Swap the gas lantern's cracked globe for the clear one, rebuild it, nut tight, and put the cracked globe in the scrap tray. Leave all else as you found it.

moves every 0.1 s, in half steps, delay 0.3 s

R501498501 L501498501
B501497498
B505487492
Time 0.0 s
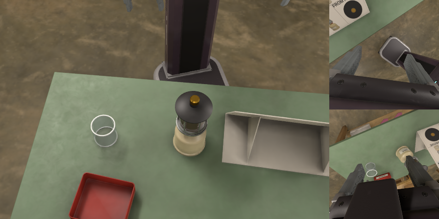C559 R487723477516595473596478480094e495608521 L583711480470593481435494576094e596606537

L497500500 B510475484
B515463476
R486506491 B518454469
B521446465
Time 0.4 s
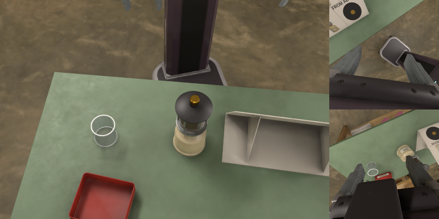C559 R484722476515595472595479479094e493608520 L580711478469593481436494577094e593606535

B522442462
B522441462
B521443463
B520448466
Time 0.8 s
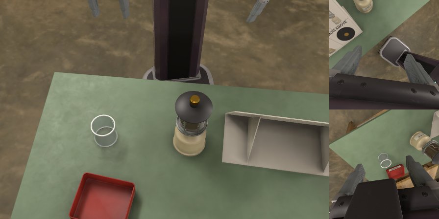C559 R457723469513595472593478470094e473608513 L552711462468593485444494583094e575606519

B517456471
B513466478
B509478485
B504490493
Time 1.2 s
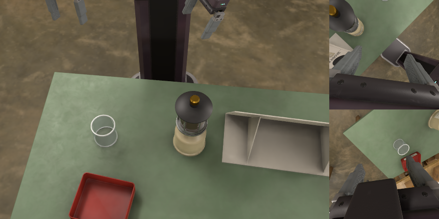C559 R426724465510595470589478460094e447608507 L520711447467594488453494588094e549606502

hold
hold
hold
hold
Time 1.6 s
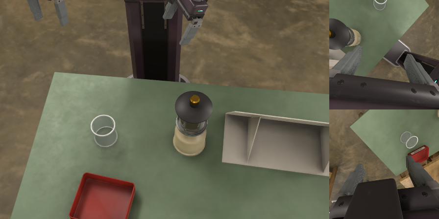C559 R416723464509595470587478457094e436608506 L509711443466594490456494590094e537606496

hold
hold
hold
hold
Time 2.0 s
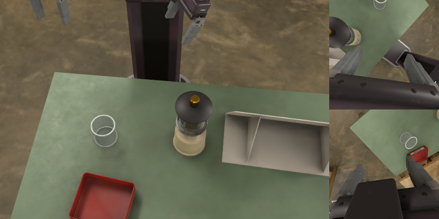C559 R417723465509595470587478457094e435608505 L510711444466593489456494590094e537606496

R506502500501490501500 L503500494499510499500
R506506497503480503500 L502500487494520497500
R507512496504472504500 L502500479492528494500
R509514494506466506500 L502500473490534493500
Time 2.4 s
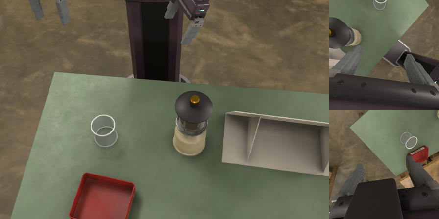C559 R417723465509595470588478457094e435608505 L510711444466593490457495590094e537606496

R510514496506464506500 L503502475490536493500
R510512496504464504500 L505504476492536494496
R511512497504464504500 L505504476492536494500
R511514497504462504500 L506504475490538493492
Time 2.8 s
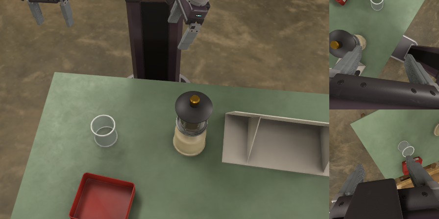C559 R418726464512596476596483477094e433609502 L510711439468594491478502598094e536607492

R511514497504462504500 L506504475490536493500
R511514497504464504500 L506506475492536494492
R510514499503464506500 L507506476493536493500
R511514500503462503500 L507506476492536491492
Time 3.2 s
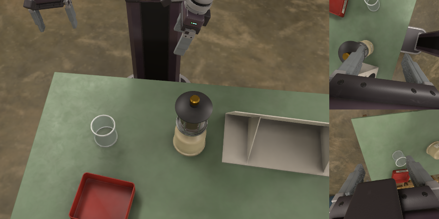C559 R420729463515598483599486505094e431610497 L511712433471595494507509599082e535609486

R511514500503462503500 L506506477492536494500
R511516500503464503500 L507506479492538494492
R511516500503464503500 L509508478493538493500
R511514500503464503500 L509508478493536493491
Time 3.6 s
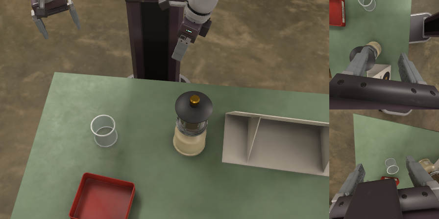C559 R422733462516598490594488532094e429612491 L513714427475597496534513593066e535612480

R511514500503464503500 L510508479493536493500
R513514502503464503500 L510508479493536493496
R511514503503462503500 L510510479493536493500
R511516503503462503500 L512510480493538493500
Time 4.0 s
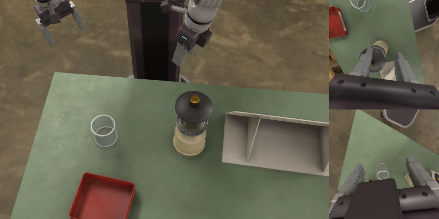C559 R425736461515599497582489556094e428615486 L514716422479598498559515579049e534614475

R510516502503464503500 L512510480496538493500
R510516502501464501500 L513510479496536493500
R510516502501462501500 L513510479494536491500
R511516503503462500500 L513510482494538491500
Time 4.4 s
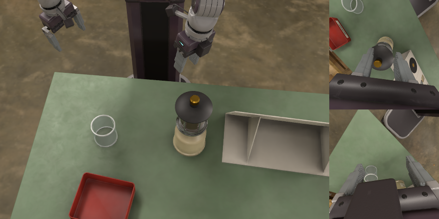C559 R427740461513599504563489577094e429617481 L516718417484599499580514559045e533617471

R513516502501462501500 L513512482496538493500
R511516500501462501500 L514512480496538493500
R511518497500464503500 L516512482497536491500
R511520495500464503500 L514512483497536491500
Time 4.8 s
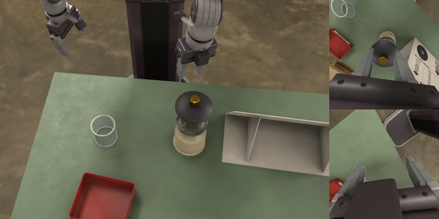C559 R429744461511599509539487591094e430620476 L519721412489599500594510533045e533620466

R513522490499462501500 L514512483499538493500
R514522486496462501500 L513512485499536493500
R517524481491464503500 L513508488499528493500
R520526475489466503500 L510506493499520496500
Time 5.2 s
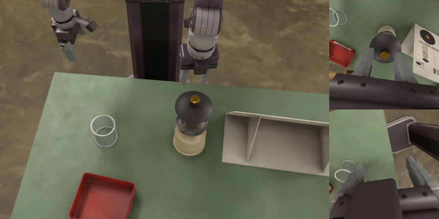C559 R431749460506599512512488599094e432623470 L522724407495600500600505506045e532624462

R523528469486466503500 L506502497499510499500
R526528467483466503500 L503500500499502499500
R529528464482466501500
R532528464482468501500
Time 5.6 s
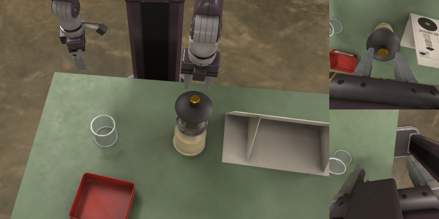C559 R436755454501600506482495598094e437629463 L524726405499600500599501486045e532626459

R533528462480468502500 L500498503500500500500
R536526465480468502497e530528476
R539524468480468502500e532528478
R542524468480466502500e531530481
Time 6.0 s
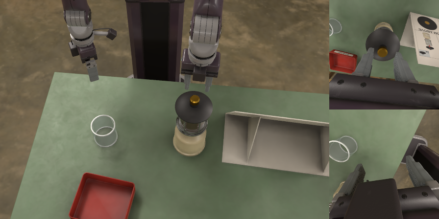C559 R441761446500600494460505592094e441634460 L524726404500600500599500487045e532626459

R542524471480466502500e533532482
R542522471479468501500
R544522474479468501500
R546520475479468501500
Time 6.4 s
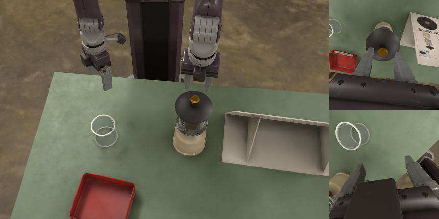C559 R449767439500598481439515577091e448640455 L524726404500600500599500486045e532626459

R546518478479470501500
R547518480477470502500
R548516481477468502500
R548516484477468502500
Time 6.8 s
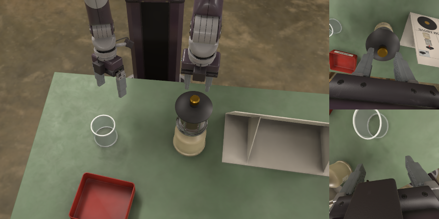C559 R460773432506594465420525555091e457649452 L524726404500600500599500486045e532626459

R548514484477470502500
R548512484477470502500
R550512488477470502500
R550510488476470504500
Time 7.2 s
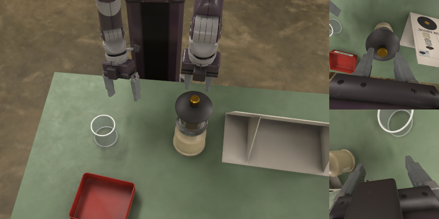C559 R469776428512588454410530533091e463655451 L524726404500600500599500486045e532626459

R550508488474472502500
R550508491474472502500
R550506491473472504500
R548504492473474504500
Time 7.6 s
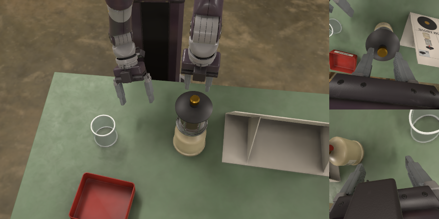C559 R480779425521580443405530507091e470663452 L524726404500600500599500486045e532626459

R548502492472474502500
R547500491472474502500
R545498492472476502500
R541498494472478502500
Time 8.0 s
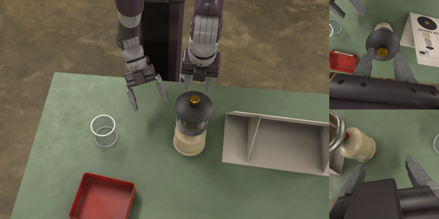C559 R491781423532569435405526482091e476671454 L524726404500600500599500486045e532626459

R526498498482486501500
hold
hold
hold
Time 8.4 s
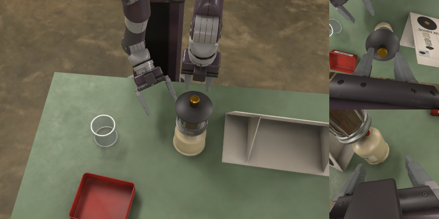C559 R501781421542556429410518461091e480679456 L524726404500600500599500486045e532626459

hold
hold
R499496501 L499496504
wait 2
L497498503
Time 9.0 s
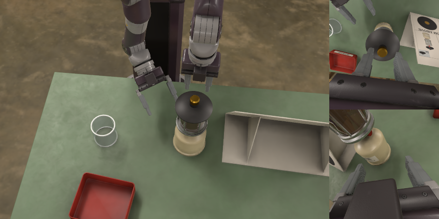C559 R501781421543555428410518460091e480680456 L524726404500600500599500486045e532626459

hold
R501498501497498500500
R516496499486492503500
R533494496473484504500
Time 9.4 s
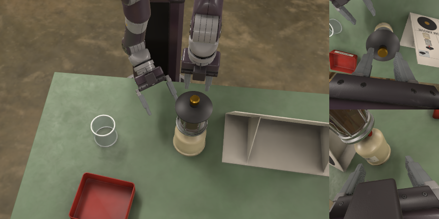C559 R501780421543555428410518460091e480680456 L524726405500600500599500486045e532626459

R541492496470480504500
R537490498470482504500
R528488498474486502500
R520490500480490500500
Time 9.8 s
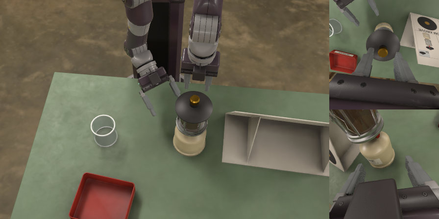C559 R506780420548547425413511451091e482684457 L524726405500600500599500486045e532626459

R510494502489496500500
hold
hold
R509500483 L497516491
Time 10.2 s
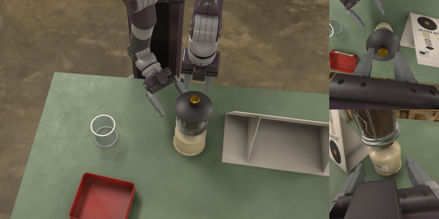C559 R512778419554535423418500443091e484689459 L524726405500600500599500486045e532626459

R522500462501498499500 L496534482
R531500451 L496542482
R532500450500500500500 L497538489
R533498454 L497532497
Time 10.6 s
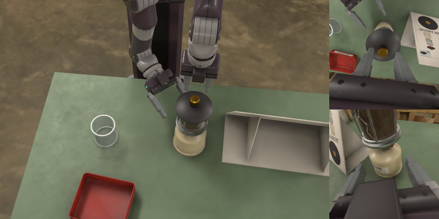C559 R513778416554534423418500443091e484690459 L524728403500600500599500486045e532627458

R532498461 L499526501499500499500
R522504474 L499518501
R510510485 L499508501
R503514494
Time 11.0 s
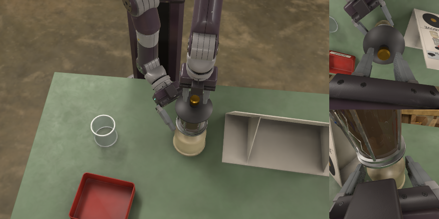C559 R521779404554534423418500442091e485691456 L523737401500600501599500487045e530634452

R500514500
R499514504
L500500500500500500460
L501500499500500500460
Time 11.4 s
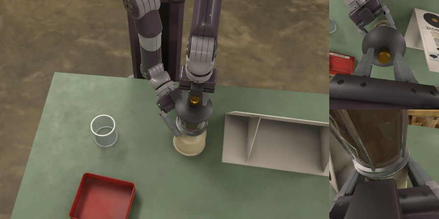C559 R523780402554533423418500443091e485693456 L523738401500600500599500486045e530635451

L501500499500500500460
R499514504
hold
hold
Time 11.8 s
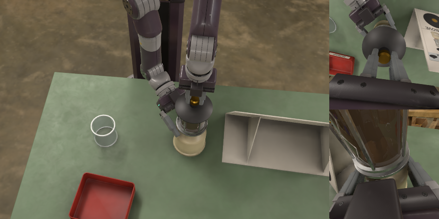C559 R523780402554532422418500443092e485694456 L523738401500600500599500486027e530635451

L500500500500454500500
L500500500500408500500
L500498500500388500500
L500498500500388500500
L500498500500386500500
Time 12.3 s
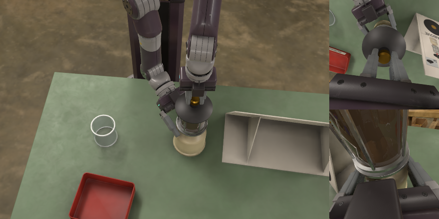C559 R523780402554532422418500443092e485694456 L523738401500600500600500509027e530635451

L500496500501386499500
L501496501501388499500
L501496501500388497500
L501494501500388497500
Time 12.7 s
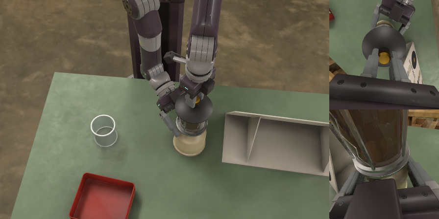C559 R523780402554532422418500443092e485694456 L523738401500600500560500580026e530635451

L501494501501388499500
L503494503500390500500
L503492503501388499500
L501492504501388499500
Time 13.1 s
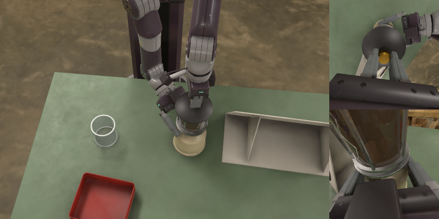C559 R523780402554532422418500442092e485694456 L523738400500600500480500598026e530635451

L501490504501396499500
L501490504501434499500
hold
hold
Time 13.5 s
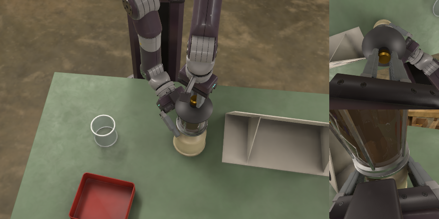C559 R523780402555532423418500442092e485694456 L523738400500600500414500552026e531635452

hold
L500492503500500500514
hold
hold
hold
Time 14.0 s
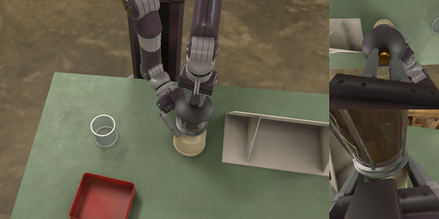C559 R523780402555532423419500442092e485694456 L523738400500600500406500534026e531635452

L500500500501526499500
L500500500500570500500
L500500500499602501500
L500500500499610501500
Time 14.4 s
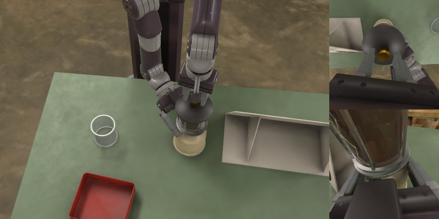C559 R523780402555532423418500442092e485694456 L523737401500600500406500534040e531635452

L500502500500612500500
L500502500501612501500
L501502501501612501500
L501500501500610500500
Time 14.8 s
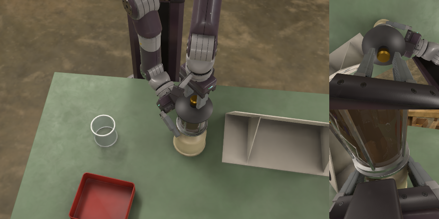C559 R523780402555532423418500442092e485694456 L523737401500600500446500584040e530635452

L500500500499612501500
L500500500501612501500
L500500500501612501500
L500500500500610500500
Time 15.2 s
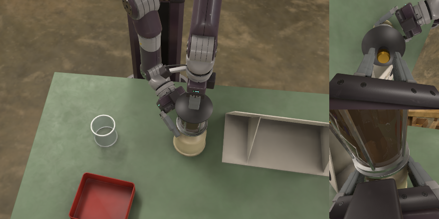C559 R523780402555532423418500442092e485694456 L523738401501600500526500597040e530635452

L501500501499610501500
L500500503501612501500
L500500500501612501500
L500500500500612500500
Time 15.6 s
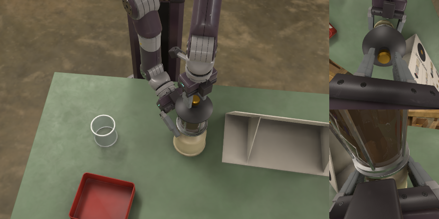C559 R523780402555532423418500442092e485694456 L523738401500600500589500545040e530635452

L500498500499610501500
L500498500499612501500
L500500500500612500500
L501500501500612500500
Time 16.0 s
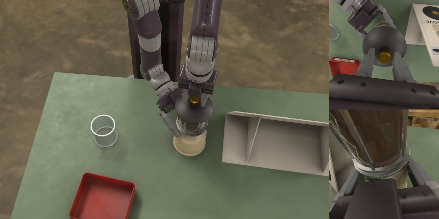C559 R523780402555532423418500442092e485694456 L523738401500600500593500464040e530636452

L501498501500610500500
L500498500500612500500
L500500500500612500500
L500500500500610503500
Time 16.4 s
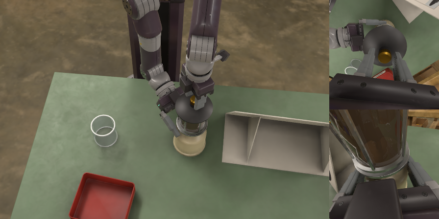C559 R523780402555532423418500442092e485694456 L523738401500600500535500406040e530636452

L500498500500610503500
L500498500500612500500
L500500500500612500500
L500500500499612501500
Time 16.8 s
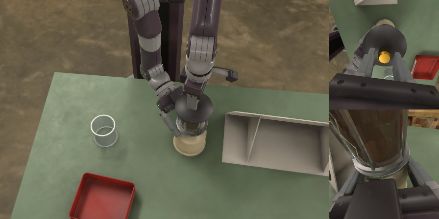C559 R523780402555532423418500442092e485694456 L523738401500600500455500411040e531636452

L501500501499588501500
L501498501500542500500
hold
hold
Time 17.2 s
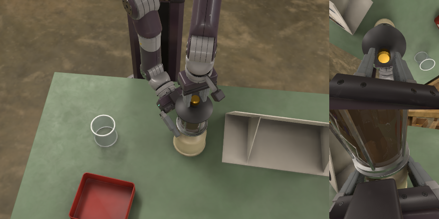C559 R523780402555532423418500442092e485694456 L523738401500600500403500475040e530636452

L500500500500498500460
hold
hold
hold
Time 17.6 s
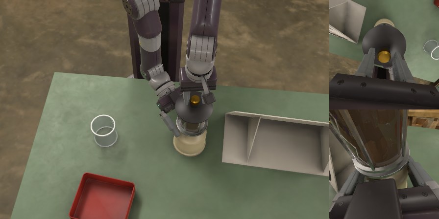C559 R523780402555532423418500442092e485694456 L523738401501600500400501493040e530636452

L499500501500474500500
L499500501500430500500
L499500501500400500500
L500500500500390500500
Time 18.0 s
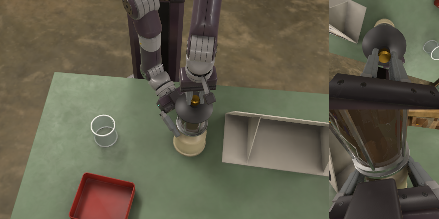C559 R523780402555532423418500442092e485694456 L523738401501600500400501490026e530636452

L500500500501390499500
L501500501501390499500
L501500501500388497500
L501500501501388499500
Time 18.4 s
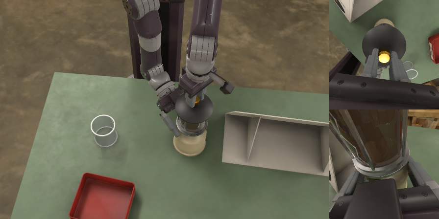C559 R523780402555532423418500442092e485694456 L523738401500600500440500420026e531636452

L500500503501388499500
L500500503501388499500
L500500503501388499500
L500500503501388499500
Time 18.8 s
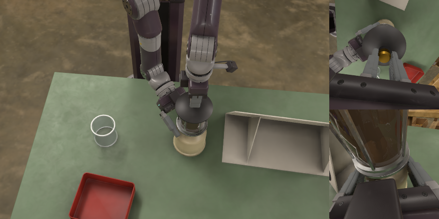C559 R523780402555532423418500442092e485694456 L523738400500600500509500400026e531636452

L500500503501388499500
L500500503500388500500
L499500504500388500500
L499500504501388499500
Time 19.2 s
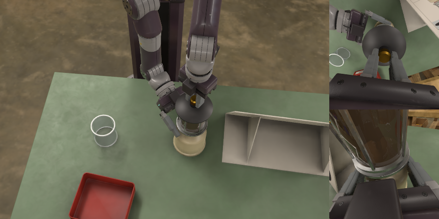C559 R523780402555532423418500442092e485694456 L523738400500600500580500440026e530636452

L499500504501388499500
L499500504501388499500
L499500504500388500500
L499498504500388500500
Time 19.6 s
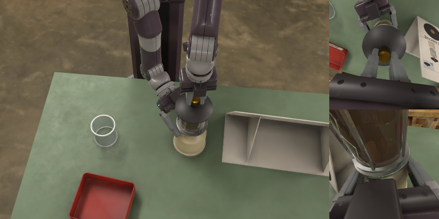C559 R523780402555532423418500442092e485694456 L523738400500600500598500519026e531636452

L499498504501388499500
L497498503501388499500
L497496503501388499500
L497496503501390499500
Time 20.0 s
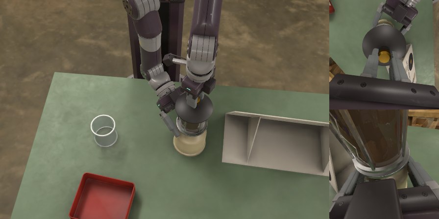C559 R523780402555532423418500442092e485694456 L524738400500600500551500586026e531636452

L497494503500390500500
L497494503500388500500
L497494503500388500500
L499492501500388500500
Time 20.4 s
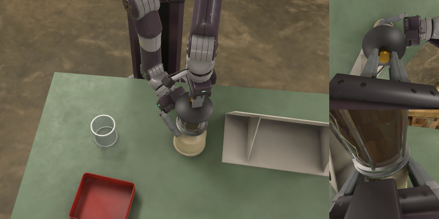C559 R523780402555532423418500442092e485694456 L524738401501600500470500595026e531636452

L499492501500414500500
L499492501500458500500
Le497492491
hold
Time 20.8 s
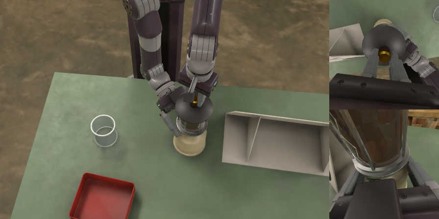C559 R523780402555532423418500442092e485694456 L523738401500600500410500544026e531635452

L499492501500500500500
hold
hold
L499492501500500500514
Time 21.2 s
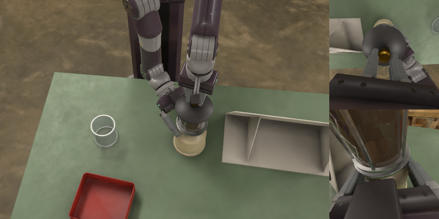C559 R523780402555532423418500442092e485694456 L523738401500600500406500534026e531635452

hold
hold
hold
L500502500501526499500
L500502500500570500500
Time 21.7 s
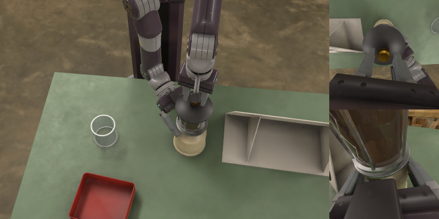C559 R523780402555532423418500442092e485694456 L523737401500600499406500534040e531635453

L500502500501600501500
L501502501501610501500
L501502501499612501500
L500502500499612501500
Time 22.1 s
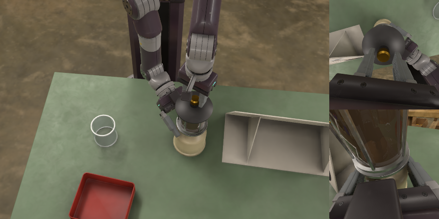C559 R523780402555532423418500442092e485694456 L523737401500600500423500564040e530635452

L500500500501610501500
L500500500501610501500
L500502500500612500500
L500502500499612501500
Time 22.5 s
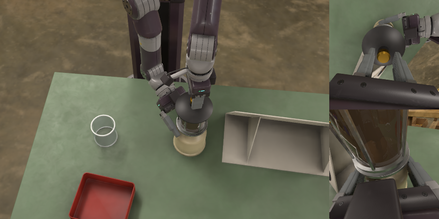C559 R523780402555532423418500442092e485694456 L523738401500600500495500600040e531635452

L500500500500612503500
L501498501500610500500
L500500500500612500500
L499500501500612500500
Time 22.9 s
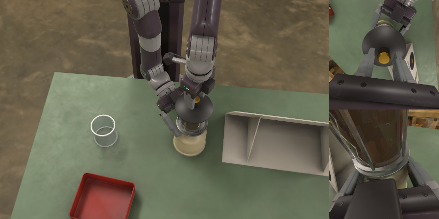C559 R523780402555532423418500442092e485694456 L523738401500600500571500571040e530636452

L500498500500612500500
L500498500501612501500
L500498500501612501500
L501500501499610501500
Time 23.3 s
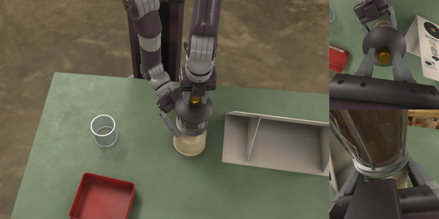C559 R523780402555532423418500442092e485694456 L523738401500600500599500484040e530636452

L500500503499610501500
L500500500500612500500
L500498500500612500500
L500498500500612500500
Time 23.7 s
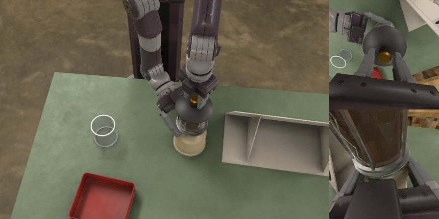C559 R523780402555532423418500442092e485694456 L523738401500600500563500422040e531636452

L500500500500612500500
L500500500499612501500
L501500501500610503500
L501498501501610501500
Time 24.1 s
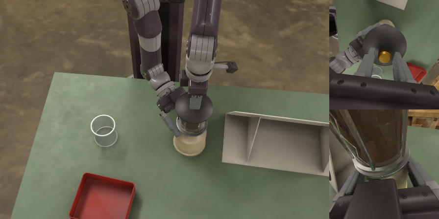C559 R523780402555532423418500442092e485694456 L523738401500600500484500401040e530636452

L500498500500612500500
L499500501499612501500
L499500501499586501500
L500500500500542500500
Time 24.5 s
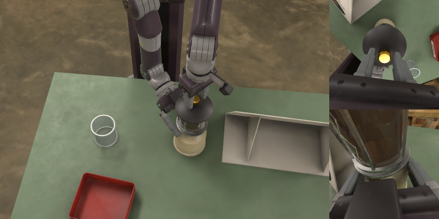C559 R523780402555532423418500442092e485694456 L523738401500600501416500446040e531636452

L500500500500510500500
hold
L501498501500498500460
hold
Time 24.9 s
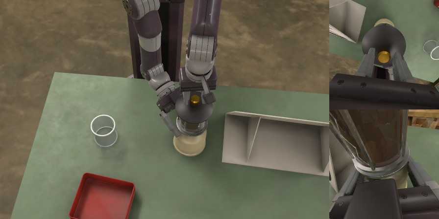C559 R523780402555532423418500442092e485694456 L523738401500600500400500493040e530636452

L500498500500500500500
hold
L500500500500476500500
L500500500500430500500
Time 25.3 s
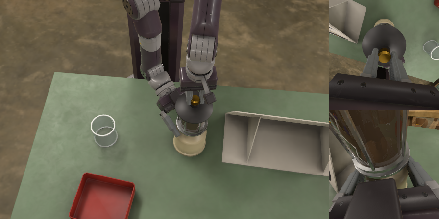C559 R523780402555532423418500442092e485694456 L523738401500600500400500493027e531636452

L500500500500398500500
L500500500501390499500
L500500500501390499500
L500500500500388497500
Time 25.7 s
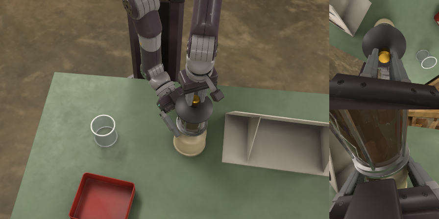C559 R523780401555532423418500442092e485694456 L523738401500600500408500460027e531636452

L501500501500388497500
L501500501501388499500
L501500501501388499500
L500500503501388499500
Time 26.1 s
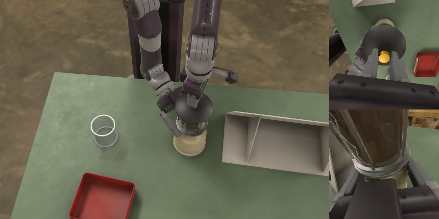C559 R523780402555532423418500442092e485694456 L523738401500600500468500405027e531636452

L501500504501388499500
L501500504501388499500
L501500504503388500500
L500500506503388500500
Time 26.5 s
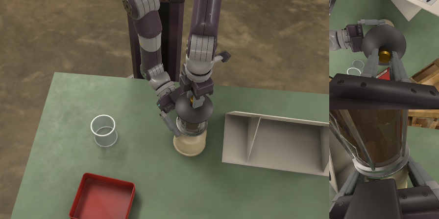C559 R523780402555532423418500442092e485694456 L523738400500600499549499413027e530636452

L500500506501388499500
L500500506501388499500
L499500504501388499500
L499500504501390499500
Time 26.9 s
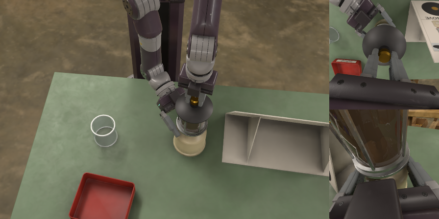C559 R523780402555532423418500442092e485694456 L523738400500600499598500478027e531636452

L499498504501388499500
L499498504501388499500
L497498506501388499500
L496496504500388500500
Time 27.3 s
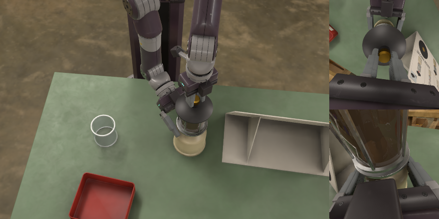C559 R523780402555532423418500442092e485694456 L524738400500600499582500558027e531636452

L497496503500390500500
L497496503501390501500
L497494503500388500500
L496494501501388499500
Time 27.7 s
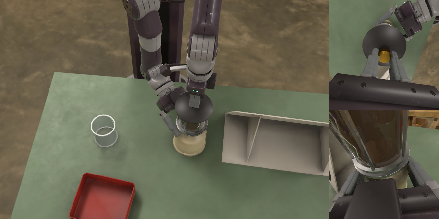C559 R523780402555532423418500442092e485694456 L524738400500600499511501599027e531636453

L496492501501388499500
L496492501500388500500
L497492500500414500500
L497492500500458500500
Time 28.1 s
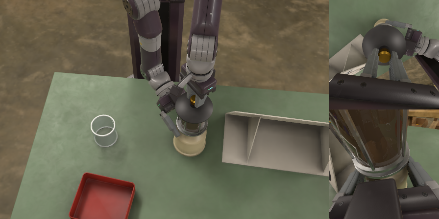C559 R523780401555532423418500442092e485694456 L524738401501600500434500575027e531636453

hold
hold
L497492500500500500513
hold
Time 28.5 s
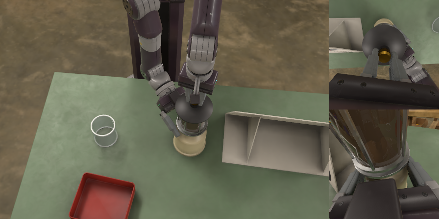C559 R523780401555532423418500442092e485694456 L524738401500600500406500534027e531636453

hold
hold
L501500501500508500500
L501500501500546500500
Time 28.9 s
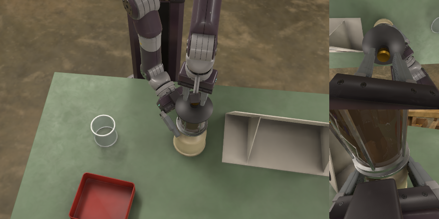C559 R523780401555532423418500442092e485694456 L523737401500600500406500534040e531635453

L500502500499588501500
L500502500500608503500
L500500500501610501500
L500500500500612500500
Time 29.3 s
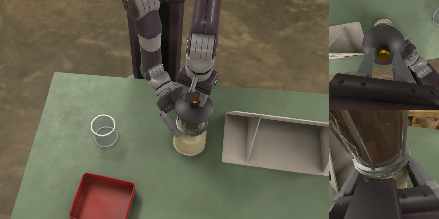C559 R523780401555532423418500442092e485694456 L523737401500600500417500555040e531635453

L499502501499612501500
L500502503500612500500
L501502501500612500500
L500502500501612501500
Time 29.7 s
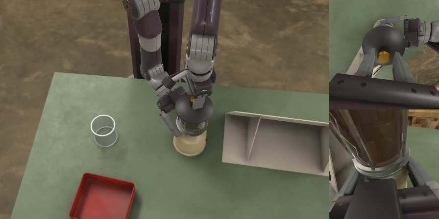C559 R523780401555532423418500442092e485694456 L523737401500600500485500599040e531636453

L500500500501612501500
L500500500501612501500
L501500501500612500500
L501500501499610501500
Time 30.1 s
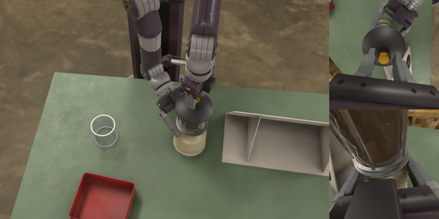C559 R523780401555532423418500442092e485694456 L523738401500600500563500578040e530636452

L499498501500612503500
L500498500501610501500
L500500500500612500500
L500500500500612500500
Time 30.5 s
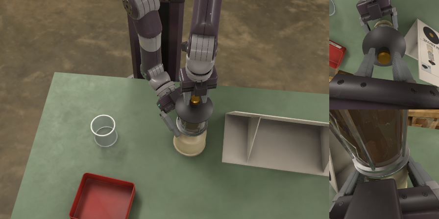C559 R523780401555532423418500442092e485694456 L523738401500600500600500505040e531636453

L499498501500612500500
L499498501499610501500
L500500500499612501500
L501500501500612500500
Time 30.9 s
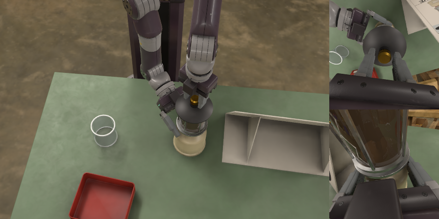C559 R523780401555532423418500442092e485694456 L523738401500600500570500429040e531636452

L500500500500612500500
L500498500500610500500
L500498500500610500500
L500498500500612503500
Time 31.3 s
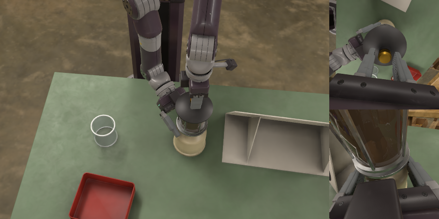C559 R523780401555532423418500442092e485694456 L523738401500600500494500400040e531636453

L500500500500612503500
L501500501499612501500
L499500501500604500500
L500498500500564500500
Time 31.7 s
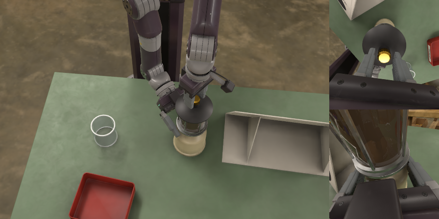C559 R523780401555532423418500442092e485694456 L523738401500600500422500437040e531636452

L500498500500524500500
hold
L500500500500498500460
hold
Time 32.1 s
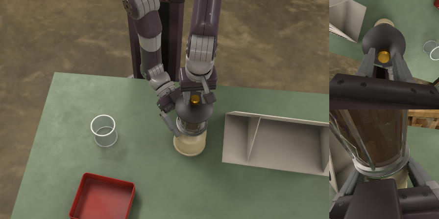C559 R523780401555532423418500442092e485694456 L523738401500600500400500493040e530636452

hold
hold
L499500501500492500500
L499500501500454500500
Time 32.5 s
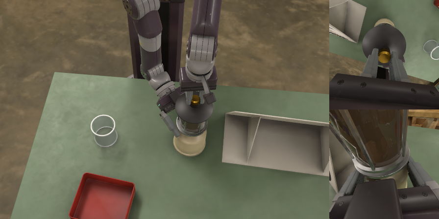C559 R523780401555532423418500442092e485694456 L523738401500600500400500493027e531636452

L499500501500412500500
L499500501500394500500
L500500500499388499500
L500500500500388497500
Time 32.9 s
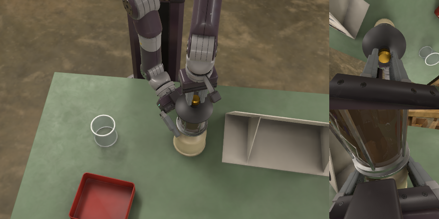C559 R523781401554532423418500442092e485694456 L523738401500600500408500460027e531636453

L501500501501388499500
L500498503501390499500
L500498503501388499500
L500500503501388499500
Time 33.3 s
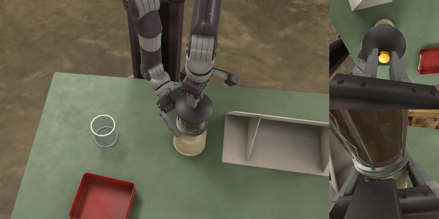C559 R523781401555532423418500442092e485694456 L523738401500600500458500409027e531636453

L500500503501388499500
L500500503501390499500
L500500503501390499500
L500498503501388499500
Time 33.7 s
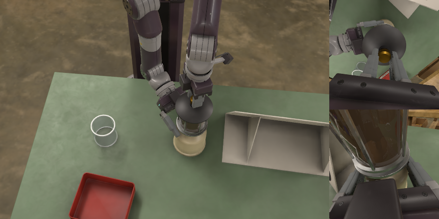C559 R523781401555532423418500442092e485694456 L523738400500600499540499408027e531636453

L499498504501388499500
L499500504500388500500
L499500504500388500500
L499500504501388499500
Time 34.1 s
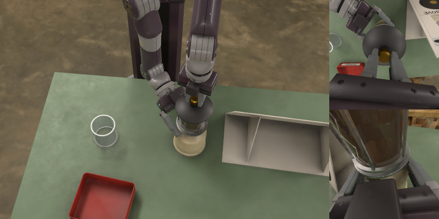C559 R523781401555532423418500442092e485694456 L523738400500600500595499468027e531636453

L499498504501390499500
L499498504501390499500
L499498504501388499500
L499496504501388499500
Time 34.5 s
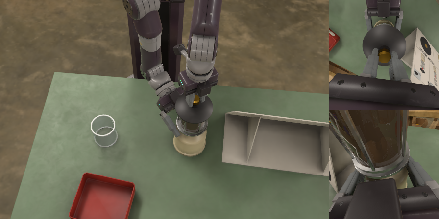C559 R523780401555532423418500442092e485694456 L524738400500600500587500549027e531636453

L497496503501388499500
L497496503501388499500
L497494503500388500500
L497494503500390500500
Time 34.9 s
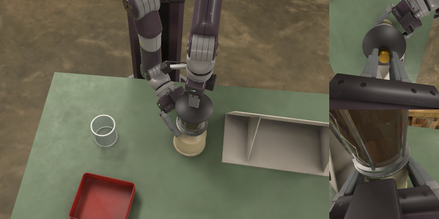C559 R523781401555532423418500442092e485694456 L524737400500600500522500598027e531636453

L497492503500388500500
L497492503500388500500
L497492500501398499500
L497492500501436499500
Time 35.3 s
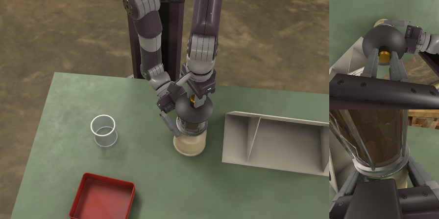C559 R523781401555532423418500442092e485694456 L524737401500600500442500581027e531636453

L499492501500476500500
hold
hold
L497492500500500500513
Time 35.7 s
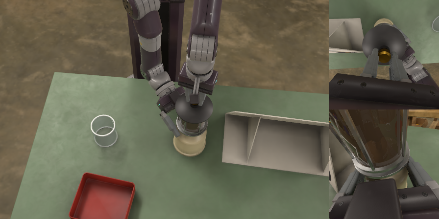C559 R523781401555532423418500442092e485694456 L524737401500600500406500534027e531636453

hold
L499492501
hold
L500500500500526500500
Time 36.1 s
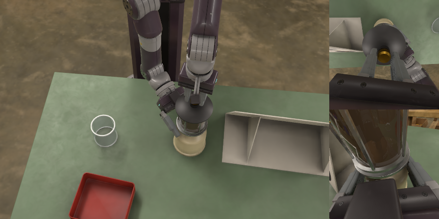C559 R523781401555532423418500442092e485694456 L523737401500600500406500533040e531636453

L500502500499570501500
L500502500499602501500
L500502500500612500500
L500502500501610501500
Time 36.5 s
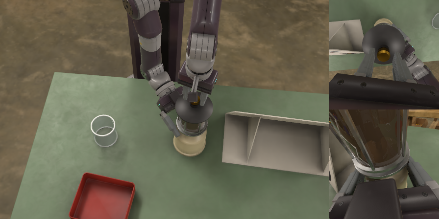C559 R523781401555532423418500442092e485694456 L523736401500600500412500547040e531636453

L500500500501610501500
L500500500499612501500
L499500501499614501500
L500502503500612500500
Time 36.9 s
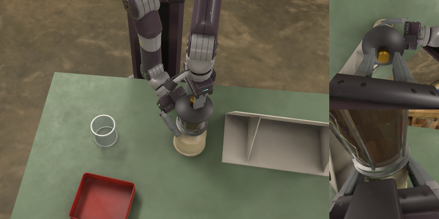C559 R523781401555532423418500442092e485694456 L523737401500600500474500597040e531636453

L501502501501612501500
L500500500501610501500
L500498500500612500500
L500498500500610500500
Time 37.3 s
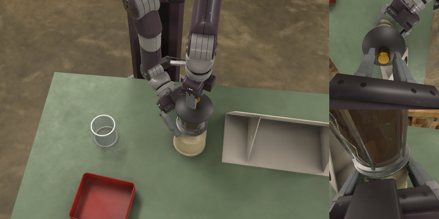C559 R523781401555532423418500442092e485694456 L523737401500600500555500584040e531636453

L500500500500610500500
L500500500501612501500
L499500501501612501500
L500500500499612501500
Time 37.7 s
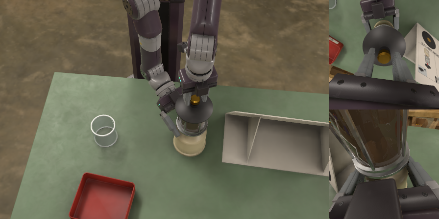C559 R523781401555532423418500442092e485694456 L523737401500600500599500515040e531636453

L500498500499612501500
L501498501500610500500
L500498500500610500500
L499500501500612500500
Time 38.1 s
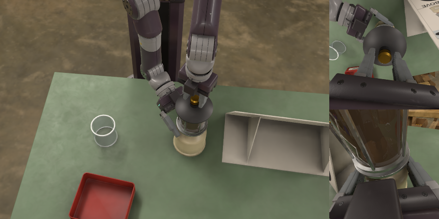C559 R523781401555532423418500442092e485694456 L523738401500600500577500437040e531636453

L500500500500612500500
L500500500501612501500
L500498500500612503500
L500498500499612501500
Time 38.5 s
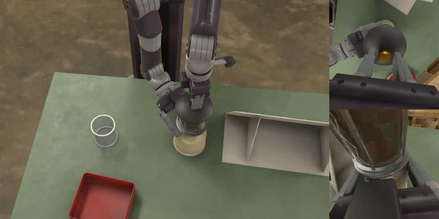C559 R523781401555532423418500442092e485694456 L523737401501600500505500400040e531636453

L501500501499612501500
L499500501500586500500
L500500500500540500500
L500498500500512500500
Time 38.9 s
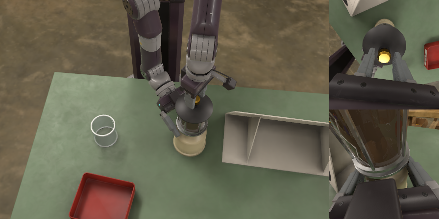C559 R523781401555532423418500442092e485694456 L523737401500600500429500430040e531636453

hold
L499498501500498500460
hold
L500500500
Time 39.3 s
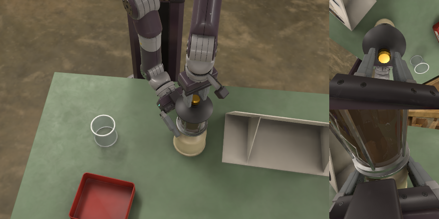C559 R523781401555532423418500442092e485694456 L523737401500600500411500454040e531636453

L500500500
L500500500500476500500
L500500500500432500500
L500500500500400500500
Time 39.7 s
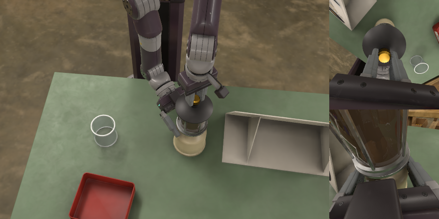C559 R523781401554532423418500442092e485694456 L523737401500600500412500453027e531636453

L500500500500390497500
L501500501500388497500
L501500501500388500500
L501500501500388500500
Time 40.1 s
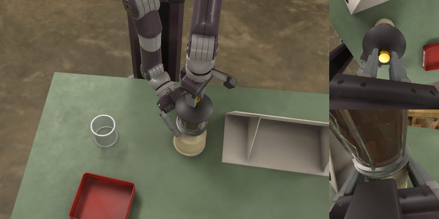C559 R523781401554532423418500442092e485694456 L523737401500600500449500414026e531636453

L501500501501388499500
L501500504501388499500
L501500504501388499500
L501500504501390499500
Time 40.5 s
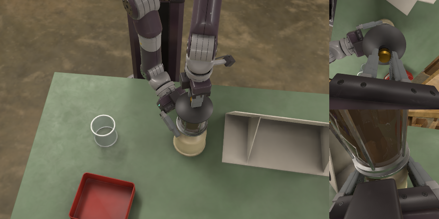C559 R523781401555532423418500442092e485694456 L523737400500600500530500405026e531636453

L500500506501388499500
L500500506501388499500
L500500506501388499500
L500500506503388500500
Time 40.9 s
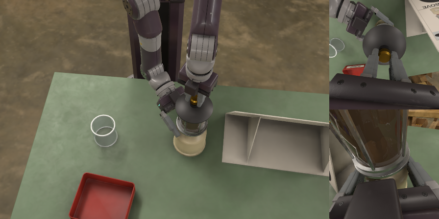C559 R523781401555532423418500442092e485694456 L523737400500600499591500458026e531636453

L497500506503390500500
L497500506501388499500
L497498506501388499500
L497498506503390500500
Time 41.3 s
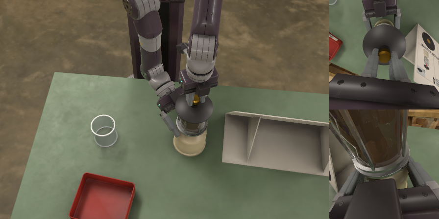C559 R523780401555532423418500442092e485694456 L524737400500600499587500549026e531636453

L496498504503390500500
L496496504501388499500
L496496504501388499500
L497494503500388500500
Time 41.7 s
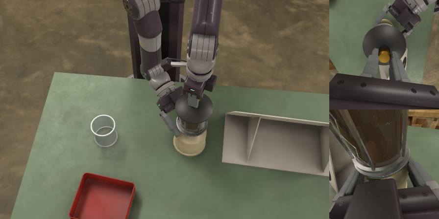C559 R523780401555532423418500442092e485694456 L524737400500600499532500595026e531636453

L496494501500388500500
L496494501500388500500
L496492501500388500500
L497492500500414500500
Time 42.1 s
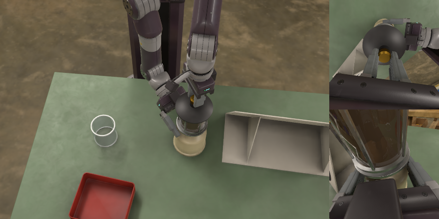C559 R523781401555532423418500442092e485694456 L524737401501600500442500582026e531636453

L497498500500458500500
L499500499500490500500
hold
L499498501
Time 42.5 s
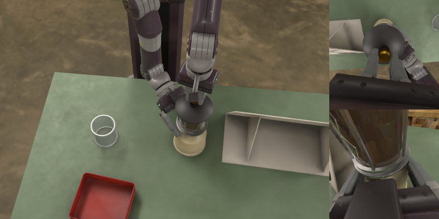C559 R523781401555532423418500442092e485694456 L523736401500600500406500535026e531635453

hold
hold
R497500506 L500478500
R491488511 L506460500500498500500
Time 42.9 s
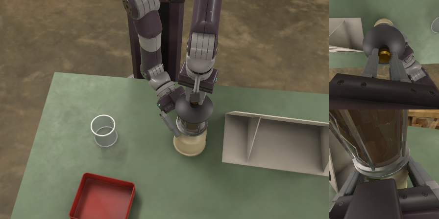C559 R523781401555532423418500442092e485694456 L523736401500600500406500534026e531635453

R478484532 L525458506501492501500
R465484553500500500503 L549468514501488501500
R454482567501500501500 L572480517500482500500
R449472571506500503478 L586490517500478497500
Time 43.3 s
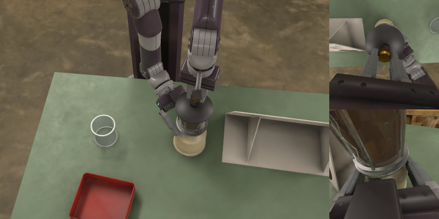C559 R522779403554534423418500442091e485692456 L525731400500600500406500533028e531633455

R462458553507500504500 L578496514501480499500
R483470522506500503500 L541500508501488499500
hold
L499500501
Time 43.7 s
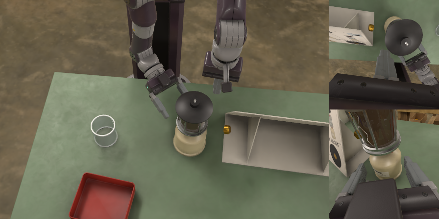C559 R512773418553539425418500442072e483682458 L542728403499600500402499518000e541629458

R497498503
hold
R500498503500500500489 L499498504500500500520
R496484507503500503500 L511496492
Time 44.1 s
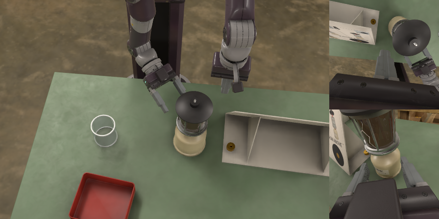C559 R512772418553540425418501442072e483680458 L544728403500600501401500516000e542629458

R490460513507500504480 L530496474500500500537
R490434513511500509500 L550494457
R491416514518500513500 L563492447
R497410508520500514500 L559492452497502500500
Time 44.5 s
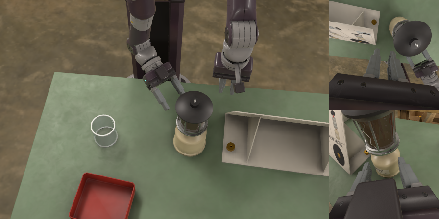C559 R511769419553542426418501442050e483678458 L546727402500600501401500516035e542630458

R501416499518500513500 L543494464
R507420490518500513500 L529496478
R517424475520500514500 L514498489
R528428462521500516500
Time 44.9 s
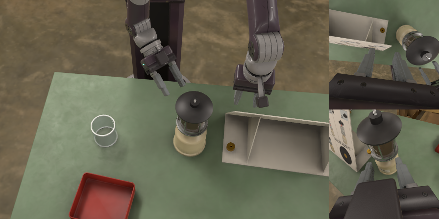C559 R510752421548555432418500442050e480655462 L558726391499600501401499517040e548636452

R529444461518500513500 L499500501499500499500
R522462468511500509500 L497498503
R512482483
R503492494501500501500
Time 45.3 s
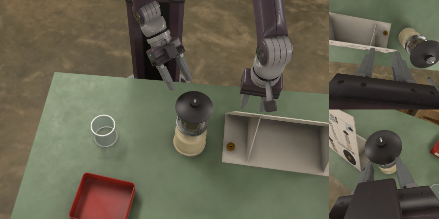C559 R514737414542569441418500443050e476635469 L561726389500600500401500517040e551637449

hold
R497498503
hold
hold
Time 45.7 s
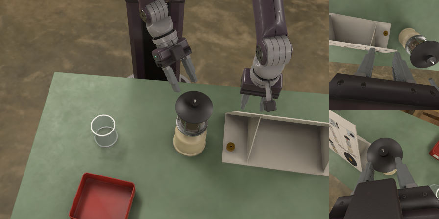C559 R517734411540573444418500442050e475631470 L561726389500600500401500517040e550637449

hold
R499500504
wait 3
R507506487
R519514471
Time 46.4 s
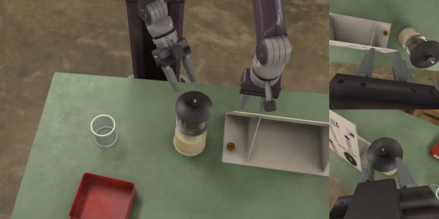C559 R517735411540572444418500442050e475631470 L561726389500600500401500517040e550637449

R526520464
R528522462
R522518468
R515512478
R509504489
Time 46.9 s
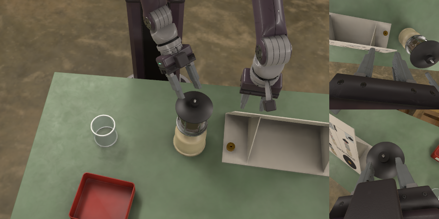C559 R520738406539573444418500443050e478635467 L561726389500600500401500517040e550637449

R503502497
hold
R499498501
R499498501500500500460
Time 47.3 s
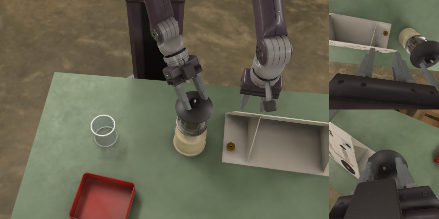C559 R524741400539573444418500443050e480640463 L561726389500600500401500517040e550637449

R499498501500500500460
R497498503500500500460
R497498503499500499490
R497498503499500499490
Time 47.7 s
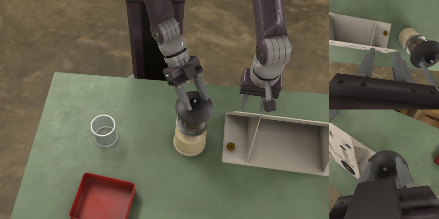C559 R525741399540572444418500442030e480641463 L561726389500600500401500517040e550637449

R497498503500500500490
hold
hold
hold
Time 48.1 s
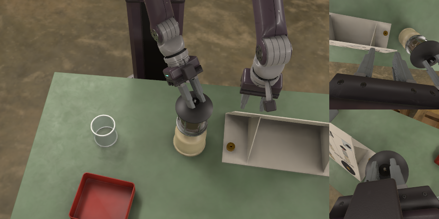C559 R525741400540572443418500442027e480641463 L561726389500600500401500517040e550637449

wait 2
R499480501
R499462501
R497444503
R499438504
R499444504
R499456501
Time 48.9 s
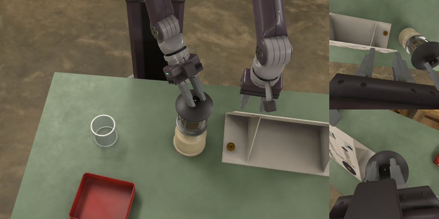C559 R525737399540572443418500443027e479638464 L561726389500600500401500517040e550637449

R499476501
hold
hold
hold
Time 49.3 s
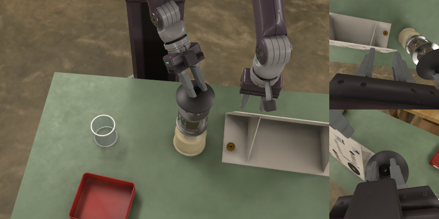C559 R525726400540572443418500442027e476631469 L561726389500600500401500517040e550637449

R483476511500502500500
R466456522500504500500
R440460541500506500500
R417476555500508500500
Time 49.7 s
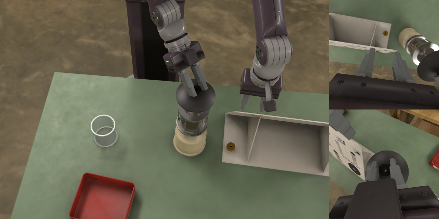C559 R525726399540572443418500442027e476630469 L561726389500600500401500517040e550637449

R406496561500510500500
R408518558500512500500
R421548548500510500500
R437578538501508501500
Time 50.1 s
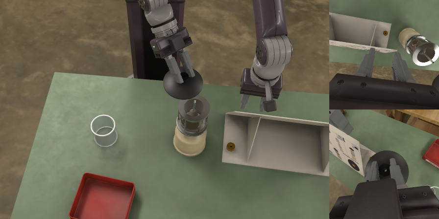C559 R513718407538572442416500446027e468622477 L561726389500600500401500517040e550637449

R459596526501508501500
R474604517
R487610512
R493610510
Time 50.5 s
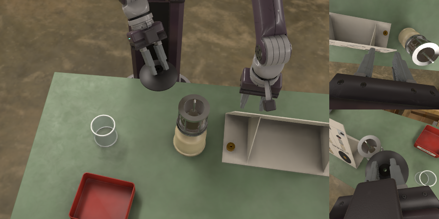C559 R497728418534572439413500452027e464623477 L561726389500600500401500517040e550637449

R496610507
R497610506
R499608504
R499608504
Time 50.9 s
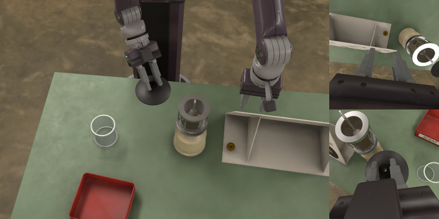C559 R494751420532572439411500454027e471641464 L561726389500600500401500517040e550637449

R499604504
R499596504
R499576504
R499558504
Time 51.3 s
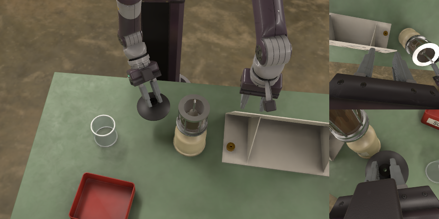C559 R494776420532572439411500454027e475665456 L561726389500600500401500517040e550637449

R500544503
R499536501
R497520503
R497506503
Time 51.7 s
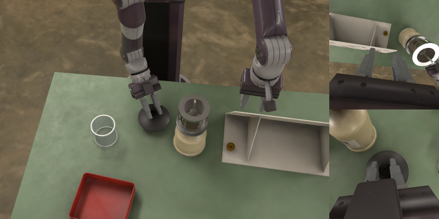C559 R494793420532572439411500454027e476683454 L561726389500600500401500517040e550637449

hold
hold
R499504504503500500523
hold
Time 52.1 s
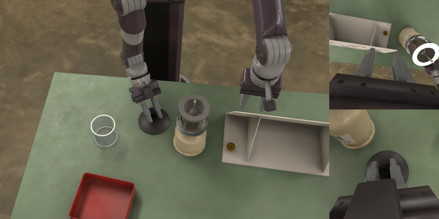C559 R494798420532572438411500454027e476688453 L561726389500600500401500517040e550637449

hold
hold
R494486508
R487464521
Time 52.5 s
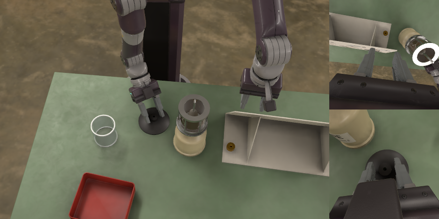C559 R494799420532573439411500454050e476688453 L561726389500600500401500517040e550637449

R488440522499500499494
R497418508
R507404493497500500493
R514398480
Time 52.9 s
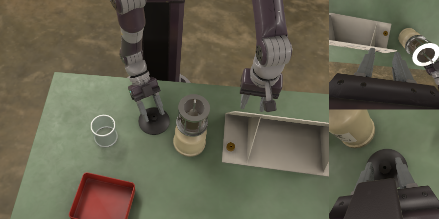C559 R492796422532573439411501454050e476685454 L561726389500600500401500517040e550637449

R519396473499498499494
R522398471
R527400468499498499500
R535402464497496500500
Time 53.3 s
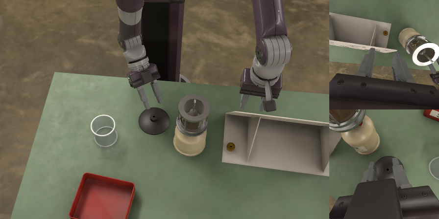C559 R494774421533572438411500453031e475660457 L561726389500600500401500517040e550637449

R543410458497496500500
R550420451499496499500
R550438454499494499500
R543460464
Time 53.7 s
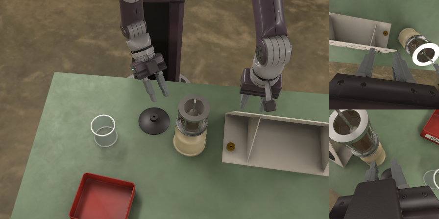C559 R499755415534571438412500452031e473646462 L561726389500600500401500517040e550637449

R529478478499498499500
R511490492
hold
R497498503
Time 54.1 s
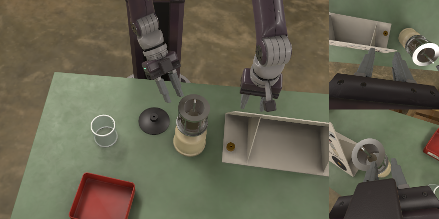C559 R510743405536570439414500449031e474639465 L561726389500600500401500517040e550637449

hold
R504506493500498500500
R513520476
R519530468
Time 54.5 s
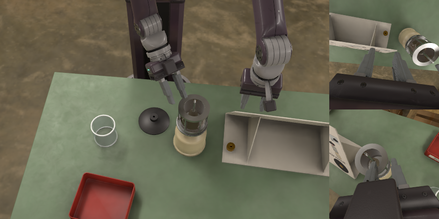C559 R511742403537570439414500449031e475639465 L561726389500600500401500517040e550637449

R519530468
R513520476
R506510489
R501502499
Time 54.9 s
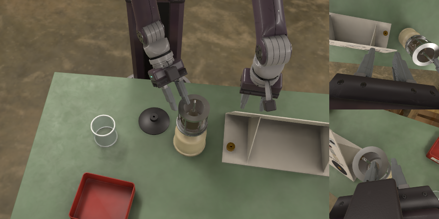C559 R514746399537570439415500448031e476643461 L561726389500600500401500517040e550637449

hold
R499498501
R499500501500500500469
hold
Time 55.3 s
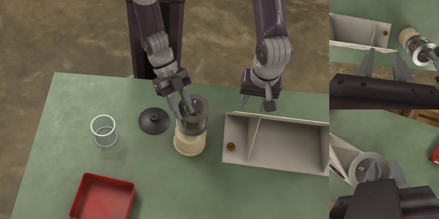C559 R516749395537570439415500448031e478647459 L561726389500600500401500517040e550637449

R499498501
hold
hold
hold
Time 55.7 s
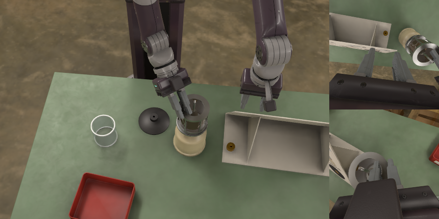C559 R516749395537570439415500448017e478647459 L561726389500600500401500517040e550637449

hold
hold
R497496503
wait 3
R499478501
R499456501
R497436503
R497424503
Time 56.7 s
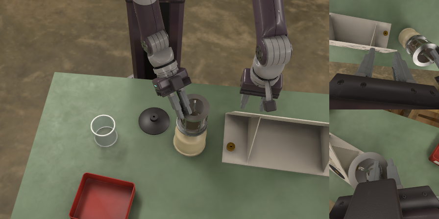C559 R516749395537570439415500448017e478647459 L561726389500600500401500517040e550637449

R497414503
R499410501
R499410501
R499418501
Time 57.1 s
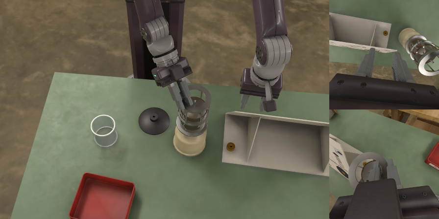C559 R516735395537570439415500448017e475638463 L561726389500600500401500517040e550637449

R499434501
R499452501
R499472501
hold
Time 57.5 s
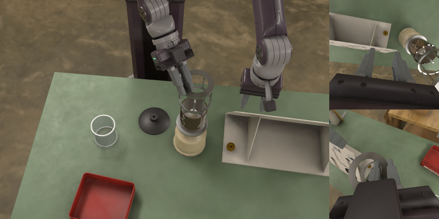C559 R516716395537570439415500448017e470625472 L561726389500600500401500517040e550637449

hold
hold
R480478497499504499500
R456460489499508499500
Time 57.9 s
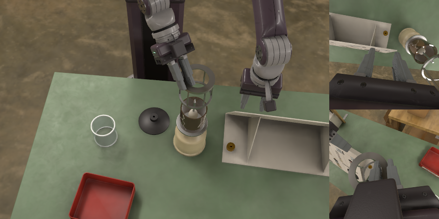C559 R516713395537570439415500448017e469624473 L561726389500600500401500517040e550637449

R428462478500516500500
R404476467500520500500
R397496463500522500500
R399522464500522500500
R414554469500520500500
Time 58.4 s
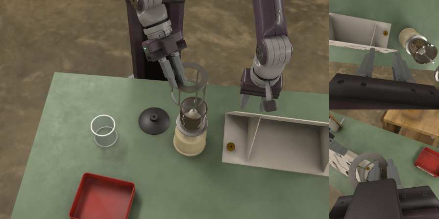C559 R508707392534570437412500453017e465620475 L561726389500600500401500517040e550637449

R435582476500516500500
R456598486499510501500
R473606492499506501500
R484610498
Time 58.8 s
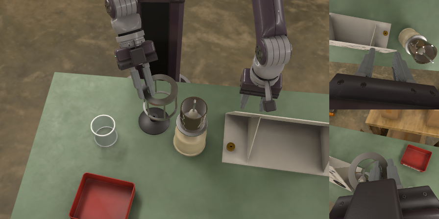C559 R488712385524570433406501467017e459622471 L561726389500600500401500517040e550637449

R490610501500502500500
R491608503500502500500
R493610501
R494612503499502499500
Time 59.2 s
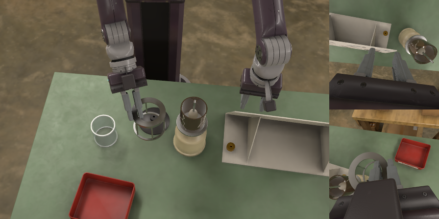C559 R482737382520570431404500472017e460640456 L561726389500600500401500517040e550637449

R494608503
R493604504
R493598504499502501500
R496578504
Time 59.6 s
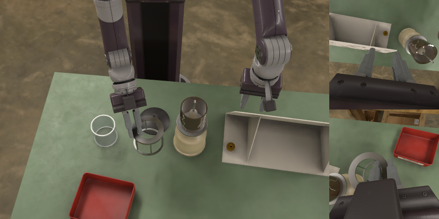C559 R481758381520570431404501473017e462654449 L561726389500600500401500517040e550637449

R497558506
R499544504
R499538504
R499522504
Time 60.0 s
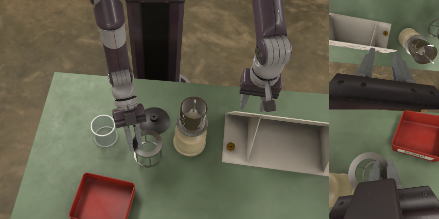C559 R480778381518569431403500474017e463672445 L561726389500600500401500517040e550637449

hold
hold
R499504504501500499514
hold
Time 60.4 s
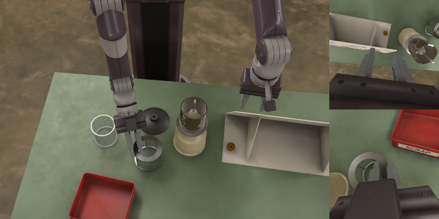C559 R480786381518569430403500474017e463680444 L561726389500600500401500517040e550637449

R499498501500500500500
hold
R499494504
R495478518
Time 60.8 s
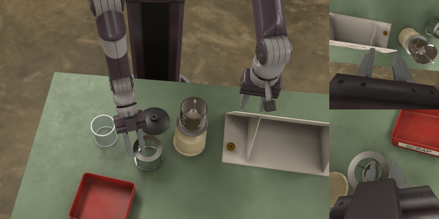C559 R480786381519570431403501474031e463680444 L561726389500600500401500517040e550637449

R495458535500498500521
R509442552500494500500
R524438565500490500540
R535436574500488500500
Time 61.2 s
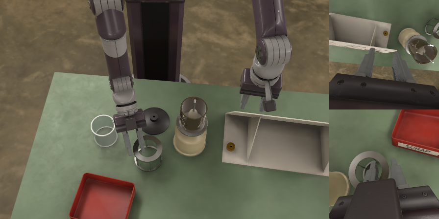C559 R479784383519570431403501474031e463678444 L561726389500600500401500517040e550637449

R544438577501484501521
R552436574501482501500
R557436570500480500500e530434537 Le500504497
R562436565501478499500
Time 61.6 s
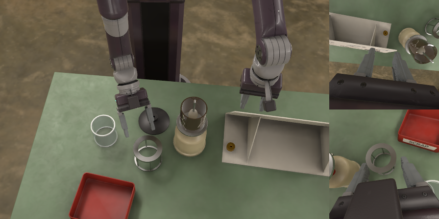C559 R483772396523570432405500469073e466664450 L561726389500600500401500517040e550637449

R570434555501478499500
R576436538501478501500
R579440521501480501500
R568454504501486499500
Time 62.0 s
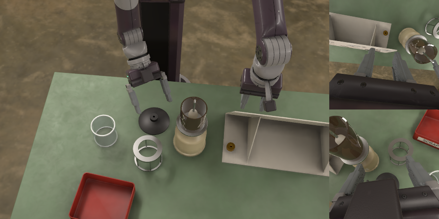C559 R496758410532570436410500456094e472649458 L561726389500600500401500517040e550637449

R551468492501490499500
R527484493
hold
hold
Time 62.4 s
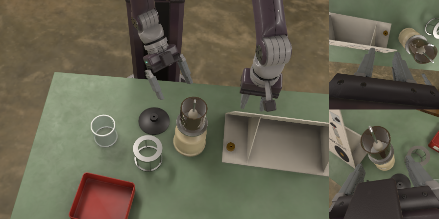C559 R511746415539571441417500444094e477639467 L561726389500600500401500517040e550637449

hold
R509510486
R522522468
R532530455
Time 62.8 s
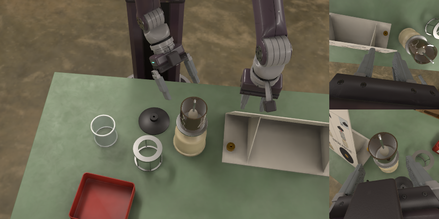C559 R515744414540571443418500442094e478638467 L561726389500600500401500517040e550637449

R532532452
R528526459499500499500
R522518471
R513510485
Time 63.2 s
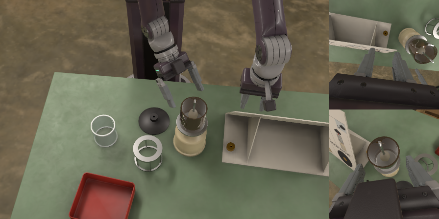C559 R520750406540571443418500442094e481646462 L561726389500600500401500517040e550637449

R504504493
hold
hold
hold
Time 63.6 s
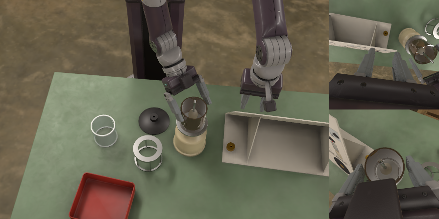C559 R524754400541571442418500442094e483651460 L561726389500600500401500517040e550637449

R499498501500500500495
hold
R497498503500500500495
hold
R499498501500500500495
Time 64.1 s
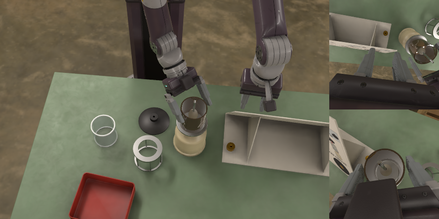C559 R524754400541571442418500442089e483651459 L561726389500600500401500517040e550637449

hold
R499498504500500500495
hold
hold
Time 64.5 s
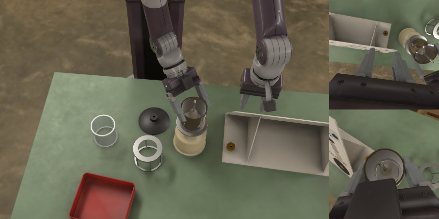C559 R524754400541571442418500442080e483651459 L561726389500600500401500517040e550637449

R499498501
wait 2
R497478503
R497456503
R497434503
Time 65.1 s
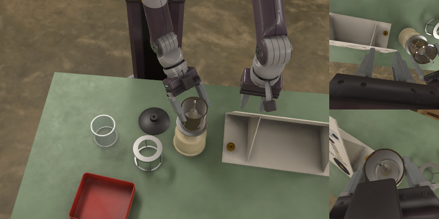C559 R525754400541571443418500442080e483651459 L561726389500600500401500517040e550637449

R499420501
R499408501
R499406501
R499406501
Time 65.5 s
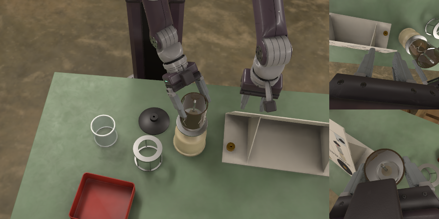C559 R524744400541571443418500442080e480641463 L561726389500600500401500517040e550637449

R499414501
R499430501
R499448501
R499472501
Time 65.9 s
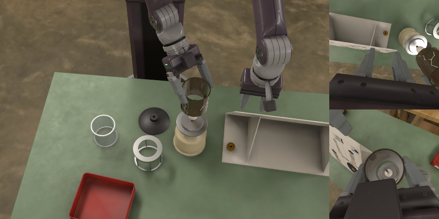C559 R524727400541571443418500442080e476631469 L561726389500600500401500517040e550637449

hold
hold
hold
R472486502499504499500
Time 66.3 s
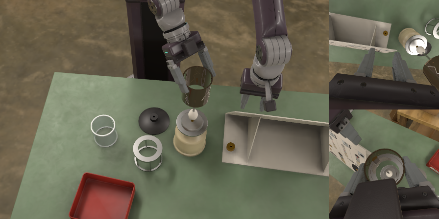C559 R524716400541571443418500442080e473625473 L561726389500600500401500517040e550637449

R442474500499510499500
R417464500500514500500
R401458498500518500500
R391456497500522500500
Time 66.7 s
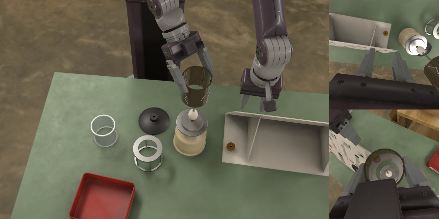C559 R522716400540571442418500443080e472625474 L561726389500600500401500517040e550637449

R390458495500522500500
R387464495499524501500
R383474494500526503500
R381492495501526501500
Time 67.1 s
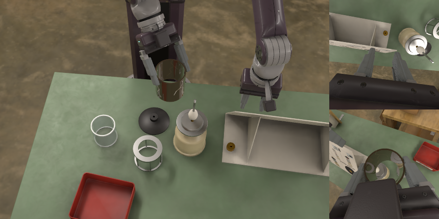C559 R503708400533571437411501454080e462617480 L561726389500600500401500517040e550637449

R381510495500528500500
R387532495500526500500
R395552495499524501500
R408570497499524501500
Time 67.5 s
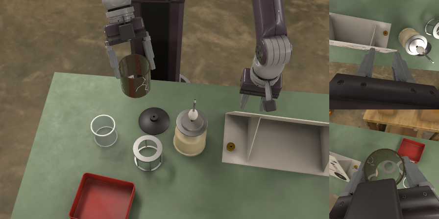C559 R480703399522571433405501470080e453613485 L561726389500600500401500517040e550637449

R419580500500522500500
R429588502500518500500
R435592502499516501500
R438592502499516501500
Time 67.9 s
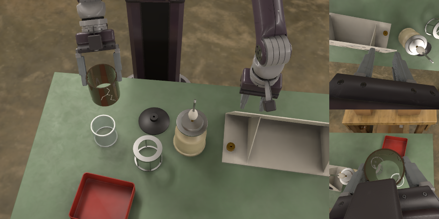C559 R459714398510571430401501487080e449617480 L561726389500600500401500517040e550637449

R438592502500516500500
R438592502501516501500
R438594502501516501500
R439594503500516500500
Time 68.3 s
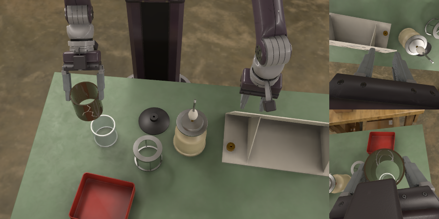C559 R445734397501571429400501499080e444629466 L561726389500600500401500517040e550637449

R439592503499516501500
R439590503499516501500
R441590505500516500500
R443588505500514500500
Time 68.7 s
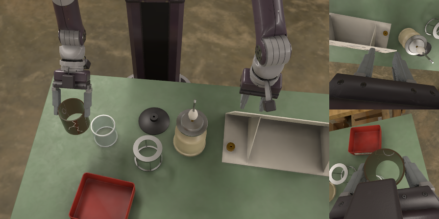C559 R432754397493571430401501510080e437646455 L561726389500600500401500517040e550637449

R449582505500512500500
R465568504500508500500
R479554504500506500500
R490542504
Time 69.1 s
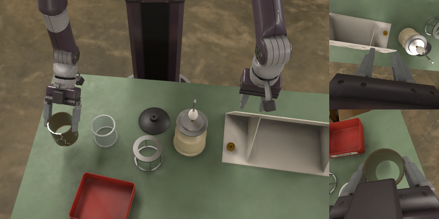C559 R419774397486571431402501521080e430665449 L561726389500600500401500517040e550637449

R497536503
R500520503
hold
R501504504500500500504
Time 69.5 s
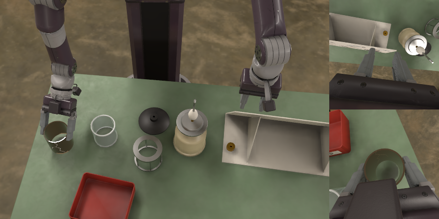C559 R413787397483571432403501525080e426678447 L561726389500600500401500517040e550637449

hold
hold
hold
L493510487496506496504
L485526473494514491500
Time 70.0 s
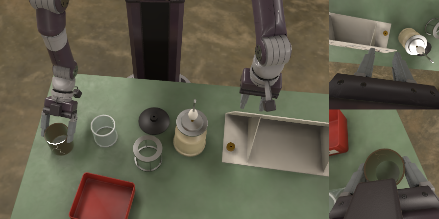C559 R413789397482570431403500525080e426680447 L561726389500600500401500517040e550637449

L481540466495520489500
L479546464493524487500
L482548467495524486500
L482548473497524486500
L483550474500524486500
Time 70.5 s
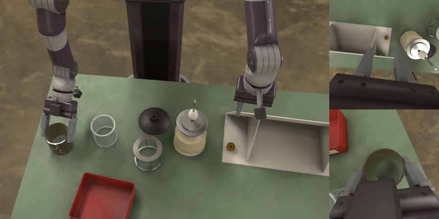C559 R413789397482570431403500526080e426680447 L558733383506600496404507528044e547644444

L486550477502522487500
L486548480502522487500
L489546483502522487500
L490546487503522489500
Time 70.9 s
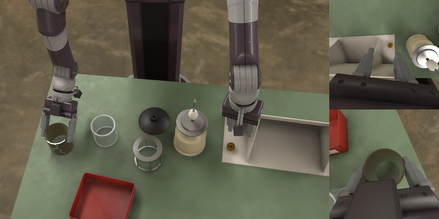C559 R413789397482570431403500526080e426680447 L555742377514599494411515542044e543651440

L493544490504522490500
L494544491504522490500
L496542493504520490500
L500540497504520490500
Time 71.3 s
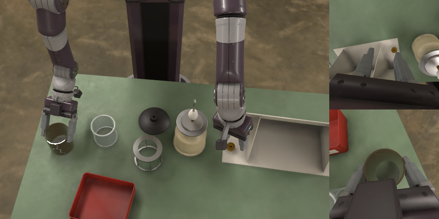C559 R413789397482570431403500526080e426680447 L552753373522597494420522556044e539662436

L503540500504520490500
L504540501504520493500
L506538503504520493500
L508536506507518493500
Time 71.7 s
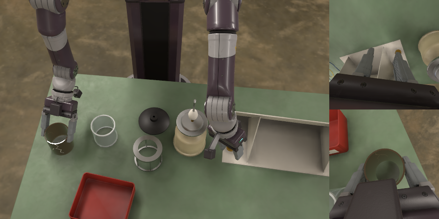C559 R413789397482570431403500525080e426680447 L551762371528596494431524569044e537673434

L510534507506518494500
L511532509506518494500
L511532512509518494500
L512532513509516494500
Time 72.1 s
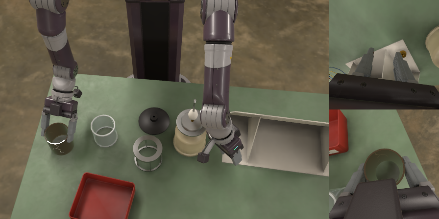C559 R413789397482570431403500526080e426680447 L552771371533594495443524579044e536681434

L514532514507516496500
L514532517509516497500
L514532520510514496500
L514532523511514497500
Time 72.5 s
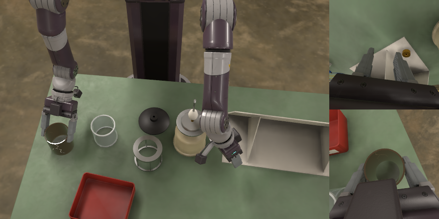C559 R413789397482570431403500525080e426680447 L555778373536593496455521587044e536688434

L511532528511512497500
L509530530510510499500
L507528530510508499500
L504516518
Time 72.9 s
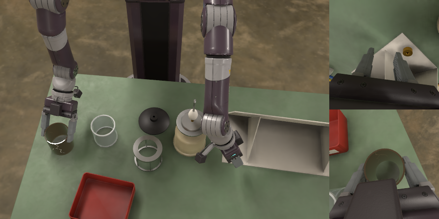C559 R413789397482570431403500525080e426680447 L558786377538592499466515593044e537693434

L501504507503502500500
hold
hold
hold
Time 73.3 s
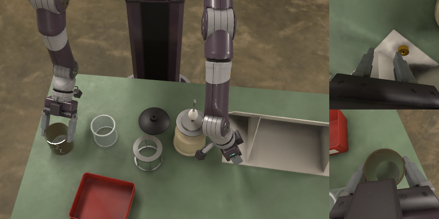C559 R413789397482570431403500526080e426680447 L560792382539592503471509595044e538697435

hold
hold
L501498501
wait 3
L500502514
L500506525501500501500
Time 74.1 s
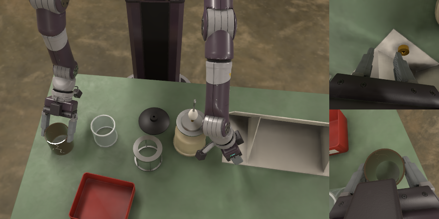C559 R413789397482570431403500525080e426680447 L560792382539592503472509596044e538697435

L498508530504500501500
L498508530
L498510530504500501500
L497514528504500501500
L497516525506500500500
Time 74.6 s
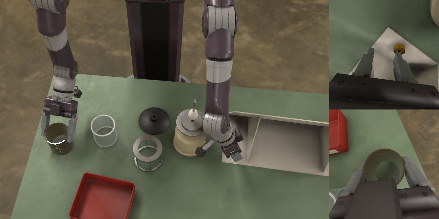C559 R413789397482570431403500526080e426680447 L560793386538592504472507596044e538694435

L498518524506502500500
L497522517504502501500
L497522511504500501500
L497516506504500501500
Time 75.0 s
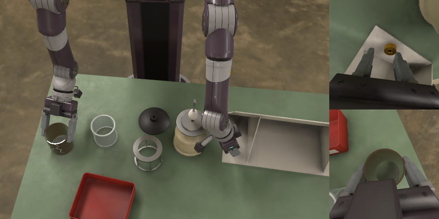C559 R413789397482570431403500525080e426680447 L559796391538592507472504596044e538694435

L499510501
L499504501
hold
L500498503500500500460
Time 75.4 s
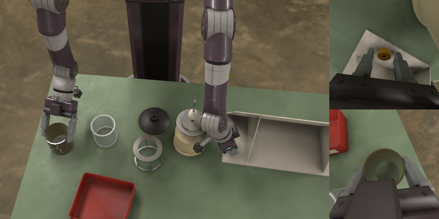C559 R413789397482570431403500526080e426680447 L559801394537592510473500596044e538698436

L501498501500500500460
L501498501500500500460
L499500501500500500490
L499500501500500500490
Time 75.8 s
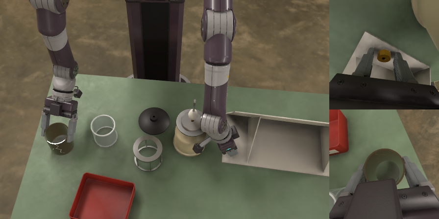C559 R413789397482570431403500525080e426680447 L559802394537592510473500596042e538699436

L500500503500500500490
hold
hold
hold
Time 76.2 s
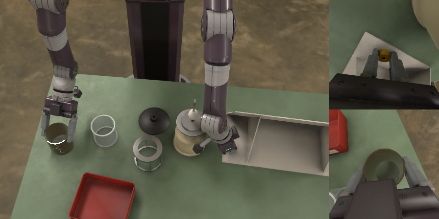C559 R413789397482570431403500525080e426680447 L559802393537592510473500596027e538699436

hold
L501488496
L502476487497500500500
L502472476496500499500
L503476469494500497500
L502480465492498497500
L501478460489498497500
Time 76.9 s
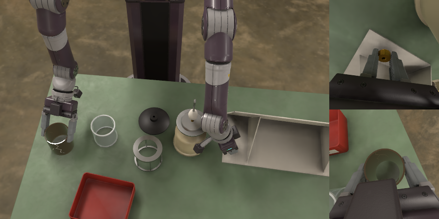C559 R413789397482570431403500525080e426680447 L559799392537592509473501596027e538697435

L499472462490496498500
L495460460487494498500
L491454464484492501500
L486452469484488501500
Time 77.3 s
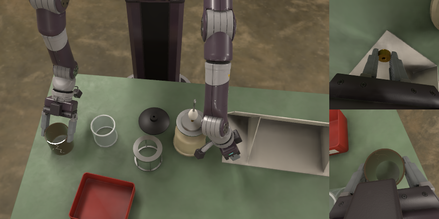C559 R413789397482570431403500525080e426680447 L559794384539592505471507596027e538698435

L484452471486484503500
L482452476487480504500
L482454481487480507500
L482454487487478507500
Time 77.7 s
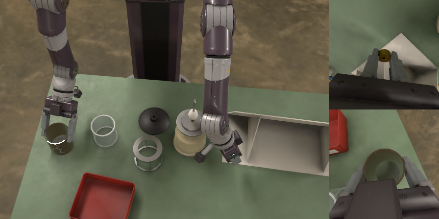C559 R413789397482570431403500526080e426680447 L557785376538592497464517592027e537693434

L483452491490478507500
L485450493490476507500
L489448494491476508500
L492446500493474510500
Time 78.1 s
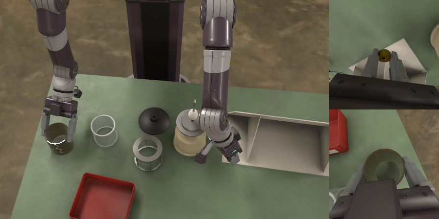C559 R413789397482570431403500526080e426680447 L553774372534594494447524582027e536683434

L497444503491474511500
L498444507491474511500
L501442510493474513500
L505440514496474513500
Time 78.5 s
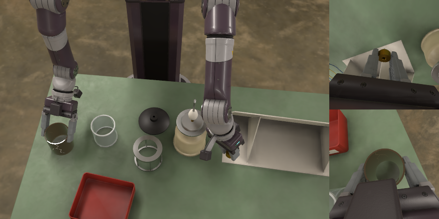C559 R413789397482570431403500526080e426680447 L551764371529595493433525570027e536676434

L510440519496474513500
L512440521497474514500
L514436523497474514500
L517428523498474516500
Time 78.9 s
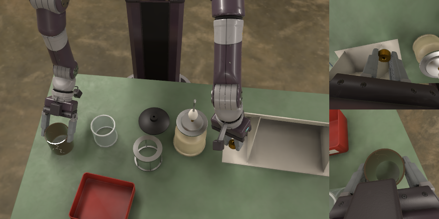C559 R413789397482570431403500526080e426680447 L552750374520598493417521552027e540659438

L518426530500474514500
L521428539501474516500
L525440551505474514500
L530454560507476513500
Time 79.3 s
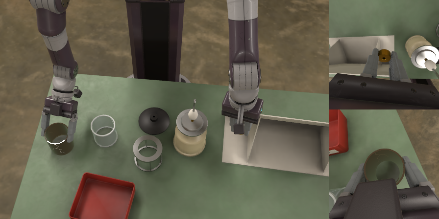C559 R413789397482570431403500526080e426680447 L555737378512599493408513537027e543649442

L532472556508478511500
L527486546508484509500
L517494526506492503500
hold
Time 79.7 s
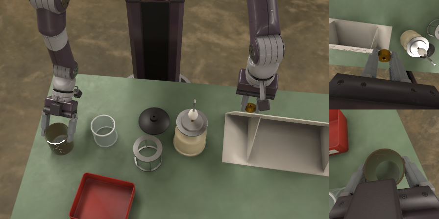C559 R413789397482570431403500526080e426680447 L561726389503600496402503519027e549637450

hold
L500500503500500500500
R500506503501500499514
hold
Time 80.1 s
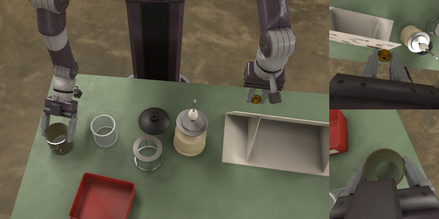C559 R413789397482570431403500526080e426680447 L564725393500600500401500514027e552634452

L499498501
hold
R501492504
R503472514
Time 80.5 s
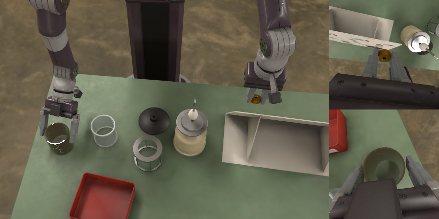C559 R413790397482571432403500526094e426681447 L564725393500600500401500514027e552634453

R507452524
R518438533500498500500
R535436539500494500500
R559442543500488500500
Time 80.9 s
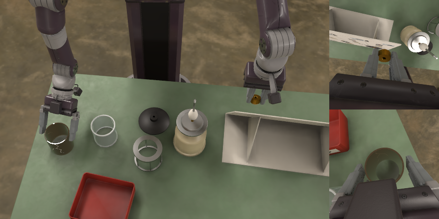C559 R414787399482571432403501526094e426678447 L564725393500600500401500514027e552634453

R578454547500482500500e541454505 Le500504497
R590472550500476500500
R592492553500474500500
R591516551501474499500
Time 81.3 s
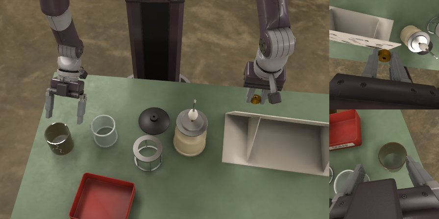C559 R423774407487571431402500520094e430665450 L564725393500600500401500514027e552634453

R583532545501476499500
R563538536500480500500
R542534526500486500500
R520520514
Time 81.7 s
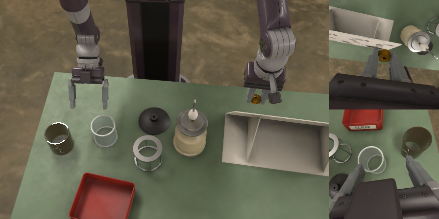C559 R443774417499572430400500502094e441663450 L564725393500600500401500514027e552634453

hold
R500500503
hold
hold
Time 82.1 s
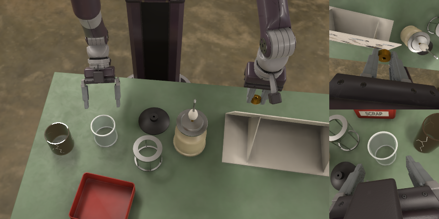C559 R450780421504572430400500494094e448670450 L564725393500600500401500514027e552634453

R500498503
hold
R501498501
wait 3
R499510482
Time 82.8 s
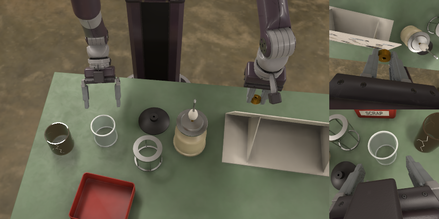C559 R451780422505572430400500494094e448670450 L564725393500600500401500514027e552634453

R499520459
R501528443
R501530441
R502526451
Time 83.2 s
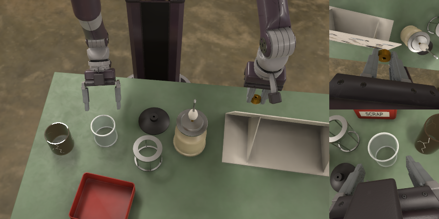C559 R450781419505572430400500494094e448671449 L564725393500600500401500514027e552634453

R502518465
R503510480
R500504492
hold
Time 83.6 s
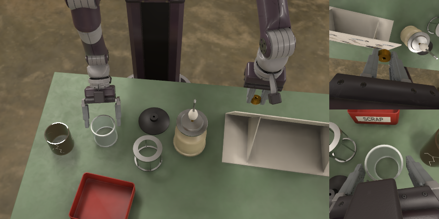C559 R451788406505572430400500494094e448678446 L564725393500600500401500514027e552634453

hold
R501498501500500500495
hold
R499498501500500500495
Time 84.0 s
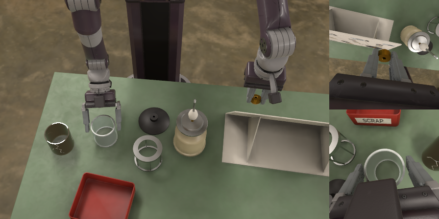C559 R451789404505572430400500494094e448678446 L564725393500600500401500514027e552634453

hold
R500498503500500500495
hold
R500498503500500500495
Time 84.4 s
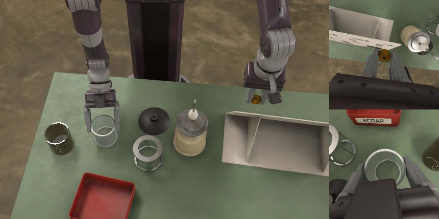C559 R451789404504572430400500494084e448678446 L564725393500600500401500514027e552634453

hold
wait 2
R501474501500498500500
R507448502
R524430502500494500500
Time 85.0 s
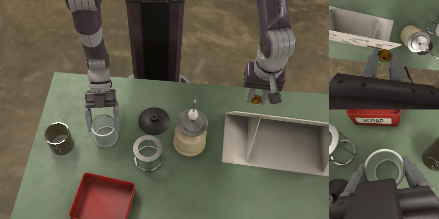C559 R451789404504572431400500494079e448678446 L564725393500600500401500514027e552634453

R542418504500488500500
R555410505500486500500
R562408504499484499500
R564406503499484499500
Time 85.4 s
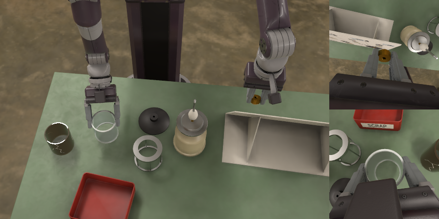C559 R455778405507572431400500490079e451665448 L564725393500600500401500514027e552634453

R564406503499484499500
R562404504500482500500
R562406504500482500500
R564404505499484499500
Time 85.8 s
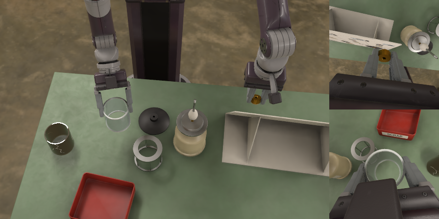C559 R466761405513572432402500481079e456651454 L564725393500600500401500514027e552634453

R564406505499484499500
R564406505500484500500
R565406504500484500500
R568408501499484499500
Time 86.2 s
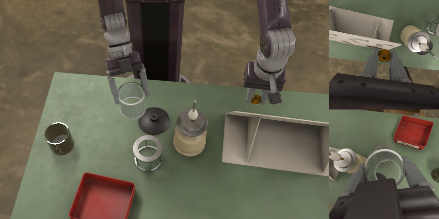C559 R479741406521572434405500469079e460634465 L564725393500600500401500514027e552634453

R574414501499484499500
R585428496499482499500
R596444490499480499500
R601476483500482500500
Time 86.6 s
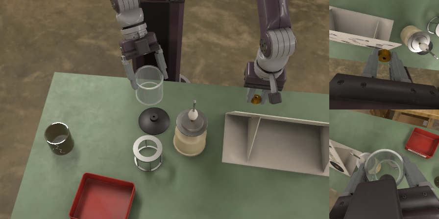C559 R493722406528572437409500459079e462622477 L564725393500600500401500514027e552634453

R597502479499484499500
R578518480500488497500 L499498501
R553520488500492497504
R527510496
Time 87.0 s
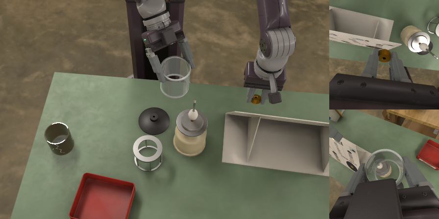C559 R515713403537573442416499446079e469622477 L564725393500600500401500514027e552634453

hold
hold
hold
hold
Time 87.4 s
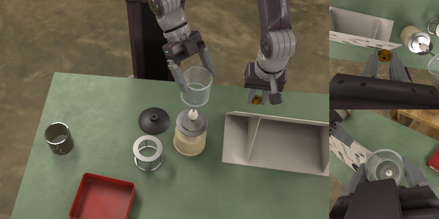C559 R525716400540572444418500442079e473625473 L564725393500600500401500514027e552634453

hold
R499526501499502501500
R497556500
R497578500
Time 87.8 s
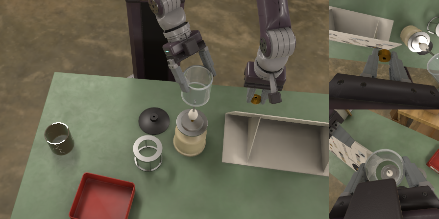C559 R525716400541572444419501442079e473625473 L564725393500600500401500514027e552634453

R496590501
R497596503
R497592503
R497578506
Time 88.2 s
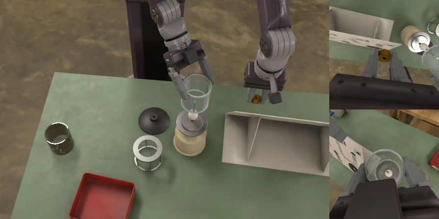C559 R525727400539572443418500443079e476632469 L564725393500600500401500514027e552634453

R497560506
R497546506
R497534503
R497518503
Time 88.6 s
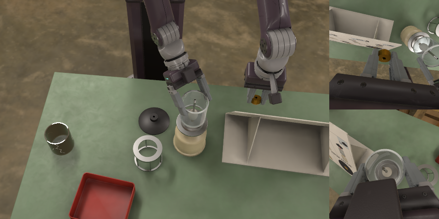C559 R525746399539572443418500443079e481645462 L564725393500600500401500514027e552634453

hold
hold
R497502503500500500515
hold
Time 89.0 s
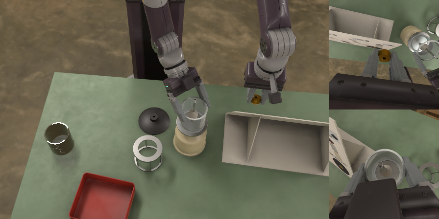C559 R525754400540572443418500443079e483651460 L564725393500600500401500514027e552634453

hold
hold
R496496507
R484488521
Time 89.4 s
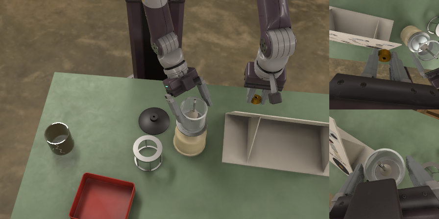C559 R525755400540572443418500443094e483652460 L564725393500600500401500514027e552634453

R471478539
R461470554
R452470560500500500479
R437484553500504500500
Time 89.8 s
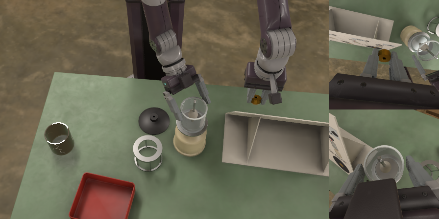C559 R523753402540572443418500443094e482650460 L564725393500600500401500514027e552634453

R422504537500510500470
R412528513499516499500
R410544490497520500479
R414556472497522500500
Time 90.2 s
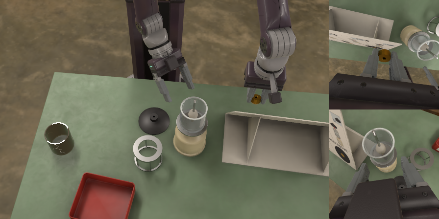C559 R511749414539572442417500444058e478642466 L564725394500600500401500514027e552634453

R422558459499522499500
R430560448500522500500
R439560442499520501500
R446560438497518500500
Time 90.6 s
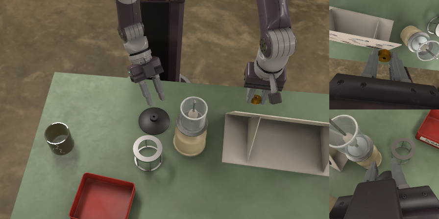C559 R493759411531571436410500457031e471648460 L564725393500600500401500514027e552634453

R453556440497516500500
R463544450497514500500
R474530464499510501500
R486514483
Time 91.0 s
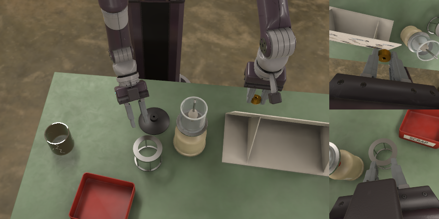C559 R481772398522570432405500469031e465662451 L564725393500600500401500514027e552634453

R494504497
hold
R499498501
hold
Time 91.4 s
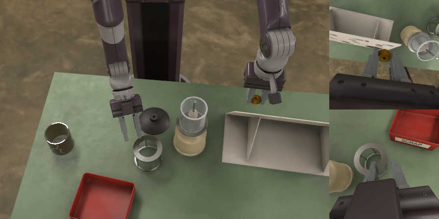C559 R477778391518570431403499475031e462670447 L564725393500600500401500514027e552634453

hold
hold
R497498500
hold
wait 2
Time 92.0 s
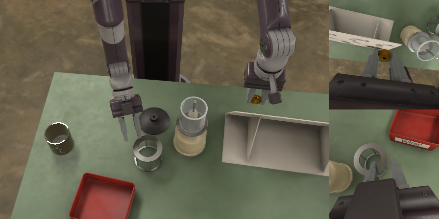C559 R477778391518570431403499475031e462670447 L564725393500600500401500514027e552634453

R506512483
R513526465500500497500
R515530461
R509524466
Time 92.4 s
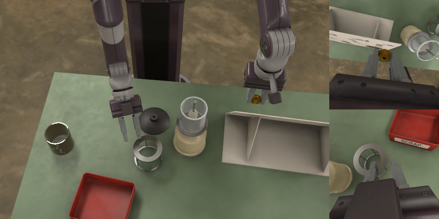C559 R476779390518570431403499475031e462670447 L564725393500600500401500514027e552634453

R506514480
R503506492
hold
hold
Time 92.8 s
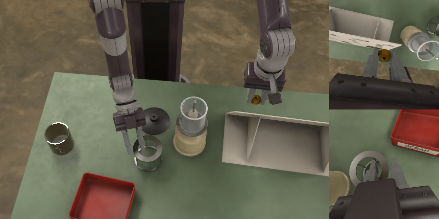C559 R479785382518570431403500475031e463678444 L564725393500600500401500514027e552634453

R499498501500500500469
hold
hold
hold
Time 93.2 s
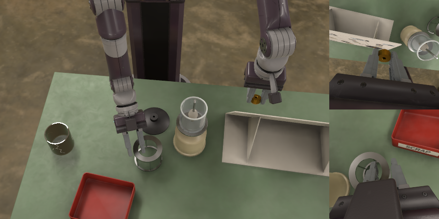C559 R480786381518570431403500475026e463680444 L564725393500600500401500514027e552634453

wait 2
R499474501
R500450503
R501426501500498500500
R503412503
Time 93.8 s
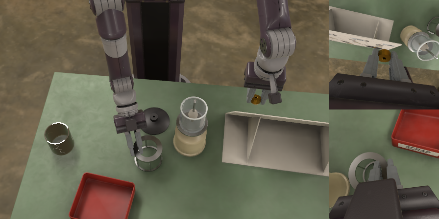C559 R480785381518570431403500475016e463680444 L564725393500600500401500514027e552634453

R503402503
R503398503
R504394501
R504392501500498500500
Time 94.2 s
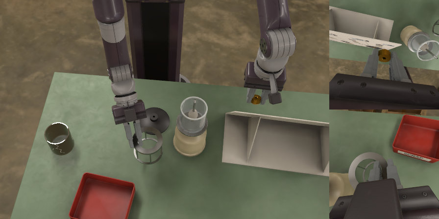C559 R480769382519570431403500474016e463666446 L564725393500600500401500514027e552634453

R506394503
R506392503
R506390503500498500500
R508394506
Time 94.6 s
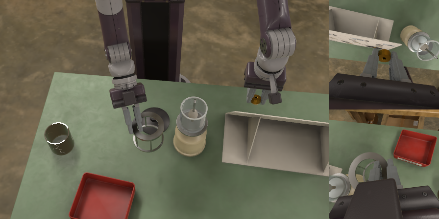C559 R481747382519570431404500473016e461648453 L564725393500600500401500514027e552634453

R515392507499496499500
R525396512499494499500
R542406518500490500500
R560418525500486500500
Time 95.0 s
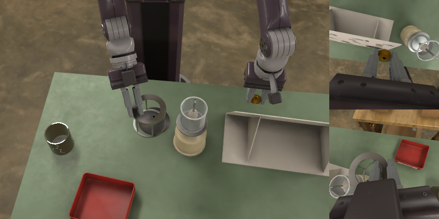C559 R483725383520570431404500472016e459632463 L564725393500600500401500514027e552634453

R580446531500482500500
R595478538501478499500
R600504540501478499500
R593522538499480499500
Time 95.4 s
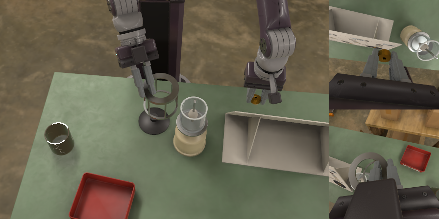C559 R493706386526569433407500464016e459621474 L564725393500600500401500514027e552634453

R572530531499484499500
R545530523500490500500
R522518515
hold
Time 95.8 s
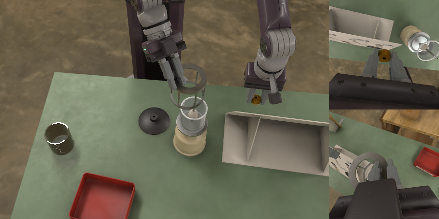C559 R512708393535570437413500451016e465621475 L564725393500600500401500514027e552634453

R500500506
hold
R500502503
R501524504499498499500
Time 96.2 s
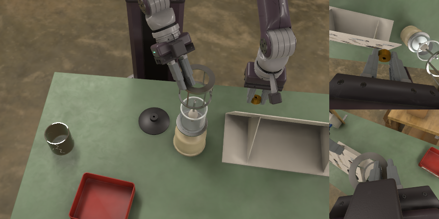C559 R516712395537570439414500449016e469624474 L564725393500600500401500514027e552634453

R501548504
R501564504
R499568504
R499558504
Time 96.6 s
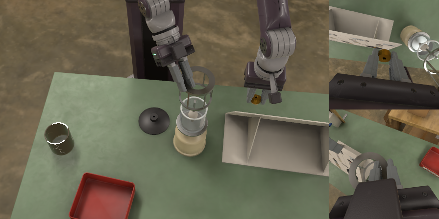C559 R516718395538569439415500448016e470627471 L564725393500600500401500514027e552634453

R499548504
R497552506
R497560503
R499562501
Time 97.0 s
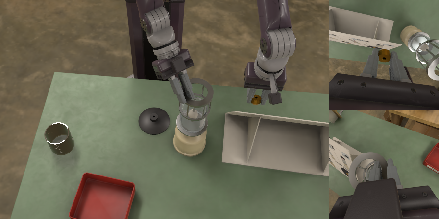C559 R517730395538569439415500448016e473633467 L564725393500600500401500514027e552634453

R497560503
R499548504
R499532504
R497516506
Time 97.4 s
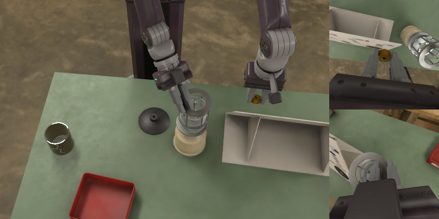C559 R517745395538570439415500448016e477644461 L564725393500600500401500514027e552634453

R496512504503500500500
R496512504
hold
hold
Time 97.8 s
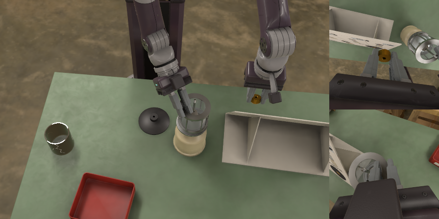C559 R517748395538569438415500448016e478647460 L564725394500600500401500514027e552634453

R496504504
R496498504
R497494503
R496492501
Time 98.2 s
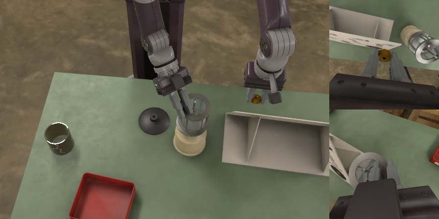C559 R517748395538569439415501448016e477647459 L564725393500600500401500514027e552635452

hold
hold
hold
hold
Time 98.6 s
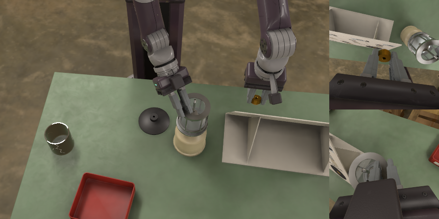C559 R517747395538570439415501448016e477646460 L564725393500600500401500514027e552634453

R497498500
R497500500
R496504501
R497506503
R497508503
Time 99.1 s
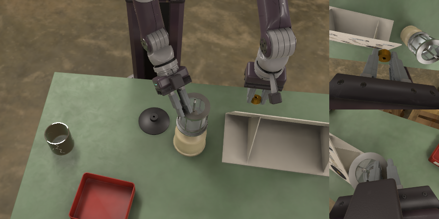C559 R517747395538570439415501448016e477646460 L564725393500600500401500514027e552634453

R499508501
hold
R497500503
hold
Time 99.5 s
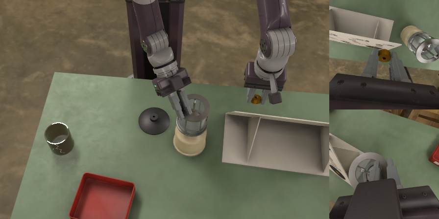C559 R516749395538570439415501448016e477647459 L564725393500600500401500514027e552634453

hold
R497500503500500500515
hold
hold
hold
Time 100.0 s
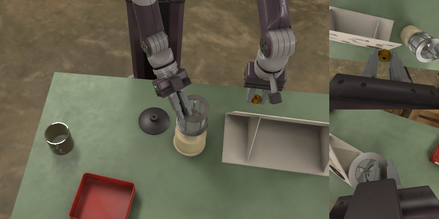C559 R516749394538569439415501448016e477648459 L564725393500600500401500514027e552634453

R493490513
R483476528
R471468545
R462472559
R455496566501502501506
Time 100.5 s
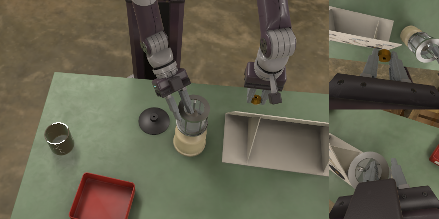C559 R516749395538569439415501448031e477647459 L564725393500600500401500514027e552634453

R451532567
R451560561501502501507
R455574554501502501500
R460582550501502501506e510564473
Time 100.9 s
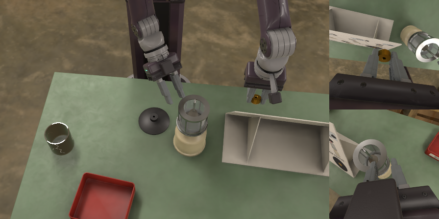C559 R509744407537569439414501448037e474640465 L564725393500600500401500514027e552634453

R461586546501504501500e512576466
R462588542e507546482 Le501496496
R465590539501502501500e502590479
R467592538500502500500
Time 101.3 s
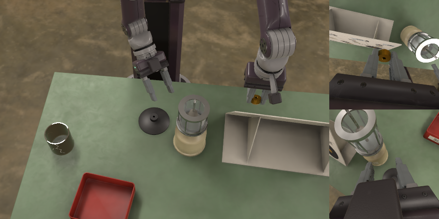C559 R499759418536570439414500450050e474650462 L564725393500600500401500514027e552634453

R470590535501504499500
R473572529
R478556524501502501500
R486536517
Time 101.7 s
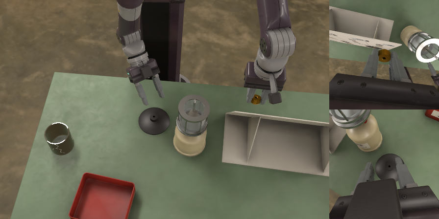C559 R492781427534571439412500452050e475674456 L564725393500600500401500514027e552634453

hold
hold
hold
hold
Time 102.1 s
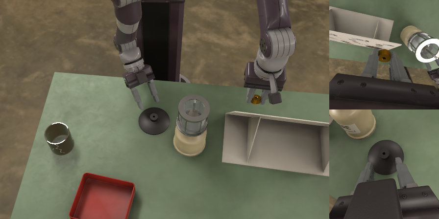C559 R488792431533572439412500453050e475683456 L564725393500600500401500514027e552634453

R510510479
R521520458
R523522455500502500500
R520518461
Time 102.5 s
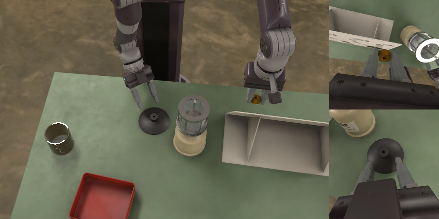C559 R488793431533572439412500453050e475683456 L564725393500600500401500514027e552634453

R513510476
R506504489
R500500497
hold
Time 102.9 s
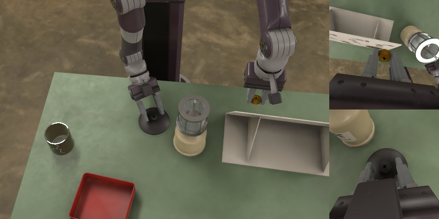C559 R493797421532572439411500454050e476687454 L564725393500600500401500514027e552634453

R499498501
R499498501500500500460
R499498501500500500460
R499498501500500500460
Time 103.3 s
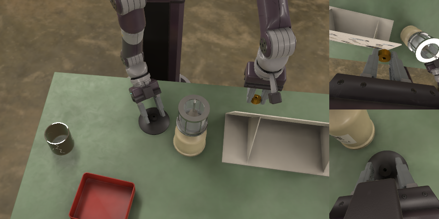C559 R494798420532572439411500454050e476687454 L564725393500600500401500514027e552634453

hold
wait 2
R497476503
R497448503
R499426501
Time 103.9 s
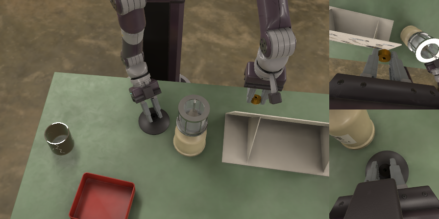C559 R494798420532572439411500454027e476687454 L564725393500600500401500514027e552634453

R499414501
R500400500
R500396500
R500392500
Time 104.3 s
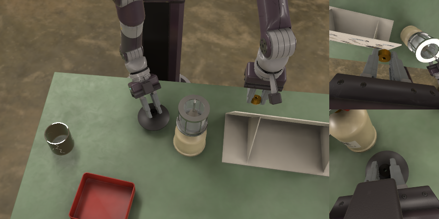C559 R493789420532572439411500454027e476678454 L564725393500600500401500514027e552634453

R499390501
R499392501
R500394500
R501392499
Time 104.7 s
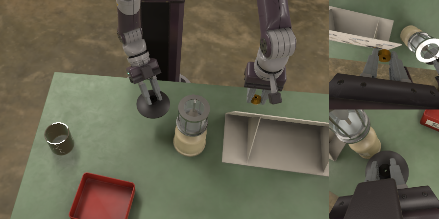C559 R493767420532572439411500454027e473656459 L564725393500600500401500514027e552634453

R504392496
R514394492500498500500
R526398483500496500500
R544412471500492500500
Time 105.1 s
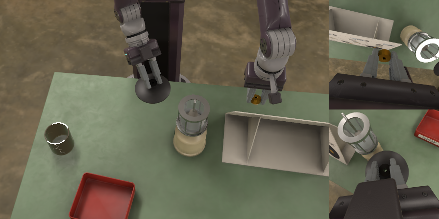C559 R494741420532572439411500454027e466630473 L564725393500600500401500514027e552634453

R562428460499490499500
R576454452499490499500
R584480446499490499500
R583502448499490499500
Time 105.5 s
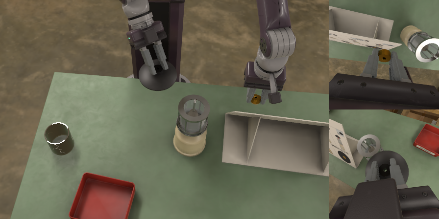C559 R501722415534572440413500450027e464620481 L564725393500600500401500514027e552634453

R577516453499492499500
R554528470499494499500
R529532486
R509522497
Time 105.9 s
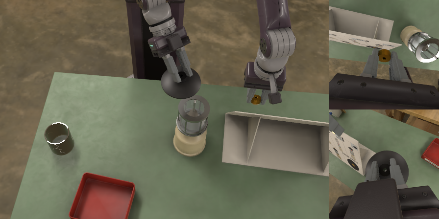C559 R516719404538572443417500445027e470624476 L564725393500600500401500514027e552634453

hold
hold
hold
R499520501
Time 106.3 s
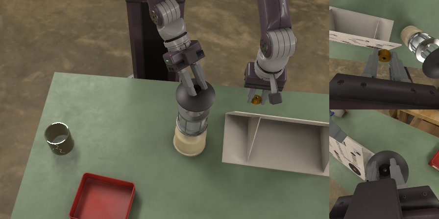C559 R525725399540572443418500443027e475630470 L564725393500600500401500514027e552634453

R499540501
R499544501500500500500
R497540503
R499536504
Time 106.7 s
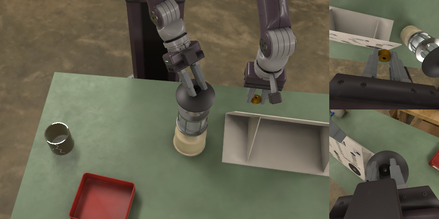C559 R524727399540572443418500443027e476632469 L564725393500600500401500514027e552634453

R499530504
R499526504
R497524503
R497516503
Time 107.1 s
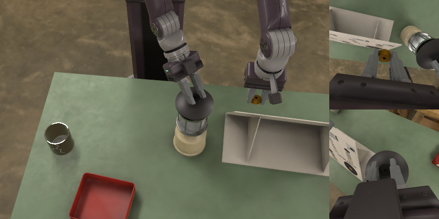C559 R525736399540572443418500443027e478638466 L564725393500600500401500514027e552634453

hold
hold
R497502503501500501523
hold
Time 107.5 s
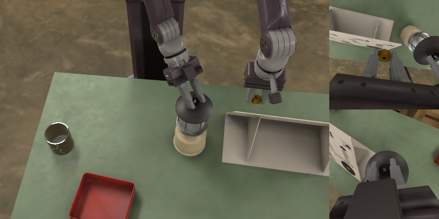C559 R525741399540572443418500443027e480641464 L564725393500600500401500514027e552634453

hold
hold
R490490515 L486496508497502500500
R475478535 L461496518490506498500
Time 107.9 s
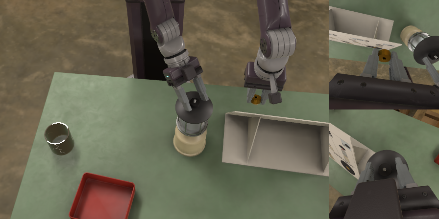C559 R525742399539573444418500443050e480641464 L564725393500600500401500514027e552634453

R455470549 L436494529483510497500
R434470553499504499500 L413492537477514497500e457450542
R413480539499512499513 L402492539476518498500
R395494521500518500500 L402494539476520498500
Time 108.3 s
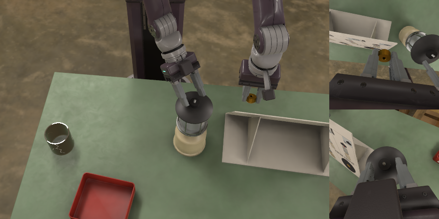C559 R522739403539573444418500443050e478639466 L559725395501600495401502517027e550632455

R385506508501522501514 L403496538476522501500
R381508504500526500500 L400496538476524504500
R381510506499528501513 L400500538474524505500
R380512508499530501500 L400504538473524507500
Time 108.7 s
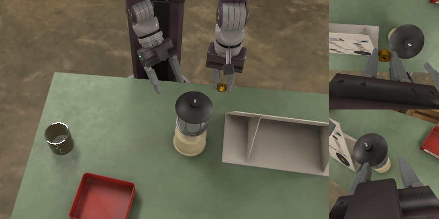C559 R502736411535572440413500450076e470631470 L539724403501597477405508529027e540622465

R380514508499530501500 L403516535474524508500
R380516508499532501500 L408528531473522509500
R378520506500534500500 L409544524472520511500
R378522506500534500500 L413560520471518514500
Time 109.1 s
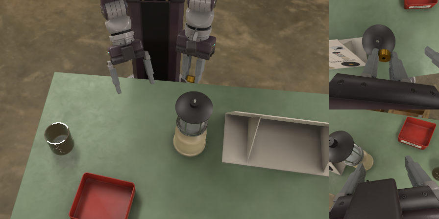C559 R477738412522571434405500469090e460630469 L518725411492591459411512544027e532618475

R381524506500534503500 L428574514473516515500e449570450
R381526509500536503500 L440584507473512515500e447592437
R384526509499536501500 L455590502473510515500
R385526511499534501500 L465596501474508517500
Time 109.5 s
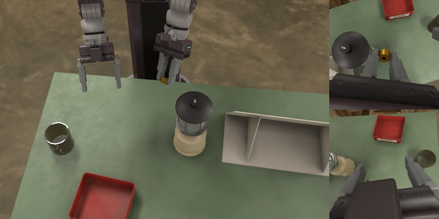C559 R449743414504571430400501494090e446634465 L498739416476578442417515554027e520628470

R399524511499530501500 L469596499476506515500
R422518509500524503500 L470596498477504514500
R449510508500516503500 L472598499479504515500
R479504504 L473598501480504517500
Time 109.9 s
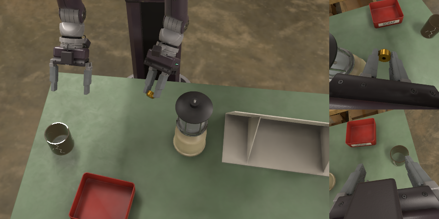C559 R428748415490571430401501515090e437638463 L490756415466565432418515556027e513647460

R496500504500504500500 L476596501481504515500
R501498501 L482590501481504512500
L486582503487502510500
L493572504494502506500
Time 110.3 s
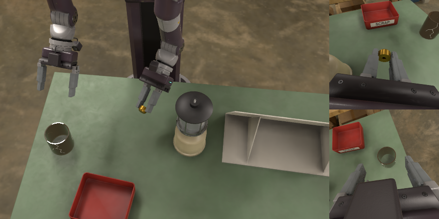C559 R419751416483571431403500524090e431641463 L482777414457550424418515556027e506676455

L500560503
L503546503499500501500
L503532503
L503520503
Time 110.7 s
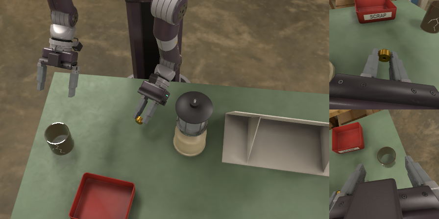C559 R419751416483571432403500525090e431641463 L479794414453541422418514556027e505700458

L503510503501500499500
hold
hold
hold
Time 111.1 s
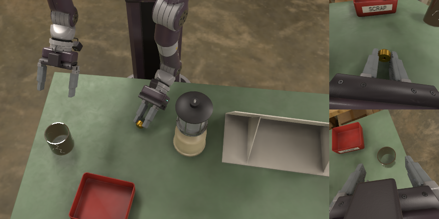C559 R419751416483571432403500525090e431641463 L479800414453540421418514556027e506708459

hold
R503498503
R504498504 L504500501
hold
R504496501
L501498501
hold
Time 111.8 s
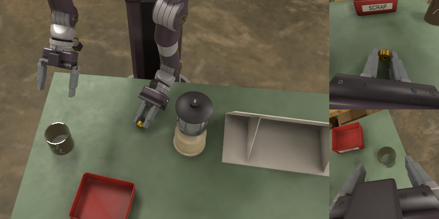C559 R419751416483571432403500525090e431641462 L480800414453541422418514556027e506708459

hold
L501500501
L501504501500500500512
hold
hold
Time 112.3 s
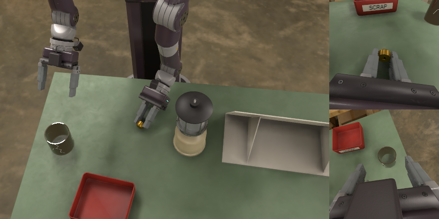C559 R419750416483571432403500525090e431641463 L480800414453541422418514556027e506708459

hold
hold
hold
L500498503509500494509
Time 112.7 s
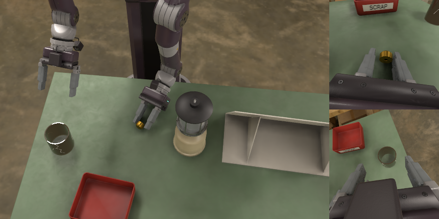C559 R419750416483571432403500525090e431641462 L480801414453541421418514556038e507709459

L499496504517500489500
R500498503 L499494504526500486500
L500494503531500484500
L501494501534500481500
L500496500533500479500
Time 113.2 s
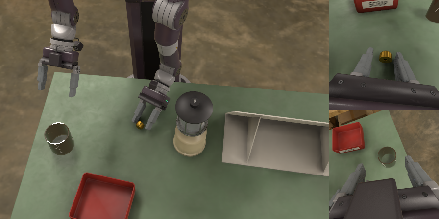C559 R419751416483571432403500525090e431641463 L480801414456549425419514557047e505702457

L499498501533500479500
L500498503534500481500
L501498504534500481500
L501498501534500481500
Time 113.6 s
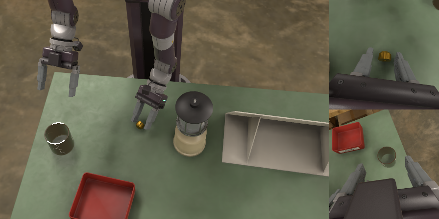C559 R419751416483571432403500525090e431641463 L479800414464571440421511560047e503689454

L500500503534500481500
L500502503534500481500
L500502503533500482500
L500504503533500482500
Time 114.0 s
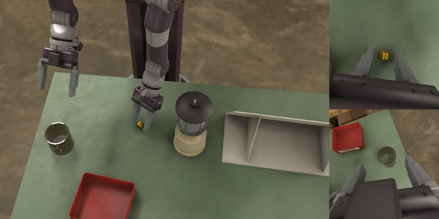C559 R419751416483571432403500525090e431641463 L479800415475587457422508562047e502683452

L500506503533500482500
L501506504531500481500
L501504504526500483500
L503504503519500490500
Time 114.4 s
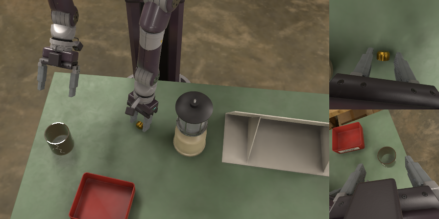C559 R419751416483571432403500525090e431641463 L479801415487597480423503564047e500681449

L503502503510500496500
hold
hold
L501500501500500500460
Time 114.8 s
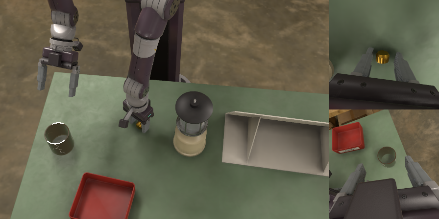C559 R419751416483571432403500525090e431641463 L479803415499600499423500564047e499687448

L501500501500500500460
L501498501500500500467
hold
hold
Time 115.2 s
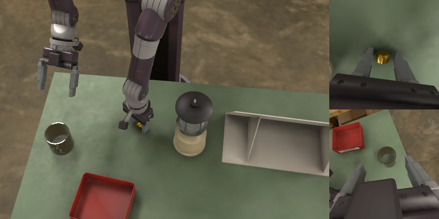C559 R419750416483571432403500525090e431641463 L479803415500600500423500564032e499687447

R503498503
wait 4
L501494501491502506500
L500490500481502510500
L500488500474500514500
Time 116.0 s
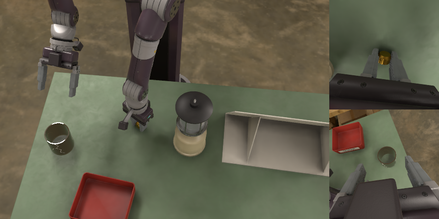C559 R419751416483571432403500525090e431641463 L479803415500600500423500564026e499688447

L501490501471500516500
Re501500501 L503490500469500519500e503480503
L501492499469500519500
L501494499467500518500
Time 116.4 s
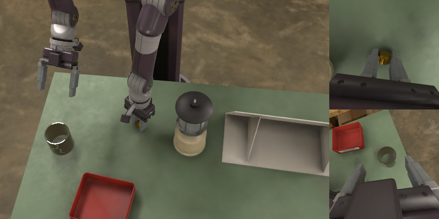C559 R419751416483571432403500525090e431641463 L479801415490598484423503564026e500682449

L501494499467500518500
L500494497469500519500
L500496500469500519500
L500496500469500519500
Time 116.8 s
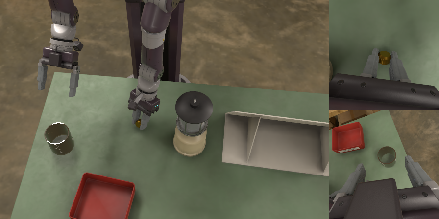C559 R419751416483571432403500525090e431641463 L479800414478591464423507563026e500681450

L500496500467500518500
Re499500490 L501498499466500519500e500528506
L501500499469500519500e507556510
L500504500474500517500
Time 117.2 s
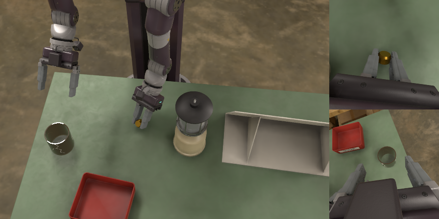C559 R419751416483571432403500525090e431641463 L478800414466576445422510561026e501686452

L501504501480500511500
L501502501489500505500
L501504501496500504514
L501504501
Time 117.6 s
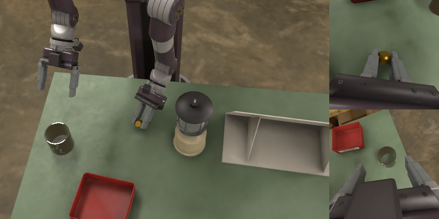C559 R419751416483571432403500525090e431641462 L478800413458559431420512559026e503696454

L501502501500500500500
hold
hold
hold
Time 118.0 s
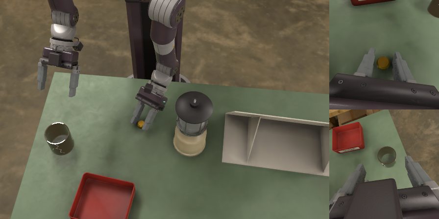C559 R419751416483571432403500525090e431641462 L478801414457556429420512559040e503700455

L503496503509500494505
L503492503517500489500
L503490503524500485500
L503492506527502482500
L503494506530502479500
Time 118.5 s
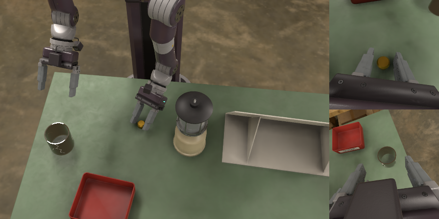C559 R419751416483571432403500525090e431641462 L478801414458560432420512559045e503699454

L504496504533502479500
L503496503533502479500
L504496504531502481500
L503496506531502481500
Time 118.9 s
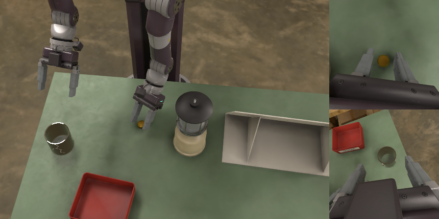C559 R419751416483571432403500525090e431641462 L479800414467578446423511562045e501688452

L503498506531502481500
L503500506534502481500
L503502506534500481500
L504502504531502481500
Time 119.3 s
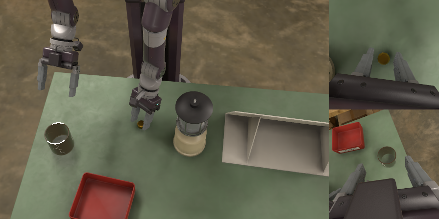C559 R419751416483571432403500525090e431641462 L479800415479592466425507566045e501680450

L503502506530502482500
L503504506524502485500
L503504506517502489500
L503502503510500496500
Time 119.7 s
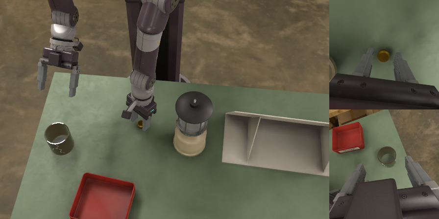C559 R419751416483571432403500525090e431641462 L480800416493599489427502568045e499680448

hold
hold
hold
L504504504
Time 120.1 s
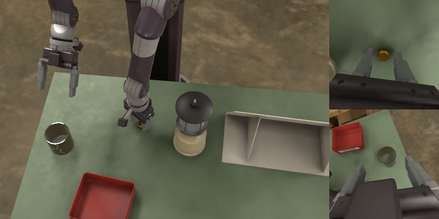C559 R419751416483571432403500525090e431641462 L480801416500600501427500568045e499684447

L507510504
L507512504
L504508504
L503504503
hold
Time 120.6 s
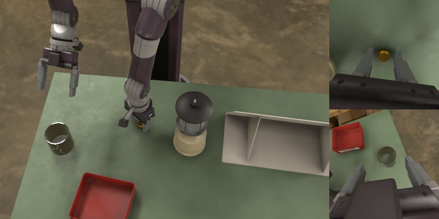C559 R419751416483571432403500525090e431641462 L481803416500600500427500568045e499686447

L501498501
L501498501500500500460
L501498501500500500460
L501498501500500500460
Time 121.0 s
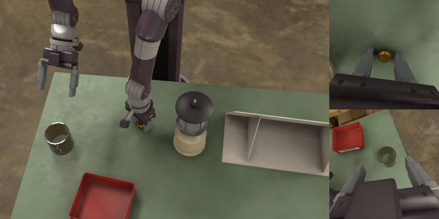C559 R419751416483571432403500525090e431641462 L481804417500600500427500568045e499687447

L501498501500500500490
L501498501500500500490
L501498501499500501490
hold
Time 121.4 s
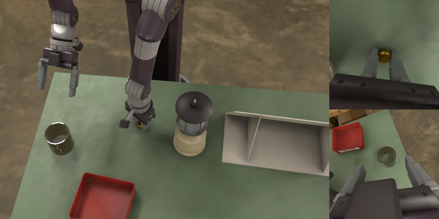C559 R419751416483571432403500525090e431641462 L481804417500600501427500568027e499687447

hold
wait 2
L503474503
L503448503
L503430500
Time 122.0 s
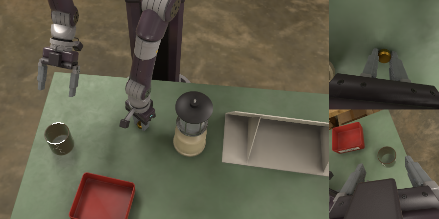C559 R419751416483571432403500525090e431641462 L481804417499600500427499568027e499687447

L504418499501498499500
L506406500
R507498502499498501500 L507396499501498499500
R528506503496492501500 L508392500
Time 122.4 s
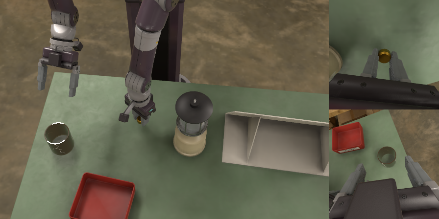C559 R419751416483571432403500525090e431641462 L481793416499600500427500568027e500677447

R554514504493486501500 L508392500501498499500
R582522504489478503500 L509392497
R599528505486472503500 L509392497501498499500
R606530506484470501500 L513392499
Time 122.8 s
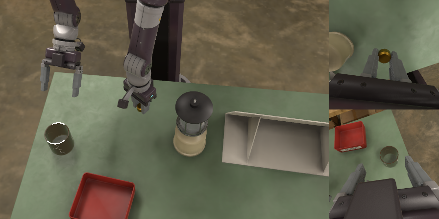C559 R423752416485570430402500521090e432642461 L482771416500600499426500567027e502659450

R609530506486468500500 L516394496503496500500
R609530506486468500500 L526396492503492500500
R610530508484468498500 L537400489501490499500
R609530509485468495500 L554416481500486500500
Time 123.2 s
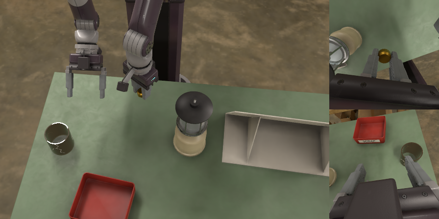C559 R443758417498562422400499502090e443652457 L484748415500600499425500566027e507641456

R609530509485466495500 L573434474500480500500
R609530509486468494500 L587458469501476499500
R610530510486470494500 L595480466501474499500
R609530509486470494500 L598494466501474499500
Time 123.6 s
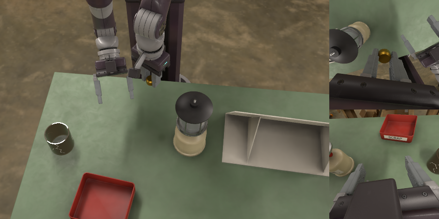C559 R466765417518553417402499479090e457665455 L494729412499600500419500559027e515629461

R607530510486470494500 L594498468500474497500
R606530512489472494500 L575500474499478499500
R597526512490476493500 L553498483499486499500
R576520510490480493500 L528496492499492499500
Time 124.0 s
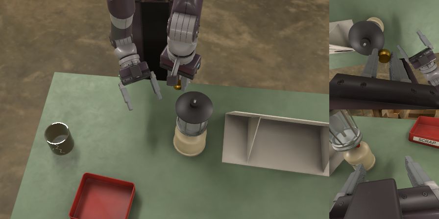C559 R489772418537543418409499458090e470677457 L514725404499600501409499542027e525627459

R555514508493486496500 L510498499
R528506506497492497500
hold
hold
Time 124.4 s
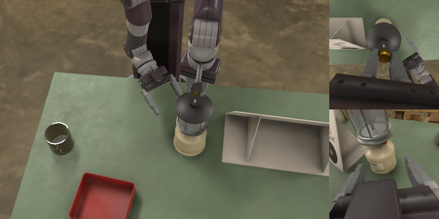C559 R508778420552535422417499444090e480688461 L524725401499600500406499533027e531628457

hold
hold
hold
L497498503
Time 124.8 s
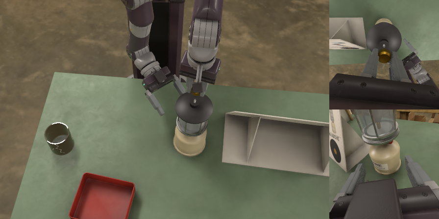C559 R510778420554534423418500443090e481690462 L524725401500600500406500533027e531628457

R497498500
L497496503
hold
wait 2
R513500485
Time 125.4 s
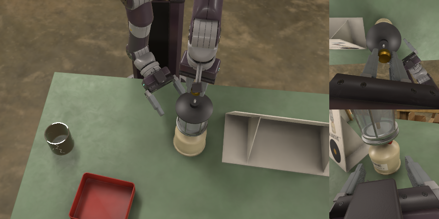C559 R510778420554534423418500443090e481690462 L523725401500600500406500533027e531628457

R529502464
R536502454501500499500
R536500451 L499502501
R538498450 L499522501
R533500454 L500542503
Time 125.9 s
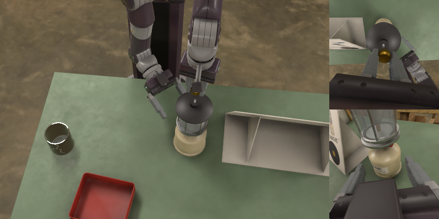C559 R513779416554534423418500443090e482690461 L523725401500600500406500533027e531628457

R523504466 L501544501
R513508482 L501536501
R506514494 L500530503
R500516503 L499522504499508499500
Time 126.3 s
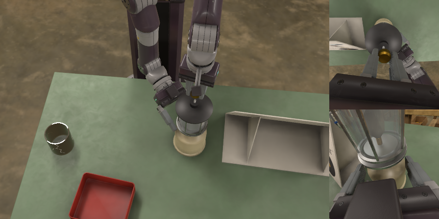C559 R521779405554534423418500443090e483692459 L523730401500600500406500533027e531631455

R499516504 L499512501500548500500
L500504500501588501500
L499500501501608501500
R499516504 L499500501500612500500
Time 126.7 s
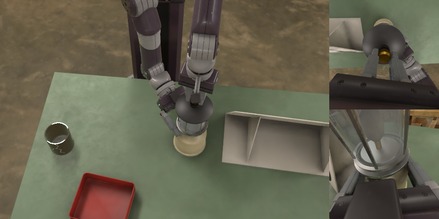C559 R523780402554533422418500443091e484694459 L524737401500600500407500536027e531634452

L497500503501612501500
L497500503500612503500
L497500503501612501500
L497500503501612501500
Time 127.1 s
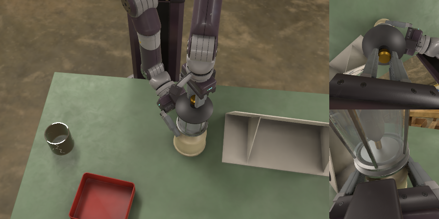C559 R523780402554532422418500443091e484695459 L524738400501600500455500589027e530635452

L496500504501612501500
L496500504501612501500
L497500506503612503500
L497500506503612503500
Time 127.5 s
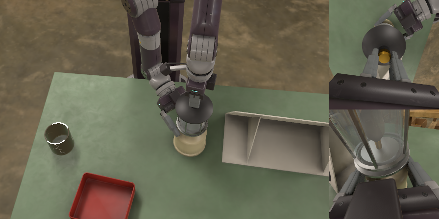C559 R523780402554532422418500443091e484695459 L524738400501600499536500593027e531635452

L497500506501614501500
L497500506501612501500
L497500506501612501500
L498500507501612501500
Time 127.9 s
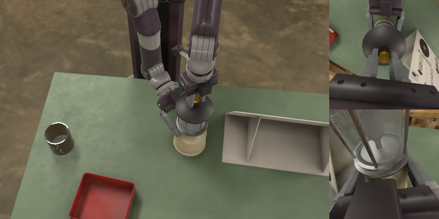C559 R523780402554532422418500443091e484695459 L524738400500600499593500536027e531635452

L500500506503610500500
L500500506503612500500
L500500506501614501500
L500500506501612501500
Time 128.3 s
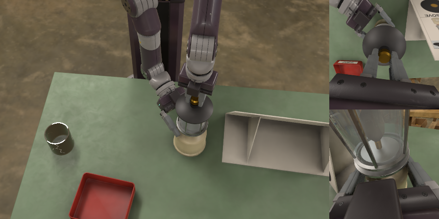C559 R523780402554532422418500443091e484695459 L523738400500600499589499455027e531635452

L501500504503612500500
L501500504503612500500
L501500504501612501500
L501500504501610501500
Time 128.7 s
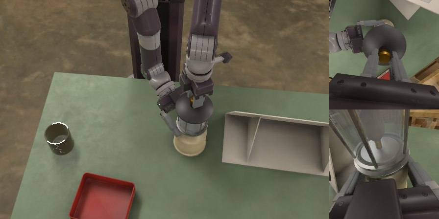C559 R523780402554532422418500443091e484695459 L523738400500600499526499403027e531635452

L500500503503610500500
L500500503501612501500
L501500501501612501500
L501500501501604501500
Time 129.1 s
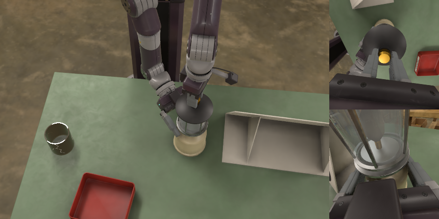C559 R523780402554532422418500443091e484695459 L523738400500600499446499416027e531635452

L500500503500564500500
L499500501500524500500
hold
hold
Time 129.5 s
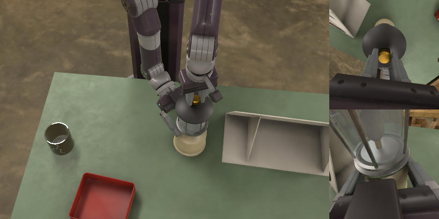C559 R523780402554532422418500443091e484695459 L524738401500600500402500482027e531635452

L499500501500498500513
hold
hold
hold
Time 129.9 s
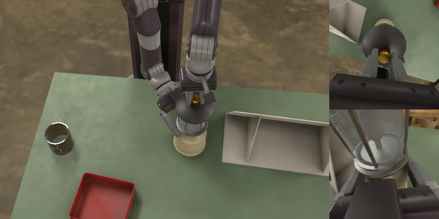C559 R523780402554532422418500443091e484695458 L524738401501600500400501493027e531635452

L501500499501492501500
L501498499500454500500
L501498499500412500500
L500498500500392500500
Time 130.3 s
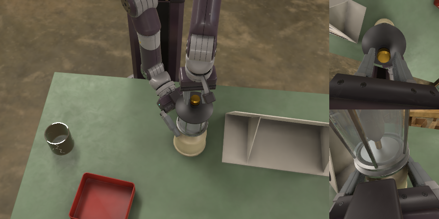C559 R523780402554532422418500443091e484695459 L523738401501600500400501493040e530635452

L500498500501388499500
L500498500501388499500
L500498500500388497500
L500500500500388497500
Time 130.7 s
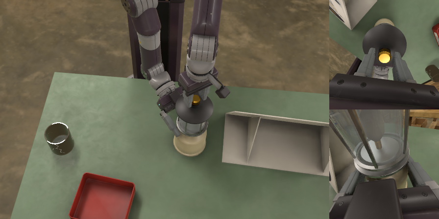C559 R523780402554532422418500443091e484695459 L523738401500600500418500442040e531635452

L500500500500388500500
L500500500500388500500
L500500500501388499500
L500500500501388499500
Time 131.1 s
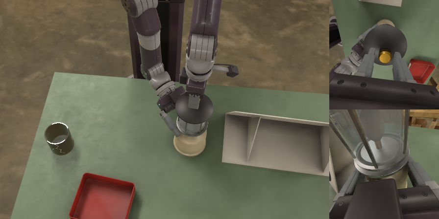C559 R523780402554532422418500443091e484695459 L523737401501600500489500401040e530635452

L500498500500388500500
L500498500499388499500
L501500499500388497500
L501500499500390500500
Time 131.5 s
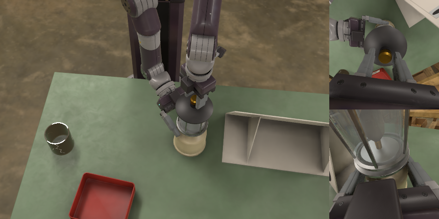C559 R523780402554532422418500443091e484695459 L523738401500600500566500425040e531635452

L500500500500390500500
L501500501500388500500
L500500500500390500500
L500500500500388500500
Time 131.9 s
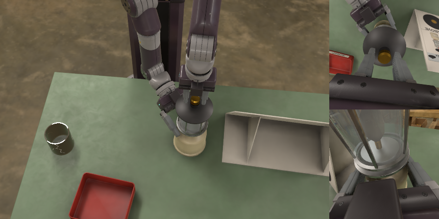C559 R523780402554532422418500443091e484695459 L523737401500600500600500499040e531635452

L500500500501388499500
L500500500501388499500
L500500500499388499500
L500500500499388499500
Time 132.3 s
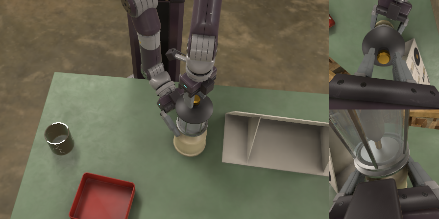C559 R523780402554532422418500443091e484695459 L523737401500600500568500574040e531635452

L500498500500390500500
L500498500500388500500
L501500499500390500500
L501500501501388499500
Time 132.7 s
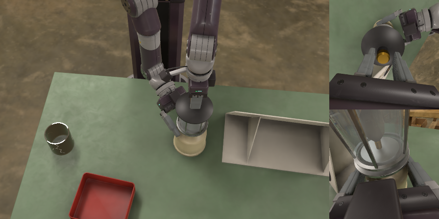C559 R523780402554532422418500443091e484695459 L523738401500600500490500600040e530635452

L501500501500396497500
L500500500499436499500
L500500500500476500500
hold
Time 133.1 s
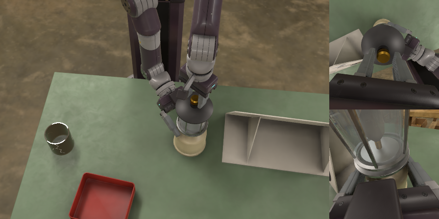C559 R523780402554532422418500443091e484695459 L523737401500600501419499559040e531635452

L500500500500502500460
hold
hold
hold
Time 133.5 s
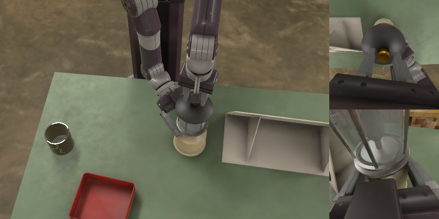C559 R523780402554532422418500443091e484695459 L523737401500600500406500533040e531635452

L497498500500508500500
L497498500500546500500
L497500500500588500500
L497500500501608501500
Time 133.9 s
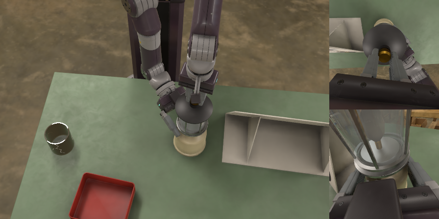C559 R523780402554532422418499443091e484695459 L524738401500600500406500535027e531635452

L497500500500612503500
L496500501500614503500
L496500501501614501500
L494500503501614501500
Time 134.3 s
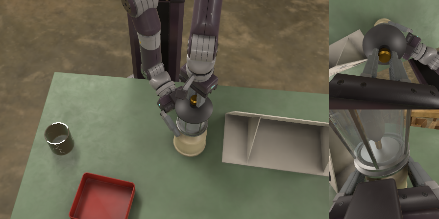C559 R523780402554532422418500443091e484695458 L524738401501600500436500577027e531636452

L496500504501614501500
L496500504501614501500
L496500504503612503500
L496500504503614503500
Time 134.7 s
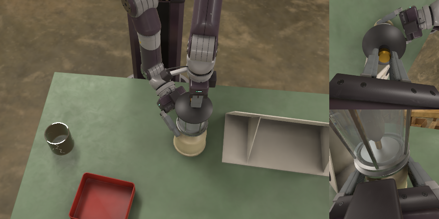C559 R523780402554532422418500443091e484695458 L524738400501600500515500599027e531636452

L497500506501614501500
L497500506501614501500
L497500506501614501500
L498500507501612501500
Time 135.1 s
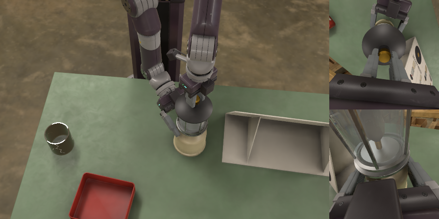C559 R523780402554532422418499443091e484695459 L524738400501600499584500555027e531636452

L500500506501612501500
L500500506503612500500
L500500506503614500500
L500500506503614500500
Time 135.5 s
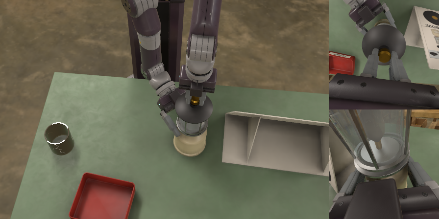C559 R523780402554532422418499443091e484695459 L523738400501600499597499474027e531635452

L500500506503612500500
L501500504503612500500
L501500504501614501500
L501500504501614501500
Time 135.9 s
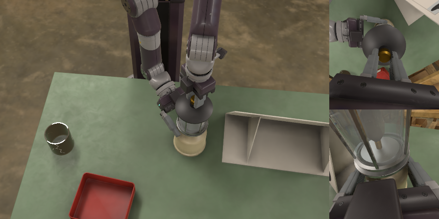C559 R523780402554532422418499443091e484695459 L523738400500600499546499411027e530636452

L503500503503612500500
L503500503501614501500
L501500501500614500500
L501500501500612500500
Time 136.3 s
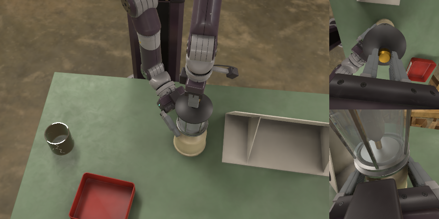C559 R523780402554532422418499443091e484695459 L523738400500600499465499406027e531636452

L500500500500604500500
L500500500500566500500
hold
hold
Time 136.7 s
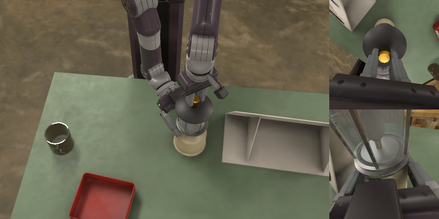C559 R523780402554532422418499443091e484695459 L523738401500600500407500464027e531636452

hold
L500498500500500500513
hold
hold
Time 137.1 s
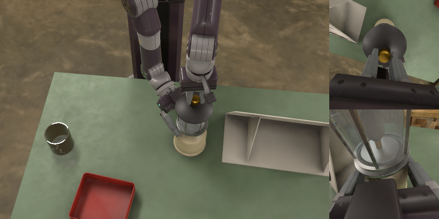C559 R523780402554532422418499443091e484695458 L524738401501600500400501493027e531636452

L500500500
L500500500500474500500
L500500500500430500500
L500500500500400500500
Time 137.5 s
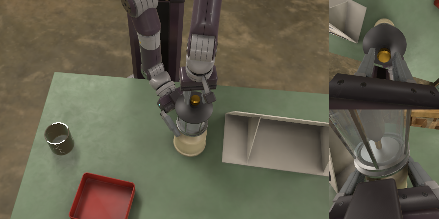C559 R523780402554532422418499443091e484695459 L523738401501600500400501493040e531636452

L500500500500390500500
L500500500501388499500
L500500500501390499500
L500500500501388499500
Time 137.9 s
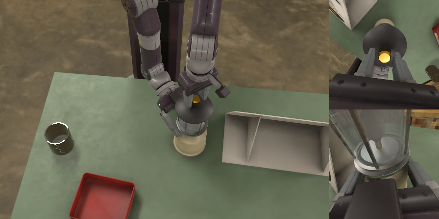C559 R523780402554532422418499443091e484695459 L523738401500600500419500442040e531636452

L500500500500388497500
L500500500499390499500
L500498500500388500500
L500498500500388500500
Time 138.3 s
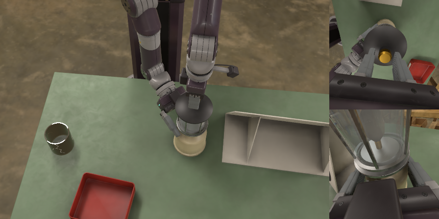C559 R523780402554532422418499443091e484695459 L523738401500600500489500401040e531636452

L500500500501388499500
L500500500501388499500
L500500500500388500500
L500500500500390500500
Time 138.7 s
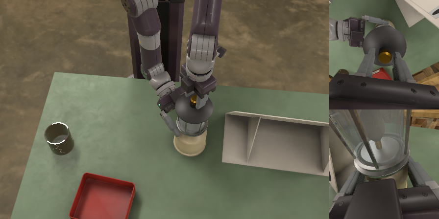C559 R523780402554532422418499443091e484695458 L523738401500600500566500425040e531636452

L500500500501388499500
L500500500501388499500
L500500500499388499500
L500498500499388499500
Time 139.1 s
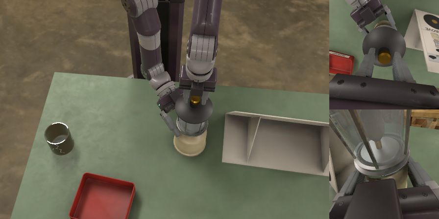C559 R523780402554532422418499443091e484695458 L523738401500600500600500499040e531636452

L500498500500390500500
L500500500500388500500
L500500500500388500500
L500500500501390499500
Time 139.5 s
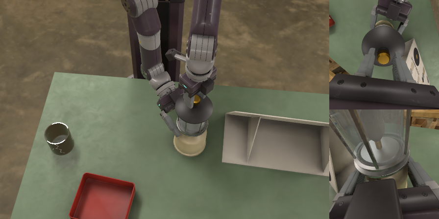C559 R523780402554532422418499443091e484695458 L523738401500600500568500574040e531636452

L500500500501388499500
L500500500499388499500
L500498500499388499500
L500498500500390500500
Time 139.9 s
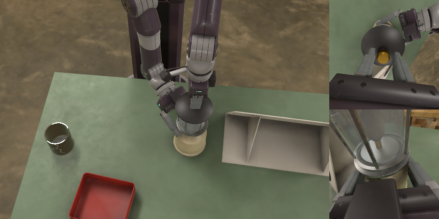C559 R523780402554532422418499443091e484695458 L523738401500600501490499600040e531636452

L501500499501388499500
L500500500500412497500
L500500500499458499500
hold
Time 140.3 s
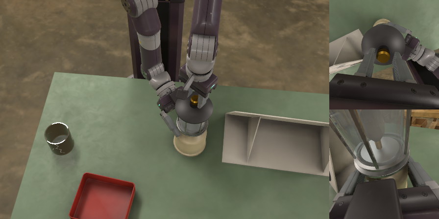C559 R523780402554532422418499443091e484695458 L523738401500600500420500559040e531636452

hold
L500498500500502500460
hold
L500500500
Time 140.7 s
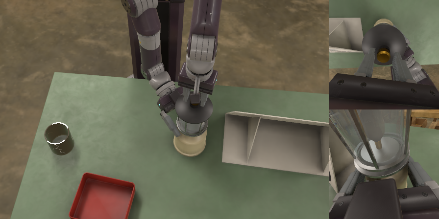C559 R523780402554532422418499443091e484695458 L523738401500600500406500533040e531636452

hold
L497500500500524500500
L497500500500568500500
L497500500501602501500
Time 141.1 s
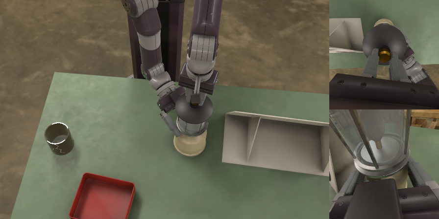C559 R523780402554532422418499443092e484695458 L524738401500600500406500534026e531636452

L497500500501612501500
L496500501501612501500
L496500501500614503500
L497500503500614503500
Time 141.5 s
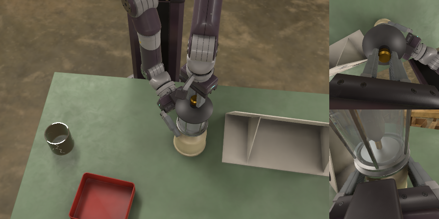C559 R523780402554532422418499443092e484695458 L524738401501600500437500577026e531636452

L497500503501614501500
L496500504501614501500
L496500504501614501500
L496500504501614501500
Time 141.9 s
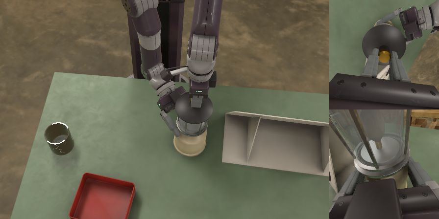C559 R523780402554532422418499443092e484695459 L524738400500600499514500599026e531636452

L497500506501614501500
L497500506501614501500
L497500506501612501500
L497500506501614501500
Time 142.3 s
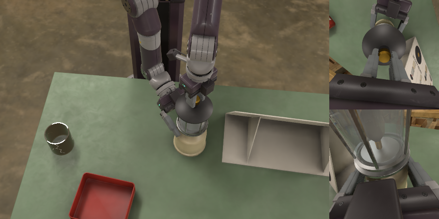C559 R523780402554532422418499443092e484695459 L524738400501600499584500555026e531636452

L498500507501614501500
L498500507503614500500
L500500506503612500500
L500500506503614500500
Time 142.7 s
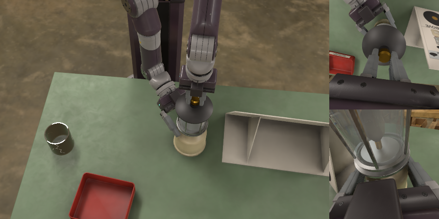C559 R523780402554532422418499443092e484695459 L523738400500600499597499474026e531636453

L500500506503614500500
L500500506503614500500
L501500504501612501500
L501500504501612501500
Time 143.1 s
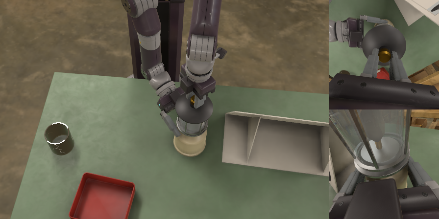C559 R523780402554532422418499443092e484695459 L523738400500600499546499411026e531636453

L501500504503612500500
L501500504503614500500
L500500503501614501500
L501500501501614501500
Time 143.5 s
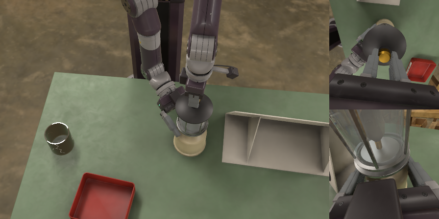C559 R523780402554532422418499443092e484695459 L523738400500600499465499406026e531636453

L501500501500612500500
L500500500500586500500
L499500501500542500500
hold
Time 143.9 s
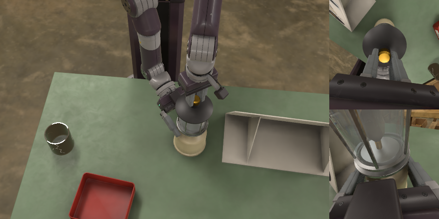C559 R523780402554532422418499443092e484695459 L523738401500600500407500464026e531636452

hold
L499500501500500500514
hold
hold
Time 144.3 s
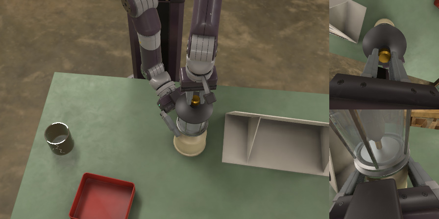C559 R523780402554532422418499443092e484695458 L524738401500600500400500493026e531636452

hold
L501500499500492500500
L501500499500452500500
L500498500500412500500
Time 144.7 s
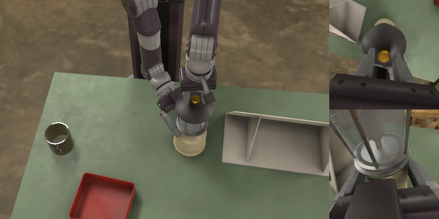C559 R523780402554532422418499443092e484695459 L523738401500600500400500493040e531636452

L500498500500394500500
L500500500501388499500
L500500500501386499500
L500500500500388497500
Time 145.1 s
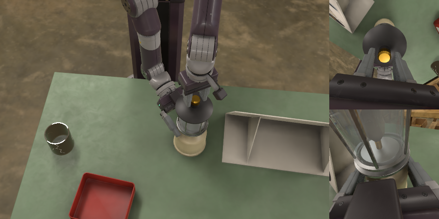C559 R523780402554532422418499443092e484695459 L523738401500600500418500443040e531636453

L500500500499388499500
L499500501500388500500
L500498500500388500500
L500498500501390499500
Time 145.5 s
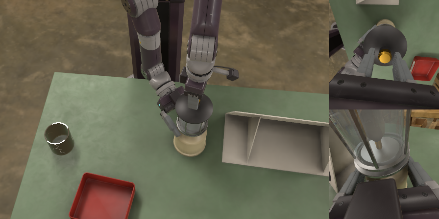C559 R523780402554532422418499443092e484695459 L524738401500600500478500402040e531636452

L500500500501390499500
L500500500501388499500
L500500500500388500500
L500500500499388499500
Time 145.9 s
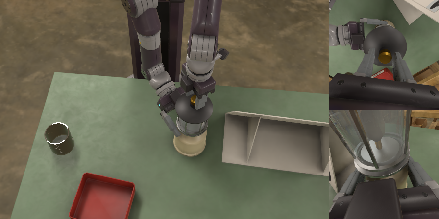C559 R523780402554532422418499443092e484695459 L523738401500600500558500418040e531636453

L500500500501388499500
L499498499501388499500
L500500500500390500500
L500500500499388499500
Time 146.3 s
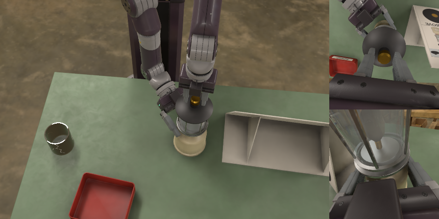C559 R523780402554532422418499443092e484695459 L523738401500600500599500489040e531636453

L500500500499388499500
L500498500500388500500
L500500500500388500500
L500500500500388500500
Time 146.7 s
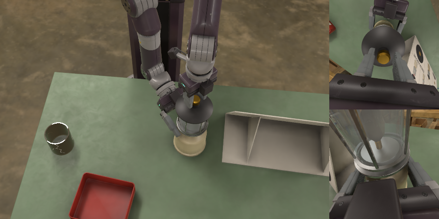C559 R523780402554532422418499443092e484695459 L523738401501600500575500566040e531636452

L500500500501388499500
L500498500501390499500
L500498500499390499500
L500500500499388499500
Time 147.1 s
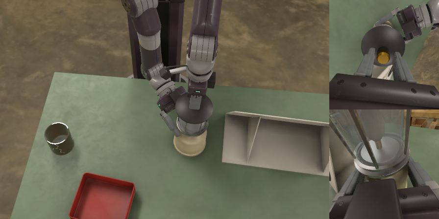C559 R523780402554532422418499443092e484695459 L523738401500600500500500600040e531636452

L500500500500388500500
L500500500501398499500
L500500500500436497500
L500500500499476499500
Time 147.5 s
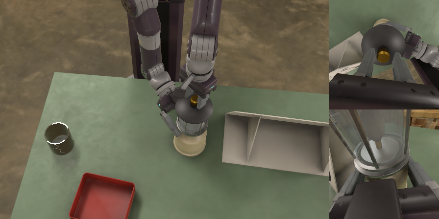C559 R523780402554532422418499443092e484695459 L523738401500600500426500567040e531636452

hold
L500498500500500500460
hold
hold
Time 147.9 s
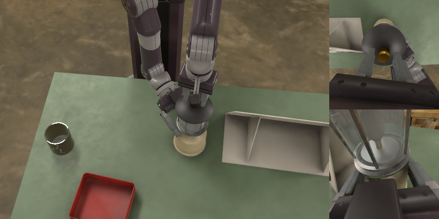C559 R523780402554532422418499443092e484695459 L523738401500600500406500533040e531636452

hold
L497500500500510500500
L497500500500548500500
L497500500501588501500
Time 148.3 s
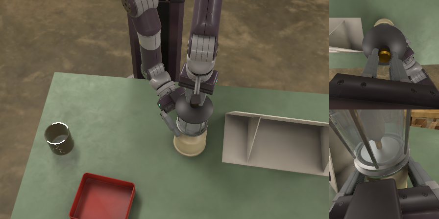C559 R523780402554532422418499443092e484695458 L524738401500600500406500533027e531636453

L497500500501608501500
L496500501500612503500
L496500501500614503500
L496500501501614501500
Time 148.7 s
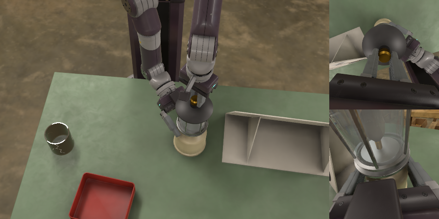C559 R523780402554532422418499443092e484695458 L524738401501600500429500570027e531636452

L497500503501614501500
L496500504501614501500
L496500504501614501500
L496500504503614503500
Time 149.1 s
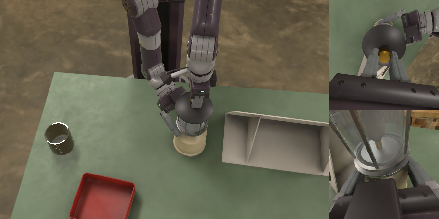C559 R523780402554532422418499443092e484695458 L524738400501600499505500600027e531636453

L496500504503614503500
L497500506501614501500
L497500506501612501500
L497500506501606501500
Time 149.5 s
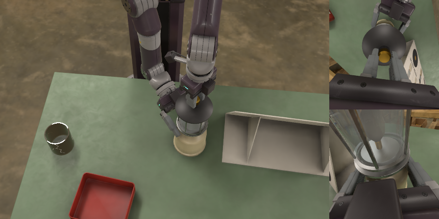C559 R523780402554532422418499443092e484695459 L524738400500600499578500563026e531636453

L498500507503568500500
L498500507503524500500
hold
hold
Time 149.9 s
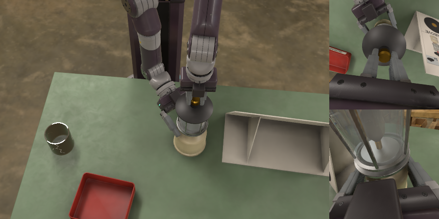C559 R523780402554532422418499443092e484695459 L524738400500600499600500491026e531636453

L498500507501542501500
L498500507501582501500
L500500506501598501500
L500500506503600500500
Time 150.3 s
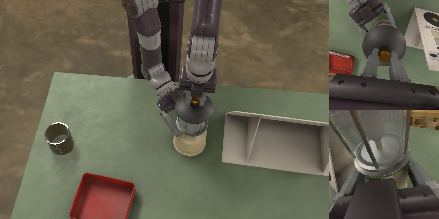C559 R523780402554532422418499443092e484695459 L524738400500600499597500475026e531636453

L500500506503598500500
L500500506501600501500
L500500506501600501500
L501500504501592501500
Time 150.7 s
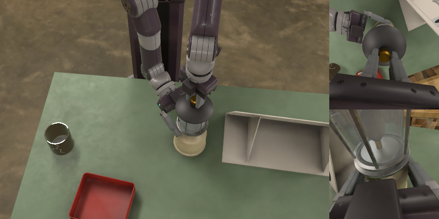C559 R523780402554532422418499443092e484695459 L523738400500600500556500417026e531636452

L501500504500558500500
L501500504501522499500
hold
hold
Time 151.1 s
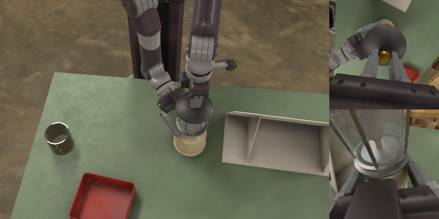C559 R523780402554532422418499443092e484695459 L523738400500600500501500400026e531636453

L501500504501540501500
L501500504501582501500
L501500504501598501500
L500500503500600500500
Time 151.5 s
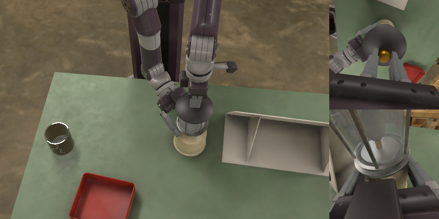C559 R523780402554532422418499443092e484695459 L523738400500600500494500400026e531636453

L500500503500600500500
L500500503500598500500
L500500503501600501500
L499500501501592501500
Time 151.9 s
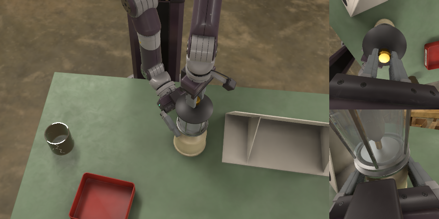C559 R523780402554532422418499443092e484695459 L523738401500600500430500429026e531636453

L499500501500556500500
L499500501500520500500
hold
hold
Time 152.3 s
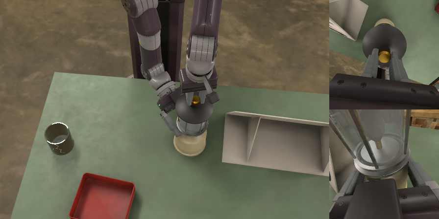C559 R523780402554532422418499443092e484695458 L524738401501600500401501489026e531637452

L499500501501500501514
hold
hold
hold
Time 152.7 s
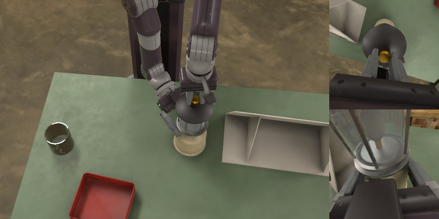C559 R523780402554532422418499443092e484695458 L524738401501600500400501493026e531636453

L500498500500492500500
L500500500499456499500
L500500500499416499500
L500500500500396500500
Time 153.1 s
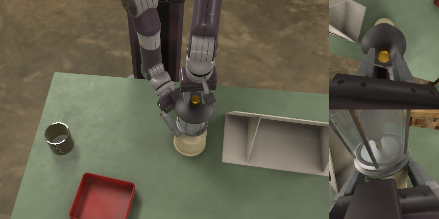C559 R523780402554532422418499443092e484695459 L523738401500600501400500492040e531637452

L500498500500394500500
L500500500501394499500
L500500500501396499500
L500500500501394499500
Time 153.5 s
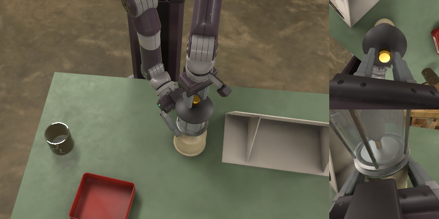C559 R523780402554532422418499443092e484695459 L523738401500600500423500436040e531636453

L500498500499394499500
L500498500499394499500
L500500500501394499500
L500500500501394499500
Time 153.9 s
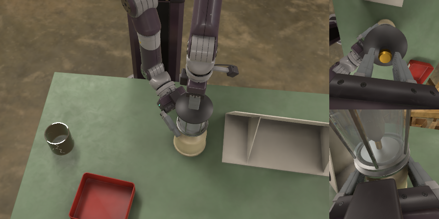C559 R523780402554532422418499443092e484695459 L523738401500600500492500400040e531637452

L500500500500394500500
L500500500500394500500
L500500500500394500500
L500500500501394499500
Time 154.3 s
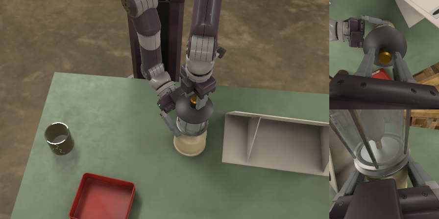C559 R523780402554532422418499443092e484695459 L523738401500600500565500424040e531637453

L500500500501394499500
L500498500500394500500
L500498500499396499500
L500500500499394499500
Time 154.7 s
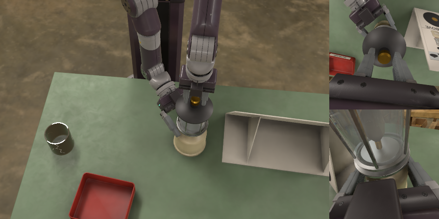C559 R523780401554532422418499443092e484695458 L523738401500600501600500494040e531637452

L500500500500402500500
L500500500500438500500
hold
hold
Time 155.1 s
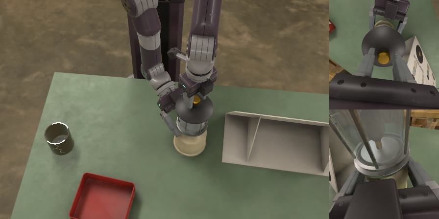C559 R523780401554532422418499443092e484695459 L523738401500600500569500573040e531636453

L500498500500500500460
hold
hold
hold
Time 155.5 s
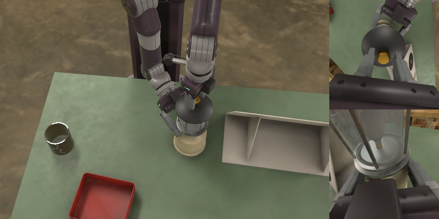C559 R523780401554532422418499443092e484695459 L523738401500600500561500579038e531637453

L501498501500508500500
L501498501500548500500
L501500501501590501500
L501500501501608501500
L500498500501610501500
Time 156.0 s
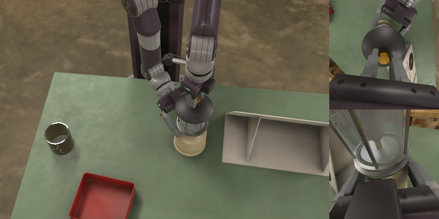C559 R523780401554532422418500443092e484695458 L523738401500600500563500578027e531637453

L499500501499612501500
L499500501500612503500
L499500501501612501500
L497500500501612501500
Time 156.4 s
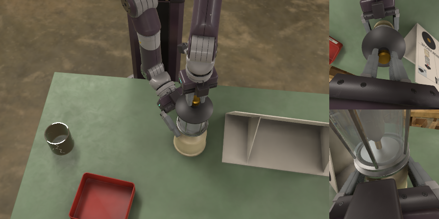C559 R523780401554532422418500443092e484695458 L524738401501600500599499516027e531637452

L497500500500612503500
L496500501500612503500
L496500501501612501500
L496500501501604501500
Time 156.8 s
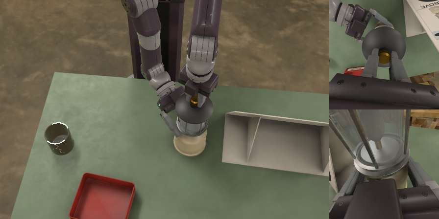C559 R523780401554532422418500443092e483695458 L524738401501600500578499437027e531637452

L496500504501566501500
hold
L499498504
hold
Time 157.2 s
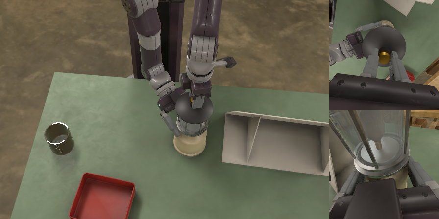C559 R523780401554532422418500443092e483695458 L524738400500600500508500400027e531637452

L499500504501506501500
L499500504501528501500
L499500504500550500500
L500500503500560500500
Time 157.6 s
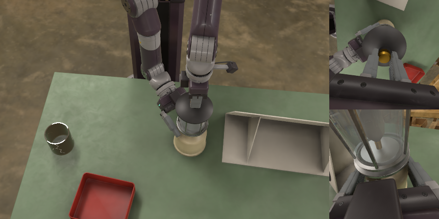C559 R523780401554532422418500443092e484695459 L523738400500600500497500400027e531637453

L500500503503564500500
L500500503503566500500
L500500503500564500500
L500500503499564501500
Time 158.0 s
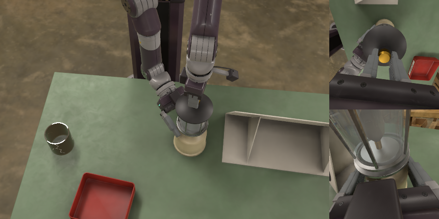C559 R523780401554532422418500443092e484695459 L523738400500600500462500407027e531637453

L500500503500560500500
L501498501500538500500
R497516506
L500498500500504500500
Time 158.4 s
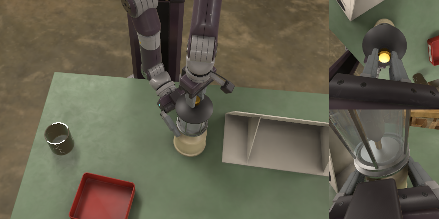C559 R523780401554532422418500443092e484695459 L523738401500600500424500435027e531637453

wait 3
L501498499
hold
hold
L501498499500520500500
L501498499500538500500
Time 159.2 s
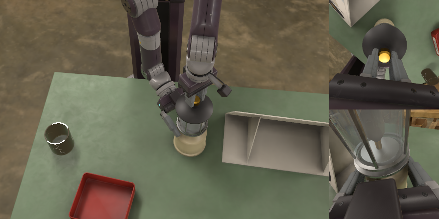C559 R523780401554532422418500443092e484695459 L523738401500600500418500443027e531637453

L501500499500546500500
L500500500500546500500
L500500500500546500500
L500500500500544500500
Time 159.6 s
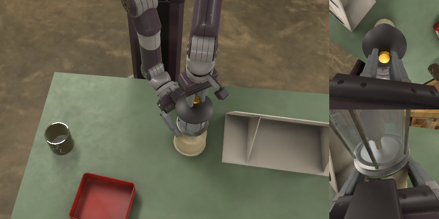C559 R523780401554532422418500443092e484695459 L524738400500600500409500459027e531637452

L500500500500528500500
hold
hold
hold
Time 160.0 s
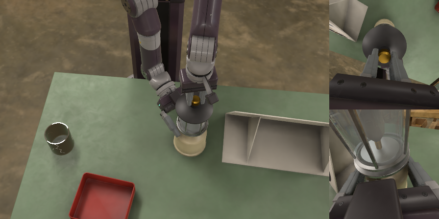C559 R523780401554532422418500443092e484695459 L524738400501600500401501488027e531637452

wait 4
L499500501500502500518
hold
L500500500
hold
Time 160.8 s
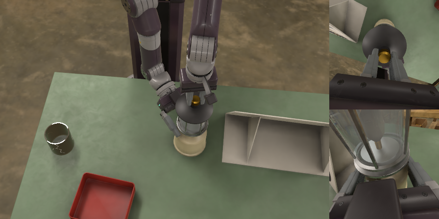C559 R523780401554532422418500443092e484695459 L524738401501600500400501490042e531637452

R497508506 L500486500
R496494507 L501462499499498501500
R487486521 L508452500496490501500
R471486542501500501504 L517462506493480501500
R452490560 L524474507490472501500
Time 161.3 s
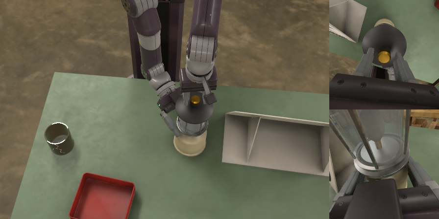C559 R523780401554532422418500443092e484694459 L524738400501600500400501491045e531636453

R437494567501502501500 L528484506487466501500
R418494557506508503500 L531490503486464503500
R399494536510516504500 L532490502486466503500
R388492519511522506500 L532488502486466503500
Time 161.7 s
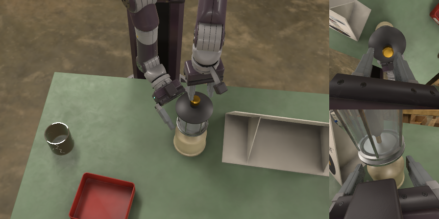C559 R516778411553535423418500443094e481689460 L528729401499600494403498475045e534629459

R382492513513526507500 L531490503487464504500
R380492511513528507500 L531490503486464505500
R381494506514530506500 L531488506486466505500
R380498502514534506500 L532488505486466505500
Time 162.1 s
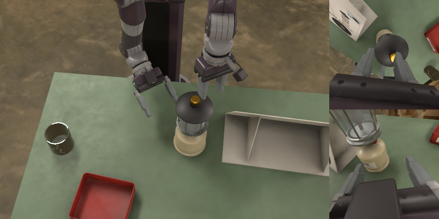C559 R495777418542543420412500453094e472682458 L535727401500599483414491451045e538625464

R378500501515534505500 L531488503486466505500
R378502498515536505500 L532490505486466505500
R380502494515536505500 L532490505486466505500
R381504492517536503500 L534488503484466507500
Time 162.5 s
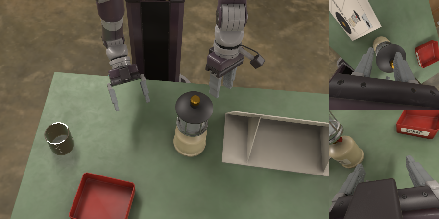C559 R473776419525552418404500471094e461678455 L541725401500596474428482433045e540623467

R380508491517536500500 L534488503484466507500
R381510487517536500500 L535488505486466508500
R386510485516534499500 L534488503486466508500
R398508487514530500500 L535488505484466510500
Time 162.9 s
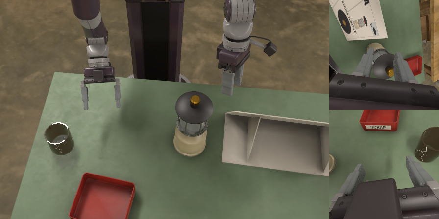C559 R448776418504562422400500496094e445673452 L549723401503593464448470420045e543621471

R422506492511522500500 L535488505484468510500
R451504495508514500500 L537488506483468508500
R479500498503508500500 L537488506483470508500
L532488505486474508500
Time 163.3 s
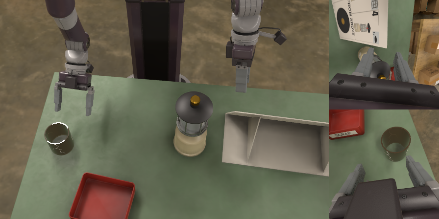C559 R424779415487570430402501519094e431669452 L556721402507589455472458414045e545620475

R500498503 L527492505489478508500
L517494503493486504500
hold
L504498501
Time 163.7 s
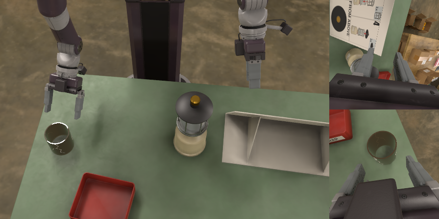C559 R418780414483572433403500526094e427669452 L563719402512583446497446416045e547619479

Le497514514
Le497514514
hold
hold
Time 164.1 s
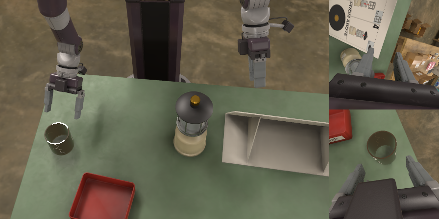C559 R418780414482573433403500526094e427669452 L565718402513582444501444417045e547619479

R496510482
R491522459
R487530446
R487532443
R490526452
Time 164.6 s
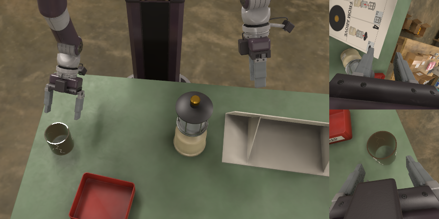C559 R417781412482572433403500526094e427670452 L565718402513582444501444417045e547619479

R491518464
R495510480
R497504491
R500500497
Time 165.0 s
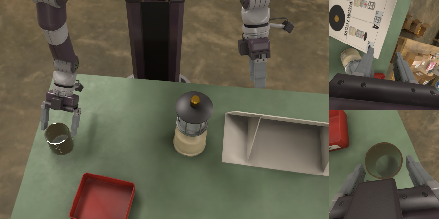C559 R414788400482573433403500526094e427677448 L565718402513582445501444417045e547619479

hold
hold
R499498501500500500495
hold
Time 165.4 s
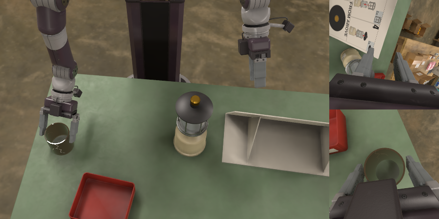C559 R414790397482573433403500526094e427679448 L565718402513582444501444417045e547619479

R501498501500500500495
R501498501500500500495
R500498503500500500495
R500498503500500500495
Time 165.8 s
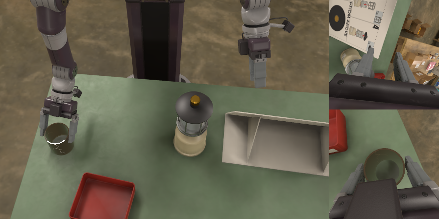C559 R413790397482573434403500526087e427679448 L565718402513582445501444417045e547619479

R500498503500500500495
R501498501499500501495
hold
R501498501500500500495
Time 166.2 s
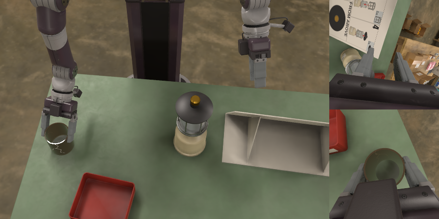C559 R413790397482573434403500526080e427679448 L565718402513582445501444417045e547619479

hold
R499498501
hold
R499494501
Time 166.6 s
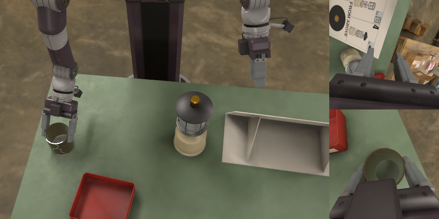C559 R414790397482573434403500526080e427679448 L565718402513582445501444417045e547619479

R501476501
R501454501
R501436501
R500428503
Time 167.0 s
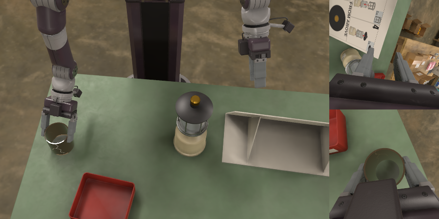C559 R413789397482573434403500526080e427679448 L565718402513582445501444417045e547619479

R500434500
R500450500
R500472500
hold
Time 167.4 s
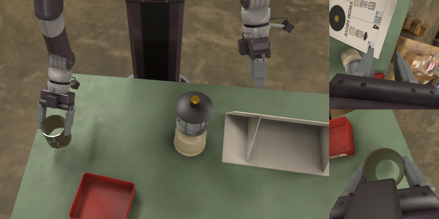C559 R414776397482573433403500526080e427667449 L565718402513582445501444417045e547619479

hold
hold
R519488482500494500500
R538480458500488500500
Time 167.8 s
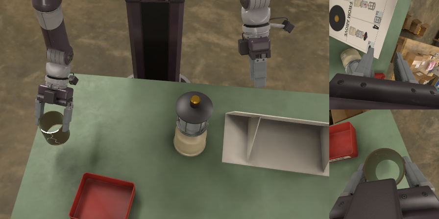C559 R414771397482573434403500526080e428661451 L565718402513582445501444417045e547619479

R555476436500484500500
R566478425500482500500
R574480418500482500500
R574484418499482499500
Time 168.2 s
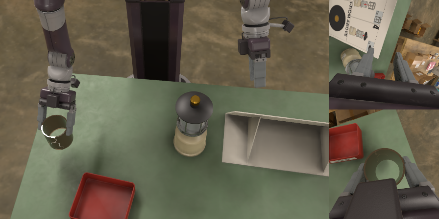C559 R419769391486573433402500520080e430660450 L565718402513582444501444417045e547619479

R572492416499484499500
R571500418499484501500
R571508418499484501500
R571518421499486499500
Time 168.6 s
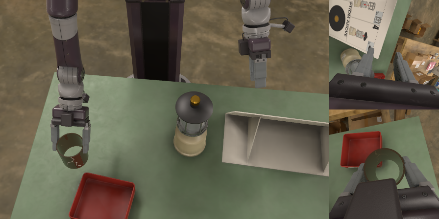C559 R436766370496573432400500506080e440663444 L565718402513582445501444417045e547619479

R565536429499488499500
R552552442497492500500
R529566467497494500500
R511572492
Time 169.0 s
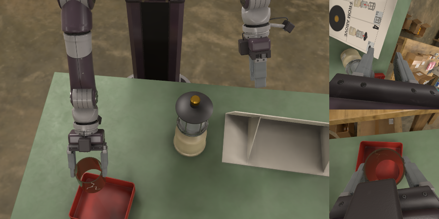C559 R449770354502573432400500497080e446672440 L565718402513582444501444417045e547619479

R501560504
R497544506
R497522503
hold
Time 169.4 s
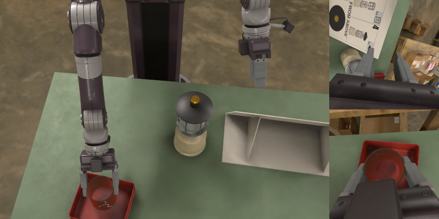C559 R454785347504573432400500494080e449693438 L565718402513582445501444417045e547619479

hold
R499498504
hold
R499500504500500500514
hold
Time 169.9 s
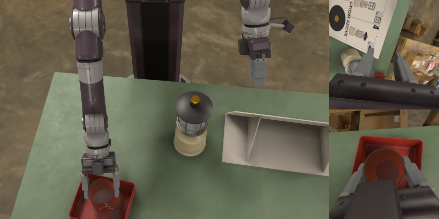C559 R454789347504572431400500494080e449700438 L565718402513582445501444417045e547619479

hold
R499496501
R500494503
R500478511
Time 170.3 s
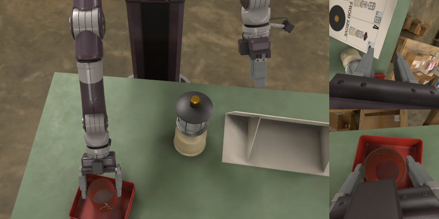C559 R454789348504573431400500494094e449700438 L565718402513582445501444417045e547619479

R498458521
R497440528
R498430532
R498420535
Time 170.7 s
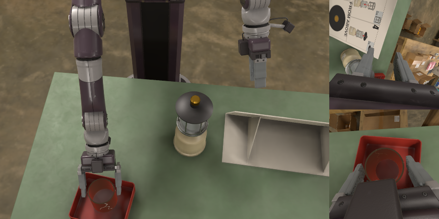C559 R454786349504572431400500493094e449697438 L565718402513582445501444417045e547619479

R498414535
R498416535
R498422532
R498436527
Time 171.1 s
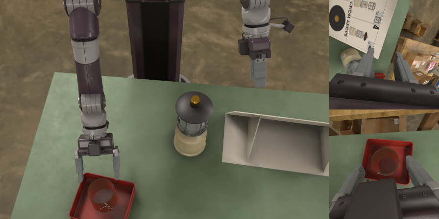C559 R454771356504572431400500494094e449678439 L565718402513582445501444417045e547619479

R498454518
R498476510
hold
hold
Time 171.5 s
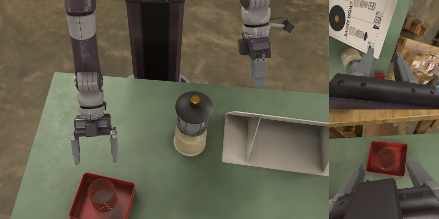C559 R453756362504572431400500494094e449660444 L565718402513582445501444417045e547619479

R500498503
hold
hold
hold
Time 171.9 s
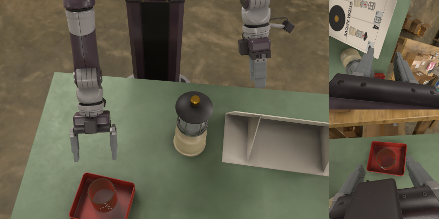C559 R453754362504573431400500494094e448657445 L565718402513582445501444417045e547619479

hold
hold
hold
hold
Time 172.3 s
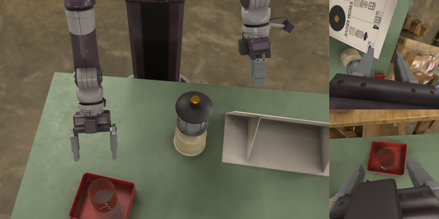C559 R453754363504572431400500494094e448657445 L565718402513582445501444417045e547619479

hold
hold
hold
hold
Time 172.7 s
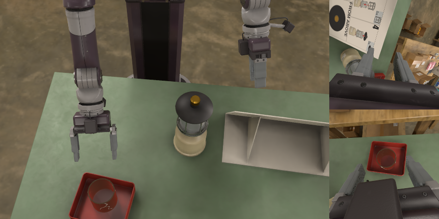C559 R453754362504573431400500494094e448657445 L565718402513582445501444417045e547619479

done
